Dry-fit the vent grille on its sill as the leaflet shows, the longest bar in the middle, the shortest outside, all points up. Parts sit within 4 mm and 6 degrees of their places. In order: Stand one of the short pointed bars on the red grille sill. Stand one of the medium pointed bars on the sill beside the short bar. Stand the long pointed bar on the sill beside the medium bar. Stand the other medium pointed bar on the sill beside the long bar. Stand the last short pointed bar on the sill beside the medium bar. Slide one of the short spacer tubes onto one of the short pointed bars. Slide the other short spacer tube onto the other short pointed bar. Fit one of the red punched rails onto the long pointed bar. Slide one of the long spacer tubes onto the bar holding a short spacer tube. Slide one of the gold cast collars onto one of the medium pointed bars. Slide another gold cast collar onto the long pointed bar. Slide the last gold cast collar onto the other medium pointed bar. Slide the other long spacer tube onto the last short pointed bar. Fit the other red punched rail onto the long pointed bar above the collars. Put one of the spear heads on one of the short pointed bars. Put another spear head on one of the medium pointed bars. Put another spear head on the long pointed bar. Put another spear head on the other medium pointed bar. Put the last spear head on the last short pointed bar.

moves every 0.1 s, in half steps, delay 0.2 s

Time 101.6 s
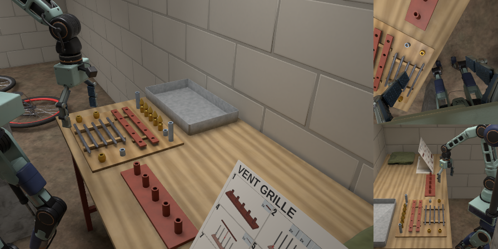C529 R412619479500600500470500404138e340498489

hold
R500494500
R500482500e500482500
R500466500e500464500
R500454500e497456501
R500450500e496456500
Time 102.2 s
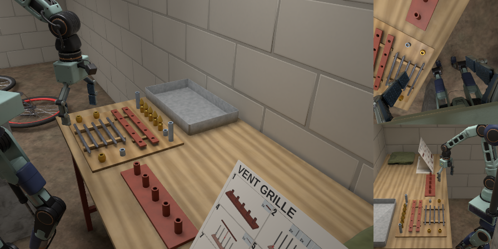C529 R412614479500600500470500404138e340495489

R500452500e497458501
R500460500e500460500
R500466500e503460499
R500476500e507464499
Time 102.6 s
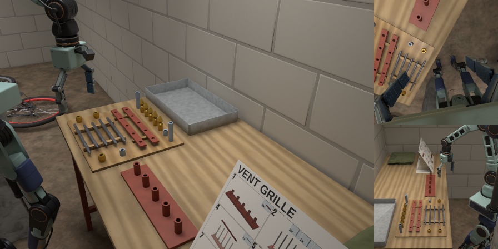C529 R412604479500600500471500404138e339485489

hold
hold
hold
hold
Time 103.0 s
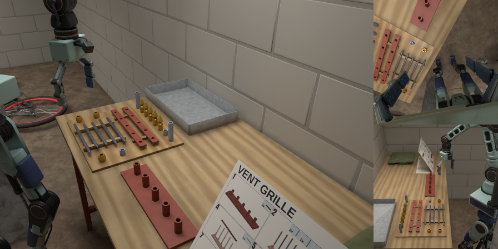C529 R412601479500600500470500404138e340481489

hold
B501499500
B503494500
B507487500
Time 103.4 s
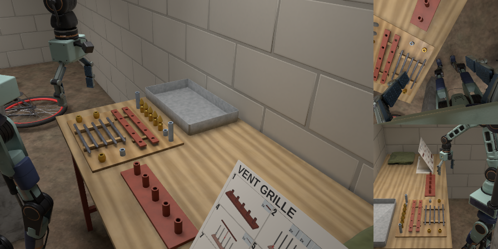C529 R412601479500600500470500404138e340481489

B510480500
B513474500
B516469500
B517468500
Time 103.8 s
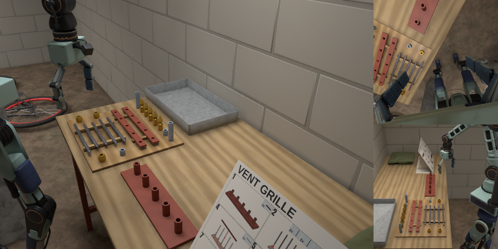C529 R413601470500600500470500404138e342481480

B516469500
B515472501
B513476501
B510482500
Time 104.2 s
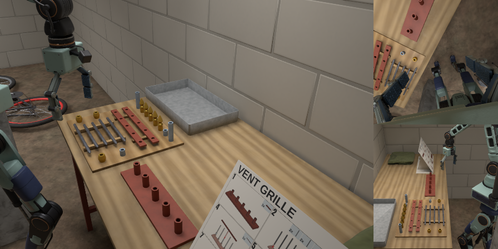C529 R416601455500600500471500404138e344481465

B505489500
hold
hold
hold
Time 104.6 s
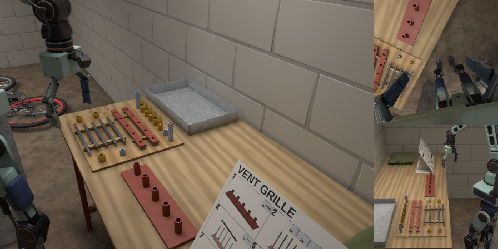C529 R417601449500600500471500404138e345481459

hold
hold
R494502522502500501460
R490508547502502504460
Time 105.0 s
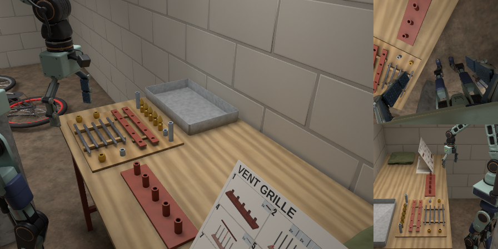C529 R417601449500600500471500404138e345481459

R484518569505508507460
R481530583511514513460
R481538586514518520460
R482540584518520521460
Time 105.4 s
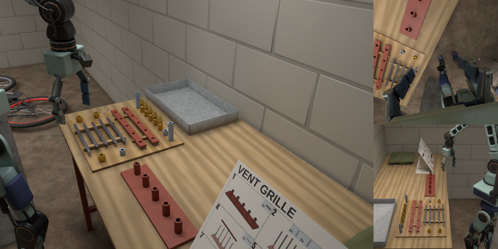C529 R414605463495600505465503406098e348482461

R484540581519522522460
R481542579521522523460
R483544580521524523467
R484544578521524523500
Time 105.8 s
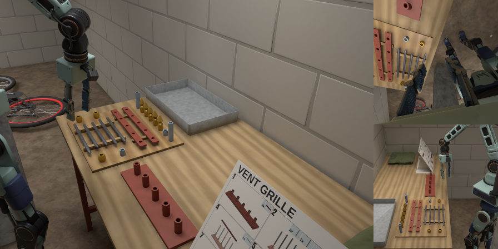C529 R410614482479596520449507414040e360487463

R485546576521522523500
R484546574519522522500
R483550575519524522500
R486552573519524522500
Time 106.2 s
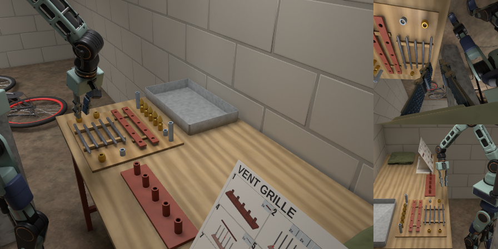C529 R406624499467586538434508425021e374496462

R486554573521524523500
R486554570519524522500
R486558570519524522500
R486562570519522520500
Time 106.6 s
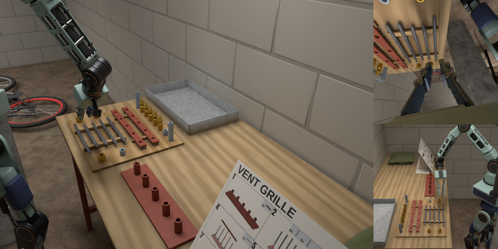C529 R403636515461573556421504439021e387510460

R487568559514518515500
R487572548508514509500
R490560529
R495542513503502499500
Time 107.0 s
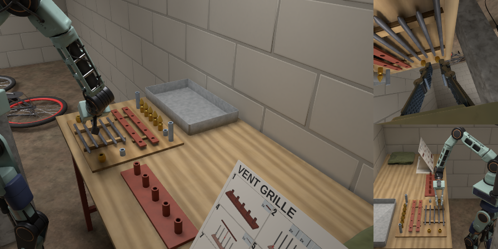C529 R399650529460561569413499450021e399528459

R498522503
R500508500
hold
hold
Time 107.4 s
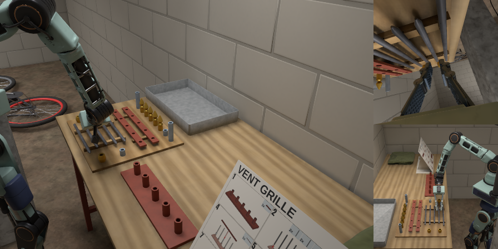C529 R399656531461560570413500451021e401534458

R502516501499500497500
R502534501498502496500
R498540503
R497538505
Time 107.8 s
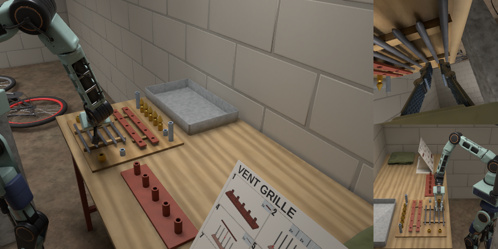C529 R399660531462561569413501451021e402536458

R495530504
R498524503
R499512502
hold
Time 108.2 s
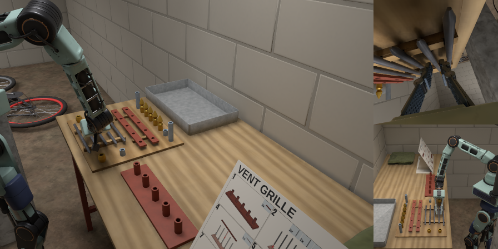C529 R398667532462561569412501452021e404542459

R500500500
R500500500500500500479
hold
hold
hold
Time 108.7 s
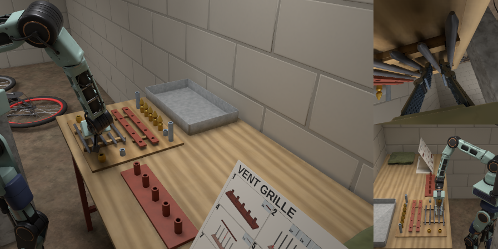C529 R398667532462561569412501452018e404543459

hold
hold
hold
hold
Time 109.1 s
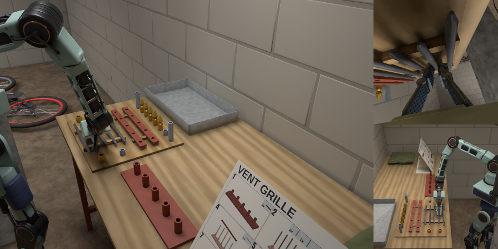C529 R398667532462561569412501452011e404543459

R500488500
R502472497
R510462487
R522458473499498497500
R538456453497494494500
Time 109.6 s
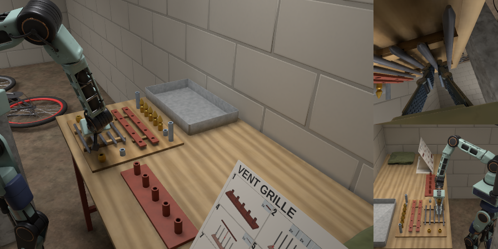C529 R399663531463562569412501452011e403538458

R550458436493492489500
R556464426489490482500
R557468424488486477500
R556472426485484473500
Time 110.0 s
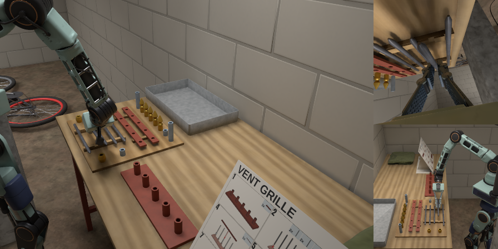C529 R407654520464567565415505448011e398527457

R554476429483484472500
R553478431482484471500
R554478429482482471500
R551478430483482472500
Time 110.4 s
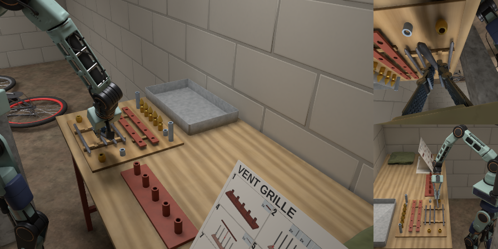C529 R419649503472581553423515437011e392517457

R553478431483484472500
R554478429483484472500
R553478431483484472500
R550480432483484472500
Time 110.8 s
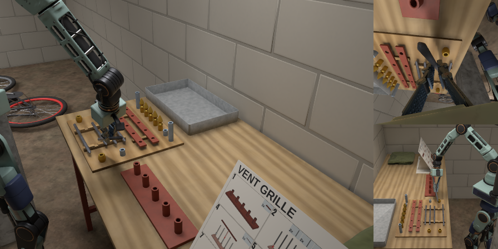C529 R431644488485591538436521426011e387510457

R550482432483484472500
R550482432483486472500
R552482428483486472500
R553482427483484472500
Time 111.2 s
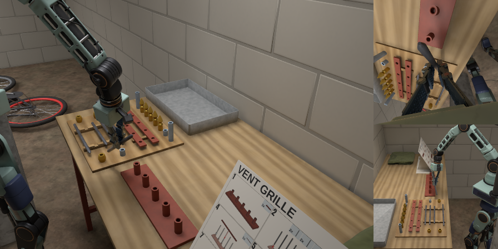C529 R442640472501597526451523416011e383506455

R552482428483484472500
R553482427482484471500
R553482427482484471500
R554482429483484470500
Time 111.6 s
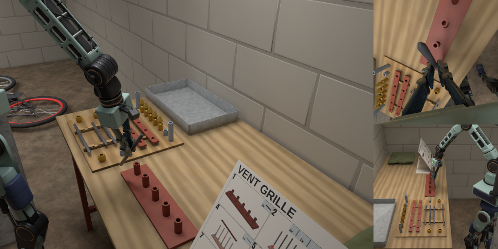C529 R454636456519597515466521408011e381504451

R553480427483484470500
R552482428483484472500
R553482427483484472500
R555484423483484472500
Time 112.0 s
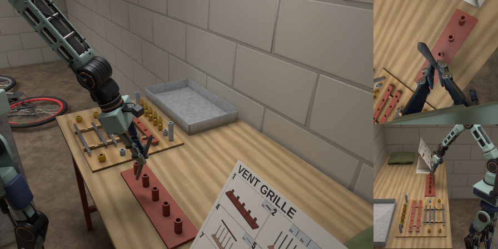C529 R466632440539592506482514403011e379504443

R559482421485486473500
R559486421488488477500
R559490421492490482500
R547500433495494488500
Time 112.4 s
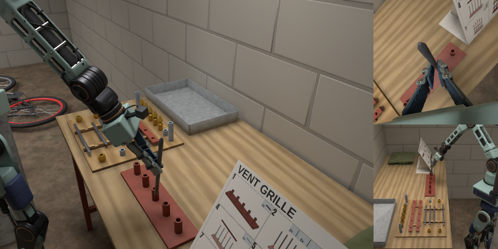C529 R478629423556583500495504400011e378509428

R535508451
R520518477499500497500
R506522494
R500516500
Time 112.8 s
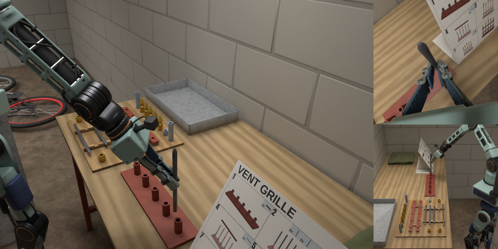C529 R488629410561579500499501400011e379517419

hold
hold
hold
hold
R498510503
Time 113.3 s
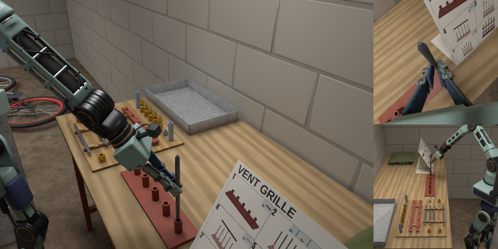C529 R488632410561579500499501400011e380519419

R499520506
R500524504498500499500
R502520501
R500522500
R498530499
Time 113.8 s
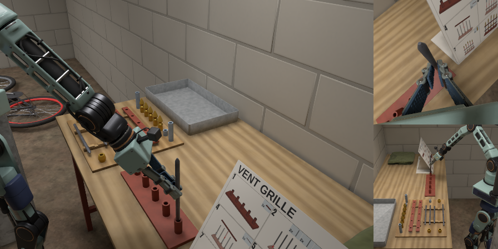C529 R488636411562579499499500400011e382521419

R498534499
R500534500
R500530500
R500522500
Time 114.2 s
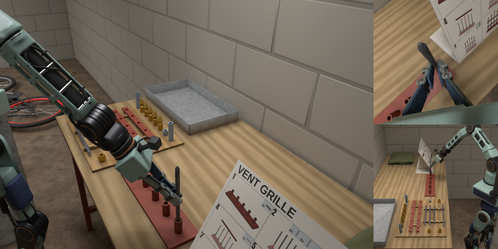C529 R488643411562579499499500400011e384526417

R500510500
hold
hold
R498504499502500501516
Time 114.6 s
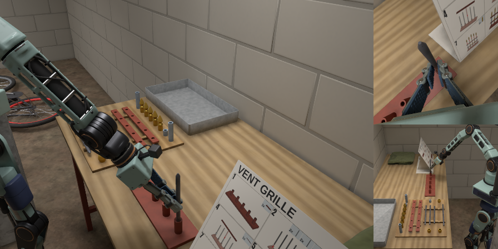C529 R488647411562578499499500400011e384528416

hold
hold
hold
hold
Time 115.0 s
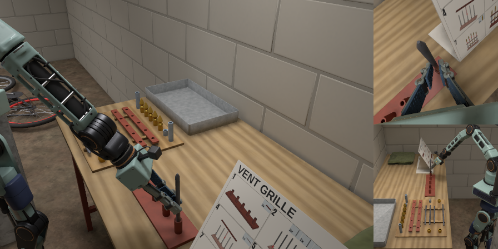C529 R488647410562579500499501400027e384529415

hold
R490496501
R471490502
R455482502
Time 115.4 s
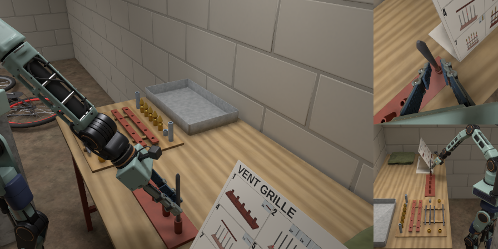C529 R487647411562579500499501400027e384528415

R449480505
R444484521501502503494
R444488546503504506500
R445492570507506513500
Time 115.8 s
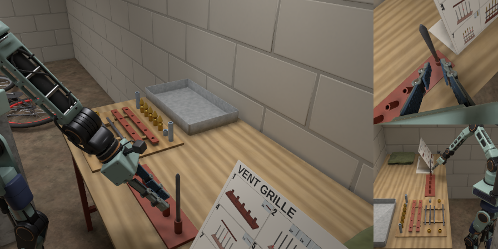C529 R476643413561579499498501400026e378520414

R447498582510510519500
R451502587513514526500
R457502581516516529500
R461500577517516530500
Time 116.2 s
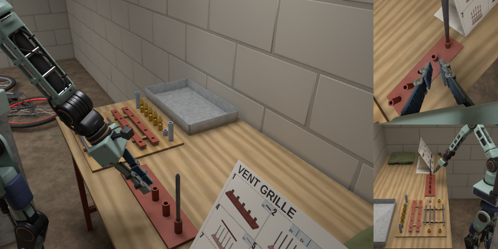C529 R464643430551586501490507401021e379510429

R463500578517518530500
R465502579517518528500
R466502580517516528500e513496571
R466502577516516529500
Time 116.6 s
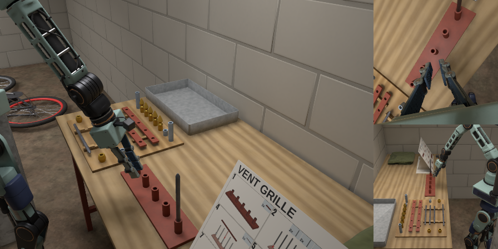C529 R456643447532594508475516405021e382506446

R465502579517516530500
R463504578518516529500
R465504574517516528500
R465502579517516528500
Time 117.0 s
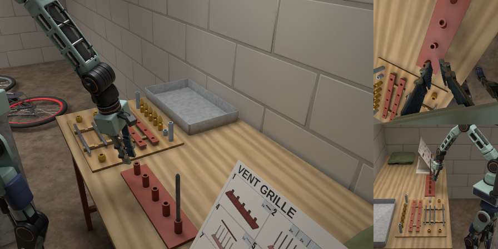C529 R448643464513598518460521411021e384507458

R465504579518514529500
R466504577518514529500
R467504575517516528500
R466506577517516528500
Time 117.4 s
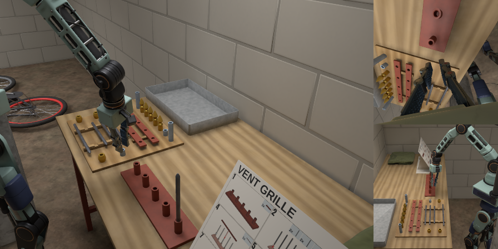C529 R440644481494595530445522420021e388510463

R465506579518516529500
R467506575518516529500
R466504577518516529500
R466504577517516528500
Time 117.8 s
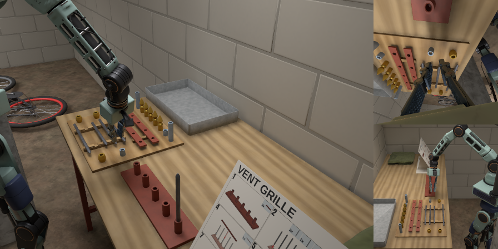C529 R433645498479588543431518430021e392516465

R467506575517516528500
R466508580519516527500
R465508582519516527500
R463510585517516526500
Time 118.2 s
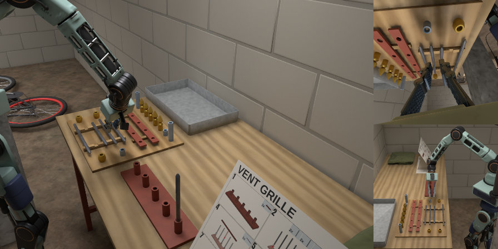C529 R425646516467576557420510441021e396523466

R461516590514514524500
R462524584511510518500
R468532569506506510500
R479534546502504504500
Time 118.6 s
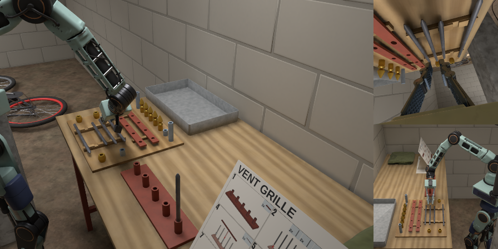C529 R417650535461562568414501449021e400532469

R489534524
R495526509
hold
R500502500
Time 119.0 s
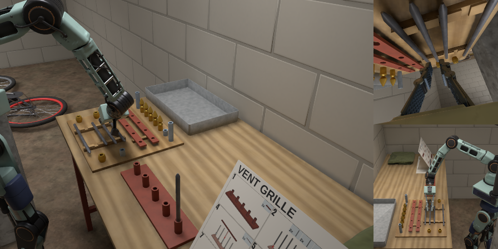C529 R414657541461561569413500451021e402539472

R501500498
hold
R500508500
R500522500
R499534502
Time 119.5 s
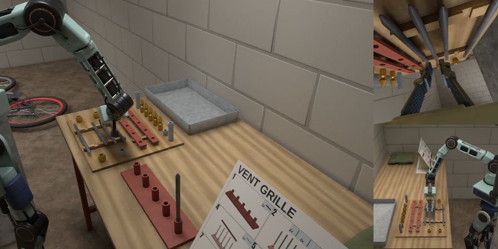C529 R414657541461561569413500451021e403539472

R495536504
R497532505e504522509
R498526503
R498518503
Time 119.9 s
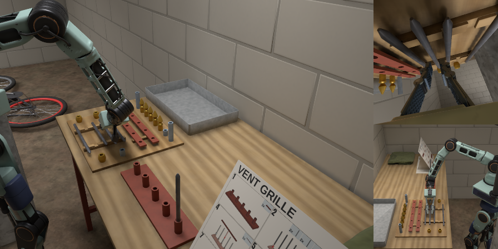C529 R413664542461561569413500451021e404545473

hold
hold
R500498500500502500479
R500500500
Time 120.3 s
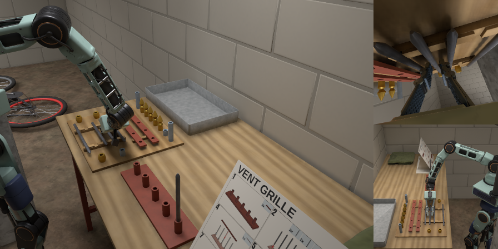C529 R413667543461561569413500451021e405547473

hold
hold
hold
hold
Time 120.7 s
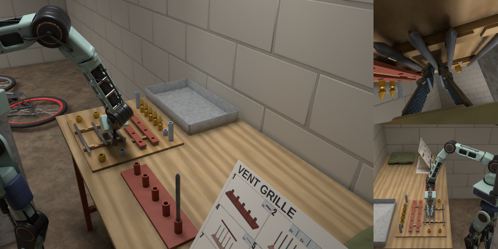C529 R413667543462561569413500452012e405547473

R500486500
R502474497
R509468484499498497500
R519470467
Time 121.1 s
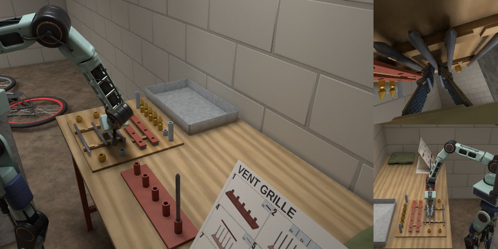C529 R413665542462561569412500452011e404544473

R529466448495496493500
R535466435489492487500
R537464431486490480500
R536468433482486476500
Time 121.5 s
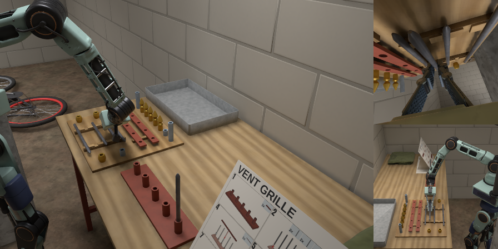C529 R418658534463565567414503450011e402536470

R534472439480486475500
R531474444480486475500
R531476444480484475500
R530476443478484474500
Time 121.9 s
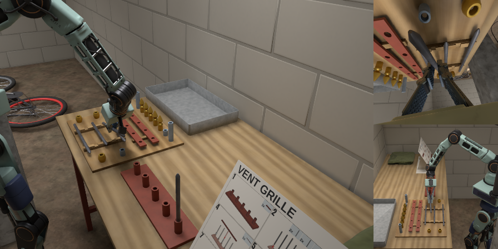C529 R426652519471579553420510441011e396523471

R531474444478484474500
R531474442480484475500
R533474441480484475500
R532476440480484475500
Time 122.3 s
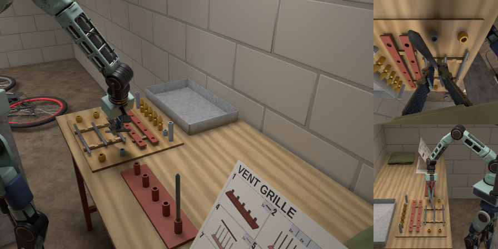C529 R432647507482591537430515430011e389513473

R532474440480482475500
R534474436480482475500
R535474435483484474500
R537474434483482474500
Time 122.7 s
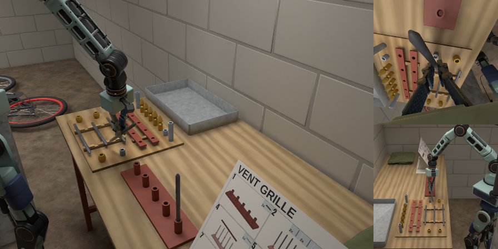C529 R439641494497598522443516419011e383506475

R536476433482482476500
R537476431483482474500
R538476429483482474500
R540474426483480474500
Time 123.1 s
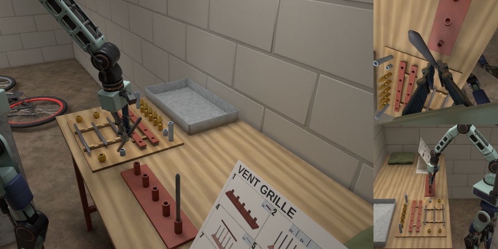C529 R447636479514599509458514410011e378501472

R541476427485480473500
R541480424487480474500
R543482423487480474500
R546484423488482473500
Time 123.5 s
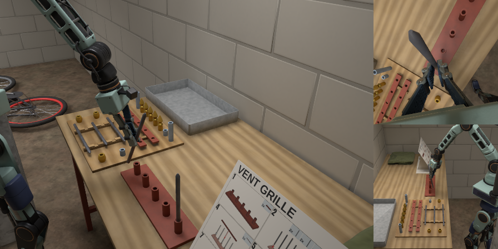C529 R456631463533594501475510404011e376498465

R551488418488480473500
R552492419490480474500
R556494417492484477500
R552498419495490484500
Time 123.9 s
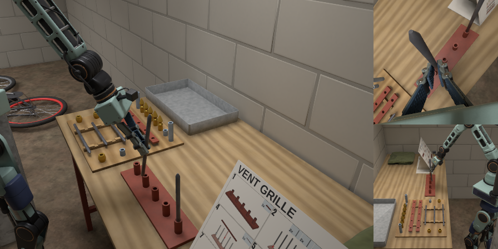C529 R467628445551586499491504400011e376500446

R545500433497494489500
R533504450
R517512473499500497500
R506520490
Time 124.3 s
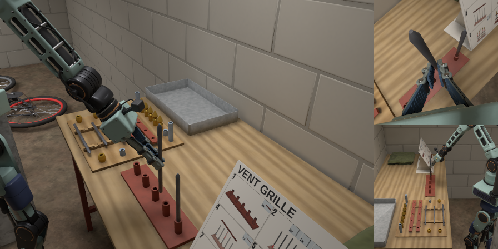C529 R477628429560580500499501400011e377507431

R501514498
R500502500
hold
hold
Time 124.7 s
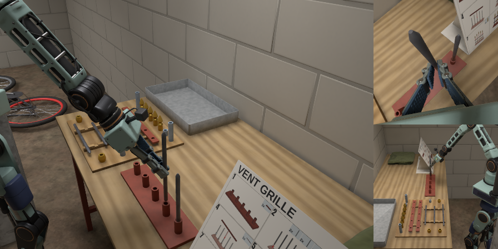C529 R479631426561579499499500400011e379509429

R498510503
R497520505
R496522502
R497518501
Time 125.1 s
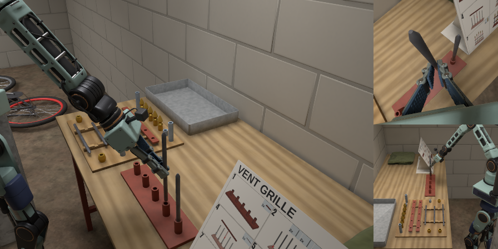C529 R479633427561579499498500400011e380511429

R500522500
R500530500
R500534500
R500532500
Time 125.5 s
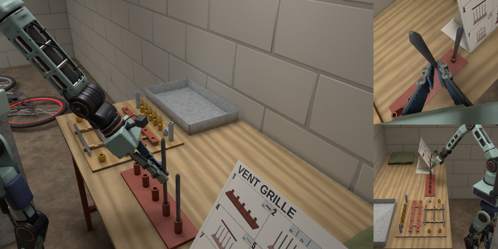C529 R479638427561579499498500400011e382514428

R499530502
R497522501
R497512501
hold
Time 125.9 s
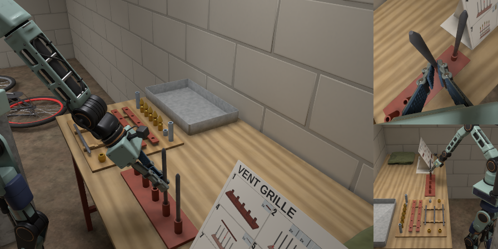C529 R479645427561579499498500400011e385519427

hold
R500502500500500500516
hold
hold
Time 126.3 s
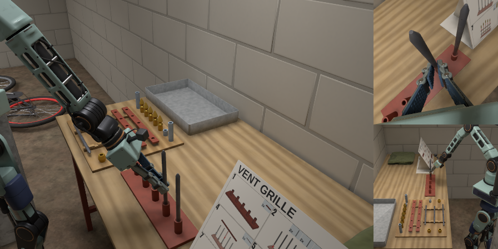C529 R479646427561579499498500400011e385519427

hold
R500500500
hold
R488496500
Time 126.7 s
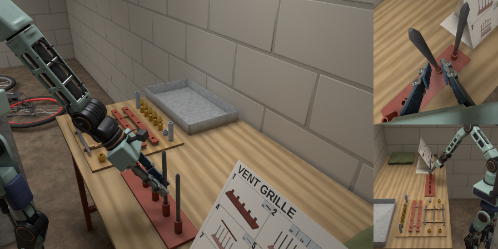C529 R478646427561579499498500400027e385519426

R469488501
R452482503500500500494
R443480507
R436482524502502505500
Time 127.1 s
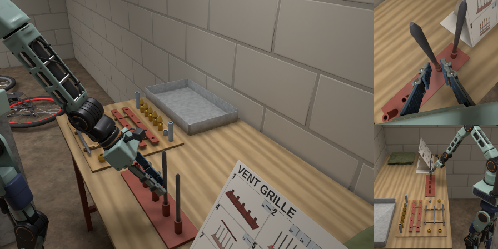C529 R474644427561579499498500400027e382515426

R430488547504506509500
R429496565507512516500
R428502574510516524500
R435504574509520528500
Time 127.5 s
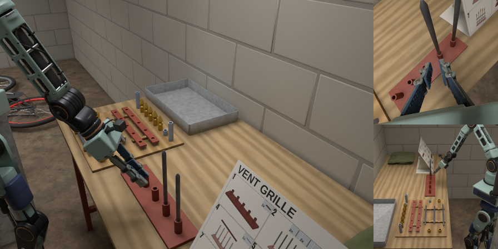C529 R459641435558582499495502400021e377506433

R440504574511522529500
R443504576513522530500
R448504572515522531500
R448504572516520529500
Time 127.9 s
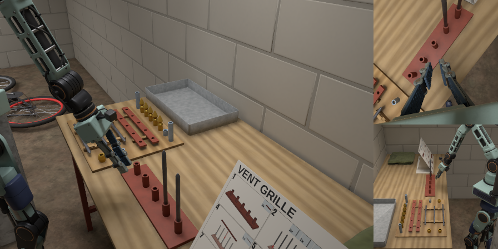C529 R445642451540592499479508402021e377499454

R449504570517520528500
R451504566517520528500
R454504566517520528500
R454506566518520529500e506508531
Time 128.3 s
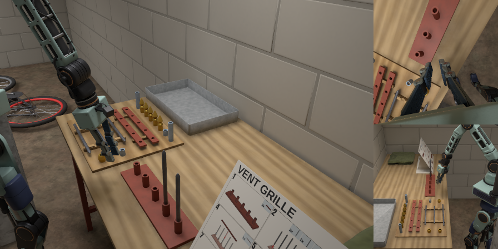C529 R434643466520598506462513409021e376498467

R455506564518518529500e511512522
R455508564519518527500
R456508562521518528500
R458506559521518528500
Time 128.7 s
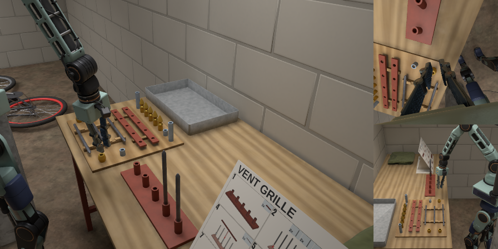C529 R423644481501598517446515417021e378500471

R460504558521516528500
R459504557522516526500
R458504559522516526500
R459506557521516528500
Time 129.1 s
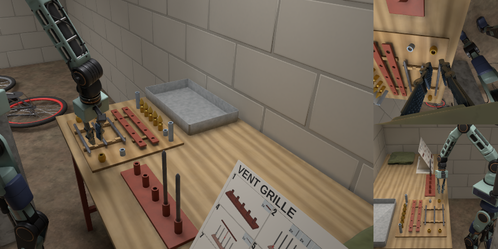C529 R414645494484593533432514428021e382504470

R461506556521516528500
R461506556524516527500
R460506555524516527500
R458510559522516526500
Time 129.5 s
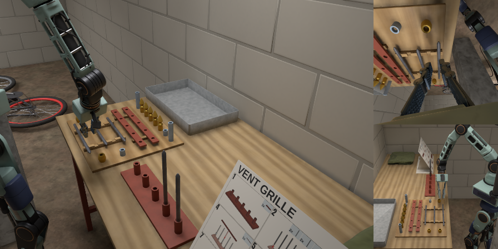C529 R405646507471582550422510439021e388511467

R452514569521514528500
R449522570517512523500
R456530562511508513500
R468534544506504506500
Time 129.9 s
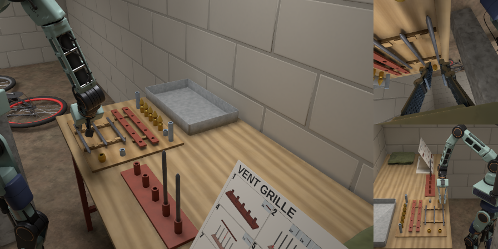C529 R395649521462566565414502449021e395522465

R483536522e517536510
R494528510
R499512502
R500504500500500500500
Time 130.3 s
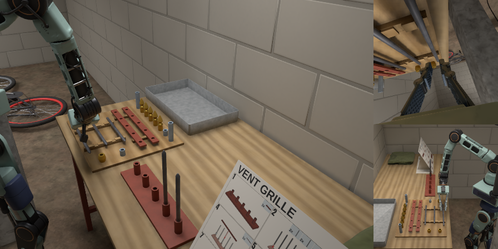C529 R390657529461561569413500451021e399529466

hold
R500500500
R500506500
R497522501
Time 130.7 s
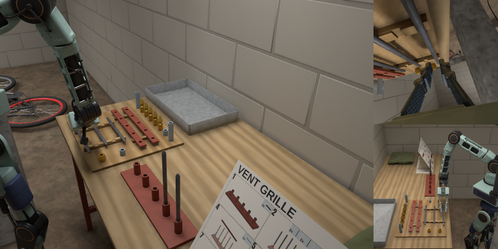C529 R390658529461561569413500451021e400530466

R498534503
R497536505
R495530504
R497524505
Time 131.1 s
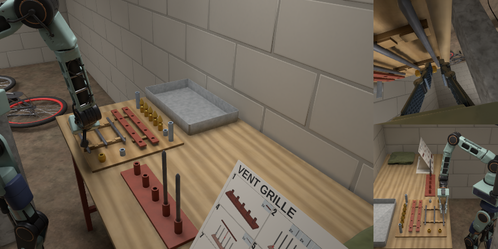C529 R389663530461561569413500451021e402536466

R498516503
hold
R501502498
hold
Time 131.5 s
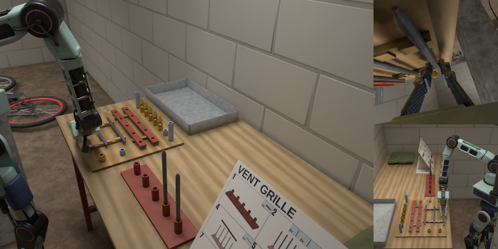C529 R388667531461561569413500451021e403539466

R500500500500500500479
hold
hold
hold
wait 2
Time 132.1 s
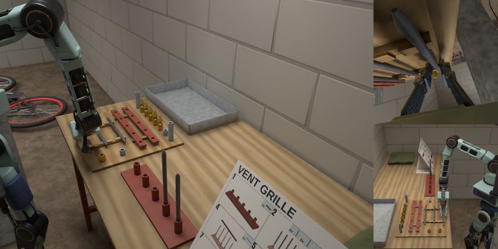C529 R389667531461561569413500451021e403539466

hold
hold
hold
hold
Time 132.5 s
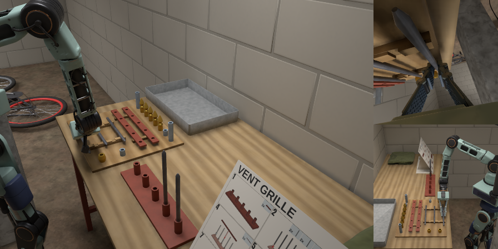C529 R389667531461561569413500451011e403539466

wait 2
R500486500
R502472497
R513460489499500497500
R525456475498498496500
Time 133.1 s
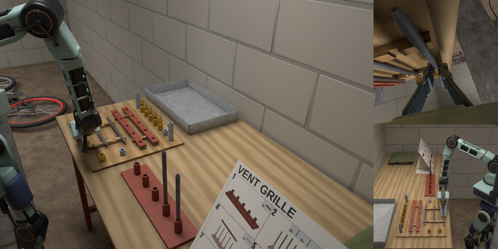C529 R389665531461561569413500451011e402536466

R541452459493494489500
R550454452488490481500
R553462452482486476500
R548468456480484475500
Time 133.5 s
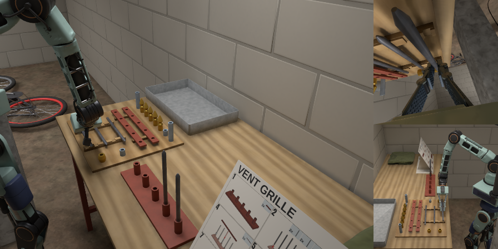C529 R396656524464567565414504449011e396523466

R544472458478484474500
R543474460479484472500
R543474460479484472500
R544474458479484472500
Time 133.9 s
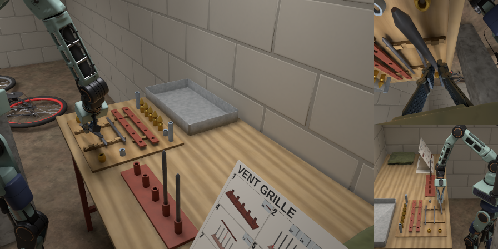C529 R406649514472582549422511438011e388511472

R542474457478484474500
R543474456478484474500
R545474457481484473500
R546472455481482473500
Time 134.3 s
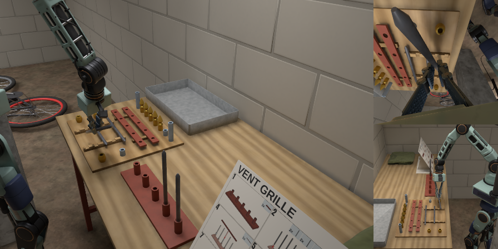C529 R415643504485593532433515427011e379502476

R547472453481482473500
R546472450481482473500
R546474448481482473500
R547476446481482473500
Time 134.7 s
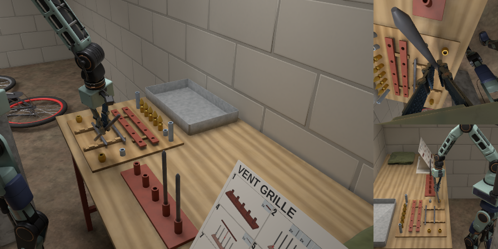C529 R426637494502598518447516417011e372497478

R550478443483482474500
R552480440483480474500
R552484437483480472500
R553486438485480473500
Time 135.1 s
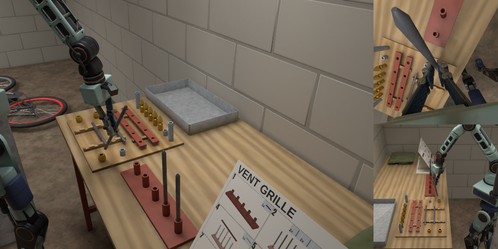C529 R436632482521598506463513408011e369494477

R553486438485480473500
R555486435486478472500
R556486433489478471500
R560486430489480471500
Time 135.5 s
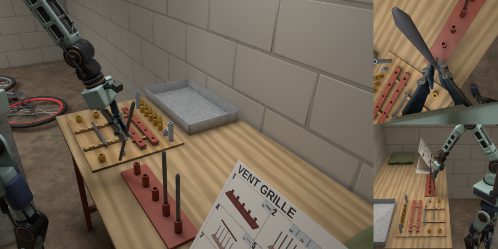C529 R448630468540592499480508402011e370494468

R563488430490484476500
R563490430493486480500
R554494436496490486500
R543502448498496492500
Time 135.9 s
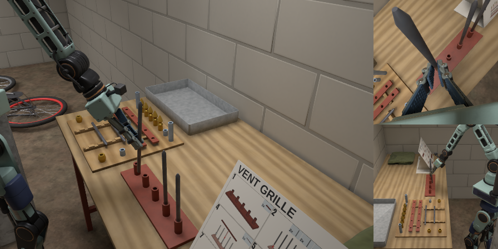C529 R462627452557582499495502400011e374497450

R525512473
R508520493
R499514497
R498504499
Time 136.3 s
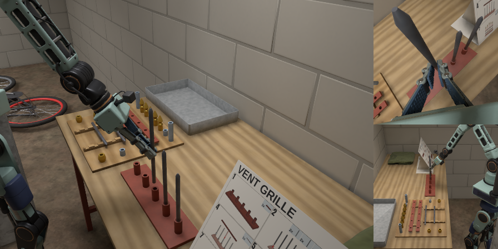C529 R470629443561579499499500400011e377502443

hold
hold
R499508502
R496518502501500498500
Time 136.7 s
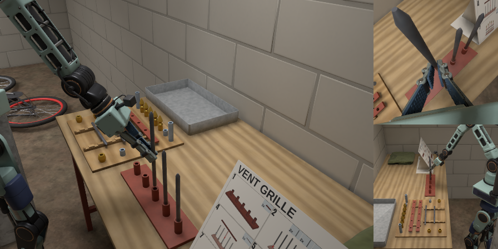C529 R470630443561579499498500400011e377502443

R498520503
R499518502
R498524499
R500530500
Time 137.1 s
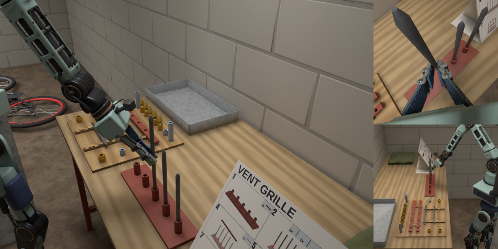C529 R469634443562579499498501400011e380505442

R500534500
R500534500
R497528501
R497520501
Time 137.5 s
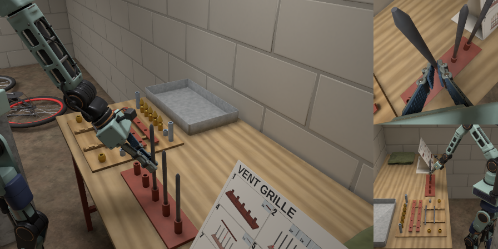C529 R469642443562579500498501400011e384510440

R500510500
hold
hold
R499502502500500500516
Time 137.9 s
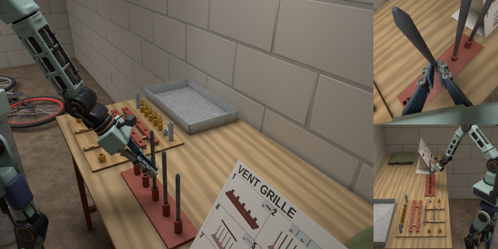C529 R469644443562579500498501400011e385512440

hold
hold
R498500499
R496498500
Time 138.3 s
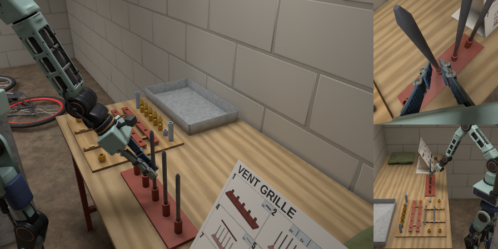C529 R469645443562579500498501400027e385512440

R479492500
R462486502
R452482503
R452484512501502503494
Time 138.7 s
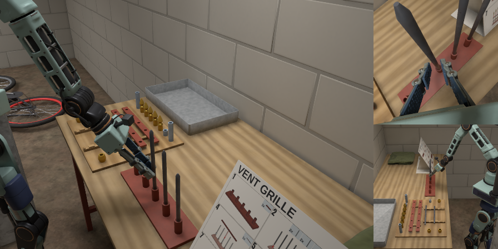C529 R465643444562579500498501400027e383509440

R455492534503504506500
R460498558506506510500
R463504569510510519500
R467506571515514527500
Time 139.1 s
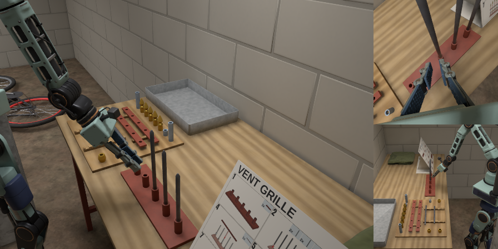C529 R455641451559581500496503400021e380504445

R473506568517516530500
R475508564517518530500
R476506562517518530500
R476506562517516528500
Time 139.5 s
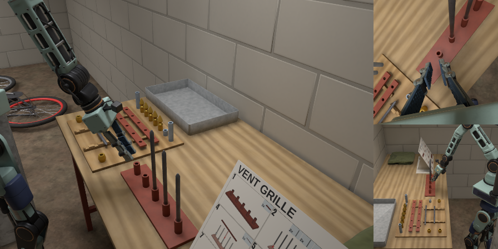C529 R448642466540591505482513402021e379501458

R476506562517516528500
R477508561517516530500
R477506561517516530500
R477506561518516529500e516520525
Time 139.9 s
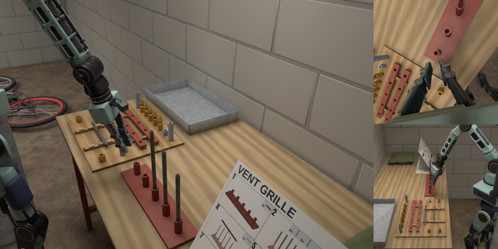C529 R443644480521597513466520408021e381503467

R477506561518516529500e519522520
R478508563517516530500e523526513
R479508562517516530500
R478508563518516529500
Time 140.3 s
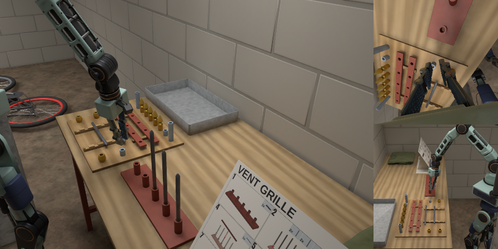C529 R438645493501597524450522416021e385507471

R480506564518518529500
R481506563518518529500
R481506563518516529500
R479506562518516529500
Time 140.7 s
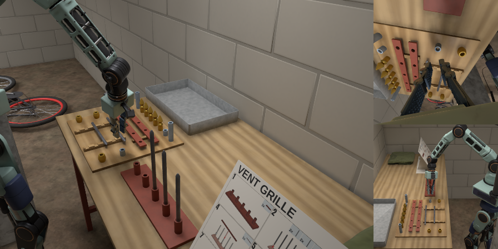C529 R434646507484591538435519426021e390515472

R480508564518518529500
R482508561518518529500
R479506562518516529500
R481508563517516528500
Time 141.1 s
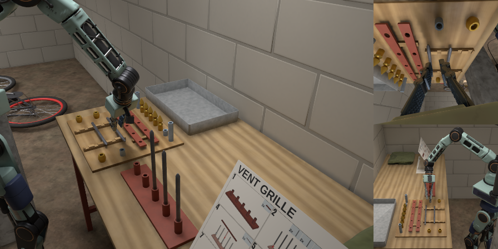C529 R429648521470580553423512438021e396524472

R479512571517516528500
R475516578517516526500
R475522573512512519500
R480526560506506510500
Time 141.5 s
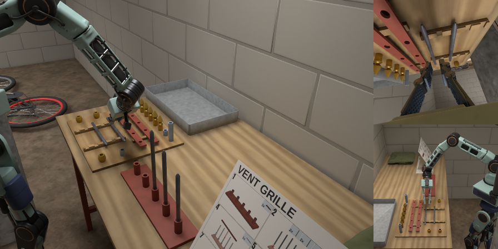C529 R424650537462565566415502448021e401535472

R488530537502504504500
R495530518
R498520503
hold
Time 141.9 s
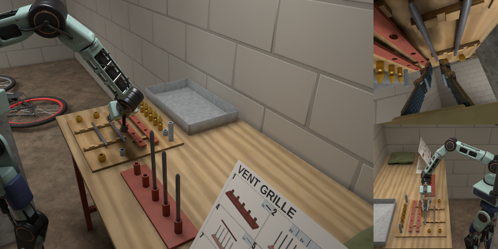C529 R422657546461561569413499451021e403542475

R500500500
hold
R500502500
R499516502
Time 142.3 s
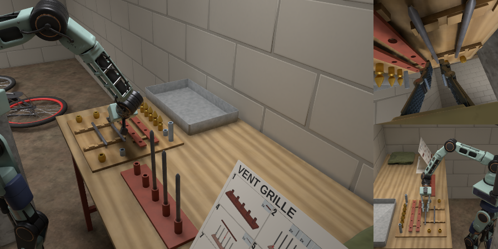C529 R421657546461561569413499451021e403543475

R497528501501500498500
R496534502
R497532505
R497526505
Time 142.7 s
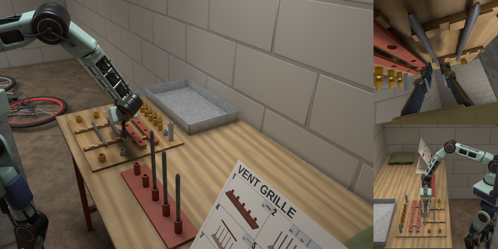C529 R421663546461561569413500451021e404547475

R498520503
R501512503
hold
hold
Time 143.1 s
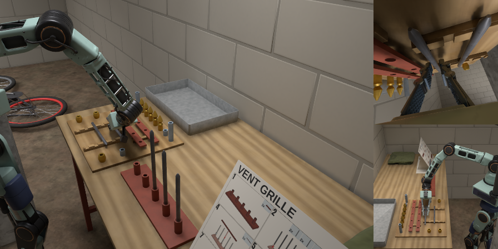C529 R421667547461561569413500451021e405551476

R498500499500500500479
hold
hold
hold
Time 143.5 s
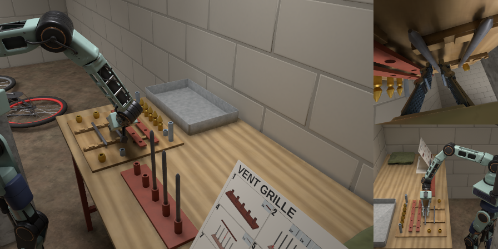C529 R421667547461561569413500451012e405551476

hold
hold
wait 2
R500486500
R501472498
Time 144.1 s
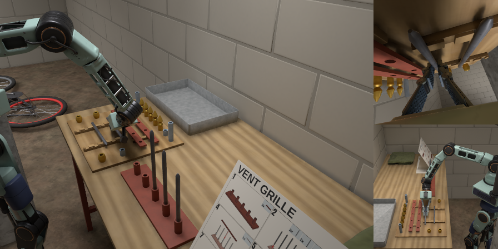C529 R421667547461561569413500451011e405551476

R506464485499498497500
R513462468498496496500
R520460449494494490500
R524458438489490482500e481436496
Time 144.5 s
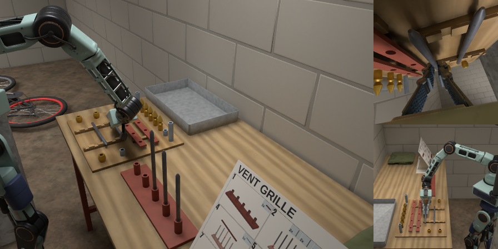C529 R421662545462562568413501450011e404544475

R523460439486486476500
R521466447483482472500
R521468450482482471500
R520468452483482472500
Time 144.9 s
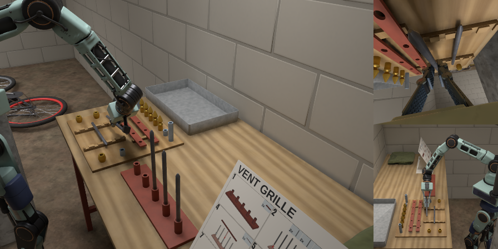C529 R426653532467573560418509443011e399530474

R520468452483482472500
R520470452483484472500
R520468452483484472500
R520468452483484472500
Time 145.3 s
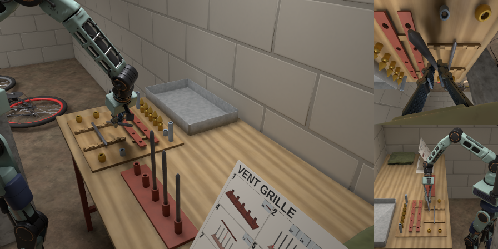C529 R431646521477586546430518431011e392517476

R521468450482484471500
R520468452482484471500
R520468452483482472500
R521472450483484474500
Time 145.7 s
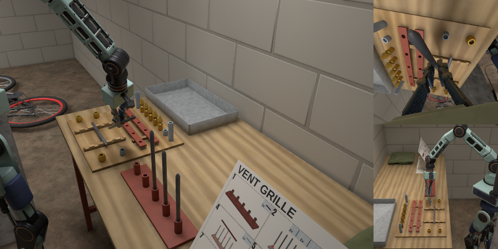C529 R435640511493594532443522421011e383506477

R523474451483484474500
R523476451483484472500
R525476448482484471500
R525480448483484472500
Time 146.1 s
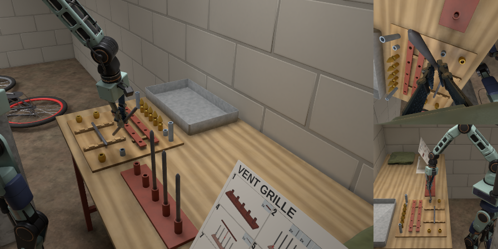C529 R440634500510598520459522412011e375499476

R525482448483484472500
R526484446482484471500
R526488446483484472500
R526492446483484472500
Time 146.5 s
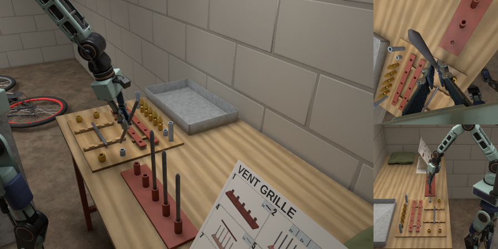C529 R446630488529595510475518405011e370494475

R526494446483484472500
R530496443483484472500
R534498436484486475500
R537500431486488476500
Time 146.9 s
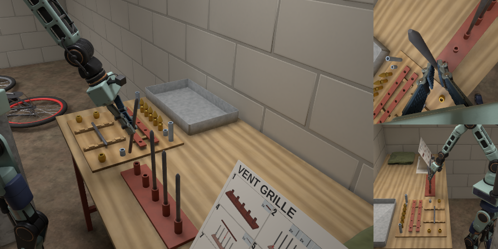C529 R452628476549587503490509401011e370494469

R531502437491492483500
R525504448495494493500
R515512469
R505520487
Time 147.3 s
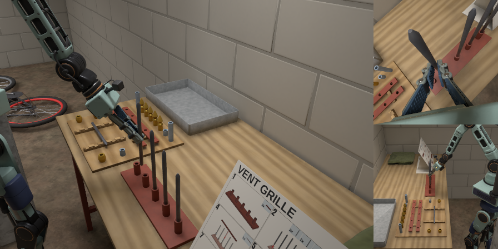C529 R459629462561580500498501400011e374496460

R501514498499502497500
hold
hold
hold
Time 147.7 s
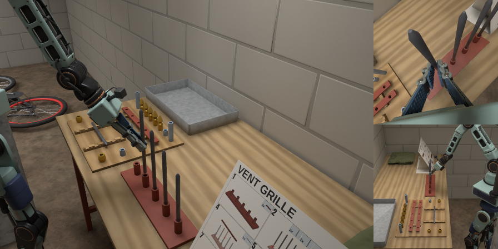C529 R460632459561579500499500400011e377499458

R498506499502500501500
R497516501502502501500
R498520499
R500518500
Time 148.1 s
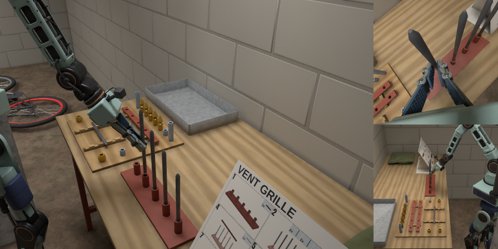C529 R460633459561579500499501400011e378500458

R500522500
R498530499
R498534499
R498534499
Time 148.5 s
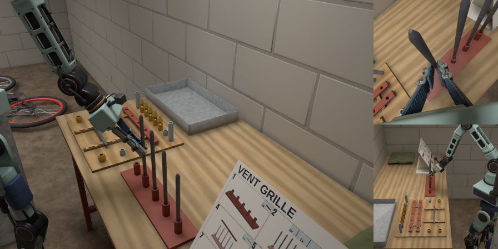C529 R460638459561579500498501400011e382503458

R498528499
R498520499
R498510499
R498504499
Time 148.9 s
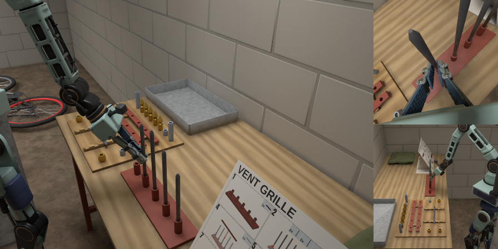C529 R460645459561579500498501400011e386508457

hold
hold
R500500500500500500516
hold
hold
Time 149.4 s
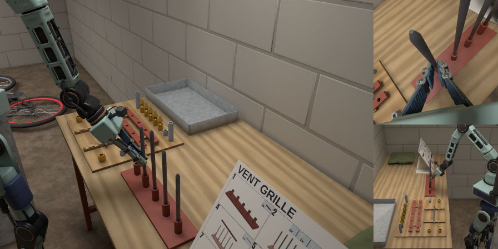C529 R460646459561579500498501400011e386508457

hold
hold
hold
R491496500
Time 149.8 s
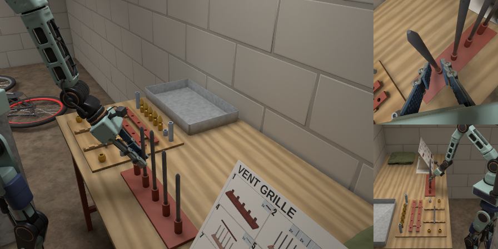C529 R460646459561579500498501400027e386508457

R472488500
R455482502
R444480505
R439482518502504505494
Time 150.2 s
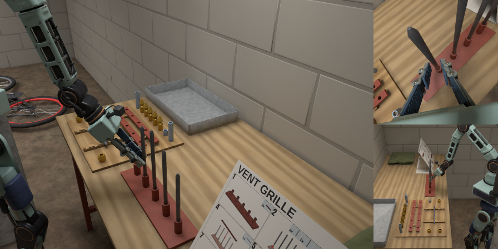C529 R456644459561579500498501400027e383505457

R437486538504510514500
R445492549507514520500
R454496552510516524500
R461498554511520529500
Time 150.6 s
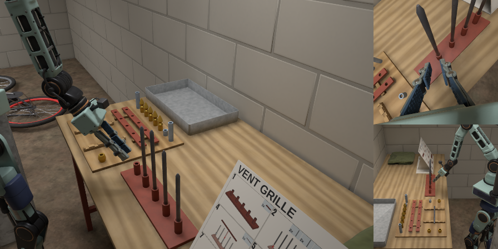C529 R443640465556583499493503400021e376498464

R465498554513520530500
R467500555514520528500
R469500551515520527500
R471500551513520526500
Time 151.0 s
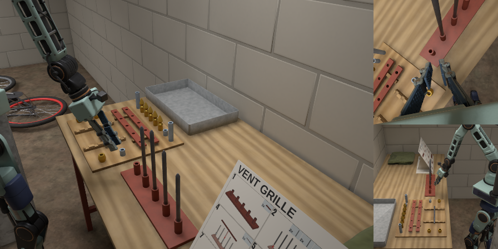C529 R434640477538593500478509403021e371495475

R471502551515520527500
R473502551515518527500
R476502546516518525500
R477504549517518526500
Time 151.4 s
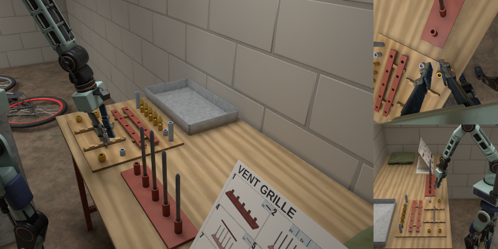C529 R427640488519598506461513409021e370496483

R478504547517518526500
R481504546519518527500
R481506546520516525500
R480506544520516525500
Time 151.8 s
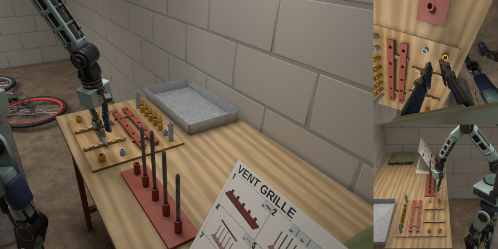C529 R422641499501599517446515417021e374499483

R480508544520516525500
R480508544520516525500
R483508543520516525500
R483508543520516525500
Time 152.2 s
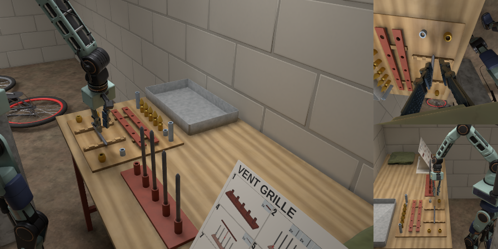C529 R418642509485593532433515427021e381505480

R482510540520514525500
R482510540522514526500
R485512540522514526500
R482514540521516528500e535550487
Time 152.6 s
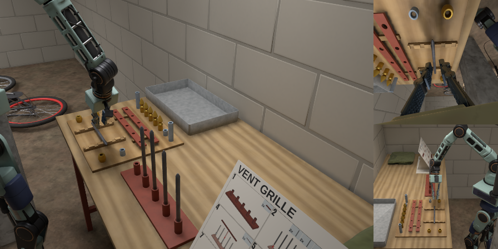C529 R414644518472583548423510437021e388513477

R479516546520514525500
R480526548518512521500
R478540547515510518500
R484544537509508512500
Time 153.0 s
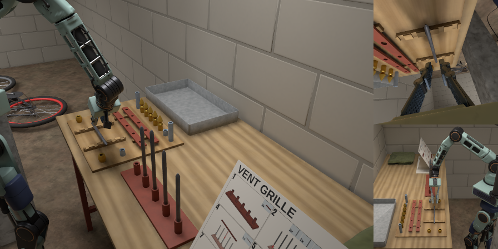C529 R410648528463568563415503447021e396525475

R490540522504504505500
R495528509
R496514502
hold
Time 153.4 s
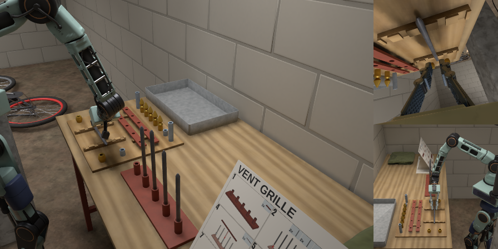C529 R407656535461561569413499451021e400534475

hold
R499514502
R498530503
R499536506
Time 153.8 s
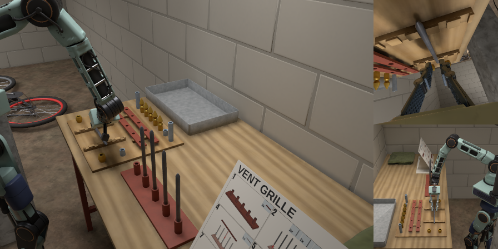C529 R407658535461561569413500451021e401535475

R499534506
R497528505
R498522503
R499512502
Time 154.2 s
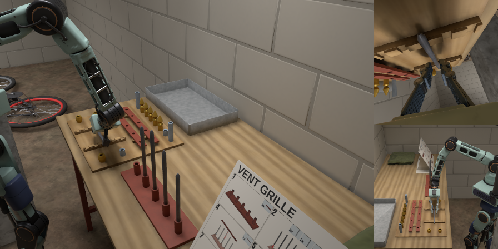C529 R406665536461561569413500451021e403542476

hold
hold
R500500500500500500479
hold
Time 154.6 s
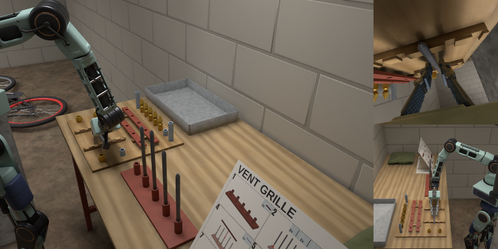C529 R406667536461561569413500451021e403543476

hold
hold
hold
hold
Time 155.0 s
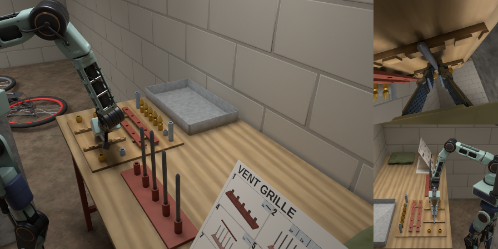C529 R406667537461561569413500451011e403543476

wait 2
R500486500
R502474497
R510468487498498499500
R518468476498496496500
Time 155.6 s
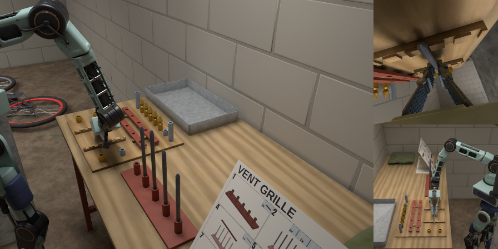C529 R406665536461561569413500451011e403540475

R527466465493492487500
R531466458488488480500
R528470458486484476500
R527476465485484473500e469444522
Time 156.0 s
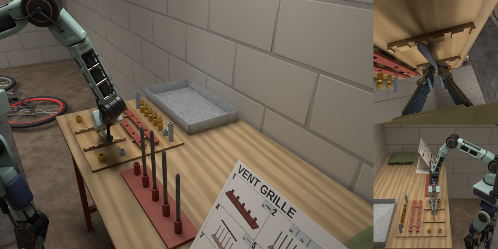C529 R412657529464569563416505446011e399531475

R526476466483484472500
R523478467483484472500
R526478466483482472500
R527478465483482472500
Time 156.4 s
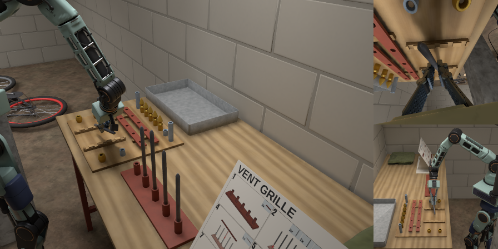C529 R417652521473582550425515435011e392519479

R524476465483484472500
R526476466482484471500
R526476466483484472500
R526478466483484472500
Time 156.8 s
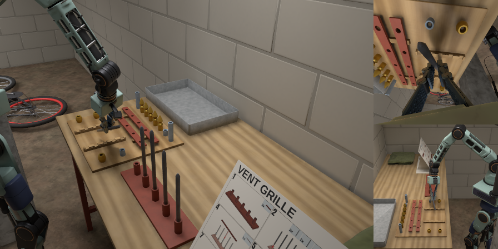C529 R423648514486592536438520424011e385510482

R527478465483484472500
R526476466483484472500
R526478466483484472500
R525480464483484472500
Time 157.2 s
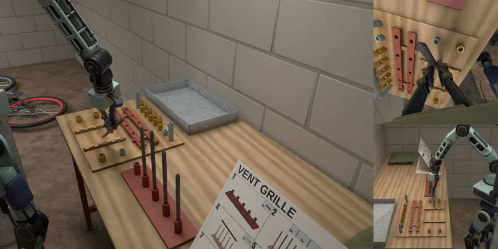C529 R428643506503597524453522415011e377502483

R525482464483484472500
R527482465483484472500
R527484465483484472500
R528484463483484472500
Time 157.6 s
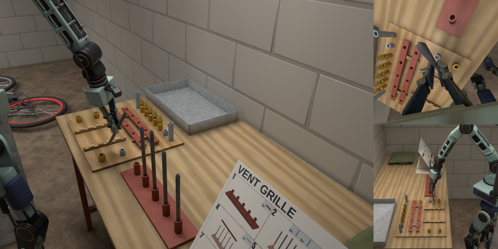C529 R434639498522597513468520407011e372497483

R527484465483484472500
R526484462483484472500
R525484464483484472500
R528482463483486472500
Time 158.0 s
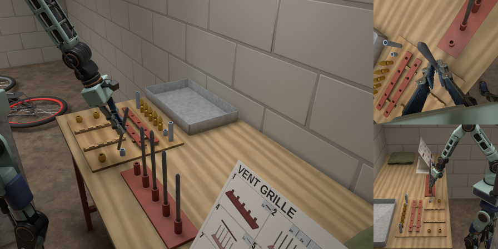C529 R440636490541591505484512402011e370495480

R533480459484486475500
R535480453486486476500
R532484456491490483500
R526490462496496491500
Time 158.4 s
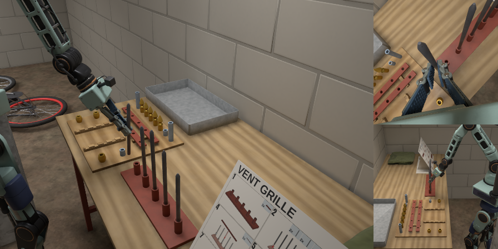C529 R447632481558582500497503400011e371495474

R515504478
R507514492498500499500
R501512498
hold
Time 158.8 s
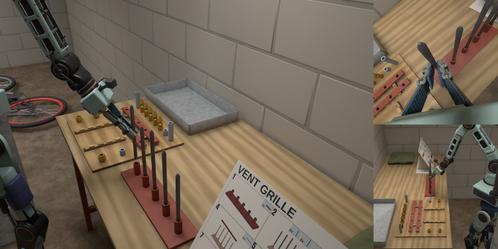C529 R451632475561579500499500400011e373496470

hold
hold
R499508502
R498518503503502499500
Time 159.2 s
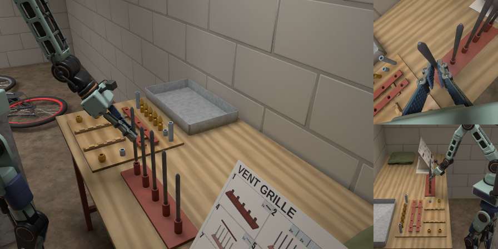C529 R451633475561579499499500400011e374497471

R499520502
R498520499
R500524500
R500530500
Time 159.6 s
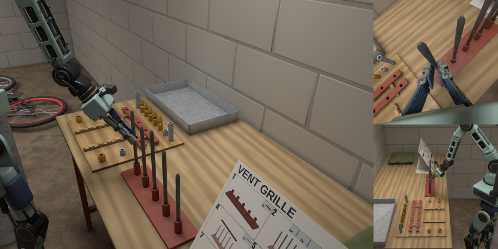C529 R451637476561579500498501400011e377500470

R500532500
R500532500
R498530499
R500522500
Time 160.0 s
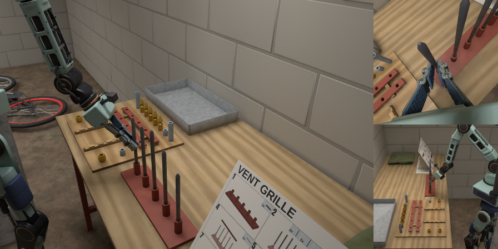C529 R451644476561579500498501400011e383505470

R499512502
hold
hold
hold
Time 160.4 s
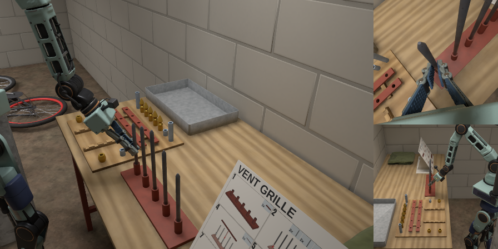C529 R451647476561579499498501400011e385507470

R498500499500500500519
hold
R500500500
hold
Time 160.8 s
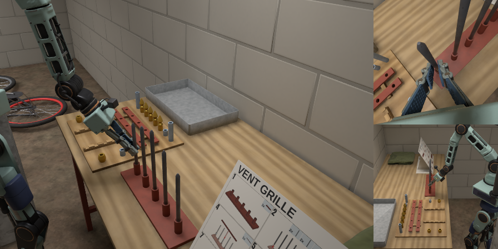C529 R451647476562579499498501400024e385507470

R497500501
R482494499
R466486499
R453480501
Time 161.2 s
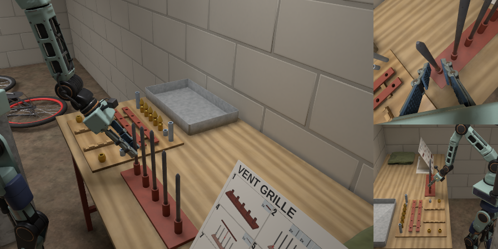C529 R449647476561579499498501400030e384507470

R444480505499496502500
R438486520500490504500
R434494536500482504500
R433506554499474506500
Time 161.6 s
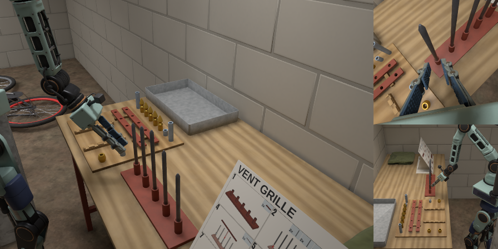C529 R437643478560580502501501400030e379501470

R438518569498468508500
R453530567498470508500
R465540565499474506500
R484544553500480504500
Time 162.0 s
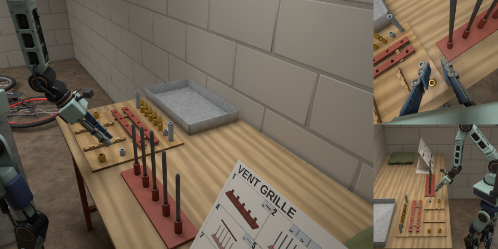C529 R424646491555583513522500403030e379501474

R503544536500486504500
R514536524
R518524513
R511512504
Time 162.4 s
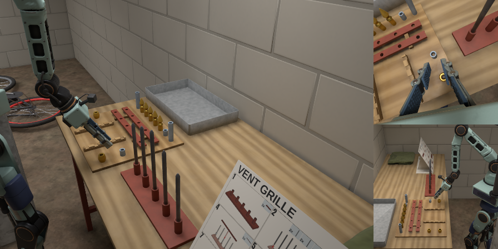C529 R423656500551584518533500406030e385509478

hold
hold
hold
R511514504
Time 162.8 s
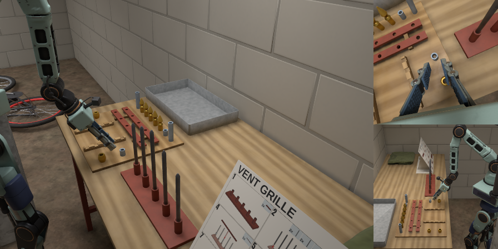C529 R425657501551584518533500406030e387511478

R525528509
R530536512
R528532511
R523526508
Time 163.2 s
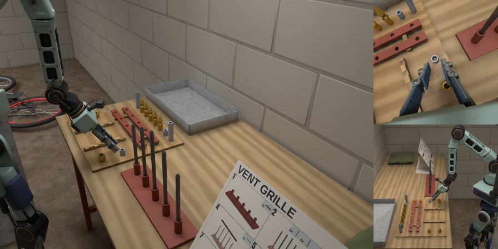C529 R429662502551584518533501406030e390516479

R518520505
R510510503
hold
R500500500
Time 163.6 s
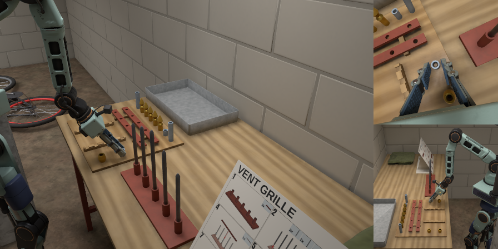C529 R433667504551584518533501406030e393521480

R500500500500500500470
hold
hold
hold
hold
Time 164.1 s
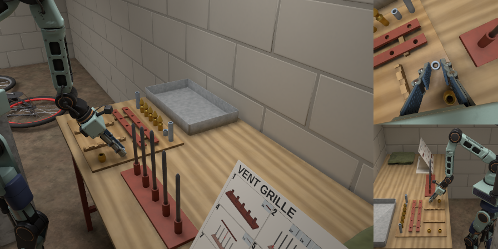C529 R433667504551584518533501406021e393521480

hold
hold
hold
R501486498
R501472498
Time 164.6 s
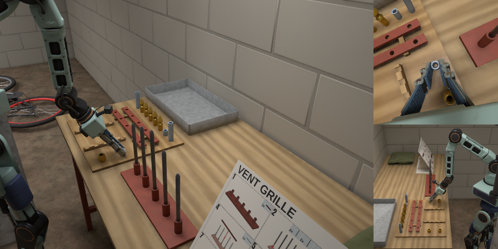C529 R433667504551584518533501406019e393521480

R502466492
R504468481
R509462459499502502500
R514454439498506503500
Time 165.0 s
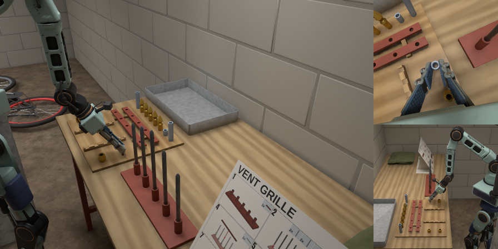C529 R434661503551584518533500406019e389514478

R518448423497512505500
R521444413496516507500
R523444410495520509500
R525442411494522510500
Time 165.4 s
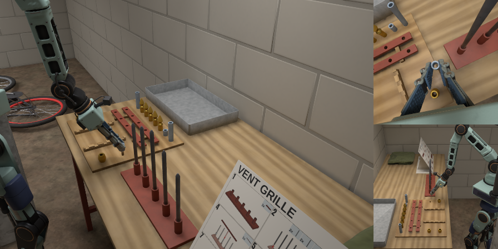C529 R437650488549586514527500404019e382504468

R529442413493520508500
R532444415494518506500
R535444414495516504500
R538444416496514502500
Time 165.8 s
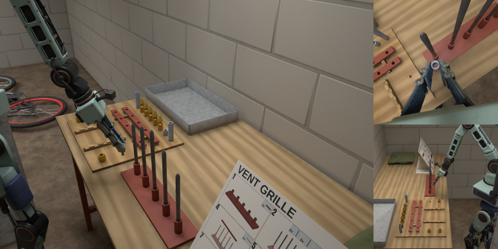C529 R442638469545589503512497401019e373495462

R542444418497512501500
R545444420498510499500
R548446419499508497500
R550446420501506494500
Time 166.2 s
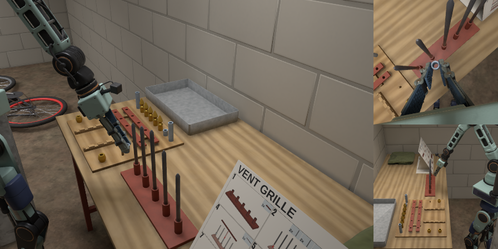C529 R451625450543590497502496400019e368492456

R554448420502504492500
R559450421503502490500
R563458425504500489500
R569468426504498489500
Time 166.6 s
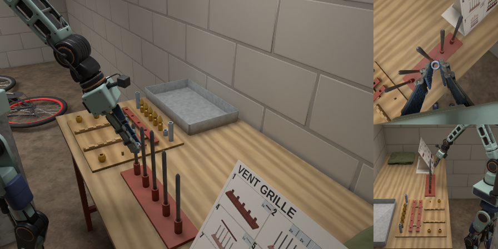C529 R462613433546589496498497400019e366493445

R578482431504498489500
R582496441503500490500
R571506455501500494500
R557512468
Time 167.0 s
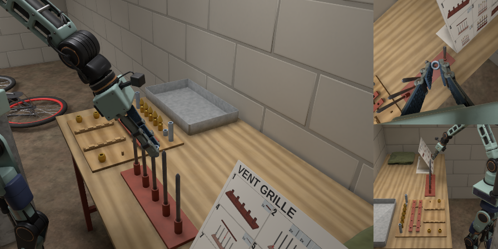C529 R478608417552585500499500400019e371501432

R532520484
R512522495
R503514499
hold
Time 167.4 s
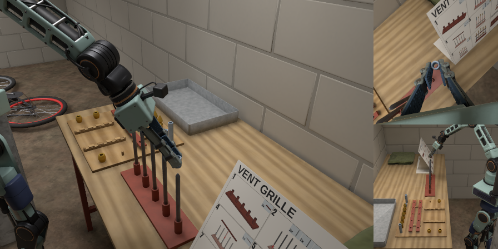C529 R489611411554584500499501400019e377508429

hold
R499500502
hold
hold
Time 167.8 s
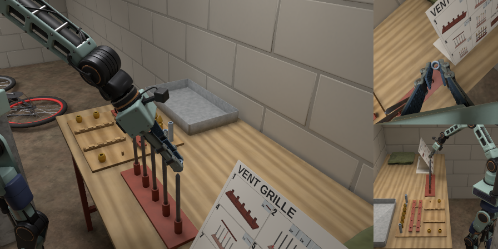C529 R489612411554584500499500400019e377509429

R498510499502500501500
R497518498
R498522499
R497522501
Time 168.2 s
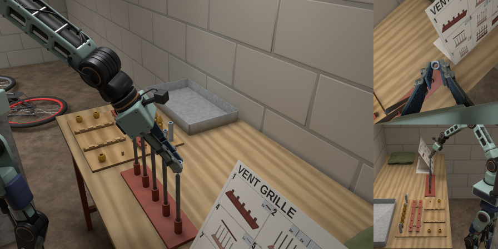C529 R488614411554584500499501400019e378509428

R499526502
R500534500
R501550498
R500566500
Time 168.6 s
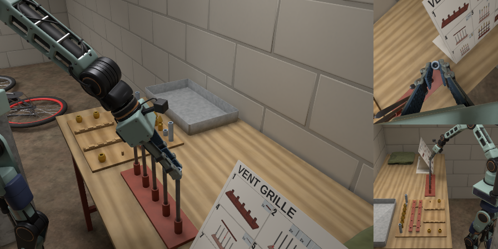C529 R488620411554584500499501400019e380512427

R500574500
R499574502
R499572502
R500574500
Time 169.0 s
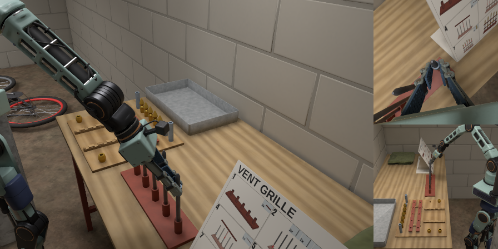C529 R488636411554584500499501400019e384521424

R500568500
R498564499
R500548500
R500530500
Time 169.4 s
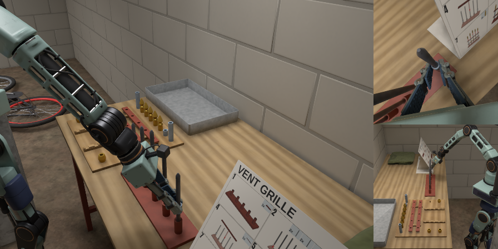C529 R488651411554584500499501400019e389531421

hold
R500502500
hold
hold
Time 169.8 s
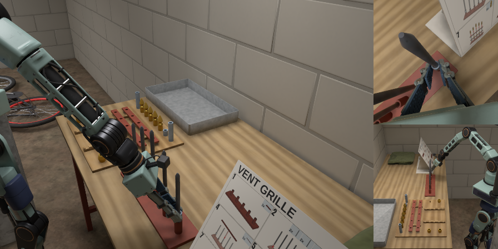C529 R488655411554584500499501400019e390534420

R499500502500500500518
hold
R500500500
hold
R497498498
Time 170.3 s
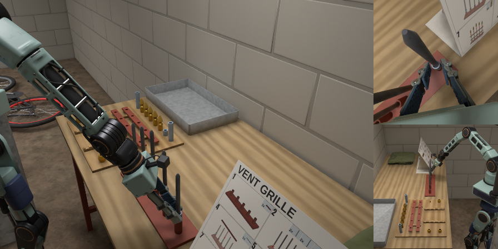C529 R488655411554584500499501400037e390534420

R481492501
R462484502500500500493
R445480504
R435478509501500503500
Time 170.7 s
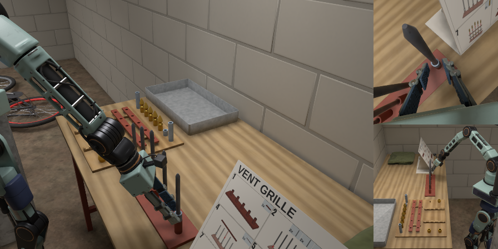C529 R484653411554584500499501400037e387530419

R428480530502498505500
R426482557500494509500
R430488575498492515500
R436494585500490521500
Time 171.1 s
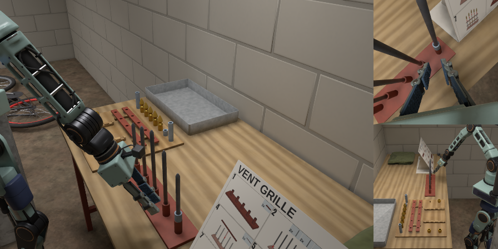C529 R468649418551586501501501400030e381518420

R443496589501488523500
R445498593501486523500
R449498598502486522500
R452500597504486518500
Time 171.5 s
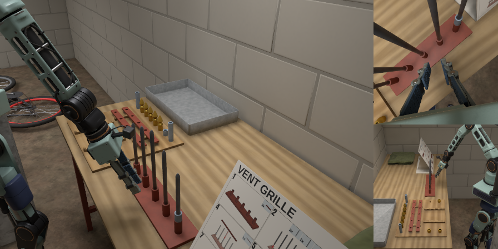C529 R455648437537593505510502400030e381509435

R454500598503486515500
R458502598503486511500
R464502601505486507500
R470504602504486505500
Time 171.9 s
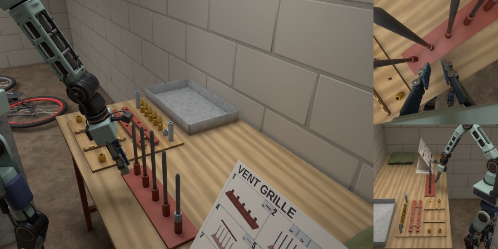C529 R445648459526596510520505402030e382505448

R483504603504488500500
R494506609505486496500
R507508605505486491500
R519508605505488487500
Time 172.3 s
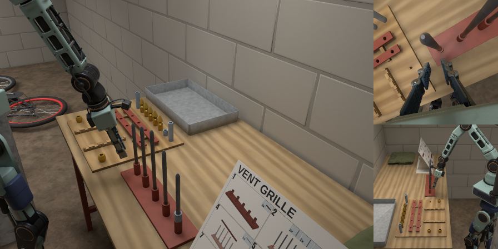C529 R441649482525596516530508405030e383505458

R531508605505488482500
R540508601505486480500
R545510595503486479500
R549510596504486477500
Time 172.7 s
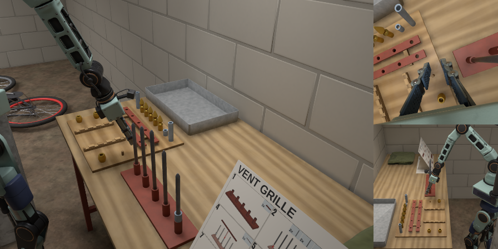C529 R447651505534592521540507408030e387509470

R550510595503490479500
R550510590503492483500
R544510577501494489500
R538512563
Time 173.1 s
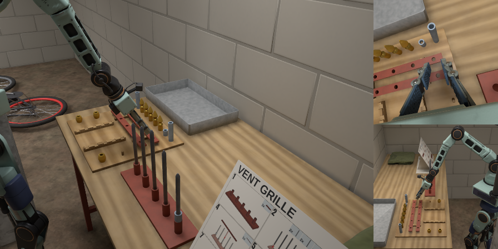C529 R458653526545585526548502412030e390517483

R528516539
R522518522501500498500
R512512507
hold
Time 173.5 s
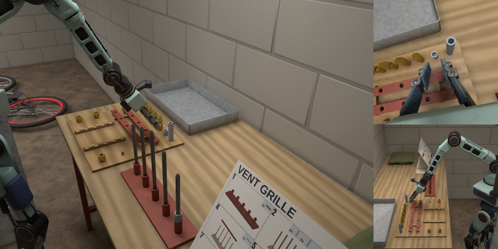C529 R465657536546584527549501413030e391524491

hold
hold
R510516506
R522530515
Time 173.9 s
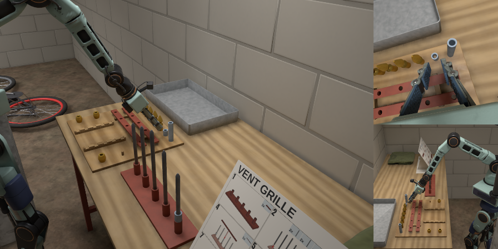C529 R465657536547584527549501413030e392525491

R525536516498500499500
R526532515
R524526511
R517520510
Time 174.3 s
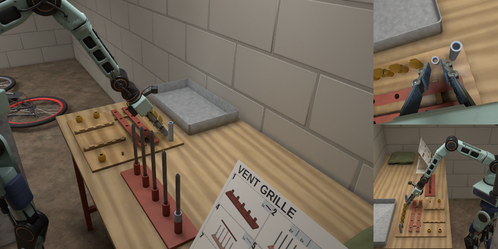C529 R470664539547584527549500413030e394533495

R509510505
hold
hold
R500500500500500500470
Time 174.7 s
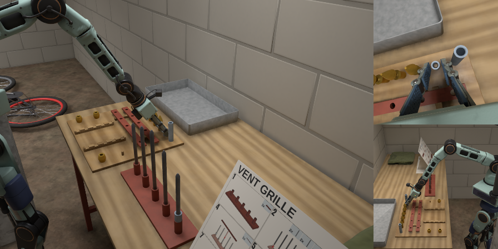C529 R473667540547584527549500413030e395536496

hold
hold
hold
hold
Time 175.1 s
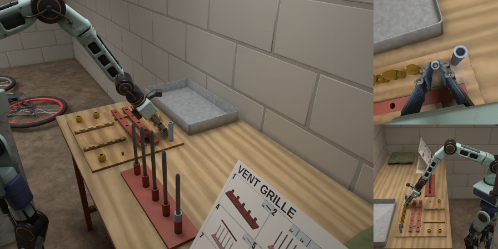C529 R473667540547584527549500413019e395536496

hold
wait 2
R500486500
R500472500
R498464499
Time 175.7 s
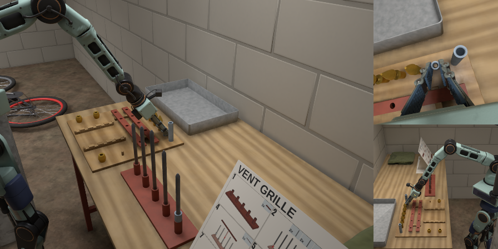C529 R473666540547584527549500413019e395536496

R490462494
R470456481
R447452468
R430454458500498500500
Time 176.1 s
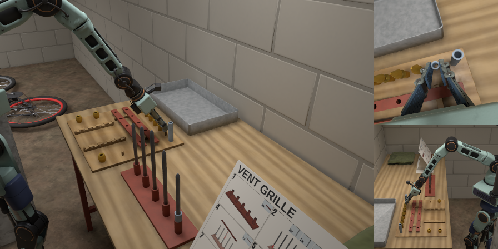C529 R471658539547584527549500413019e392527494

R422460451e475432447
R426460444e475438442
R433454439e466436446
R448442438501504503500
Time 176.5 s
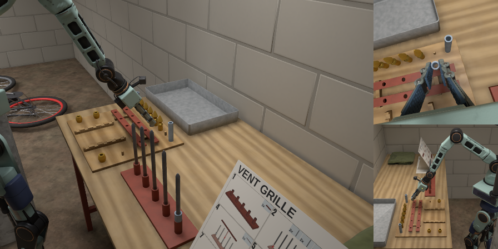C529 R455648529548584527550500413019e386512484

R466432435501508503500
R484424431499512502500
R500426431499516502500
R510428425500520500500
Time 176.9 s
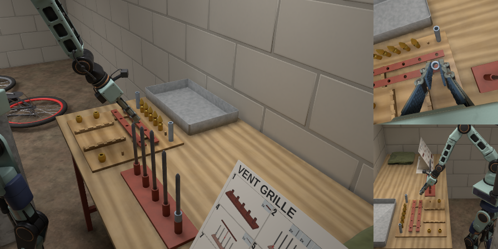C529 R445635515548584526546500411019e375498473

R514432418500522500500
R513442416500524500500
R515450412500526500500
R517456413500522500500
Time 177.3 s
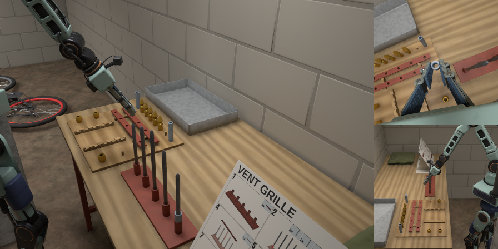C529 R447619498551584518532501405019e362488468

R516462419500518500500
R512474433
R509490455500504500500
R508506474
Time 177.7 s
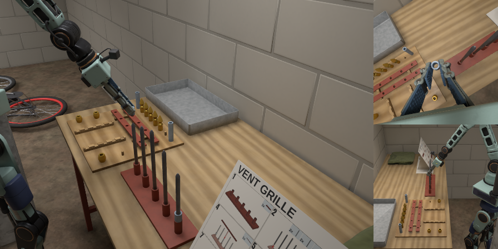C529 R450610480553584511518501402019e356485463

R502518492
R500514500498502499500
hold
hold
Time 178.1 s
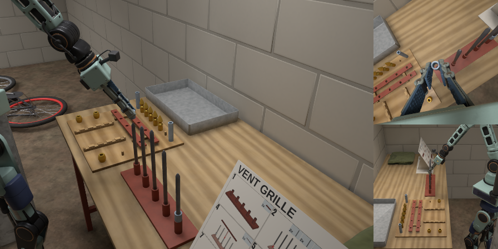C529 R451612476553584510517501401019e358486461

hold
R501510498
R501520498501500503500
R501524498
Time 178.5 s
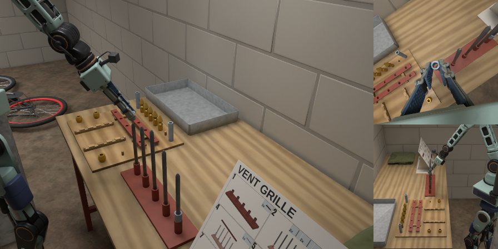C529 R451612476554584509516500401019e358486461

R500522500
R500524500
R497534501
R500550500
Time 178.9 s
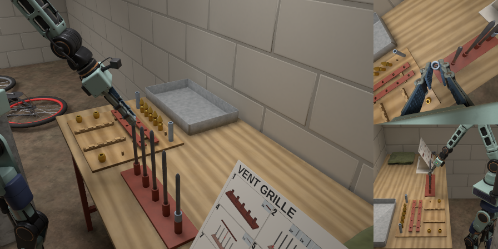C529 R451617475553584509516501401019e363488460

R500566500
R500574500
R500574500
R498572499
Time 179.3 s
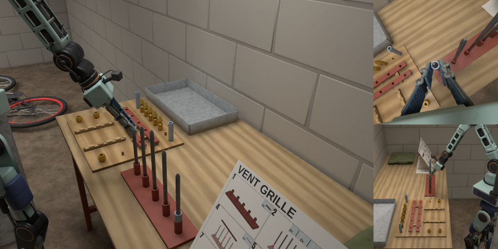C529 R451630475553585509516501401019e373496458

R498574499
R500570500
R500564500
R500546500
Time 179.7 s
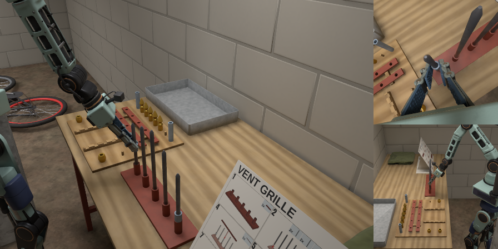C529 R451646475553585509516501401019e385507456

R498528499
R498512499
hold
R500500500
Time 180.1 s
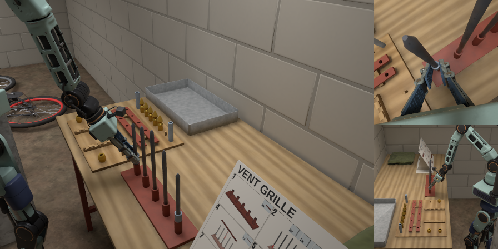C529 R451655475553584509516501401019e389513455

hold
R500500500500498500520
hold
hold
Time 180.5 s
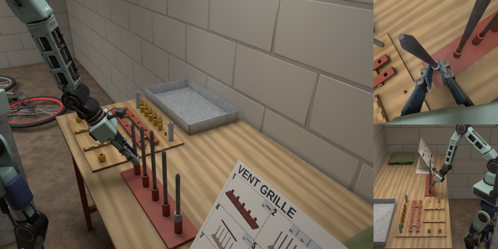C529 R451655475553584510516501401021e389513455

hold
R497498501
R481492496
R464486494e484482488
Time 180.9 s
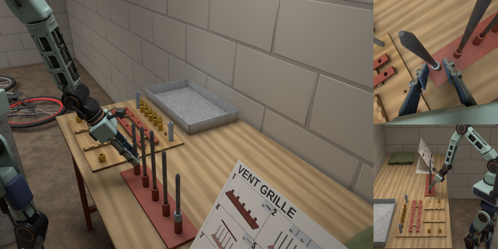C529 R451655475553584510517501401039e389513455

R457484494e483480490
R464486503500502500500e485482498
R474492522502504504500
R484494541507504508500
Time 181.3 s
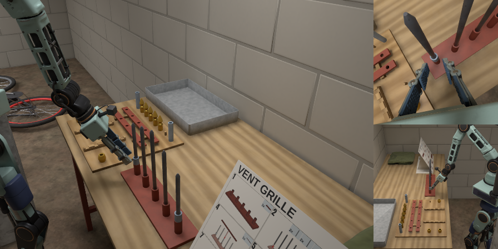C529 R443652475553584509516501401039e386509453

R488496553513508514500
R490498559519514520500
R489498556518518524500
R491498552519518527500
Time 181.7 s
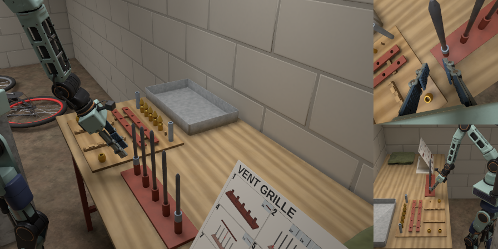C529 R439651485545588514509511401039e385507457

R491498552519518527500
R492498551517520528500
R490496554514522528500
R491496557510522526500
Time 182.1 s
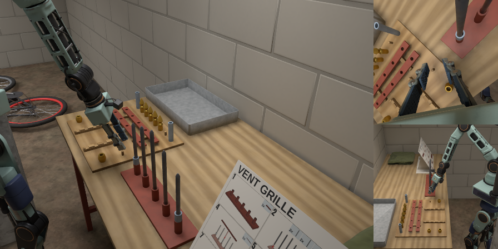C529 R437651497529593521490525404039e384506463

R493498558507526525500
R494500556502528524500
R498500556499528522500
R501500556496530519500
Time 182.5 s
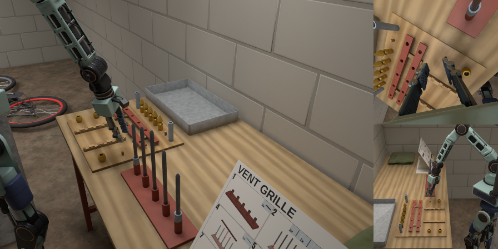C529 R436650510514596522466526409039e383507479

R500502553495532518500
R500502553491534516500
R502502549489534512500
R502502549488534509500
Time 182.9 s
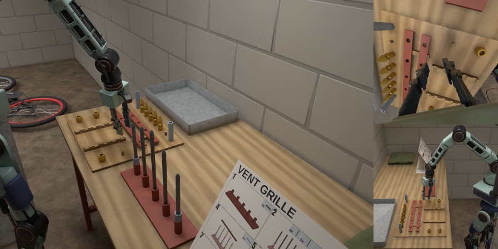C529 R436650521505599516443516420039e380512498

R501502547489534507500
R501502547487534507500
R501502551488534505500
R500504557489532503500
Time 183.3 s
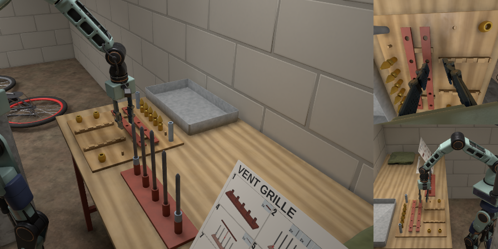C529 R436651532500600506423504436039e375519513

R502506554493522501500
R502510545496512500500
R501518526
R500524509
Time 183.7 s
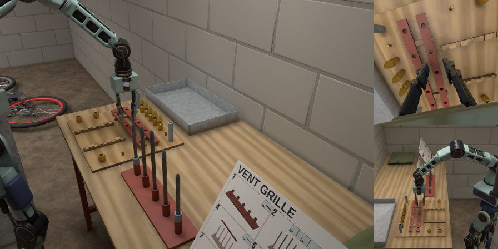C529 R436652543499600500413499451039e371527523

R499516502
hold
R500500500
hold
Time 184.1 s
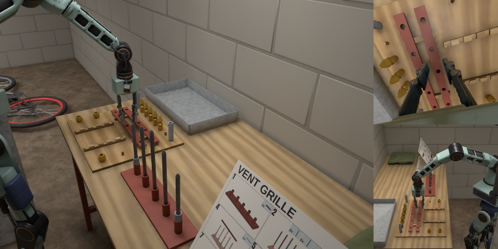C529 R436655545499600500413499451039e372530524

R502502501
R501514503
R501526503503500499500
R502532501
R500532500
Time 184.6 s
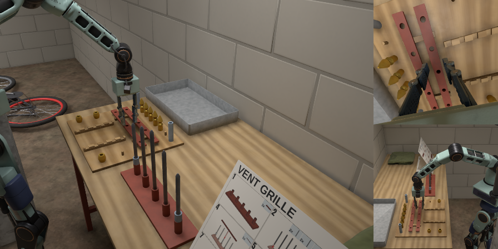C529 R436658545500600501413500451039e373531524

R500528500
R500522500
R500512500
hold
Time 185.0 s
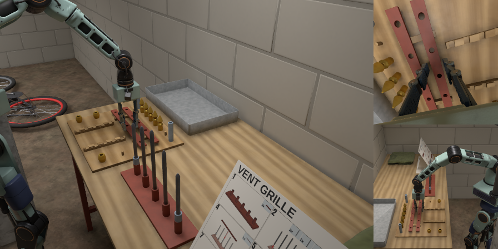C529 R436664545500600501413500451039e375535525

hold
R500500500500500500461
hold
hold
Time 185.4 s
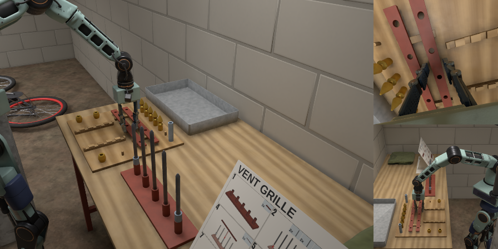C529 R437665545500600501413500451037e375536525

hold
hold
hold
hold
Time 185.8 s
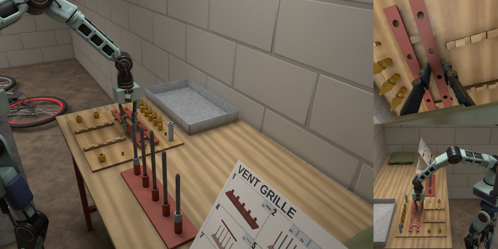C529 R436665545500600501413500451028e375536525

hold
R500486500
R502472497
R508458486
R512448470
R522438453
R527430440
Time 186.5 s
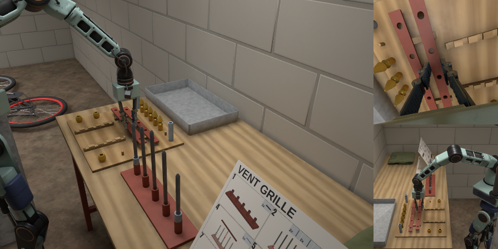C529 R437659543500600500413500451028e374530522

R532426431
R530428430
R531428428
R532428426
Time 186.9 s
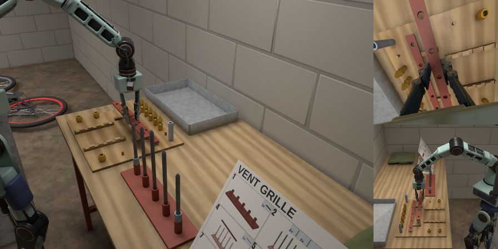C529 R444644529500600501413500451028e375520513

R532430424e506470462
R532434424502500501500
R531436425
R531436421
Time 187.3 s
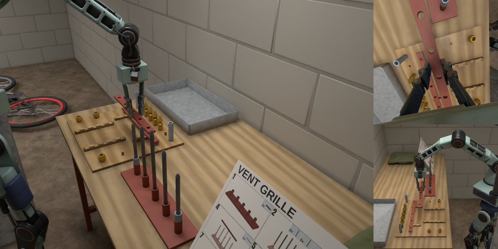C529 R451629513500600501413500451028e376513504

R531438421
R532440419
R533440417
R532442415
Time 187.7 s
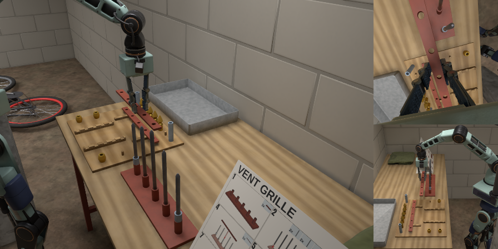C529 R457616496500600501413500451028e379509495

R531444416
R530444414
R530448414
R530452411
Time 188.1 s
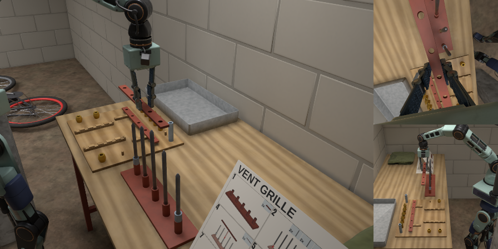C529 R464604477499600502413500451028e382508485

R529462408
R528470406
R526486405
R521500406
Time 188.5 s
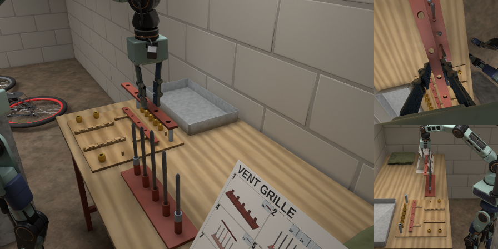C529 R471595457499600501413500451028e388511473

R515512421
R510516441e520528472
R506520469
R501522489
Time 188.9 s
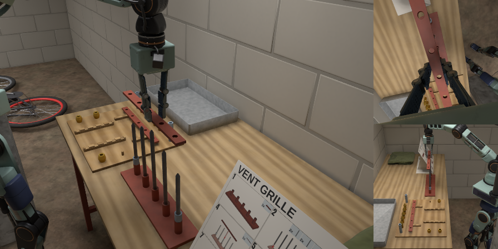C529 R475596438500600502413500451028e393518464

R500512500
hold
hold
hold
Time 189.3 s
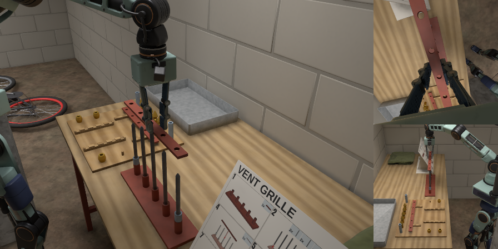C529 R476600435500600501413500451028e394519464

hold
hold
R497496501
hold
R497494501502500501500
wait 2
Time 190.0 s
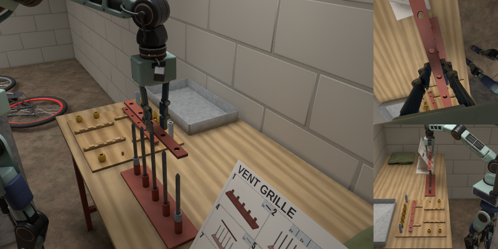C529 R476600435500600501413500451028e394519464

hold
R500506500503500502500
R500516500505500503500
R498520499
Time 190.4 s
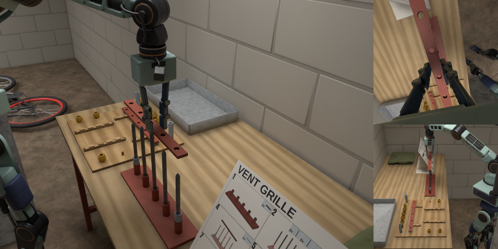C529 R476601435499600502413500451028e394520463

R498518499
R497516501
R499518502
R500524500
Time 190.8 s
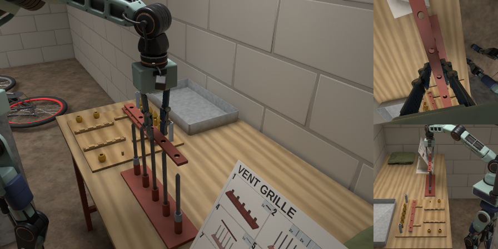C529 R476606435499600503413500451028e395522463

R500528500
R498530499
R497532501
R497530501
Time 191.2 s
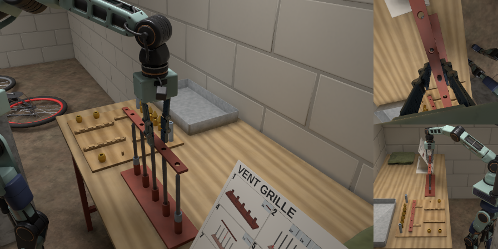C529 R476613435499600503413500451028e397524463

R500528500
R500536500501500503500
R500548500500500504500
R502558501495500509500
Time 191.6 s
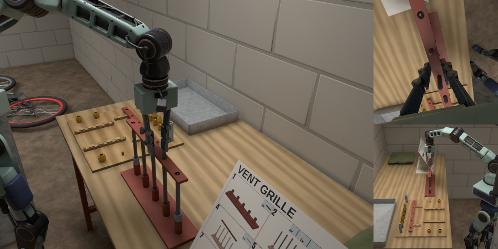C529 R476621435498600503413500451028e398527463

R501564503492500514500
R501568503491500516500
R502566501494500515500
R500562500
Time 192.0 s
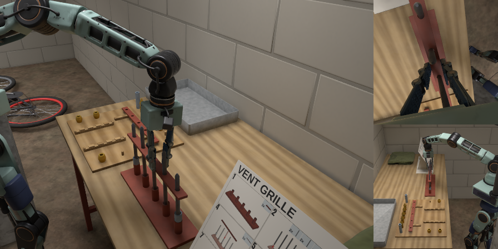C529 R477636436489599497413489451028e404542463

R500556500501500503500
R499538502
R499522502500500500500
R499508502
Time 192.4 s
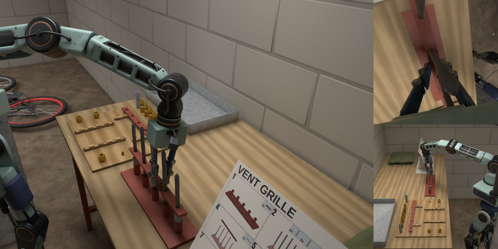C529 R477648435485599495414485452028e406553461

hold
hold
hold
R498500499500500500516
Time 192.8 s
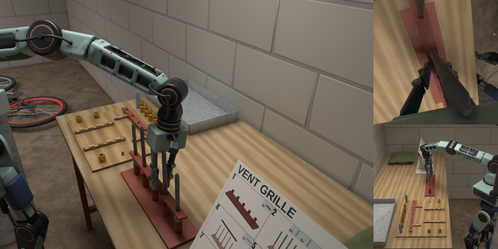C529 R477650436485599495414485452028e406554461

hold
hold
hold
hold
R500500500
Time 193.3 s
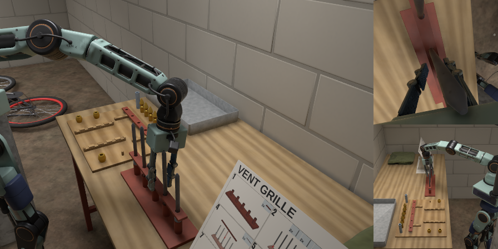C529 R477650436485599495414485452044e406554461

R500488500
R500468500
R500450500
R499442502
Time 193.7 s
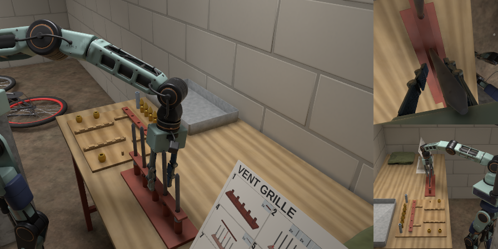C529 R477648435485599495414485452044e406552461

R499428502500498500486
R499414502
R500404504498494499500
R501398507497488498500e481448521
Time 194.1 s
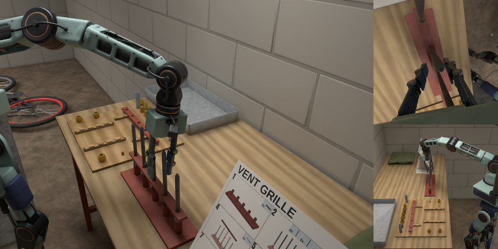C529 R477633436486599495414485451041e404542462

R501398514495482497500
R501400523494478494500
R495416536494476494500
R490438554496476495500
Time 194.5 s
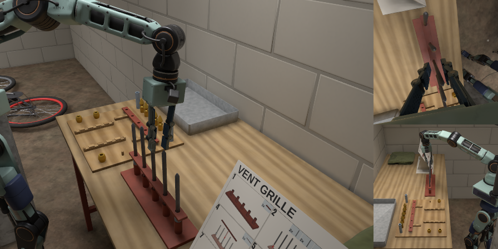C529 R477611438490599491420486442030e399529468

R487462575497476494500
R481486590496472491500
R475506601496468491500
R471522601497468489500
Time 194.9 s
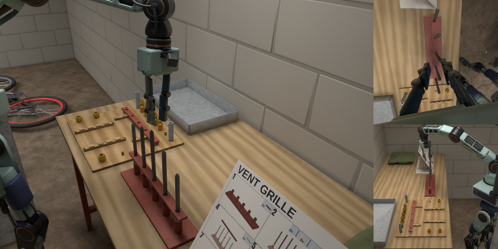C529 R475599452497599486431488428030e390516480

R472532594500468488500
R471536592500466488500
R472538583501466487500
R473540581502466485500
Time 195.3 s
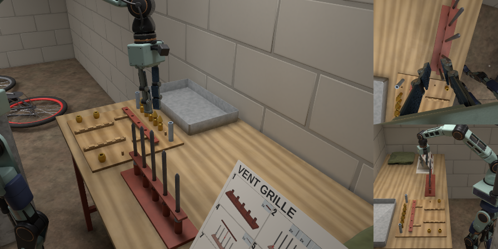C529 R469605473510598485450492414030e378506491

R475536573502468485500
R476536571503468486500
R478536568503468486500
R479540566503466486500
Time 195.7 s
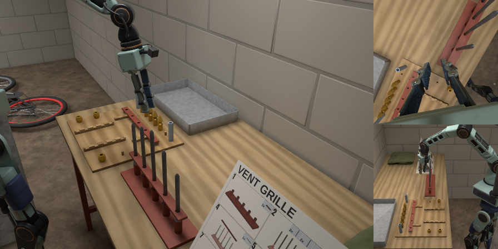C529 R463613490524597490473497404030e370501495

R484540565503466483500
R489540560503468483500
R493544561504468484500
R500548557504468484500
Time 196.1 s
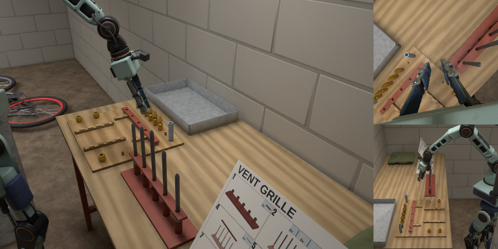C529 R459622505537593500498500400030e368499496

R510556556503468483500
R519566559503470483500
R531572554503476486500
R543568542503484490500
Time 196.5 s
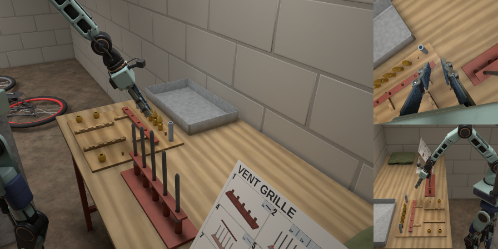C529 R460633518547587512523501403030e376506495

R542558531503490495500
R534542517
R524524507
R511510501
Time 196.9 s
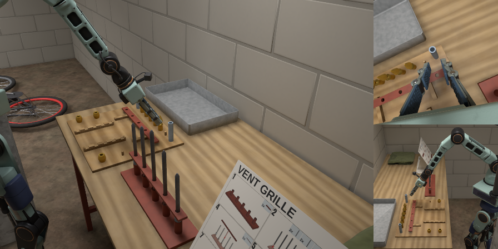C529 R468647527551584518533500406030e386518496

hold
hold
R511514504
R523528508
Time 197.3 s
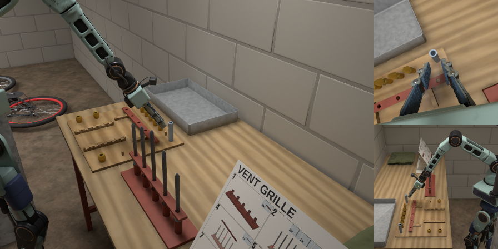C529 R470649527551584518533501406030e387519496

R529536510
R529534510
R525528509
R518520505
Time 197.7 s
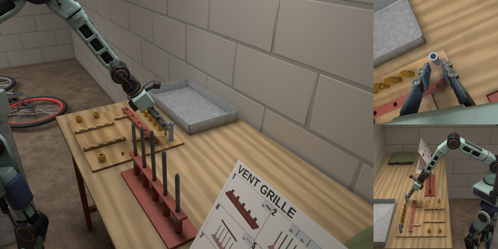C529 R475655529551584518533501406030e391528497

R510510503
hold
hold
R500500500500500500470
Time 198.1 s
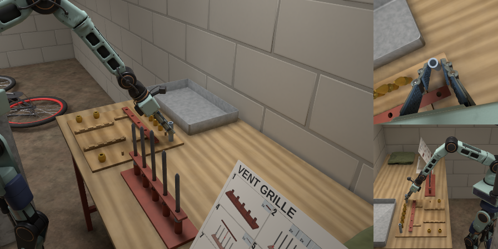C529 R479659530551584518533501406030e392531498

R500500500
hold
hold
hold
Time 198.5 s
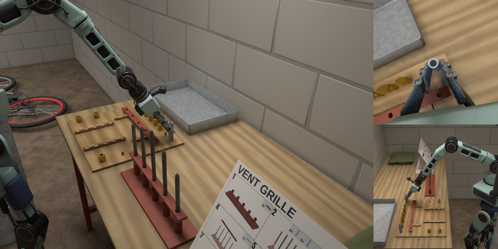C529 R479659530551584518533501406020e392531498

hold
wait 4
R502500501
hold
hold
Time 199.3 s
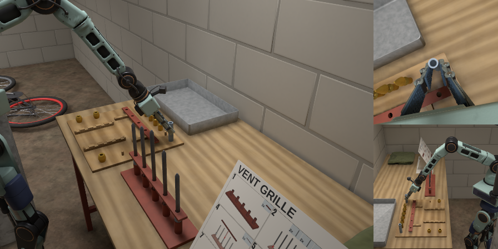C529 R479659530551584518533501406020e392531498

hold
R500488500
R501474498
R501466494
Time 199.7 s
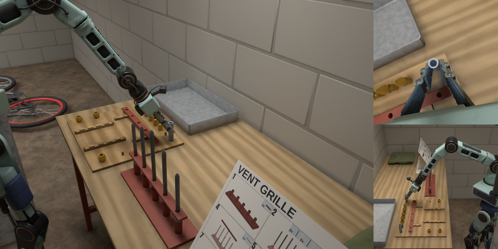C529 R479658530551584518533501406019e392531498

R501468482
R504466461
R508462440500502500500
R509458423500504500500
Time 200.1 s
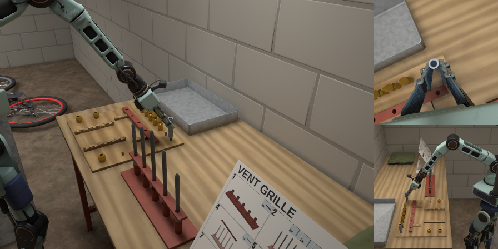C529 R479651526551584518533501405019e391525493

R511456412500506500500
R513456404502508501500
R512458406502508501500
R511458407500510500500
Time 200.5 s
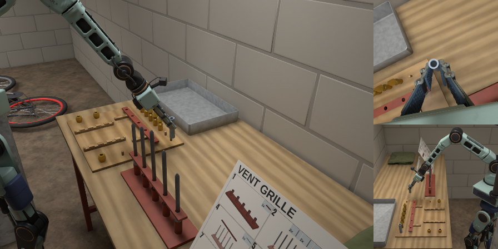C529 R482642507552584516528501404019e390516479

R514456407498510499500
R512456406499510502500
R512458406499510502500
R513458408500510500500
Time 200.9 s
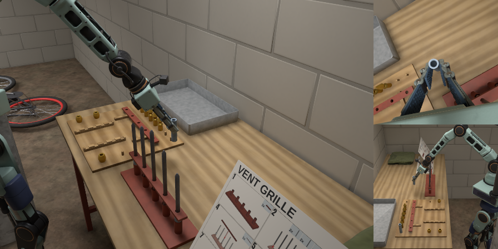C529 R484632486553584512521501402019e387510466

R513456408500510500500
R515456405500510500500
R512456406500510500500
R510456405501510498500
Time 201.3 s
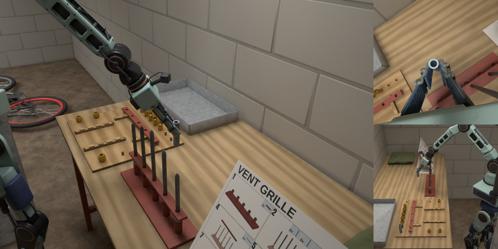C529 R487623466553584508514501401019e384506455

R506460407500508500500
R504460403500508500500
R503460405500510500500e482490467
R500460402498510499500e483492470
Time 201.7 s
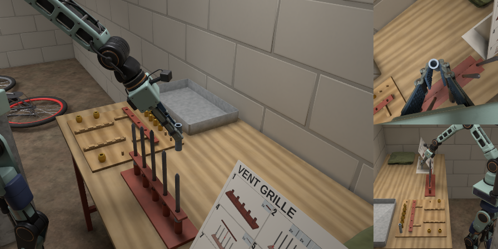C529 R488614445553584505507501400019e379504444

R499462405498508499500e482496467
R499464405500508500500e482500462
R498468414500506500500e487502463
R498476426e491504467
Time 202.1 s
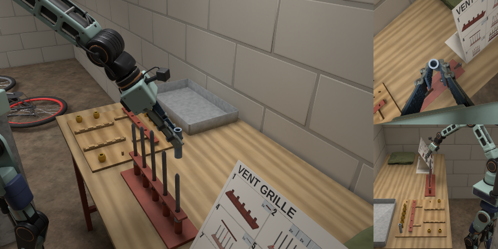C529 R488605423554584501501501400019e376503437

R498488446e496506475
R501506470e500508484
R500518491e505508491
R501512498e504504498
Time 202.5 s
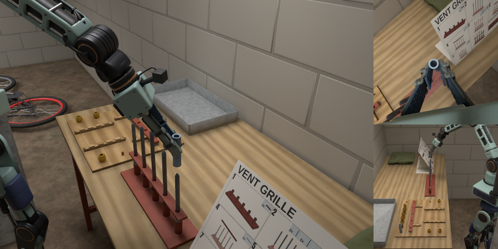C529 R488603411554584500500501400019e375504431

hold
hold
R499500502
R499502502
R498510499
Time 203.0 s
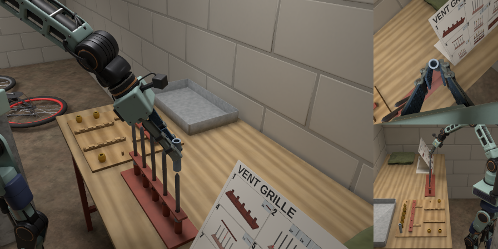C529 R488605411554584500499500400019e375505430

R499518497499498502500
R499522497
R500520500
R499524502
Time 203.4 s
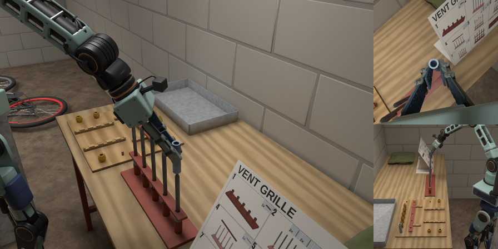C529 R488607411553585500500500400019e376507430

R499532502
R500550500
R501566498
R503574499
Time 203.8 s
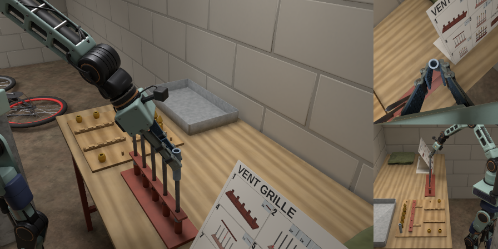C529 R488614411553585500500500400019e379510428

R502572501
R500570500
R500562500
R500546500
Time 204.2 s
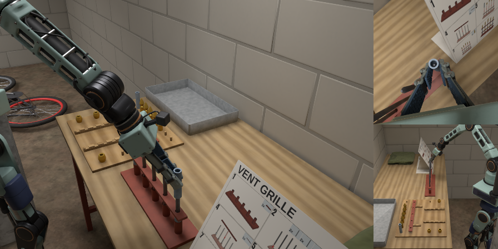C529 R488630411553585500500500400019e384519425

R499528502
R499512502
R500502500
hold
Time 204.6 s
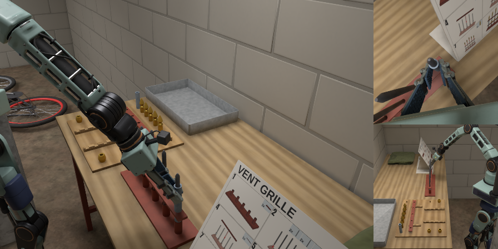C529 R489639411554584500500500400019e386523423

hold
R498502499500500500518
hold
hold
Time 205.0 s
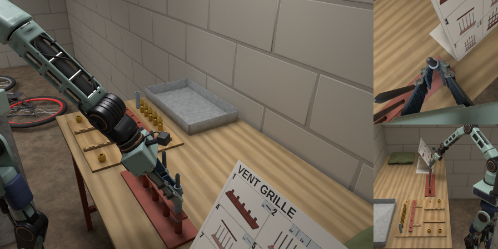C529 R488639411554584500500500400021e386523423

hold
hold
hold
R490496501
R472488500
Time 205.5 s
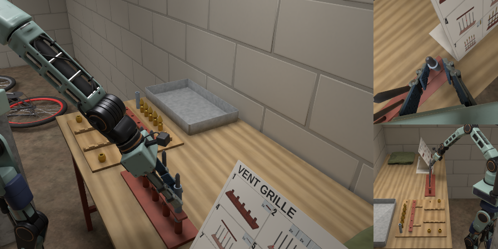C529 R488640411553584500500500400037e386523423

R452482500
R438480504500498500500
R427484519498494499500
R417494538497488498500
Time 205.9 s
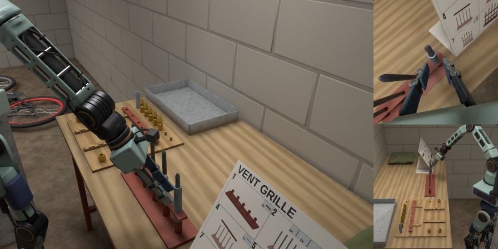C529 R479636411554584500501500400037e380516421

R416504556493482496500
R419514567490476497500
R423520571490470497500
R425522575490468497500
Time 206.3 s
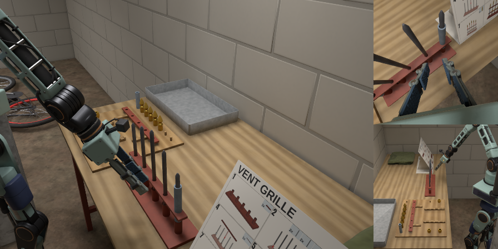C529 R461637422556583502513494401037e370507420

R429522577491468500500
R433522582493470501500
R435524583496470502500
R434526584500468504500
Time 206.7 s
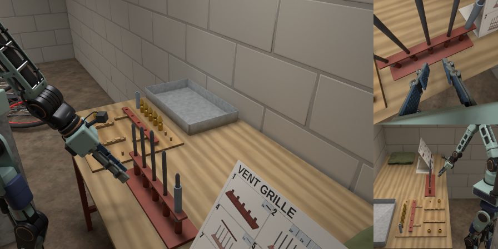C529 R445641439556582509536486408037e368505420

R435526583503468506500e502514485
R432524583505470507500e502518480
R431522581508470509500e505520480
R433524582511468509500e509526475
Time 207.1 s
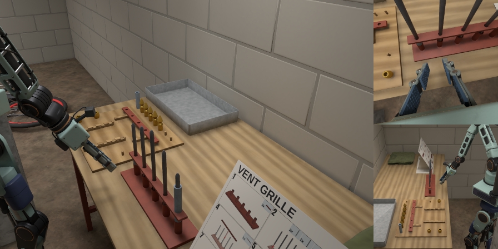C529 R430647458549584523557489418037e369507419

R433526582511470509500e516532477
R435524578509476508500e520532488
R444522571509484505500
R458518559505492503500
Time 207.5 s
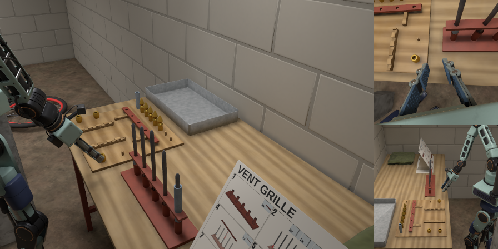C529 R416652476538584538573498432037e373513416

R477518540502496501500
R494520527
R506516515
hold
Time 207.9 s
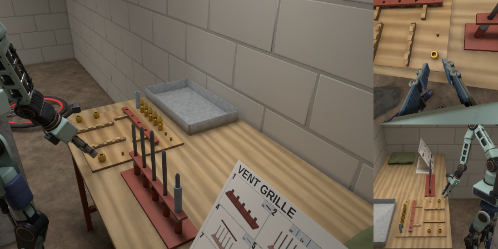C529 R410656486535584542576500435037e380518420

hold
hold
hold
R509516508
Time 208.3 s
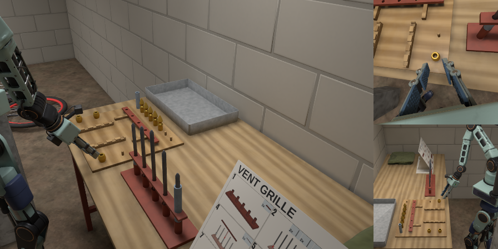C529 R411657486535584542576500435037e381519421

R518530517499500502500
R522534522
R521532523
R516526521
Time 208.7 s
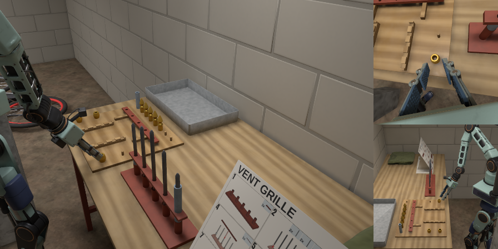C529 R414662490535584541576501435037e386524424

R513520514
R508510507
hold
hold
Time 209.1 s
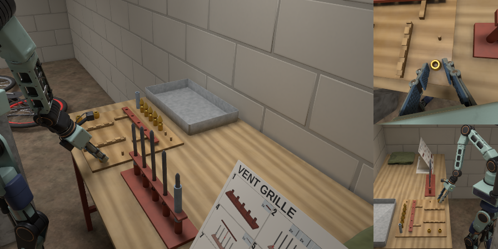C529 R417667493535584541576501435037e391528427

R499500502500500500463
hold
hold
hold
hold
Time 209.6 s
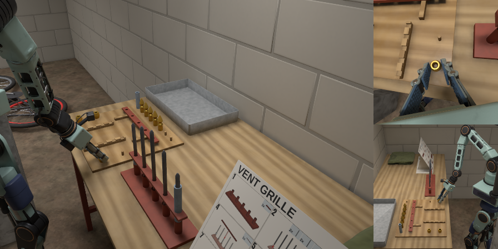C529 R417667493535584541576501435029e391528427

hold
R500486500
R501472498
R504466493
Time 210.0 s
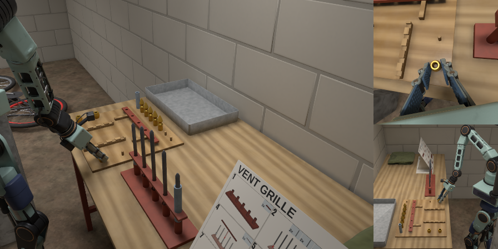C529 R417667493535584541576501435028e390527427

R509466484
R520460468500504500500
R533452450500508500500
R542444439503516499500
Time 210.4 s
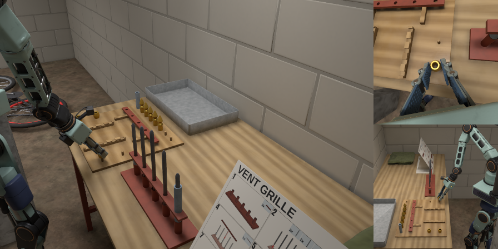C529 R418659490535584541576500435028e384519425

R547440430501522498500
R548440428500526500500
R550438427500528500500
R548440428500528500500
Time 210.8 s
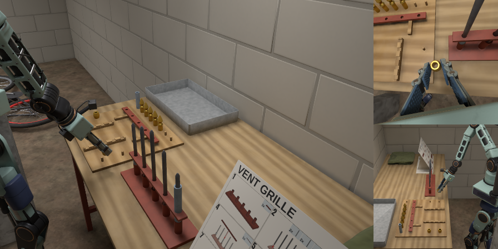C529 R427646476540584536566501425028e371508420

R549438425500530500500
R549440429501530498500
R551438426499530497500
R551438426498530499500
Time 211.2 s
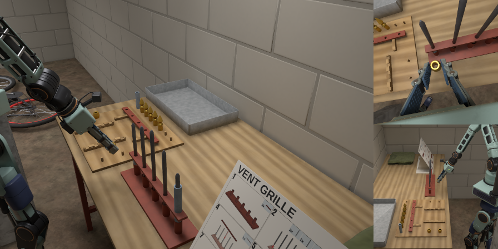C529 R438633460547584526548501412028e361500420

R549440429500528500500
R554440429500528500500
R558442429498530499500
R566444436498530499500
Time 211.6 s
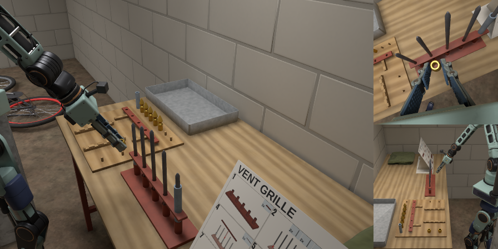C529 R449620444551584516528501404028e355494426

R573446445498528499500
R581456458500524500500
R587466471499518497500
R576480483498512499500
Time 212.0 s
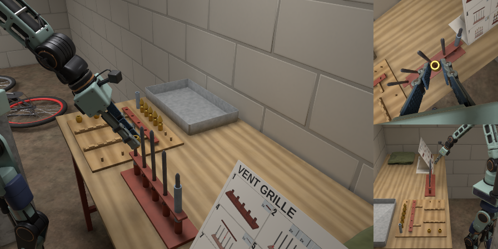C529 R464607431553584504507501400028e361493434

R556490490
R531504494
R510518499
R502514501
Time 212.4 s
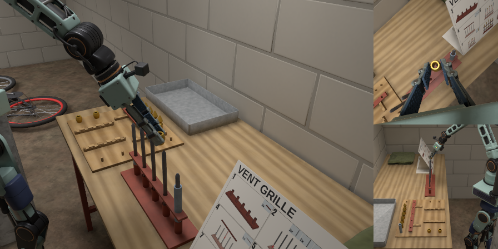C529 R479604427553585500499501400028e369497437

hold
hold
hold
R498508499
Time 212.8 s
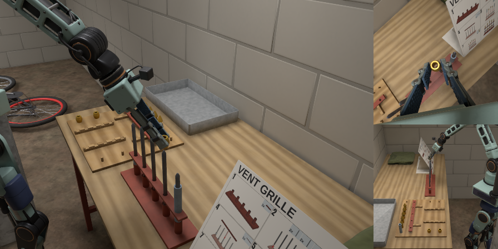C529 R479606427554584500499501400028e370498437

R498518499
R498522499
R498520499
R500522500
R500532500
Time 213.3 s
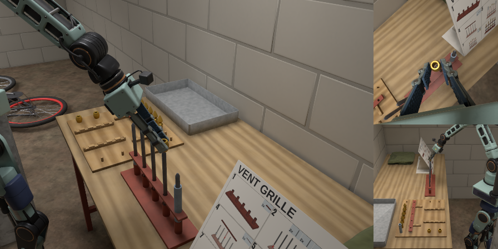C529 R479610427554584500499501400028e371499436

R500548500
R500560500
R500568500
R500572500
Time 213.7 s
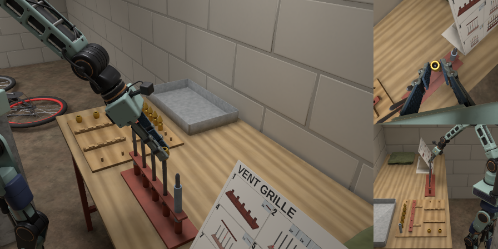C529 R479619427554584500499501400028e375504434

R500572500
R498570499
R498566499
R500560500
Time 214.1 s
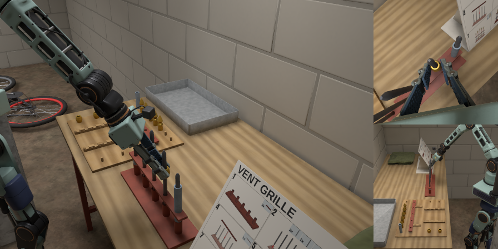C529 R479635427554584500499501400028e382513431

R500542500
R500526500
R498512499
hold
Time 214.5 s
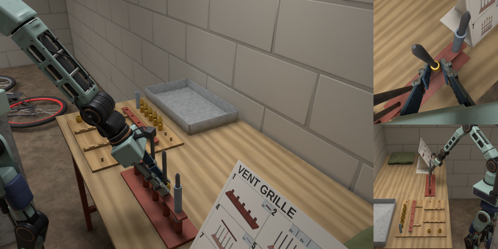C529 R479646427554584500499501400028e386519430

hold
hold
R502500501500500500515
hold
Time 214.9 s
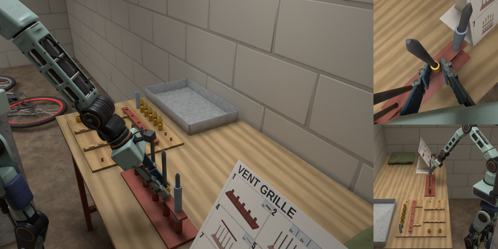C529 R479647427554584500499501400028e387520429

hold
hold
R496498500
R479492500
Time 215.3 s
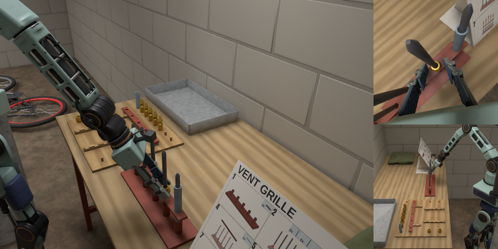C529 R479647427554584500499501400043e387520430

R461484501500500500494
R443480503
R433478508
R423482530499496502500
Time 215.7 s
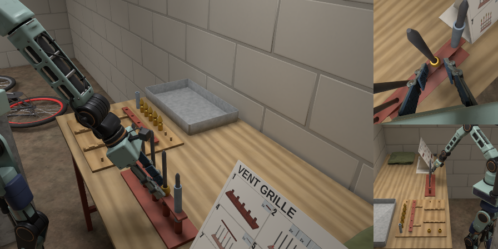C529 R473645427554584500499501400038e382514429

R419488553498492503500
R424498574497488505500
R432504583498484508500
R439508592498480508500
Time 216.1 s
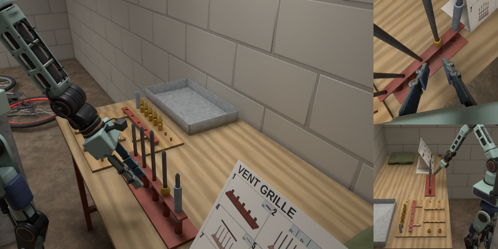C529 R456641435553585501503500400037e376505434

R443510592498478508500
R443512597499476511500
R445510593500476509500
R446510596498476508500
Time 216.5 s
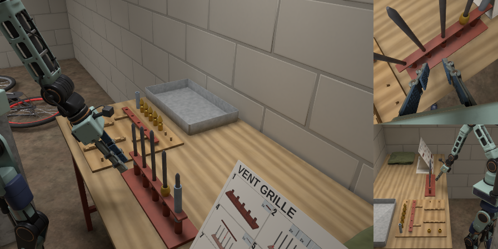C529 R443643455548588507518498402037e376501444

R449510595499476506500
R449510598502476505500
R449510598502476505500
R450508596502476504500
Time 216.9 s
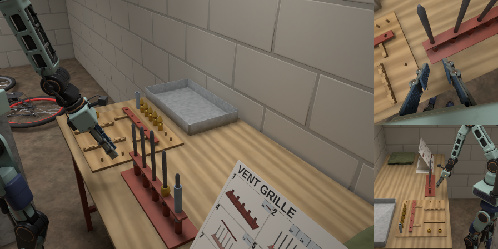C529 R431645476541590514536498407037e377499455

R449508598502476504500
R448508597503476502500e508506534
R450508596504476500500e511510534
R450508596505476498500
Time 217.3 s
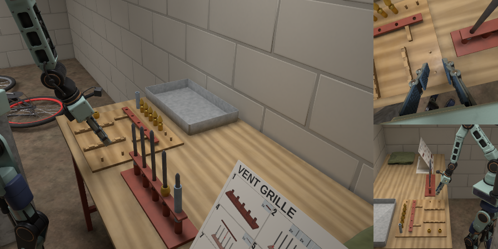C529 R420647498536591522552500415037e378500465

R449508598505476498500
R450508596506476497500
R449508598506476497500
R450508596507478495500
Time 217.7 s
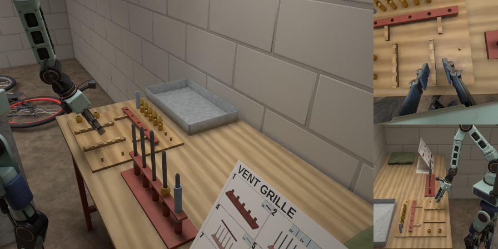C529 R409649519532589532567502426037e380502476

R448508599506476494500
R450508596506478494500
R451508599506480494500
R454510598506484494500
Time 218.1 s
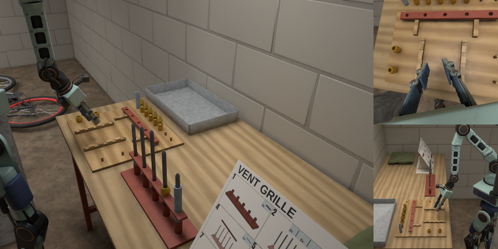C529 R398651541529587541579502439037e379507489

R453512595503486495500
R463512582502492497500
R474514566501496498500
R491518545
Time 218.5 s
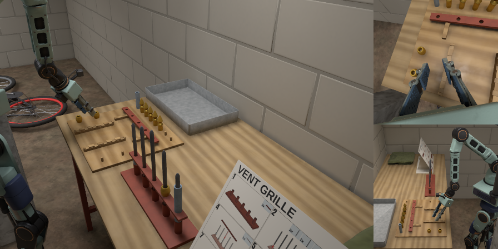C529 R388653562528584546586500448037e375511505

R503520527
R507512513502500501500
hold
hold
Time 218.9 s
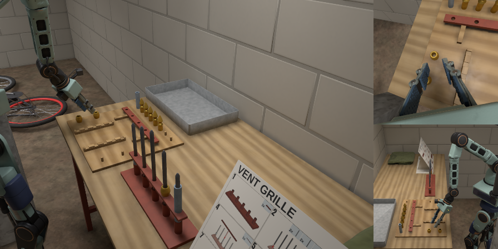C529 R386657571528584547586500449037e374515511

hold
R507514513
R511528525
R514536528
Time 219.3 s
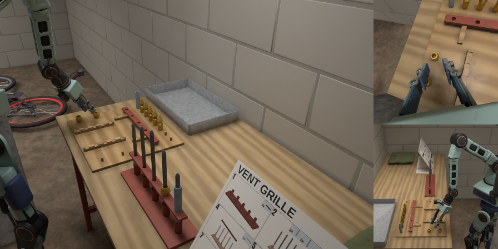C529 R387657571527584547586501449037e375517511

R515532527
R512526523
R509520517
R505510507
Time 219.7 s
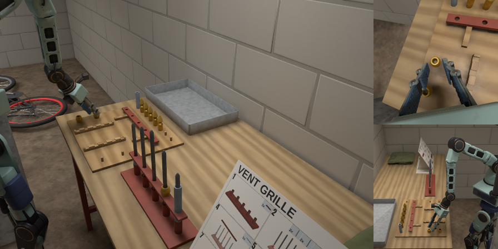C529 R390665577527584547586501449037e377524516

hold
hold
R499500502500500500463
hold
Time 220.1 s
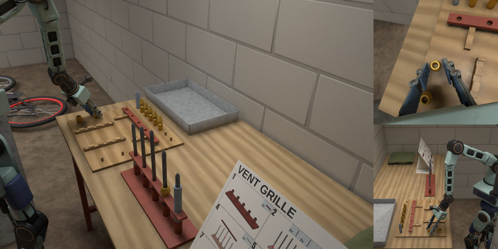C529 R391667579527584547586501449037e377525516

R500500500
hold
hold
hold
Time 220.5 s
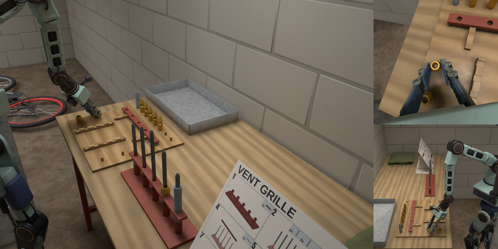C529 R391667579527584547586501449028e377525517

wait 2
R500486500
R500472500
R503464495
R507464483
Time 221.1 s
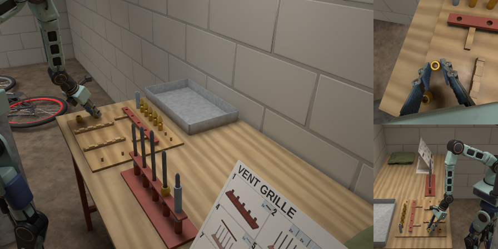C529 R391665579527584547586501449028e376523516

R521460463500502500500
R531454444500504500500
R538450429500508500500
R543450421500514500500
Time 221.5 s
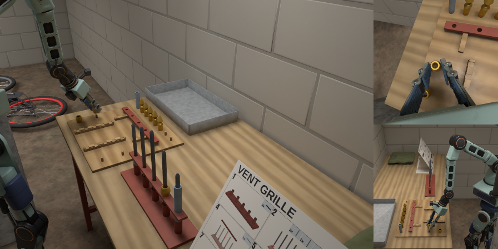C529 R394656573528584547585500448028e375514508

R544454417500518500500
R545456415500520500500
R546456414500522500500
R546454414500524500500
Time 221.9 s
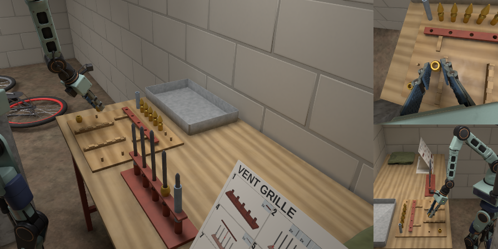C529 R403645556533584544579501439028e375503493

R545456415500522500500
R546456414498522499500
R546458414498524499500
R547458416500524500500
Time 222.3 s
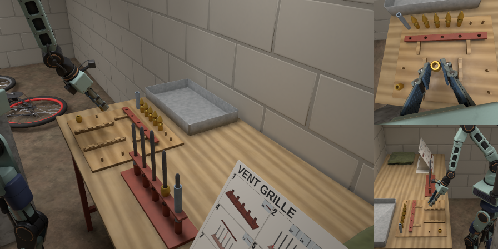C529 R413636536540584538568501427028e369494479

R548458415500524500500
R548460415500522500500
R549462417498522499500
R551460414498524499500
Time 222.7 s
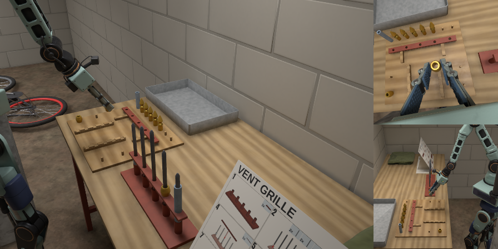C529 R423626518546584530554501416028e362488469

R551462414500524500500
R551464414500522500500
R555464414500524500500
R554464416500524500500
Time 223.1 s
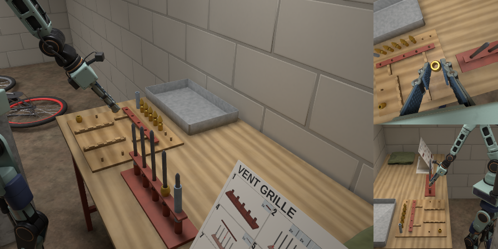C529 R434618499550584522539501408028e356485462

R552464417498522499500
R552464417498522499500
R555464414498524499500
R554466416500524500500
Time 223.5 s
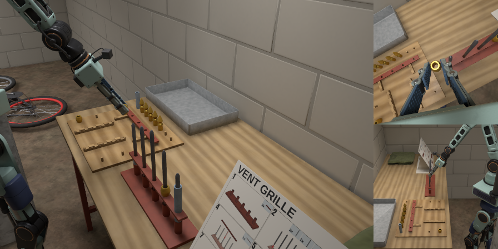C529 R446610480553584513522501402028e354484460

R554466416501520498500
R554466416499518497500
R554468416498514499500
R549472425498510499500
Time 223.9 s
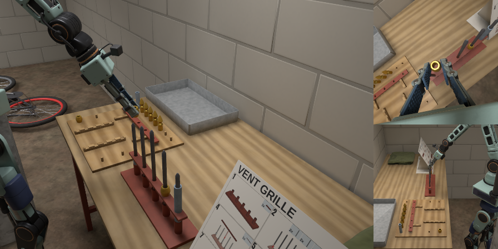C529 R458602461554584504506501400028e356485458

R541482436e520512486
R529492452e519512488
R516508475500502500500e516510488
R506518490
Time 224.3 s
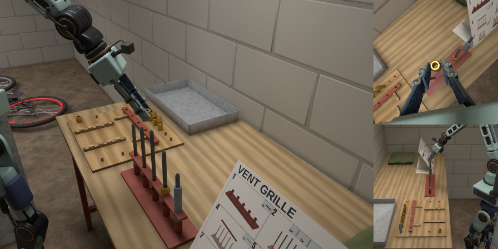C529 R468597446554584501500501400028e360488454

R501514498
hold
hold
hold
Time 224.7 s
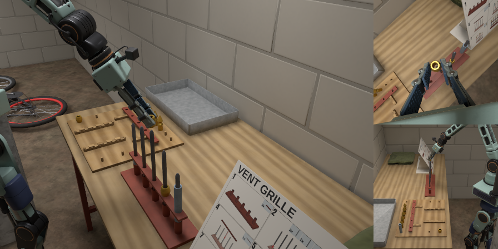C529 R470600443554584500499501400028e362489453

R500508500
R501518498498498499500
R501522498
R500520500
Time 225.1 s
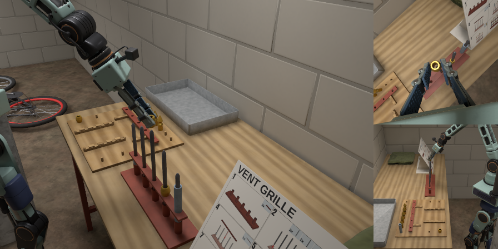C529 R470601443554584500499501400028e363489452

R499522502
R500528500
R500544500
R500560500
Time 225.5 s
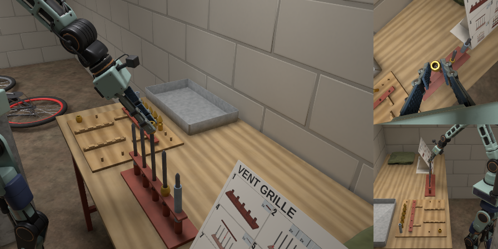C529 R470606443555584500500500400028e366491451

R500566500
R500568500
R500570500
R498570499
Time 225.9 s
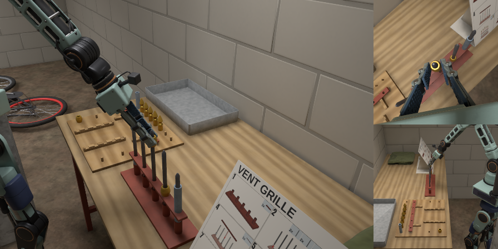C529 R470619443555584500500500400028e373497447

R500568500
R500568500
R500564500
R500556500
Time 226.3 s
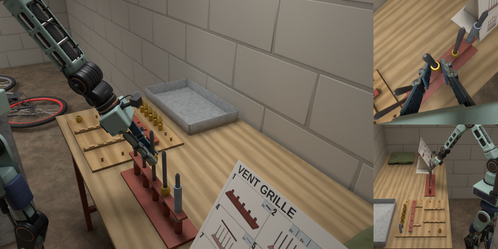C529 R470635443555584500500500400028e381506442

R500542500
R497528501
R498512499
hold
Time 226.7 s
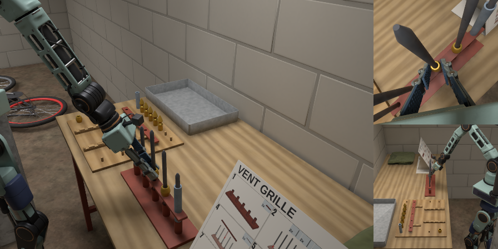C529 R470646443555584500500500400028e386513440

R500498500
hold
R500500500500500500515
hold
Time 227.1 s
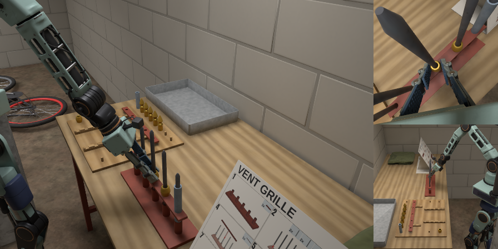C529 R470647443555584500500500400028e386513440

hold
hold
R496500500
R479492500
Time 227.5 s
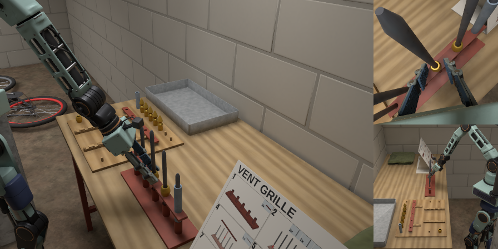C529 R470647443555584500500500400043e386513440

R461484501500500500494
R446480502
R435480509
R423486526499496502500
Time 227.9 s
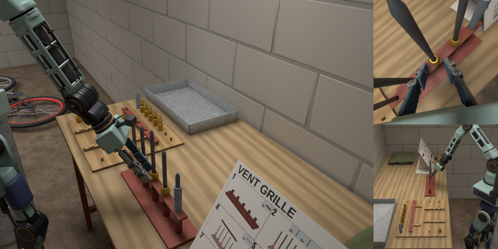C529 R462644443555584500500500400037e382509438

R417492550498490503500
R419502567498486508500
R429510577497482510500
R437514584497478510500e500492532
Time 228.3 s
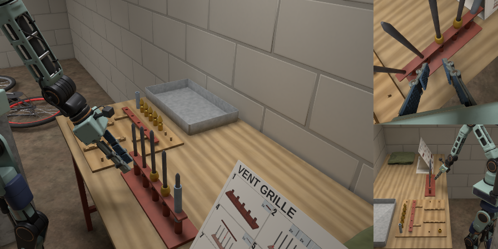C529 R445642453553585502506499400037e376501442

R438516589497474510500e504496534
R444516588498474508500
R447518594500474509500
R450518593500474509500
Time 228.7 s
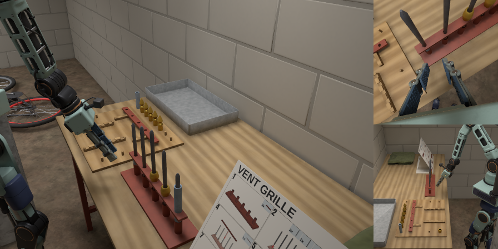C529 R431645472546588509524497403037e377500450

R448518592501474507500
R450516593502474505500
R450516593502474504500
R449516595503474502500
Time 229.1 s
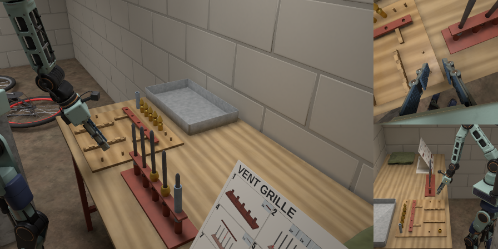C529 R420649493539590517543499410037e380501461

R450516593503474502500
R445514593504474500500
R442512591505474498500
R438510589506474497500
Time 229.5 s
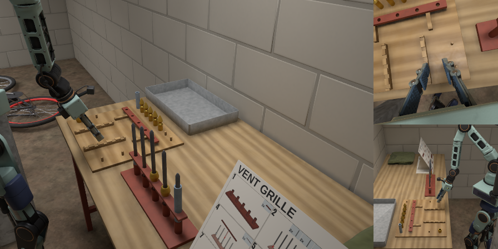C529 R409653514534590526560501420037e383505471

R437510586506474497500
R435508583507474495500
R431504581507474495500
R425500575506476494500e499522550
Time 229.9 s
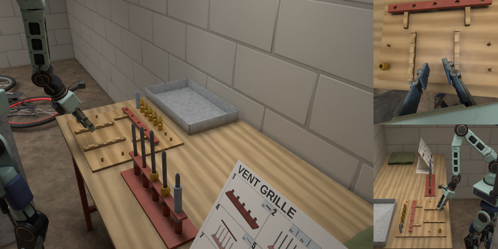C529 R394655533531588537575502433037e385510483

R422498573506478494500e494520556
R422498569506484494500
R426498566505488496500
R440502553501492498500
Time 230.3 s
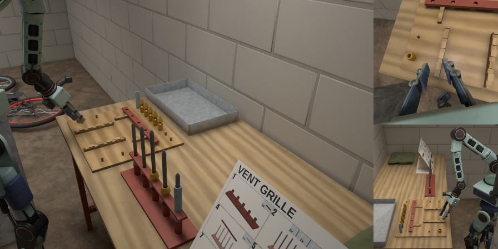C529 R378654549528585545584501446037e382514496

R459504544
R482510531
R500516521
R506512510
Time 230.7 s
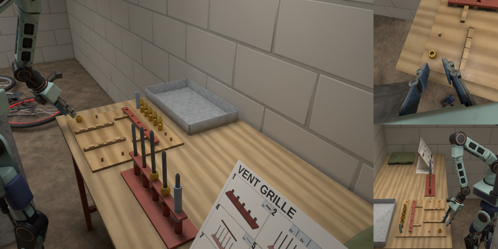C529 R368656560528584546586500449037e378516507

R502504504
hold
hold
R507514511503500499500
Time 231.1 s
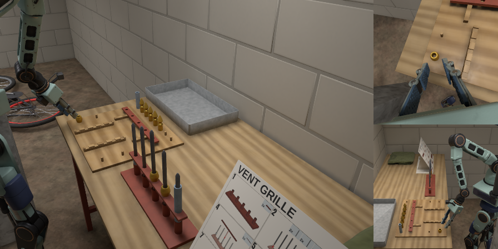C529 R369657561527584546586500449037e378518508

R512528523
R516534529
R514532528
R513528521500498500500
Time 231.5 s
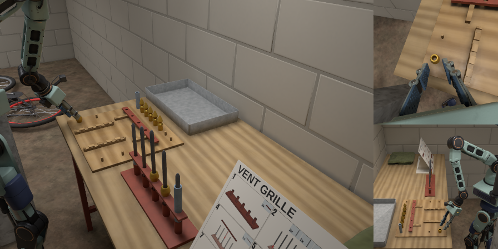C529 R371662565528584547586500449037e380523511

R512520516
R506510510
hold
hold
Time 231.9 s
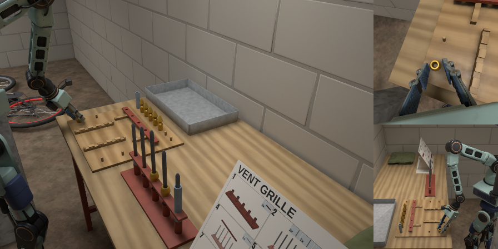C529 R373667569527584548586500450037e382528513

R500500500500500500463
R500500500
hold
hold
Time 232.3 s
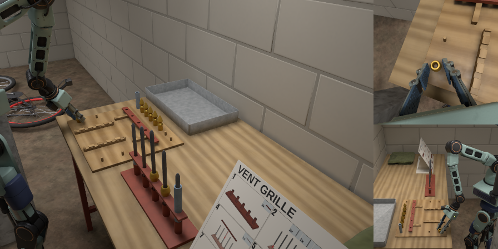C529 R373667569527584548586500450029e382528513

hold
hold
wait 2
R500486500
R501472498
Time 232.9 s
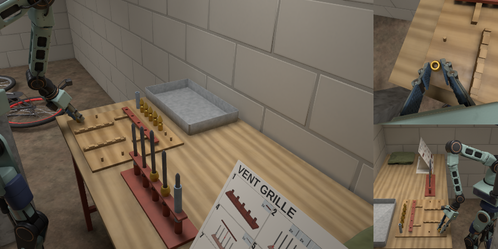C529 R373667569527584548586500450028e382528513

R507466492
R513466485
R529462466500504500500e507462451
R546456448500506500500e511456432
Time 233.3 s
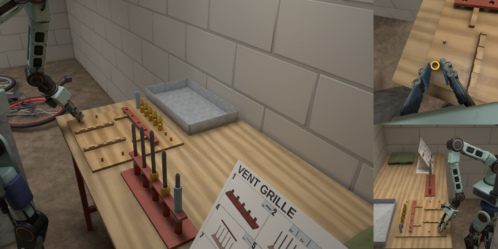C529 R374661568527584548587500450028e380521509

R558454434502510501500e507450423
R561454429502514501500e498450426
R563454425500518500500e491448426
R565456426498520499500e481452432
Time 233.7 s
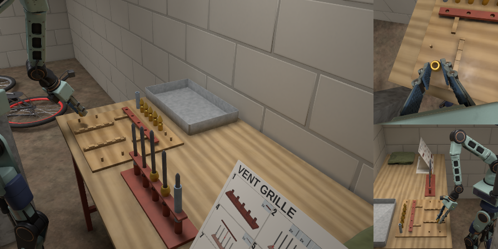C529 R385652556530584546583501445028e381510493

R566456424498522499500e475454435
R566456424500522500500e471454438
R564456424500522500500e468458443
R566456424499522497500e463462447
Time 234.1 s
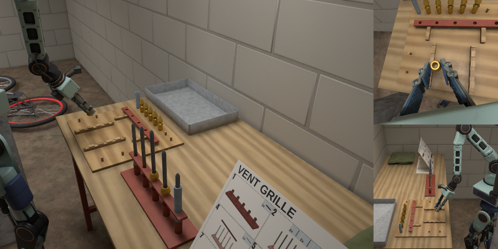C529 R399641539536584541574501433028e376499478

R565456422499522497500
R562460423500522500500
R563460421500524500500
R561460420500524500500
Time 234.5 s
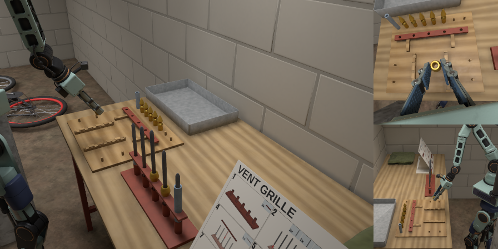C529 R413632522543583534562500421028e367492466

R561460420500522500500
R562458418498522499500
R562458418498522499500
R563458421500524500500
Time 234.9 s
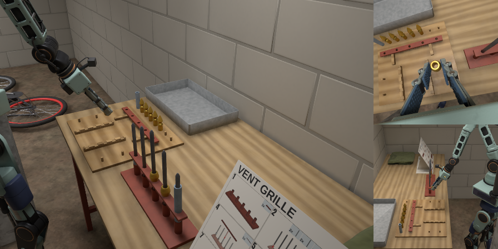C529 R426623504548584527548501412028e359487459

R561460420500524500500
R562460418499522497500
R562460418499520497500
R562462418500520500500
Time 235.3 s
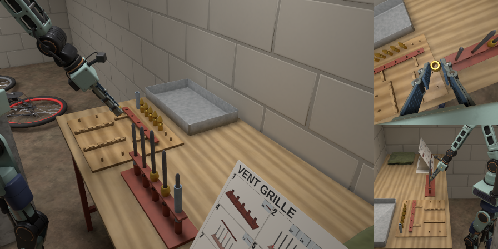C529 R440614486551584518532501405028e355485456

R561464420500516500500
R558468425498512499500
R549478438
R535490453
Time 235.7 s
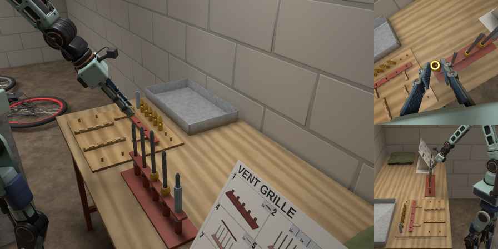C529 R454606468554584511519501402028e355485454

R520506472501502498500
R508518491501502498500
R503514499
hold
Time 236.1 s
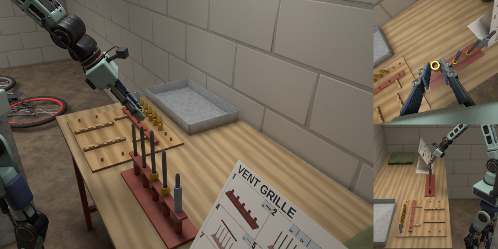C529 R460605459554584510517501401028e359487449

hold
R498508499
R498518499499498502500
R498522499
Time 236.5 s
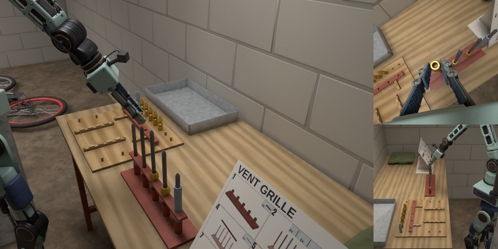C529 R461606459554583510517501401028e359488449

R500520500
R500524500
R500532500
R500546500
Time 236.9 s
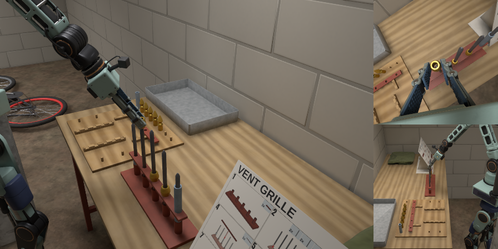C529 R460611459554584510517500402028e363490448

R497562501
R500568500
R500572500
R498570499
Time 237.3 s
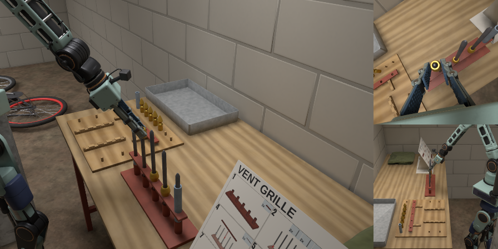C529 R460623459554584510517501402028e371496444

R498572499
R500568500
R500560500
R498544499498500499500
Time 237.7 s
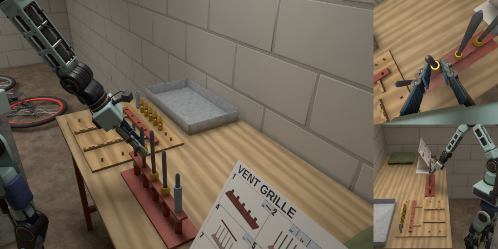C529 R461638459554584510517501402028e380506440

R498528499
R500512500
R500502500
hold
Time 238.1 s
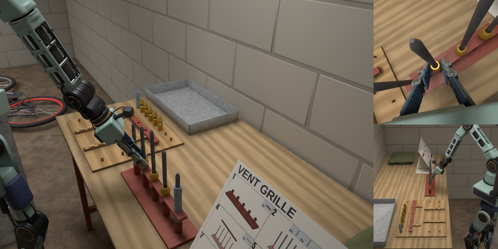C529 R460647459554584510517500402028e384511438

hold
R500500500500500500515
hold
hold
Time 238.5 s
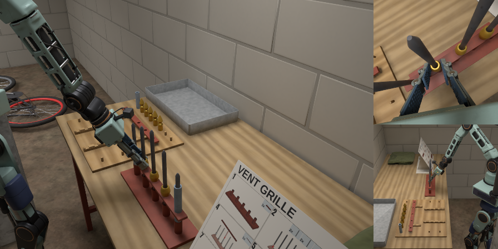C529 R460647459554584509517500402028e384511439

hold
hold
hold
R489496499
R471490495
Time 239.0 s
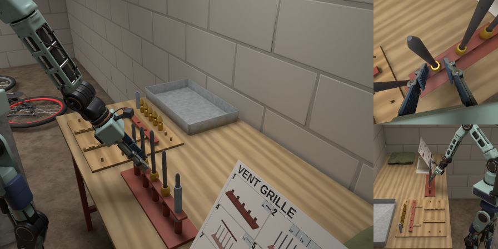C529 R460647459554584509517500402043e384511439

R457482494
R449480497e470474481
R446484515501500503487
R442488541502498505500
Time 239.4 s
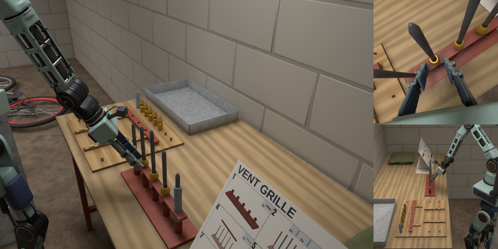C529 R454644458554584509517500402043e379506436

R442492571503496511500
R446496584505496516500
R449498595506494522500
R454498598509492526500
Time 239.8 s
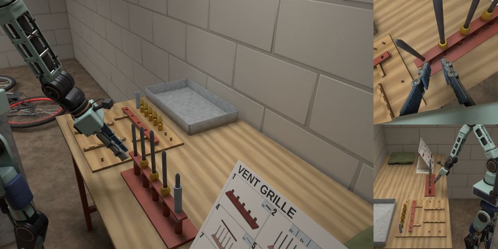C529 R441642469549586512519503402030e376501444

R463500598509492526500
R470502602510492524500
R478502607509490521500
R488504606506490517500
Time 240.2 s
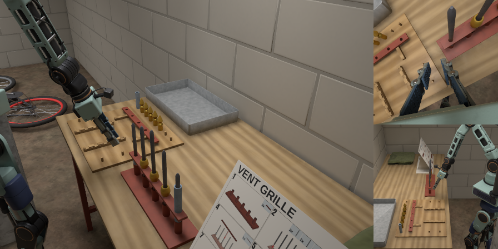C529 R431642491532593520523512404030e376498460

R495504607507492513500
R495506610506492510500
R495506607504492505500
R495504607504492500500
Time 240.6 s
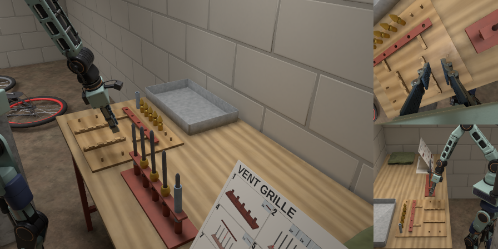C529 R429643514519595526527520406030e378501476

R496504605503492495500
R496504605501492489500
R495504607501492487500
R495502607500492484500
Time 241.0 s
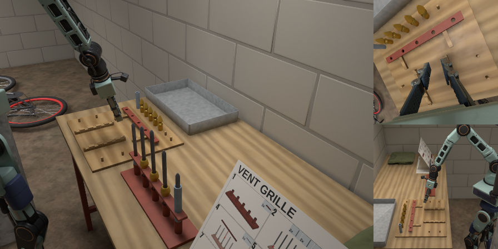C529 R428644538518594529533522408030e377505491

R495502607498492478500
R494504604496492475500
R494504604494492474500
R496504608494494474500
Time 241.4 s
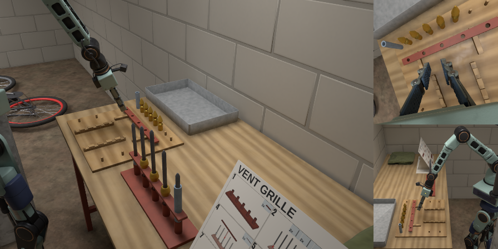C529 R427645562528591529542516411030e367510512

R497504606496494475500
R497504604496496479500
R498504593497498485500
R499506580
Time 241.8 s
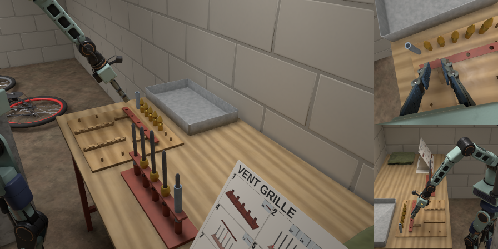C529 R426646585543586528548504412030e348521534

R505512551500500496500
R513518526
R514516512
hold
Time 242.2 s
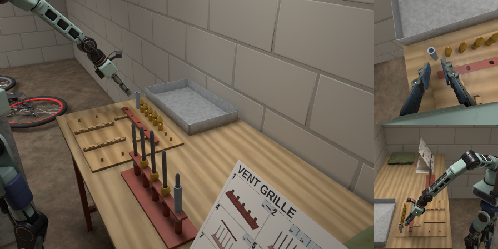C529 R426648600547584526549500413030e341532543

hold
hold
R500500500
R502504501
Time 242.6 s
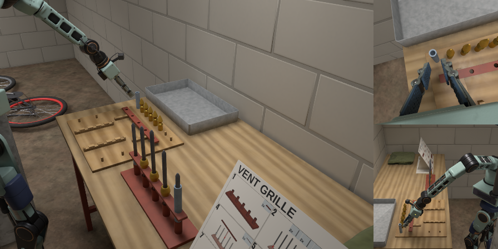C529 R428650601547584527549501413030e342533543

R512514507500498500500
R523526513
R528534516
R525534516
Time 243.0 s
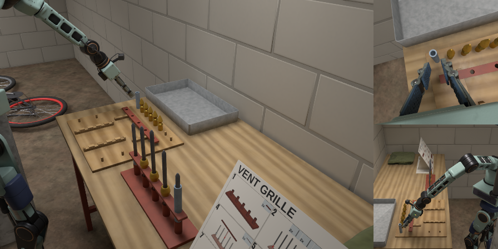C529 R429652602547584527549501413030e345537543

R523528513
R517520510
R509510505
hold
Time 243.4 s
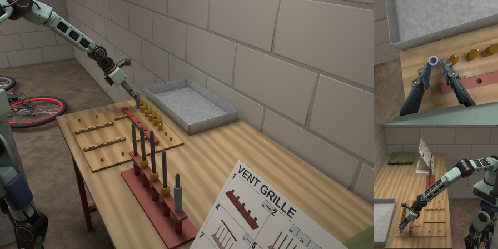C529 R435658605547584527549500413030e348545545

hold
R500498500500500500470
hold
hold
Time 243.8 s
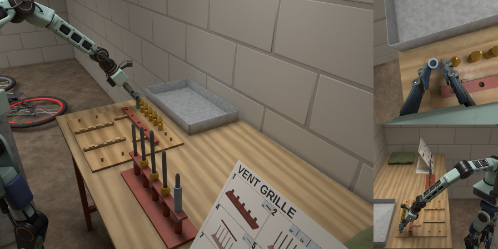C529 R436659605547584527549501413030e349545545

hold
hold
hold
hold
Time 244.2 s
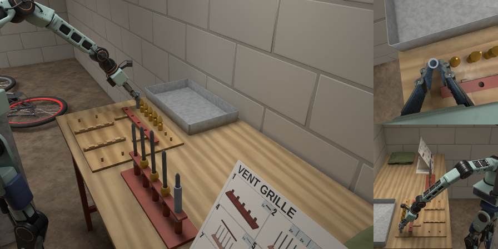C529 R436659605547584527549500413019e349545545

hold
R500486500
R500472500
R498462496e489472496
R493458489e485464494
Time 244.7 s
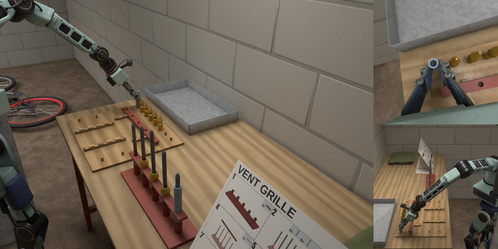C529 R436656606547584527549501413019e348543544

R484448471503502499500e487438483
R476440450504502500500e485414469
R470440430507504499500e493402455
R475444419508506498500
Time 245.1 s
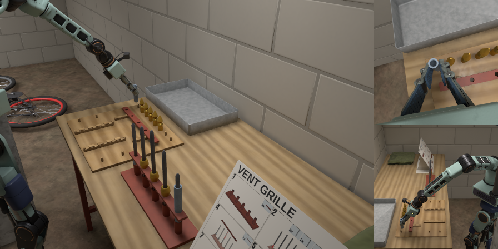C529 R432646599548583529549502413019e345530540

R488452411510508499500
R500458406512508500500
R508460401512508500500
R513462404510508499500
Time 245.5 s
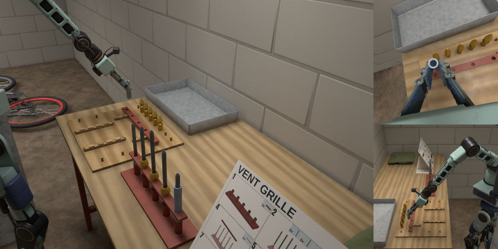C529 R429634580551579533544509411019e351509524

R517464401510510499500
R518468402509510500500
R521468402506508501500
R523468403503508502500
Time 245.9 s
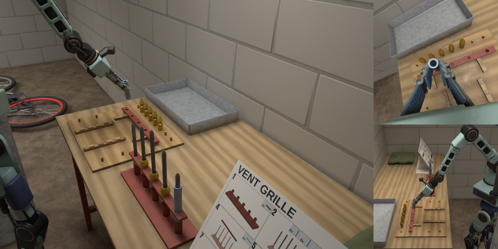C529 R432626559554576535538515409019e360498503

R524470401501510503500
R524470401499510502500
R523470403496508502500
R523470403494508503500
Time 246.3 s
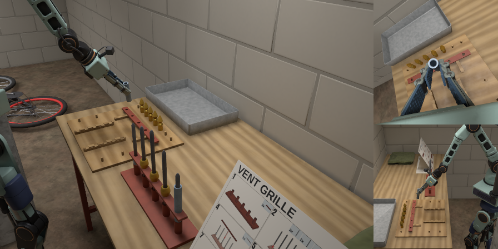C529 R437619537556576533532517407019e361491486

R523470403494510503500
R524470401491510504500
R524470401488510505500
R523470403486510504500
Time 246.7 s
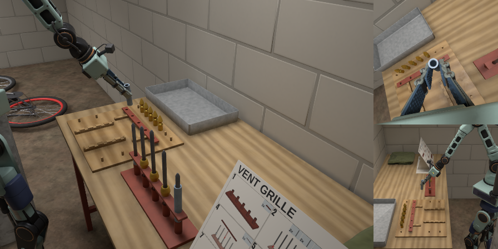C529 R442613515555579525525513404019e357486475

R524470401487508502500
R524470401489508503500
R523474403491506504500
R521476411492504502500
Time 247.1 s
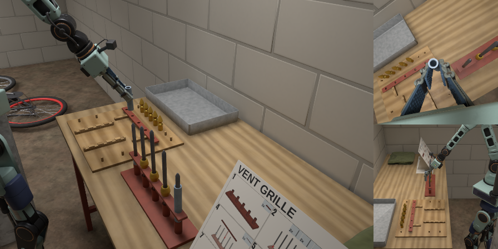C529 R447606493554583514519505402019e352483469

R518482427496504500500
R513490448
R508506470498500499500
R502518488
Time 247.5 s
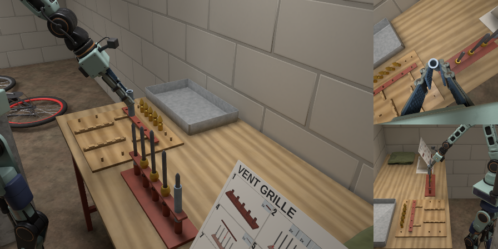C529 R451602477553584510517501401019e351483461

hold
hold
R499498502
R500500500
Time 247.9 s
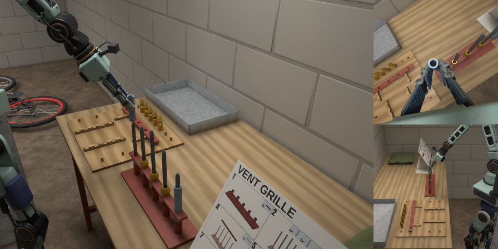C529 R451605475554584510517501401019e353483460

R500502500
R500510500
R500516500
R500520500
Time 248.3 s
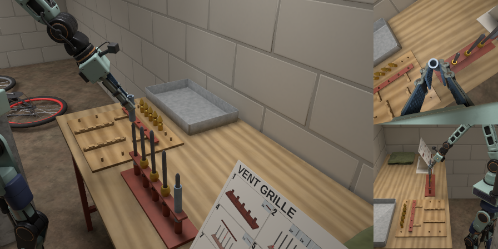C529 R451606475554584510517501401019e353484460

R500522500
R500526500
R500534500
R498552499
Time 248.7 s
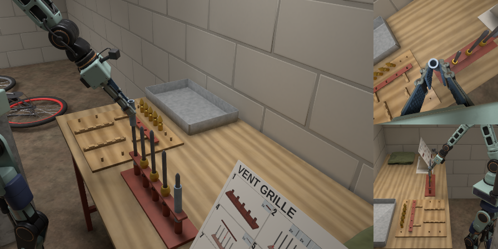C529 R451611476554584510517501401019e357486460

R498566499
R500572500
R500572500
R500568500
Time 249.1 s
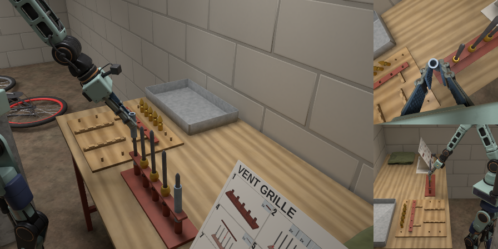C529 R451625475554584510517501401019e368492459

R500560500
R500546500
R498528499
R498512499
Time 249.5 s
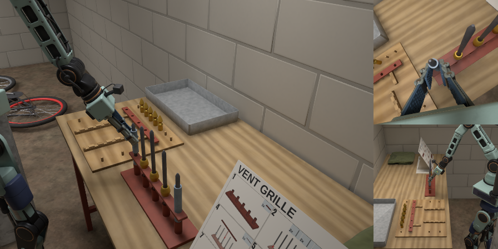C529 R451638475554584510517501401019e378500459

hold
hold
R500502500499500502520
hold
R500500500500500500500
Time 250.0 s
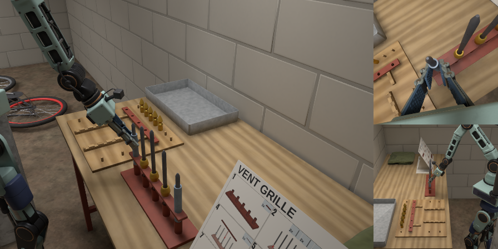C529 R451640475554584510517501401019e379501459

hold
hold
hold
R489496499
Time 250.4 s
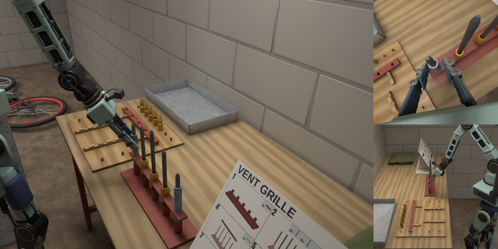C529 R451640475553584510517500401039e379501459

R471490495
R460486494
R458486497
R465490513502500501500
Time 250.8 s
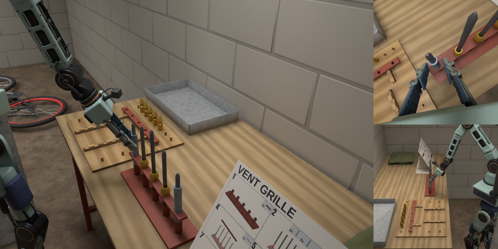C529 R447638475553584510517500401039e376498459

R471500532504500505500
R475506552508502509500
R474510566515506518500
R478512572518508524500
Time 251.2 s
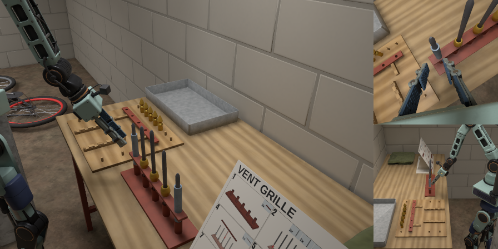C529 R440637479552585511517503401039e373496461

R483512571519508527500
R489512572521510528500
R496512569518512529500
R501512572515514531500
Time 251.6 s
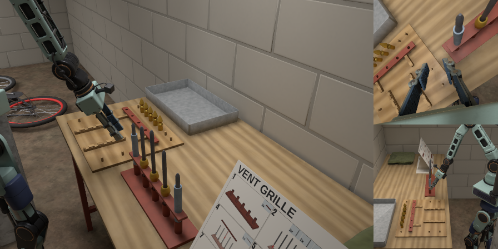C529 R435639495537591521508519402039e376498461

R506512575511518529500
R507514573508520527500
R508514571503524527500
R510514568499528522500
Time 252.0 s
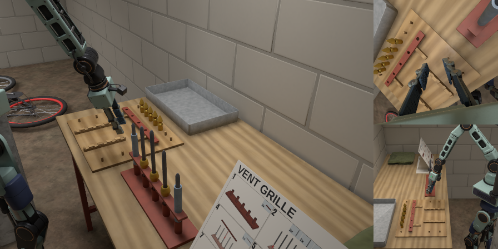C529 R436642510519595526491528405039e381503470

R509514565495530518500
R509512558493530517500
R510512556492532514500
R509512553491534511500
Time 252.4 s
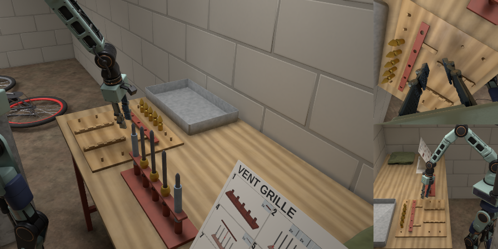C529 R438645525508597522466523409039e382510488

R508510551490532510500
R508510546489532507500
R508512546490534506500
R507512545490536506500
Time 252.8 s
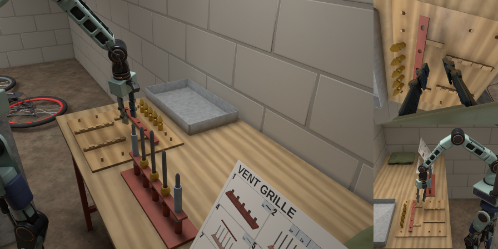C529 R440648537502599514443513419039e381517504

R507510545489536503500
R508512551489534503500
R510514556492532502500
R511516557495526502500
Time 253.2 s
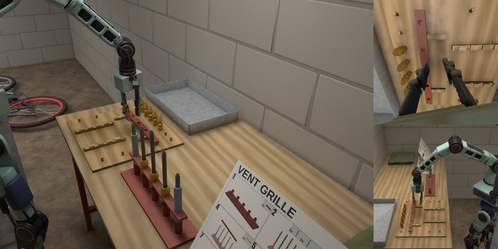C529 R441650547501600505423504437039e378527516

R509518553496516500500
R505520540498508499500
R504526518
R502522504
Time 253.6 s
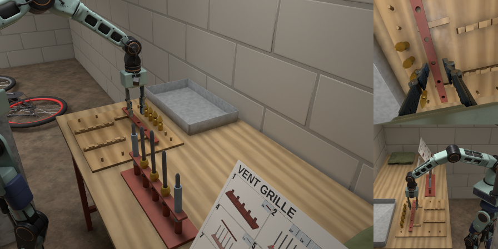C529 R443654559499600500413500450039e378539523

hold
hold
hold
hold
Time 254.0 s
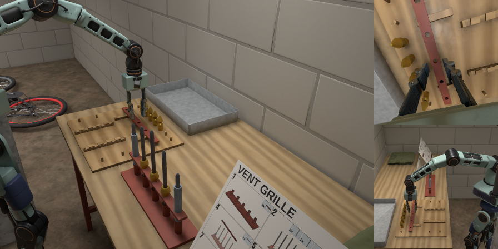C529 R444657560500600500413500451039e378541524

R502514501
R502528501
R501534498499500502500
R501532498
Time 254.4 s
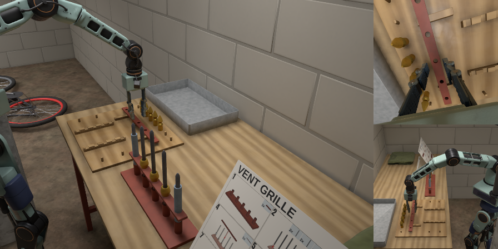C529 R444659560500600501413500451039e379543524

R500526500
R500520500
R500510500
hold
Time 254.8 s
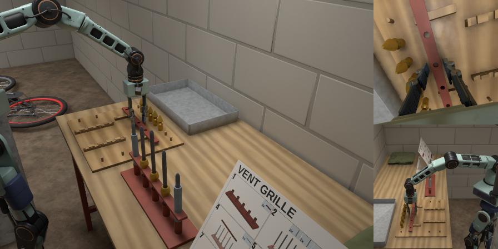C529 R444665560499600500413499451039e380548524

hold
R500500500500500500461
R500500500
hold
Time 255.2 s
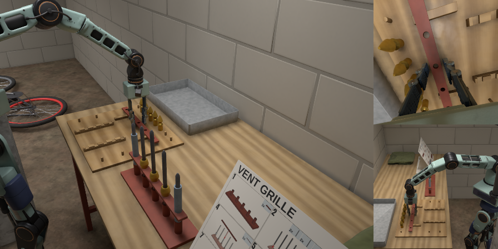C529 R444666560499600500413499451036e381548524

hold
hold
hold
hold
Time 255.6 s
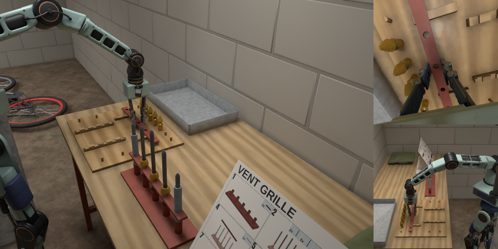C529 R444666560499600500413499451028e381548524

hold
R500486500
R501472498
R506460485
R511452465
R518446444
R522440428
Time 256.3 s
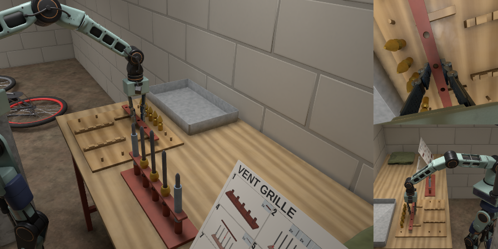C529 R444661557499600500413499451028e380541522

R524436417
R523436419
R526436418
R526436414
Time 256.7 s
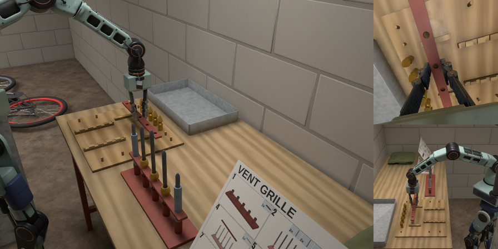C529 R449649542499600501413500451028e382529513

R525436415
R524438417500500500500
R525436415
R523438414
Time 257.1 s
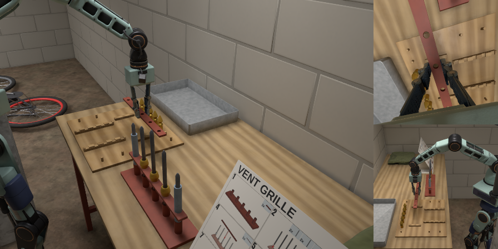C529 R455635523499600501413500451028e382519503

R525438415
R524440417
R525438415
R524440417
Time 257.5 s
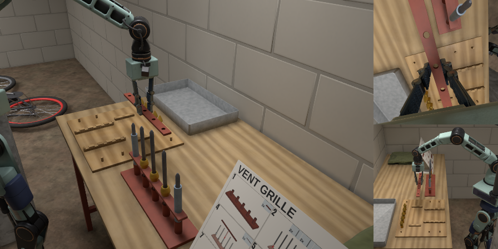C529 R460622504499600501413500450028e383512493

R523442414
R523440414
R524442413
R523446414
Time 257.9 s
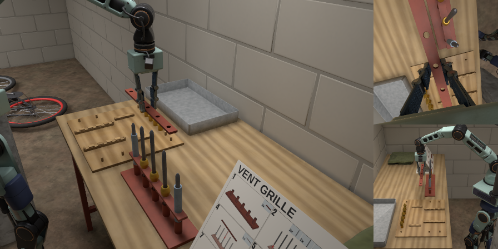C529 R465610485499600501413500450028e384509483

R522450409
R517456404
R512472401
R509490406
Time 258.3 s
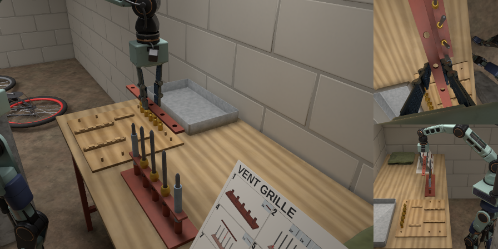C529 R470599465499600501413500450028e386509473

R505504422
R499514440
R500518468
R500520488
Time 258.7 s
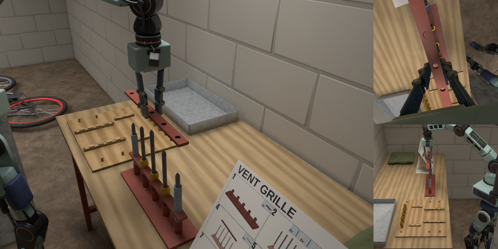C529 R472598446499600501413500451028e388511465

R500514500
hold
hold
hold
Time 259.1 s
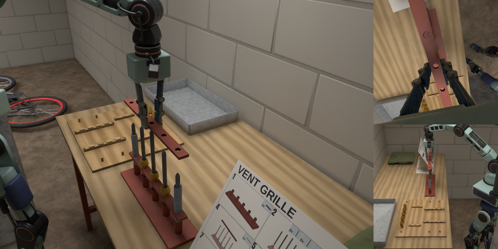C529 R472602443499600500413500451028e389512464

hold
hold
R498504499501500498500
R497514498
R497518498
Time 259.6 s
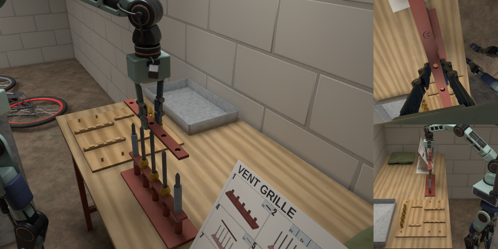C529 R472602443500600501413500451028e389512464

R498516499
R500518500
R500520500
R500522500
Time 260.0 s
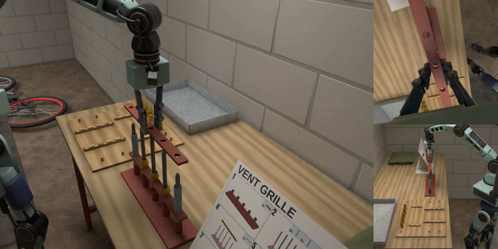C529 R471607443500600501413501451028e390513464

R498526499
R498532499
R497534501
R500530500
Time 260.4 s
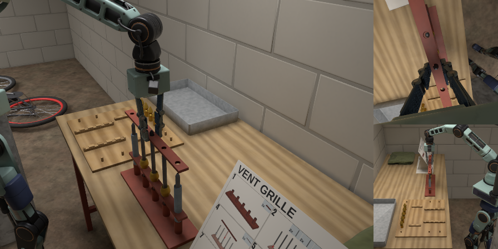C529 R471614443500600501413501451028e391515464

R500526500
R500532500
R499538502
R499534502
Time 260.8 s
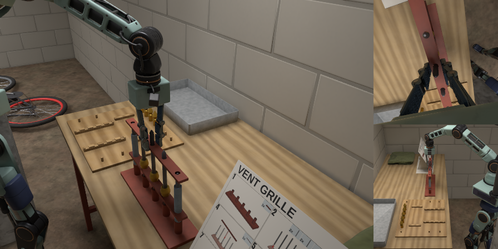C529 R472621443500600501413501451028e393518464

R497522501
R498506499
R498498499
hold
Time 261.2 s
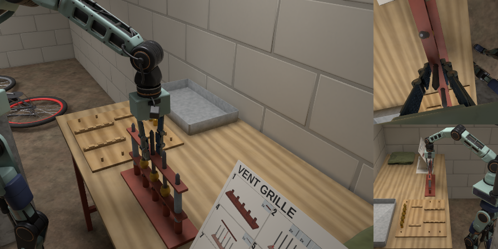C529 R471629443500600501413501451028e395521464

hold
R500500500500502500516
hold
R500500500500500500500
hold
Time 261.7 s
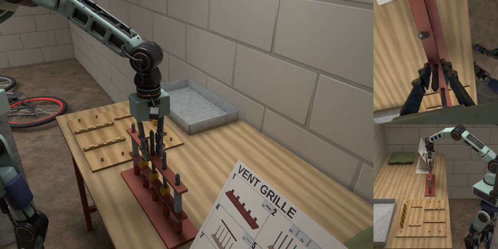C529 R472628443500600501413501451033e395521464

hold
hold
R497490501
R500470500
R500450500
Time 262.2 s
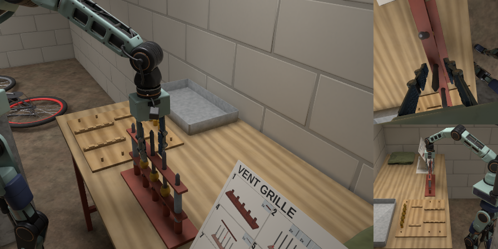C529 R471628443500600501413501451044e395520464

R500438500
R500436500
R500436500
R500438500
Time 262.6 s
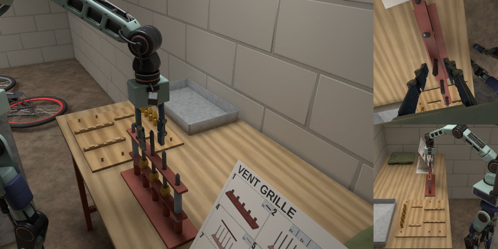C529 R471615443501600501413501451044e391515464

R500440500
R498456508
R494480522500498500500e490490517
R488498546500494500500
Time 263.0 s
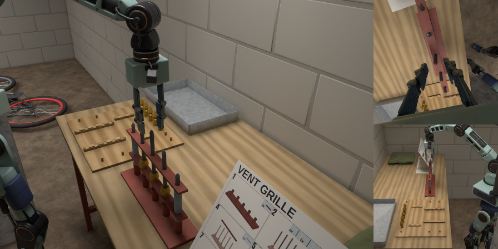C529 R471603444501600501413501451044e388511464

R484506569500488496500
R479510578498480492489
R477512581495472488500
R478512579496468486500
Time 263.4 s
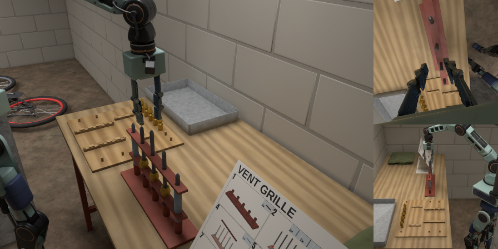C529 R468604457504600501418503443042e383506471

R480514576496466486500
R482518573496466486500
R486522570496466486500
R487526568498466487500
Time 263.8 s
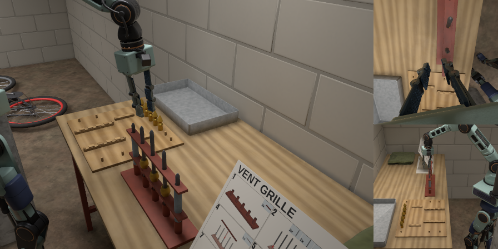C529 R463607474515599499435509424033e375499478

R488528567498466487500
R489534568496466486500
R492536567496466486500
R493538565496466486500
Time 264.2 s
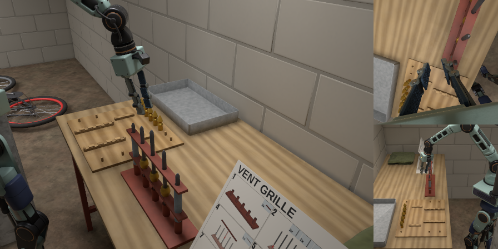C529 R461613489525597502458512410033e371497481

R495540562496466486500
R494542563496466486500
R496542560496466486500
R496544560497466485500
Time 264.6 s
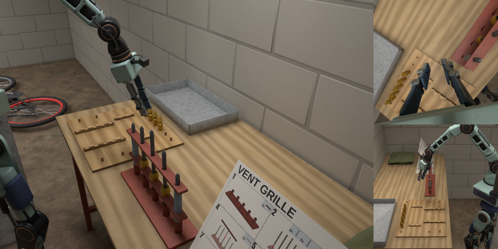C529 R460622503534594506484512402033e372498485

R496544560497466485500
R495542562498466487500
R494542563496466486500
R495542562496466486500
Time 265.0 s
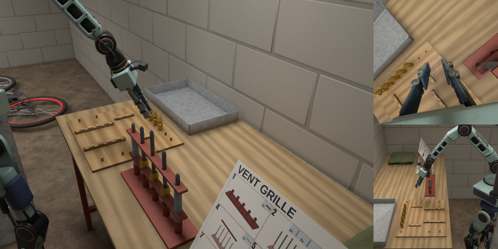C529 R459632516541590514512509401033e376503488

R493542565496464486500
R497542567499468486500
R493544577498470487500
R493544577499476490500
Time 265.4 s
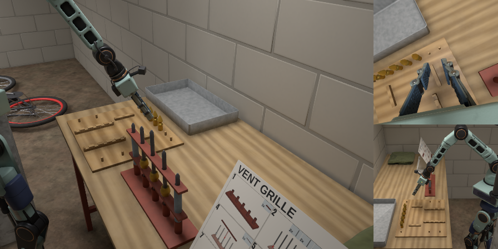C529 R458641531546586522537504407033e380510493

R496542569499484493500
R503534548
R511528529
R513518514500500500500
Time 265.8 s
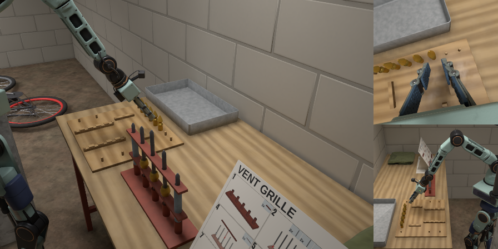C529 R457650545547584527549501413033e382519502

hold
R500500500
hold
hold
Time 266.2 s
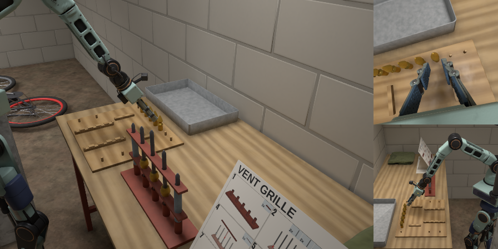C529 R459653547547584527549501413033e383521504

R511514504
R522528510500498500500
R526536515
R525532516
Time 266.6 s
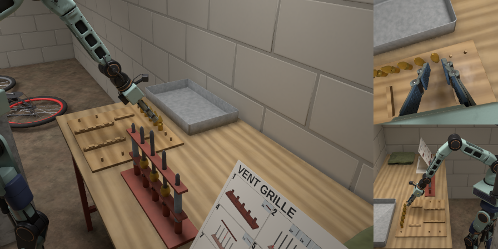C529 R461656548547584527549501413033e386525504

R522526515
R517518510
R509510505
hold
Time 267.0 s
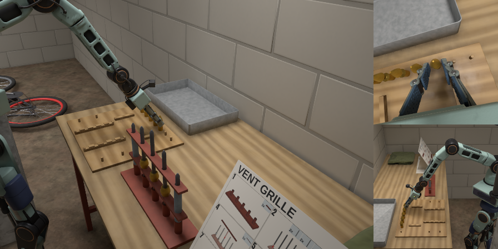C529 R466662551547584527550501413033e389532506

hold
R498500499501500498467
hold
R500500500500500500500
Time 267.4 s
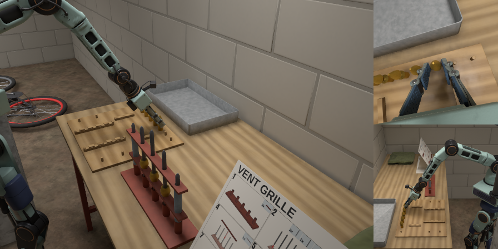C529 R467662551547584528550501413032e389533506

hold
hold
hold
hold
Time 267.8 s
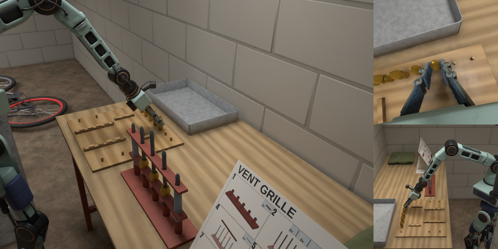C529 R467662551547584528550501413024e389533506

hold
R500484500
R501470498
R503466490
R506468478
R508466454499502502500
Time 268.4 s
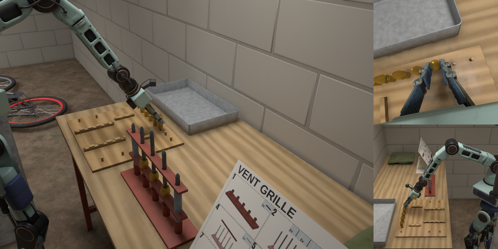C529 R467658551547584528550501413024e388529504

R513460432499504502500
R517458413498504503500
R520458403496508507500
R519456401495510509500
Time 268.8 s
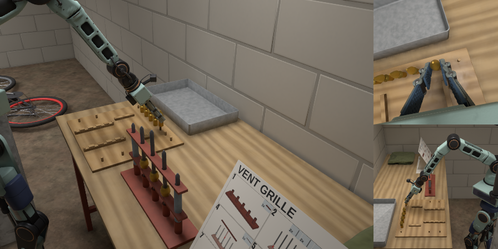C529 R469651540547584526548500412024e389521493

R518458402495512509500
R521458402496514507500
R523458398496514507500
R521460402494512506500
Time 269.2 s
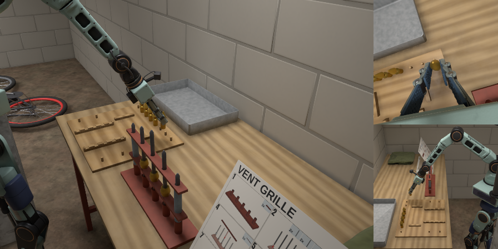C529 R473641518544588519541500409024e388514479

R523458398495512504500
R523460398496514502500
R525462399496514502500
R526462402497514501500
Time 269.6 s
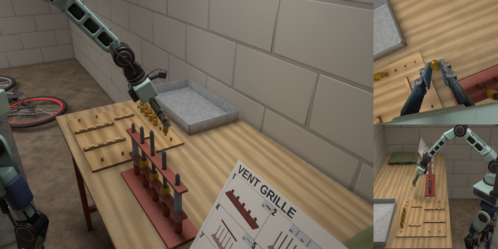C529 R478632495542590513532499405024e386509468

R527462400498514499500
R526466402499512497500
R528464398499514493500
R525466399499514493500
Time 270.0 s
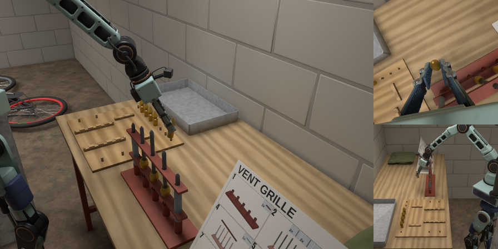C529 R483624473543590507522497402024e385507458

R521466397501514494500
R517466397502514492500
R511466396503512490500
R506466396503512490500
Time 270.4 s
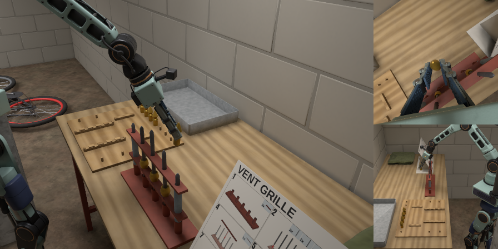C529 R488617451547588503511497401024e382506448

R503468394505512491500
R499470396504510493500
R495472403503506495500
R495478419502504497500
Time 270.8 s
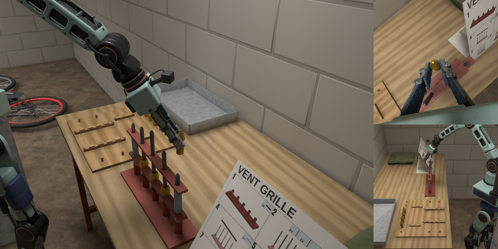C529 R490610428553585501502500400024e377505436

R497488441
R498506467
R499518486
R499514497
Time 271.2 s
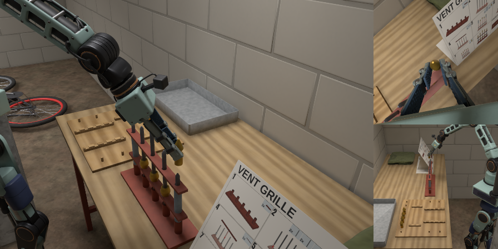C529 R489606412555584501500501400024e375507427

hold
hold
hold
R499508502
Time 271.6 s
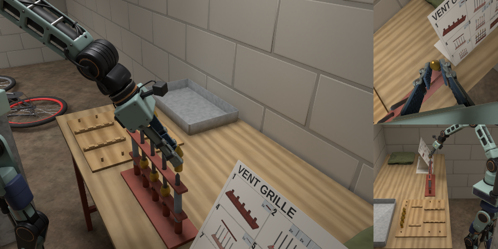C529 R488608411555584500500501400024e375507427

R497518501499500502500
R498522499
R500518500
R498518499
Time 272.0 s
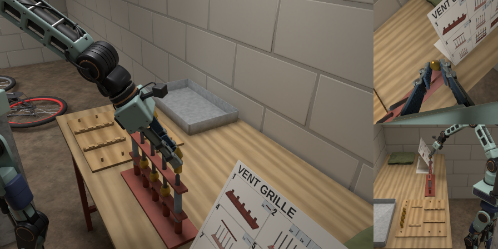C529 R488611411554584500500500400024e376508427

R498522499
R500522500
R500520500
R500512500
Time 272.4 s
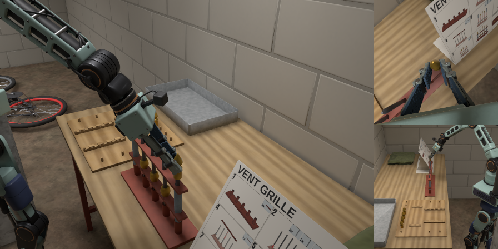C529 R488616411554584500500500400024e377510426

hold
hold
R500500500500500500515
hold
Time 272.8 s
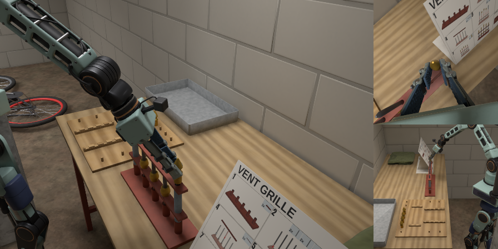C529 R488618411554584500500500400024e378511426

hold
hold
R496500500
R479494500
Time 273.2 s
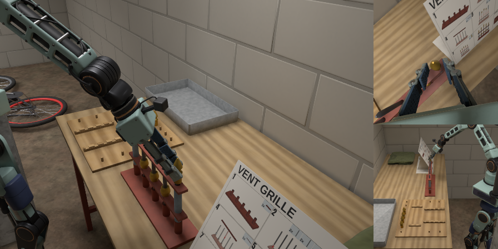C529 R488618411554584500500500400039e378511426

R462486502500500500494
R446478502
R439476507
R431474525
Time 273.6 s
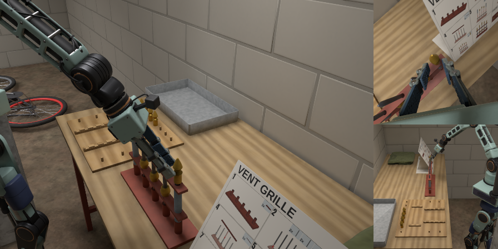C529 R481615411555584500500500400033e372505426

R429474549502498501500
R435476571502496501500
R445482589
R458488598499494502500
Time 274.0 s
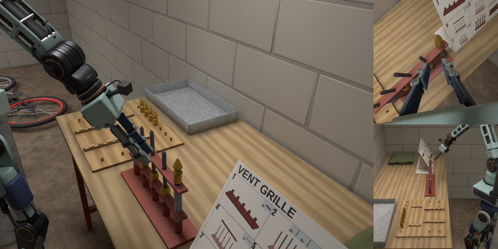C529 R466609421555584501501500400033e361495430

R467492603499492502500
R474494603501492503500
R479496603502492501500
R479500606502492501500
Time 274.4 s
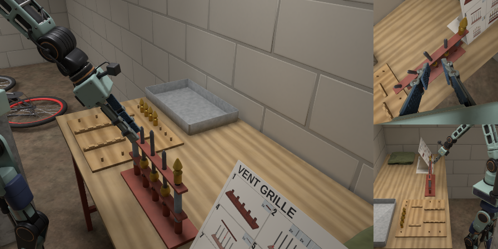C529 R458607443554584503506500400033e356488443

R480504604500490500500
R484508606500488500500
R488514603502488501500
R489524604501486503500
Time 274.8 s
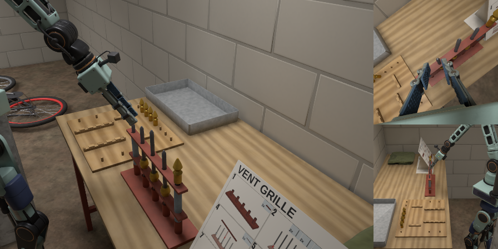C529 R454608466554584507513500401033e356485456

R492532599500486500500
R494540600500484500500
R497548595500482500500
R502550591500480500500
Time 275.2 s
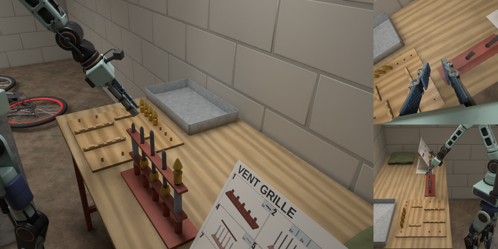C529 R452615489553584513524500403033e361488467

R500550594500480500500
R499550596501478498500
R498550593503478499500
R500550594502476501500
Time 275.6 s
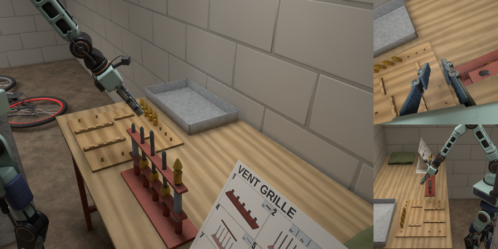C529 R452626509550584521538500408033e370495475

R501548592500476500500
R499548596501476498500
R498550598501478498500
R499550591500482500500
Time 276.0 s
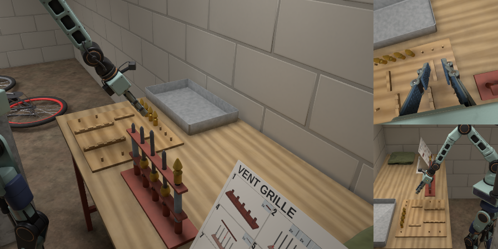C529 R452637530545584530554500416033e380505483

R499550591502486501500
R500544581503492499500
R503536564501496498500
R509528542
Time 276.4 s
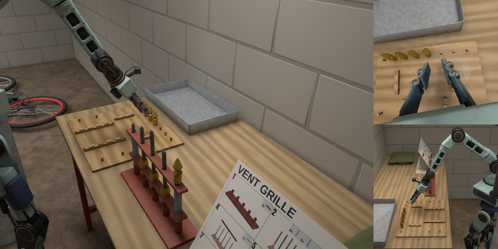C529 R452648550542584535563501422033e385516494

R511524525
R509514508500500500500
hold
hold
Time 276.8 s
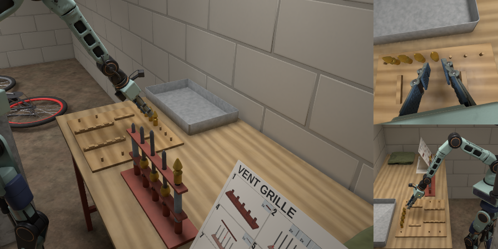C529 R454653556542584535563501423033e386522500

hold
R510514510
R520528518
R523534520
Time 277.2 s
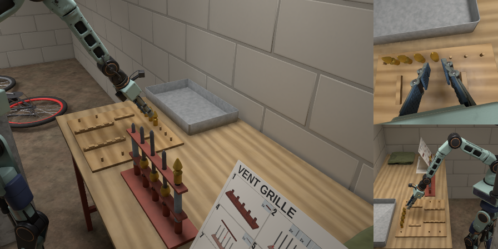C529 R455654557542584535563501423033e387523500

R523532520
R518526517
R514520512
R508508507
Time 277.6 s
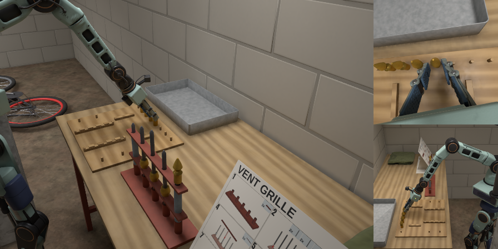C529 R460661561541584535563501423033e390532504

hold
R502498501
R500500500500500500467
hold
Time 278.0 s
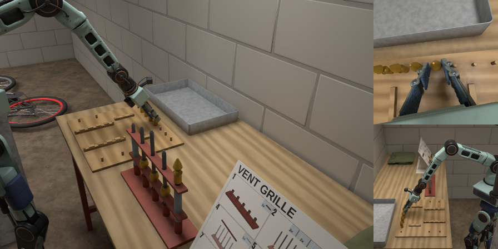C529 R461662562542584535563501423033e390533504

R500500500
hold
hold
hold
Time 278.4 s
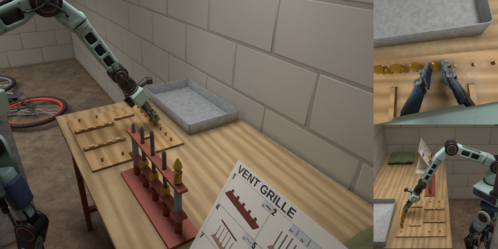C529 R461662562542584535563501423024e390533504

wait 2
R500486500
R501472498
R503466490
R503470479
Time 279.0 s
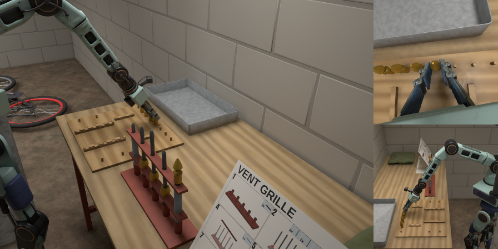C529 R461659562542584535563501423024e389531504

R508468457
R512464433502504501500
R518460416502508501500
R519458410500510500500
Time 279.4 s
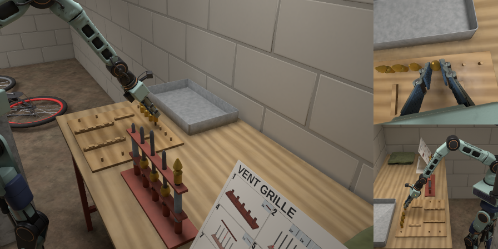C529 R462652553542584534562501422024e390524495

R519456405500514500500
R519454401500516500500
R519456401499518502500
R520456403499518502500
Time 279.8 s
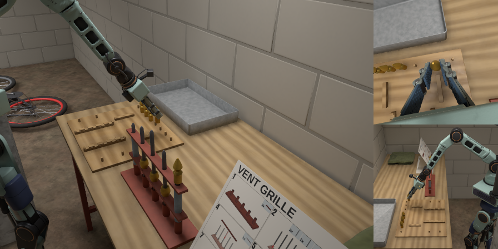C529 R466642532546584531554501416024e388515482

R519456405500518500500
R519458405498518499500
R521456402498518499500
R520454403500518500500
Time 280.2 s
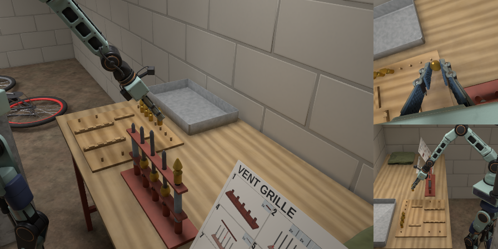C529 R471633511549584524542501409024e384507472

R520452403500518500500
R518454407499518502500
R519454405500518500500
R519454405500518500500
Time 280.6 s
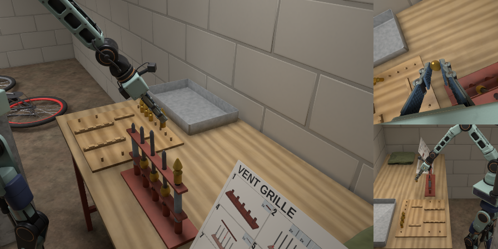C529 R475623489552584517529501404024e379501462

R517454404500518500500
R516456403498518499500
R511458403498518499500
R508458401500518500500
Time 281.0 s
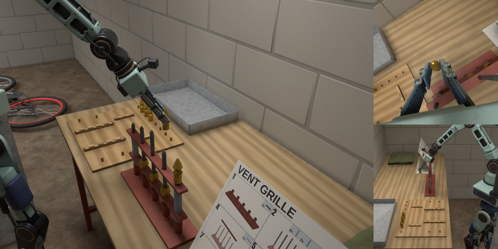C529 R478613468553584509516501401024e374497455

R504460399500516500500
R502464398500514500500
R502466402500512500500
R499468405500510500500
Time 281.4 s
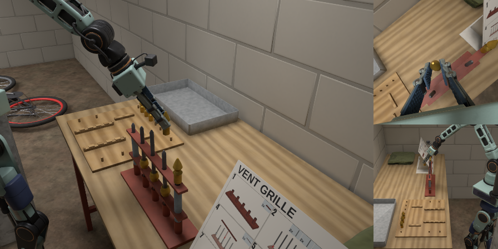C529 R479604446554584503504501400024e370495448

R497478425
R497488443498502499500
R501504466
R500518488
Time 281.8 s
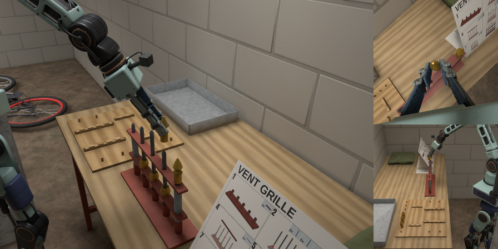C529 R479599428554584500500501400024e367495440

hold
R500504500
hold
hold
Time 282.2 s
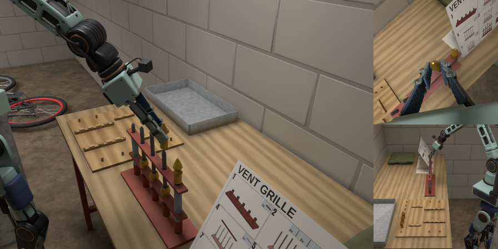C529 R479602427554584500499500400024e368496439

R499508502
R497518501501502498500
R497520501
R498518499
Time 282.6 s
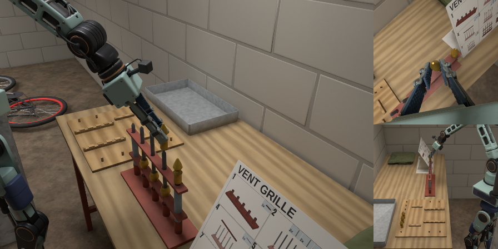C529 R479604427554584500499501400024e369496439

R498520499
R500522500
R500522500
R500522500
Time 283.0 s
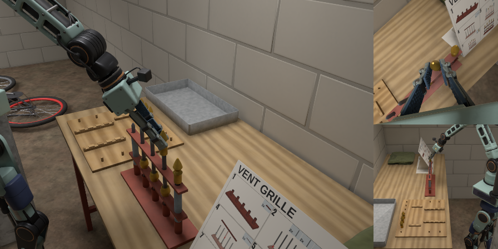C529 R479608427555584500498501400024e370498438

R500512500
hold
hold
hold
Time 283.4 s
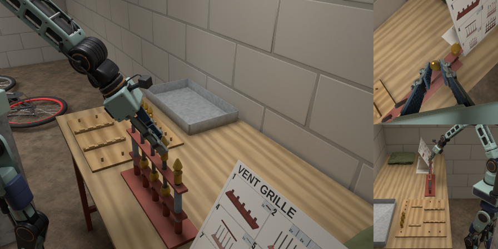C529 R479611427555584500498501400024e371499437

R500502500502500501515
hold
R500500500500500500500
hold
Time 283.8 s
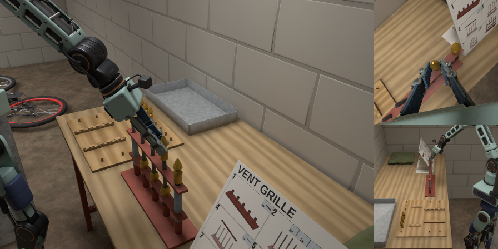C529 R479611427555584500498501400036e372499437

R497498501
R482492499
R462486499500500500494
R443478503
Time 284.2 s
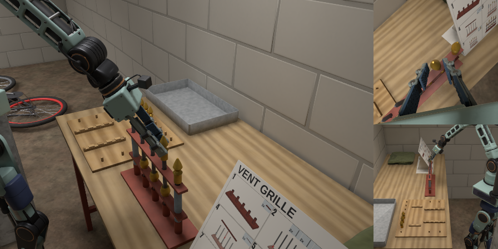C529 R477611427555584500498501400039e370498437

R436478512500498500500
R435482534499496502500
R438490557498492503500
R449498582497486505500
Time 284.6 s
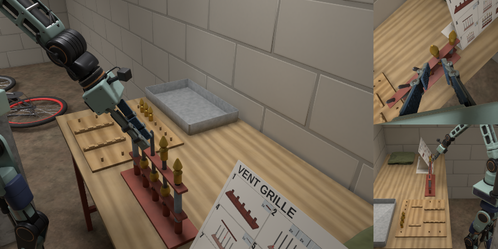C529 R464606430555584500500501400033e359491439

R457504597498480508500
R467510603497478510500
R475514605497474510500
R481516607497474510500
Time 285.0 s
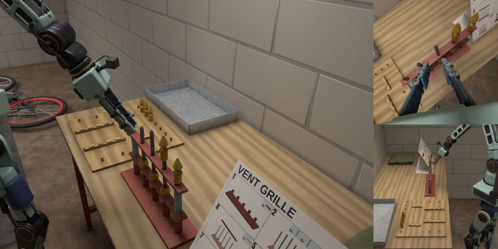C529 R454607450551586505513498401033e355486447

R487516605498474508500
R491516605498476508500
R495518607501478507500
R499522607502480505500
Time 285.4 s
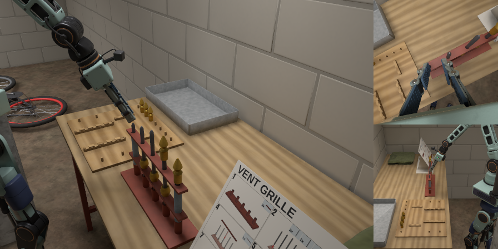C529 R451610474543589512532497405033e358487455

R501524604501480503500
R500528606501480503500
R499530603503484502500
R496536601504486500500
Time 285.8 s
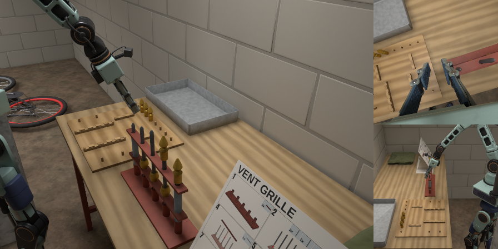C529 R451616497538591518546499411033e366490463

R494540600504486498500
R492542599505488496500
R492544596506488494500
R493548595506490494500
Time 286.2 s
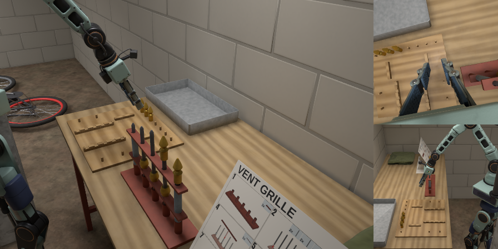C529 R450624520536590525555501417033e373496473

R490550595506492494500
R488552594507492492500
R489550593507494492500
R490552591504494493500
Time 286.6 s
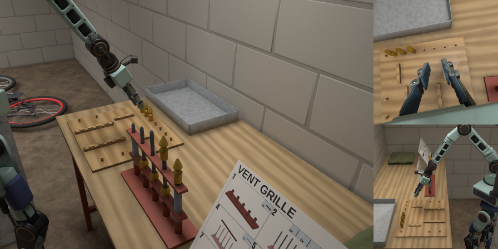C529 R448636541539587531561501421033e378505487

R492554592504496493500
R493550581503498495500
R499540564
R505532544501500498500
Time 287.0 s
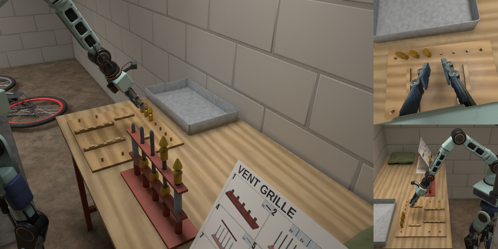C529 R446647560541584535563501423033e379516504

R511526525
R510514510
hold
hold
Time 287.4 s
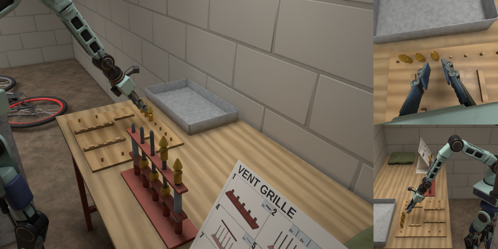C529 R448653567541584535563501423033e380522510

hold
hold
R510516506
R520530514
R525536521
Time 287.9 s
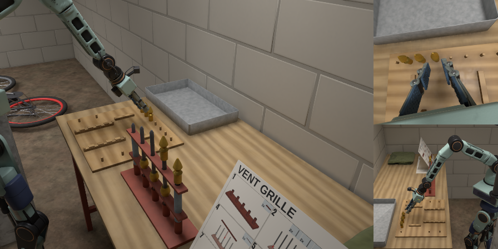C529 R448653567542584535563501423033e380524510

R525532521
R519526515
R514520512
R508510507
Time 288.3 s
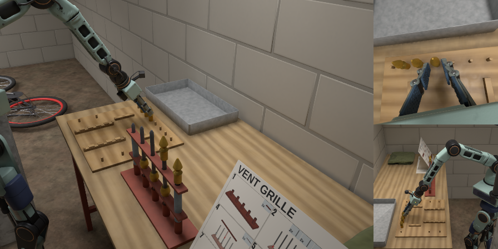C529 R453660571541584535563501423033e384532513

hold
hold
R498500499500500500467
hold
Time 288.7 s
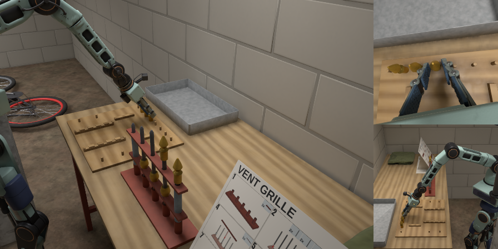C529 R455662573542584535563501423033e384534514

hold
hold
hold
hold
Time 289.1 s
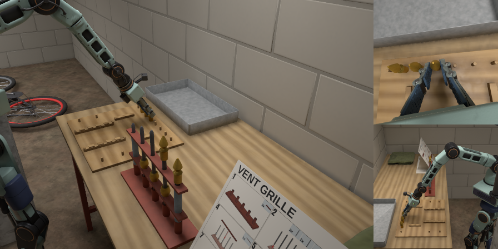C529 R454662572542584535563501423024e384534514

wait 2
R502486501
R501472498
R501462494
R501462482
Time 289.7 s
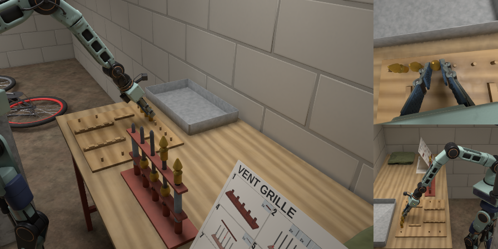C529 R455661573542584535563501423024e384532513

R507456458500502500500
R508452438500504500500
R508448422500508500500
R511448412500512500500
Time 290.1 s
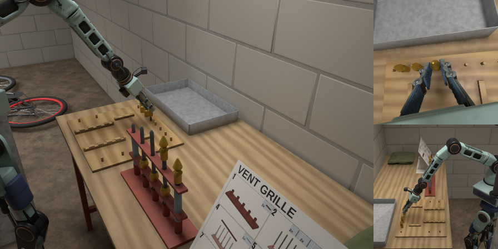C529 R455651566542584534563500422024e383523506

R512446406500514500500
R511448407499516502500
R511448407499518502500
R512448406500520500500
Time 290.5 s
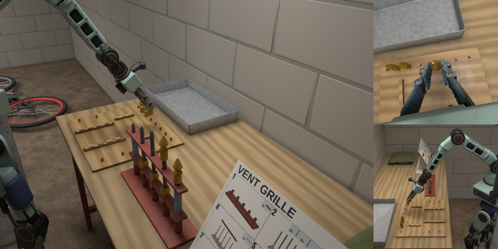C529 R457640546545584531555501417024e381511494

R513452408500520500500
R514452407499518502500
R511456412499516502500
R509462418500516500500
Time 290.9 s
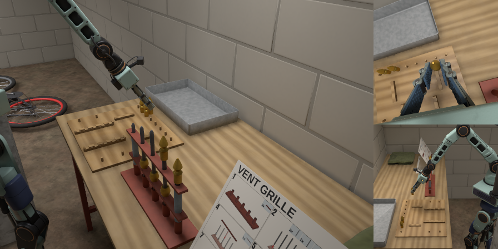C529 R460629526549584524543501410024e375501484

R511462415498516499500
R513458408498516499500
R512456406500518500500
R511456403500518500500
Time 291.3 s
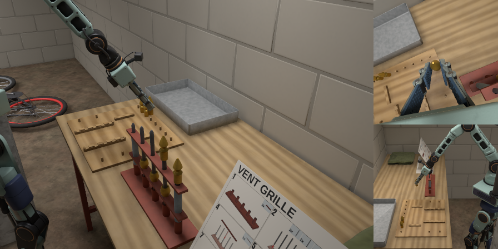C529 R462620507552584518532500405024e370495475

R514456402500518500500
R512456406499518502500
R513456404500518500500
R511454403500518500500
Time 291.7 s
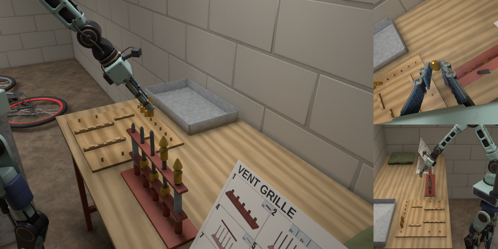C529 R465610485553584511518501402024e365490466

R511456403500518500500
R512458401498516499500
R512462406498512499500e488492477
R512462410500508500500e489494475
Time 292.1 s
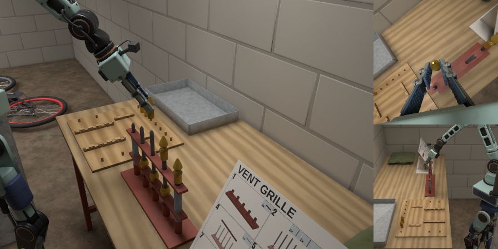C529 R467600464554584504505501400024e360487459

R509472427500506500500e494498474
R506484444
R503504470
R500518491
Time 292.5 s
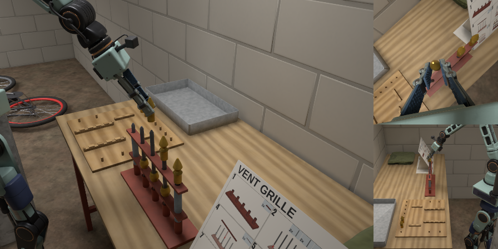C529 R469593446554584500499501400024e358487453

R501514498
hold
hold
hold
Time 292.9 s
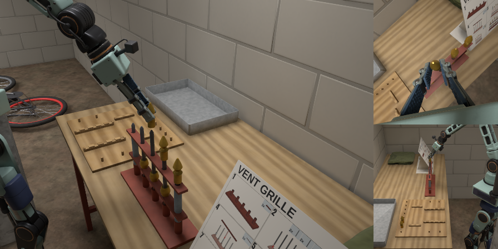C529 R470596443554584500499501400024e360488452

R499508502
R497516501498498499500
R497520501
R500518500
R500520500
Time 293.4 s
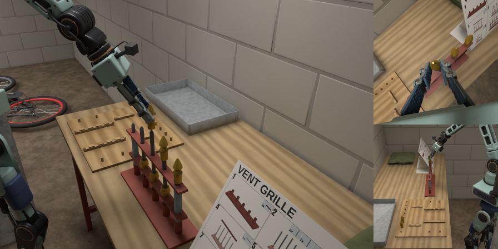C529 R469598443554584500500500400024e361488451

R500522500
R500522500
R500520500
R500512500
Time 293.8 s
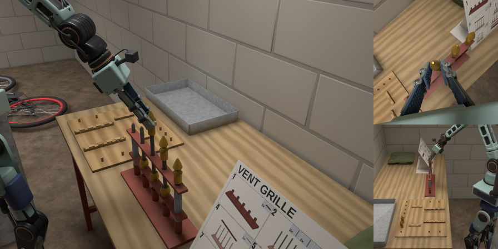C529 R469603443554584500500500400024e363490450

hold
hold
hold
R500500500500500500515
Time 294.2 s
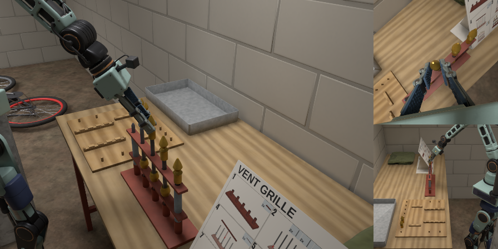C529 R469605443555584500500500400024e364490450

hold
hold
hold
R496498500
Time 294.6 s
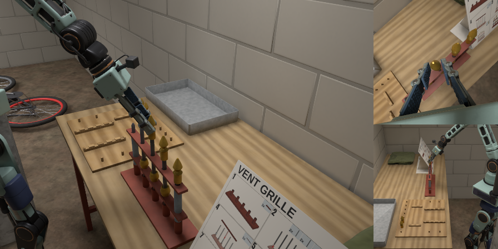C529 R469605443555584500500500400039e364490450

R479492500
R461486501
R454484504
R455488514500500500494
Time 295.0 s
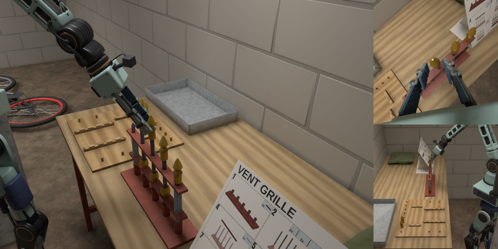C529 R465604443555584500500500400039e360488450

R462498538501498503500
R468510565500496504500
R473520584497490505500
R477526597497486505500
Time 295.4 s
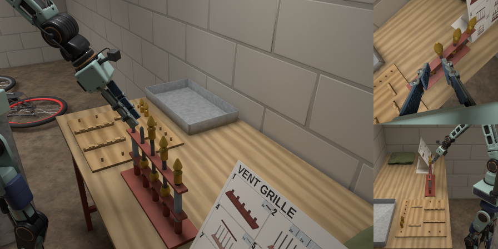C529 R456603452554584501502500400033e354484455

R478528605496482507500
R481530607497478510500
R483530608497476510500
R483530603497478510500
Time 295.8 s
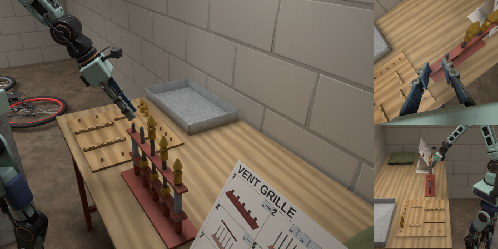C529 R452609474549587505515498401033e357485465

R482530605500478509500
R483530603501476507500
R485532600502476505500
R486532593502480504500
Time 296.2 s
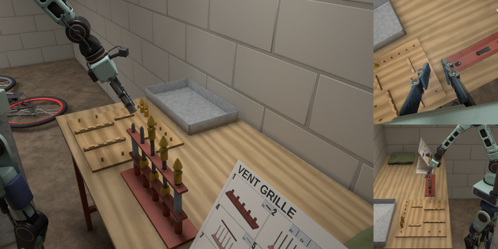C529 R448616497542590512533498405033e361488473

R487538596503478502500
R488540599504476500500
R488542599505478498500
R486542602506478497500
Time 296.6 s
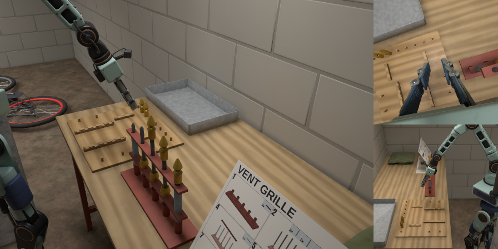C529 R445624518537591520548500412033e368494480

R484540601507476495500
R487540601507476492500
R489542602507476492500
R489544604507476492500
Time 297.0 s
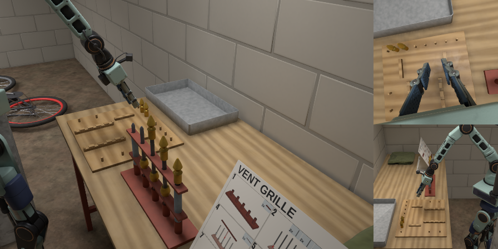C529 R442633541536588530562501422033e375501488

R491544601507480492500
R493546597507484492500
R500548590506488494500
R505548581
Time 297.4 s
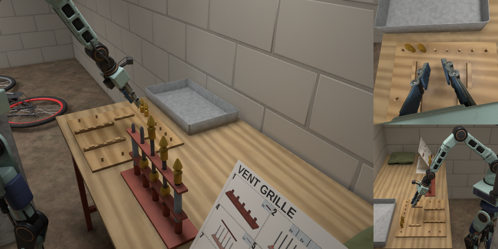C529 R440643563535585539574501432033e380513498

R511540554501498498500
R513528530501498498500
R512514511
R506504501
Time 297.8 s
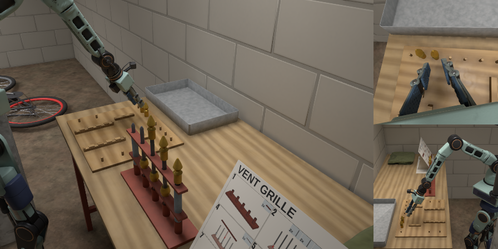C529 R442652576535584541576500435033e383523508

hold
hold
hold
R508514509
R517528519
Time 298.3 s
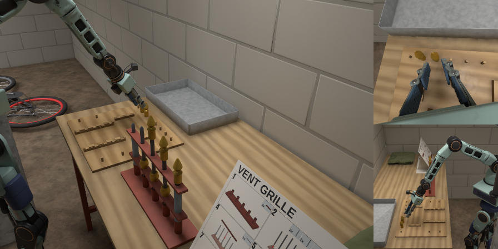C529 R443653577535584542576501435033e383524508

R521534523500502500500
R519532522
R514528520
R512520516
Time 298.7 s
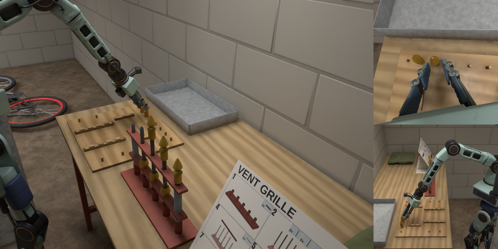C529 R447659581535584541576501435033e385532511

R507510508
R502502501
hold
R500500500500500500467
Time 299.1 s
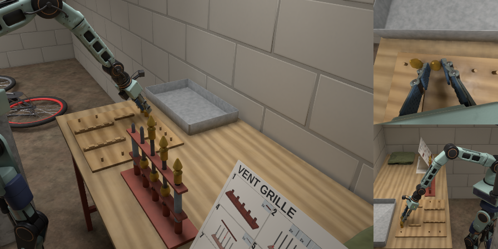C529 R449662583535584541576501434033e386536513

R500500500
hold
hold
hold
hold
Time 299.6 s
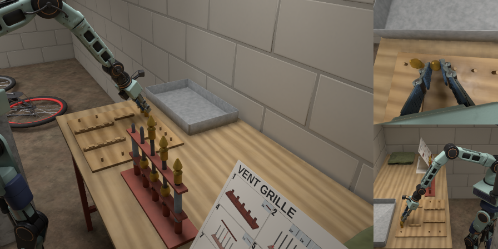C529 R448662583535584541576501435024e386536513

hold
hold
R500486500
R500472500
R501462494
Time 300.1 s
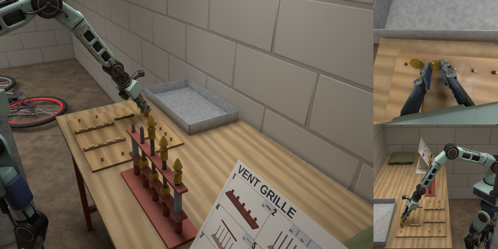C529 R448661583535584541576501435024e386535513

R502460485
R506452462500502500500
R507446435500506500500
R509446418500512500500
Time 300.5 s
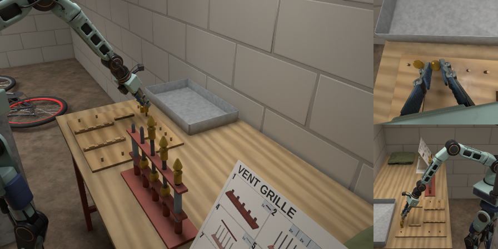C529 R449652579536584541575500434024e384527508

R511448407500518500500
R510452405499520502500
R511454403499522502500
R513456399499524502500
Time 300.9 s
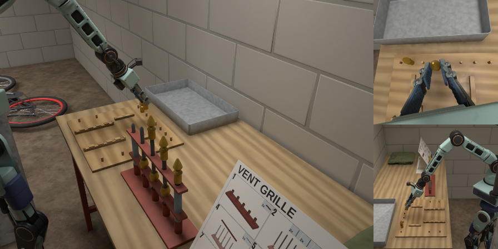C529 R451641560541584537567500426024e381514498

R512458401500524500500
R514456402500524500500
R513456404500524500500
R511456403499524502500
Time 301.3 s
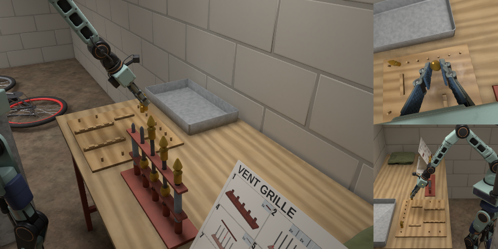C529 R454631538546584529552501415024e376503489

R512456401497526501500
R510456400498526499500
R508456401500524500500
R508456401500524500500
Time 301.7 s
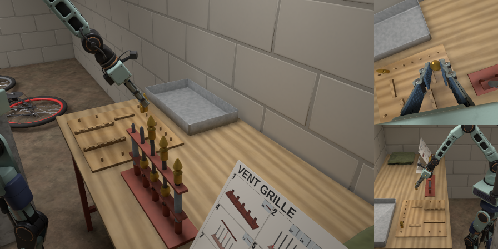C529 R456621516551584520535500406024e368495482

R510456400500524500500
R509456402500524500500
R508458401499524502500
R508458401499522502500
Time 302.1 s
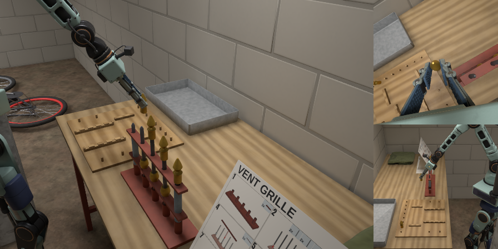C529 R458612494554584511518501402024e362489475

R508458401498522499500
R507460403498518499500
R507464410500512500500
R507476423500506500500
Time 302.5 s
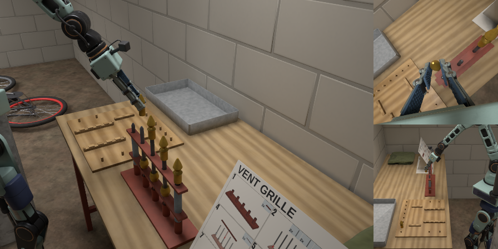C529 R459603473554584502502501400024e356485469

R505488443
R504504468498502499500
R501516489
R501514498
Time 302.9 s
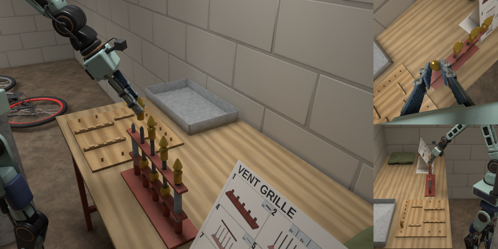C529 R460600460554584500499501400024e355484462

hold
R498500499
hold
R500502500
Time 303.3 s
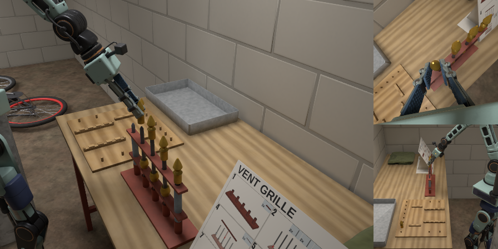C529 R460602459555584500499500400024e356485462

R500508500
R500516500
R499520502
R499520502
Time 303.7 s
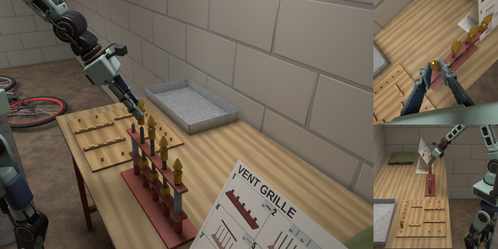C529 R460604459555584500499500400024e357486462

R500522500
R500522500
R500522500
R500520500
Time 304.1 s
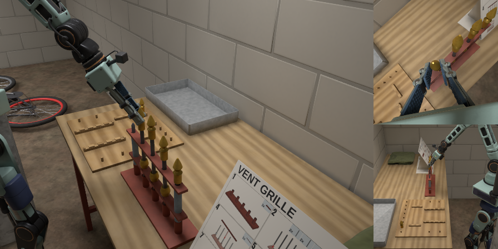C529 R460609460554584500499500400024e361487461

R498512499
hold
hold
hold
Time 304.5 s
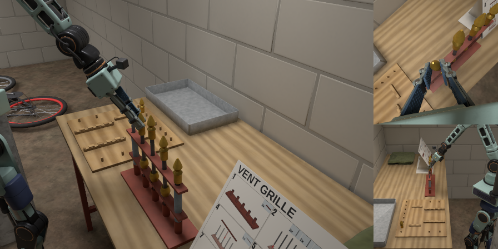C529 R460611459555584500499500400024e362488461

R502500501500500500515
hold
hold
hold
R496500500
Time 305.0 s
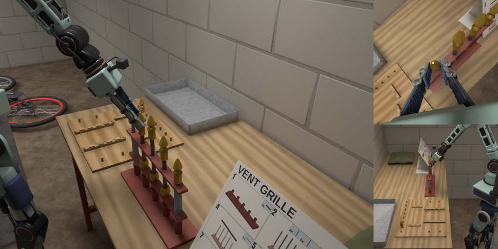C529 R460611460555584500499500400035e362488461

R479494500
R462486502
R451484505
R454488513500500500494
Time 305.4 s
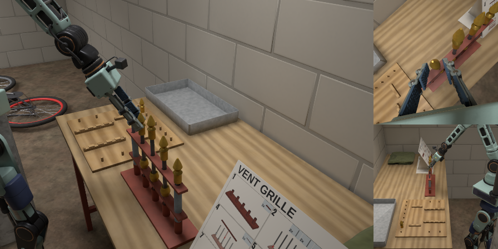C529 R457611460555584500499500400039e359486461

R464500535502498501500
R472510558501496503500
R476522579499490502500
R478528596500486500500
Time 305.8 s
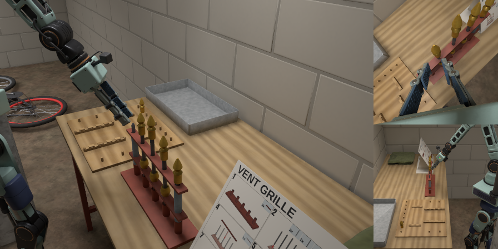C529 R448609465555584501500501400033e353483465

R480532601500482500500
R484530601500476500500
R484532606500474500500
R485534604500474500500
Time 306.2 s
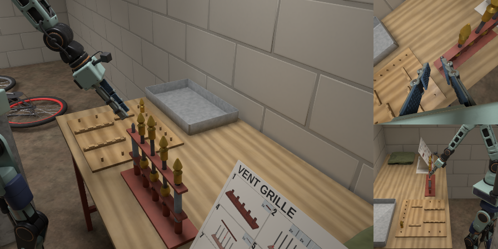C529 R444615486554584507512500401033e356485474

R486534607500474500500
R486532602502476501500
R486530593502478501500
R491526580501480498500
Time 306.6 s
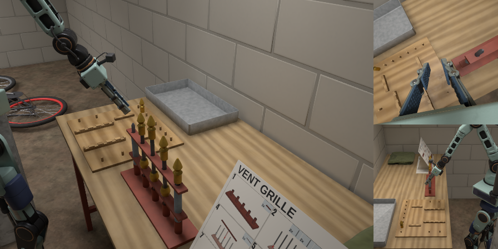C529 R440623509552584517531500405033e361490482

R491526580500480500500
R492528583502480501500
R492532592502478501500
R492536599500476500500
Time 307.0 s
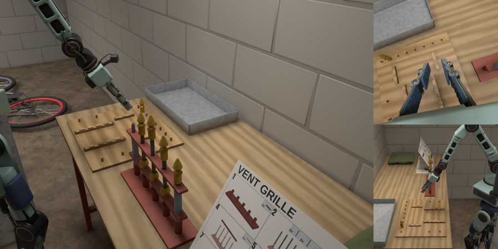C529 R438629528548584524545500411033e366495489

R492536603501474498500
R490534603503474499500
R492534603502476501500
R493536602500476500500
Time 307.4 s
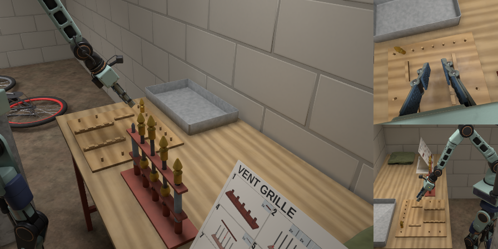C529 R437637550543584533561500421033e372504498

R491538605500478500500
R494536600501482498500
R496534588503490499500
R498532572503494499500
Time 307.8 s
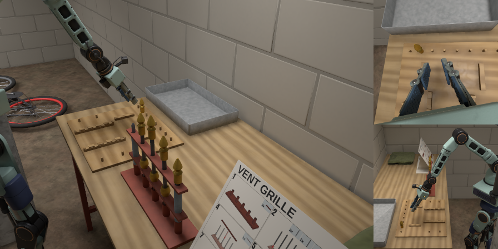C529 R435645572536584540573500432033e376515509

R505528551
R512524527500500500500
R509514512
hold
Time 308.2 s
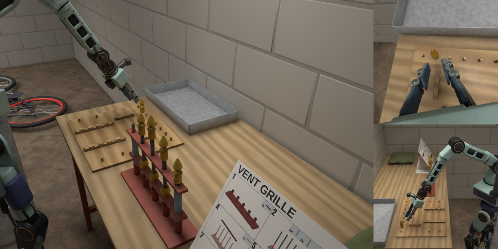C529 R436651587535584542576501435033e376524517

hold
hold
R509514508
R517528519
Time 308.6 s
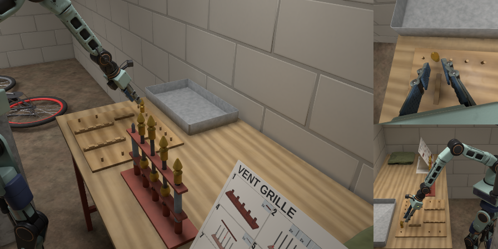C529 R436653587535584542576501435033e376525517

R521534523
R520532525501500498500
R515526518
R511520513
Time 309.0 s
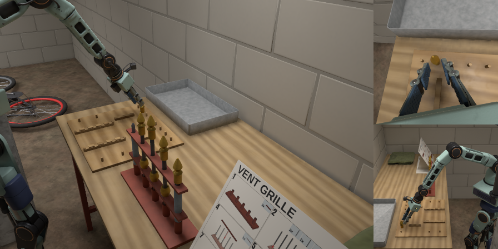C529 R440658592535584542576501435033e379534520

R508510507
hold
hold
R500500500500500500467
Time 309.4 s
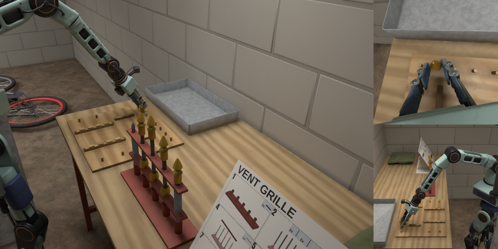C529 R442662594535584542576501435033e379537521

hold
hold
hold
hold
hold
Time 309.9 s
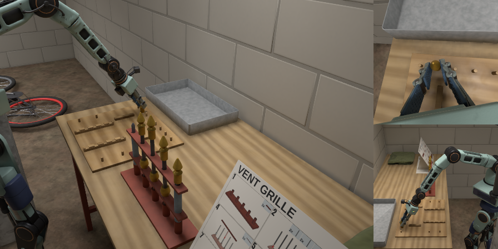C529 R442662594535584542576501435024e379537521

hold
hold
R500486500
R501470498
R502460492
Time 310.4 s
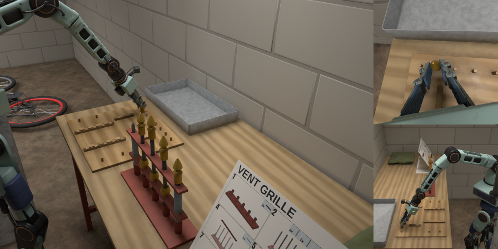C529 R442661594535584542576501435023e379537521

R502460480
R502458455500502500500
R505452430500506500500
R506450412500512500500
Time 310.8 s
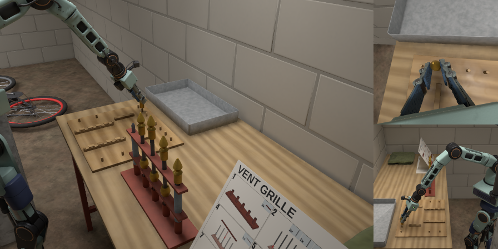C529 R443652589536584541575500434023e378528517

R508452401499516502500
R509454399499518502500
R509456399500520500500
R510458397500522500500
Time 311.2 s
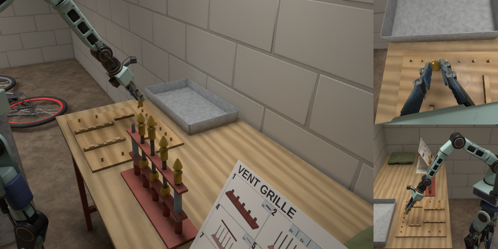C529 R444642568540584538568501427023e377514505

R508460397499522502500
R510458397499522502500
R510458397500522500500
R510458397500522500500
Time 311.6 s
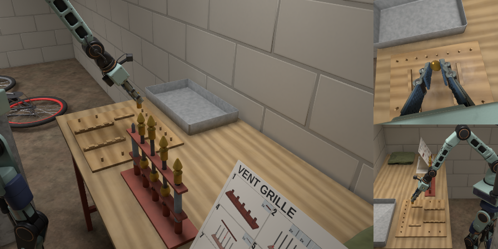C529 R446632546546583531555501417023e372502495

R509458399499520502500
R510458397497520501500
R508456397498522499500
R507456398500522500500
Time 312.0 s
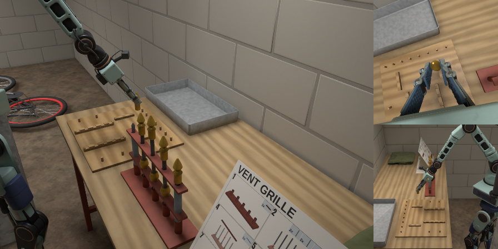C529 R448623523550584523541501409023e366494484

R508454397500520500500
R509456399499520502500
R510456397499520502500
R507460398500518500500
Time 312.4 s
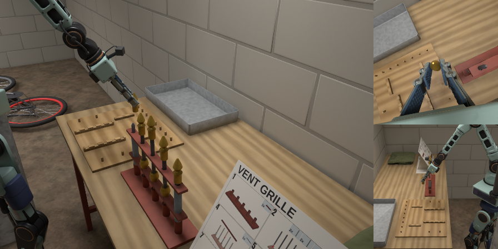C529 R449613500553584515527501404023e359487474

R506464404500512500500
R507472419498506499500
R506486441
R503504467500502500500
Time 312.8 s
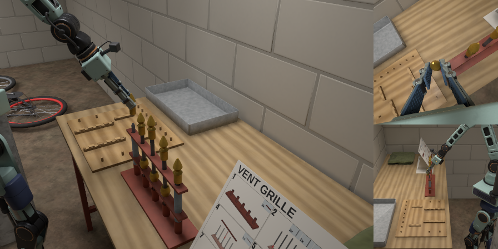C529 R450605480554584510517501402023e353483464

R501518487
R501516498
hold
hold
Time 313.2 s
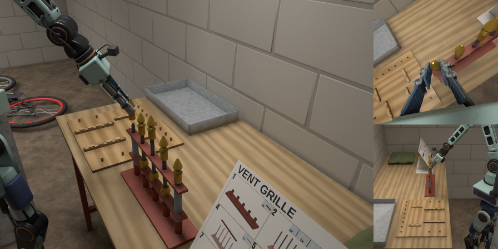C529 R451608475554584510517501401023e355484460

hold
R500508500
R498518499498498499500
R498520499
R500518500
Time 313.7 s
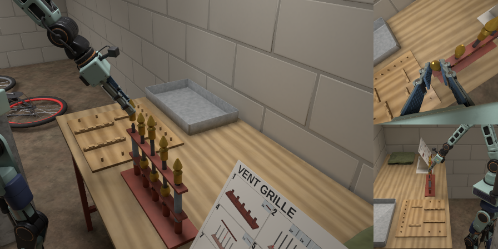C529 R451609475554584510517501401023e356485460

R500520500
R500522500
R500524500
R500522500
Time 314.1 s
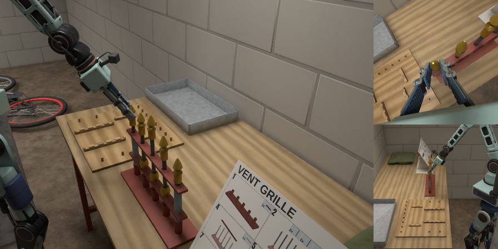C529 R451614475554584510518500402023e360487460

R500512500
hold
hold
R500500500500500500516
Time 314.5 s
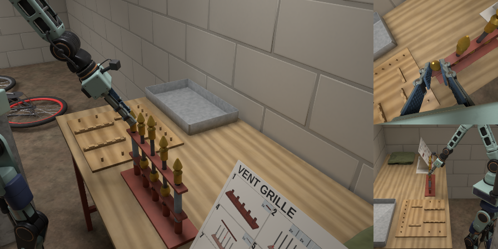C529 R451617475554584510518500402023e362488460

hold
hold
hold
hold
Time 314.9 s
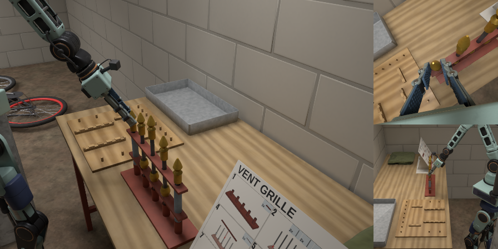C529 R451617475554584510518500402039e362488460

hold
R492496498
R475490495
R461484492
R456482493
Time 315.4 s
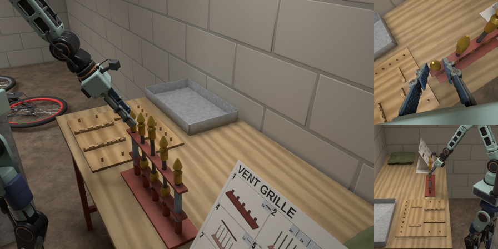C529 R450617475554584510518500402040e360487459

R455470491500500500540
R460450489500500500540
R468428487500500500540
R482416487499500502540
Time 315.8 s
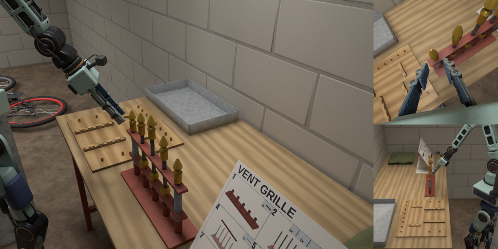C529 R440611473555583509517500402046e348481458

R493422489499500502535
R497444494
R498468496
R500486500
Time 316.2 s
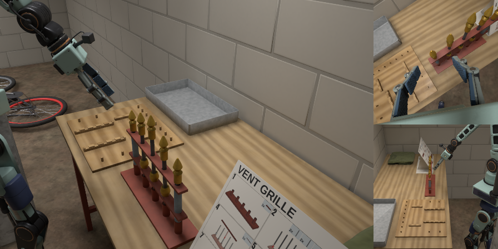C529 R436594471555583509517499401099e332477459

hold
hold
hold
hold
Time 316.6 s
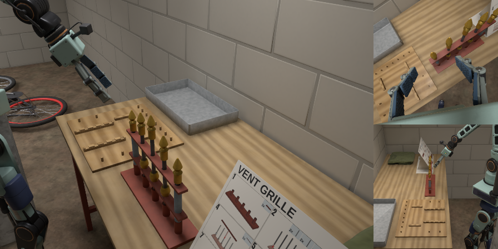C529 R436592470554584509517499401100e330477460

hold
hold
hold
hold
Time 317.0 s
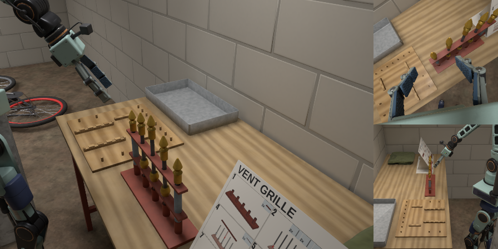C529 R436592470554584509517499401100e331477460

hold
hold
hold
hold
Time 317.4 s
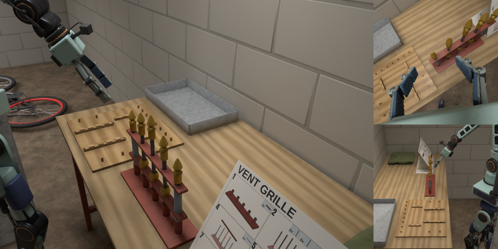C529 R436592470554584509517499401100e331477460

done
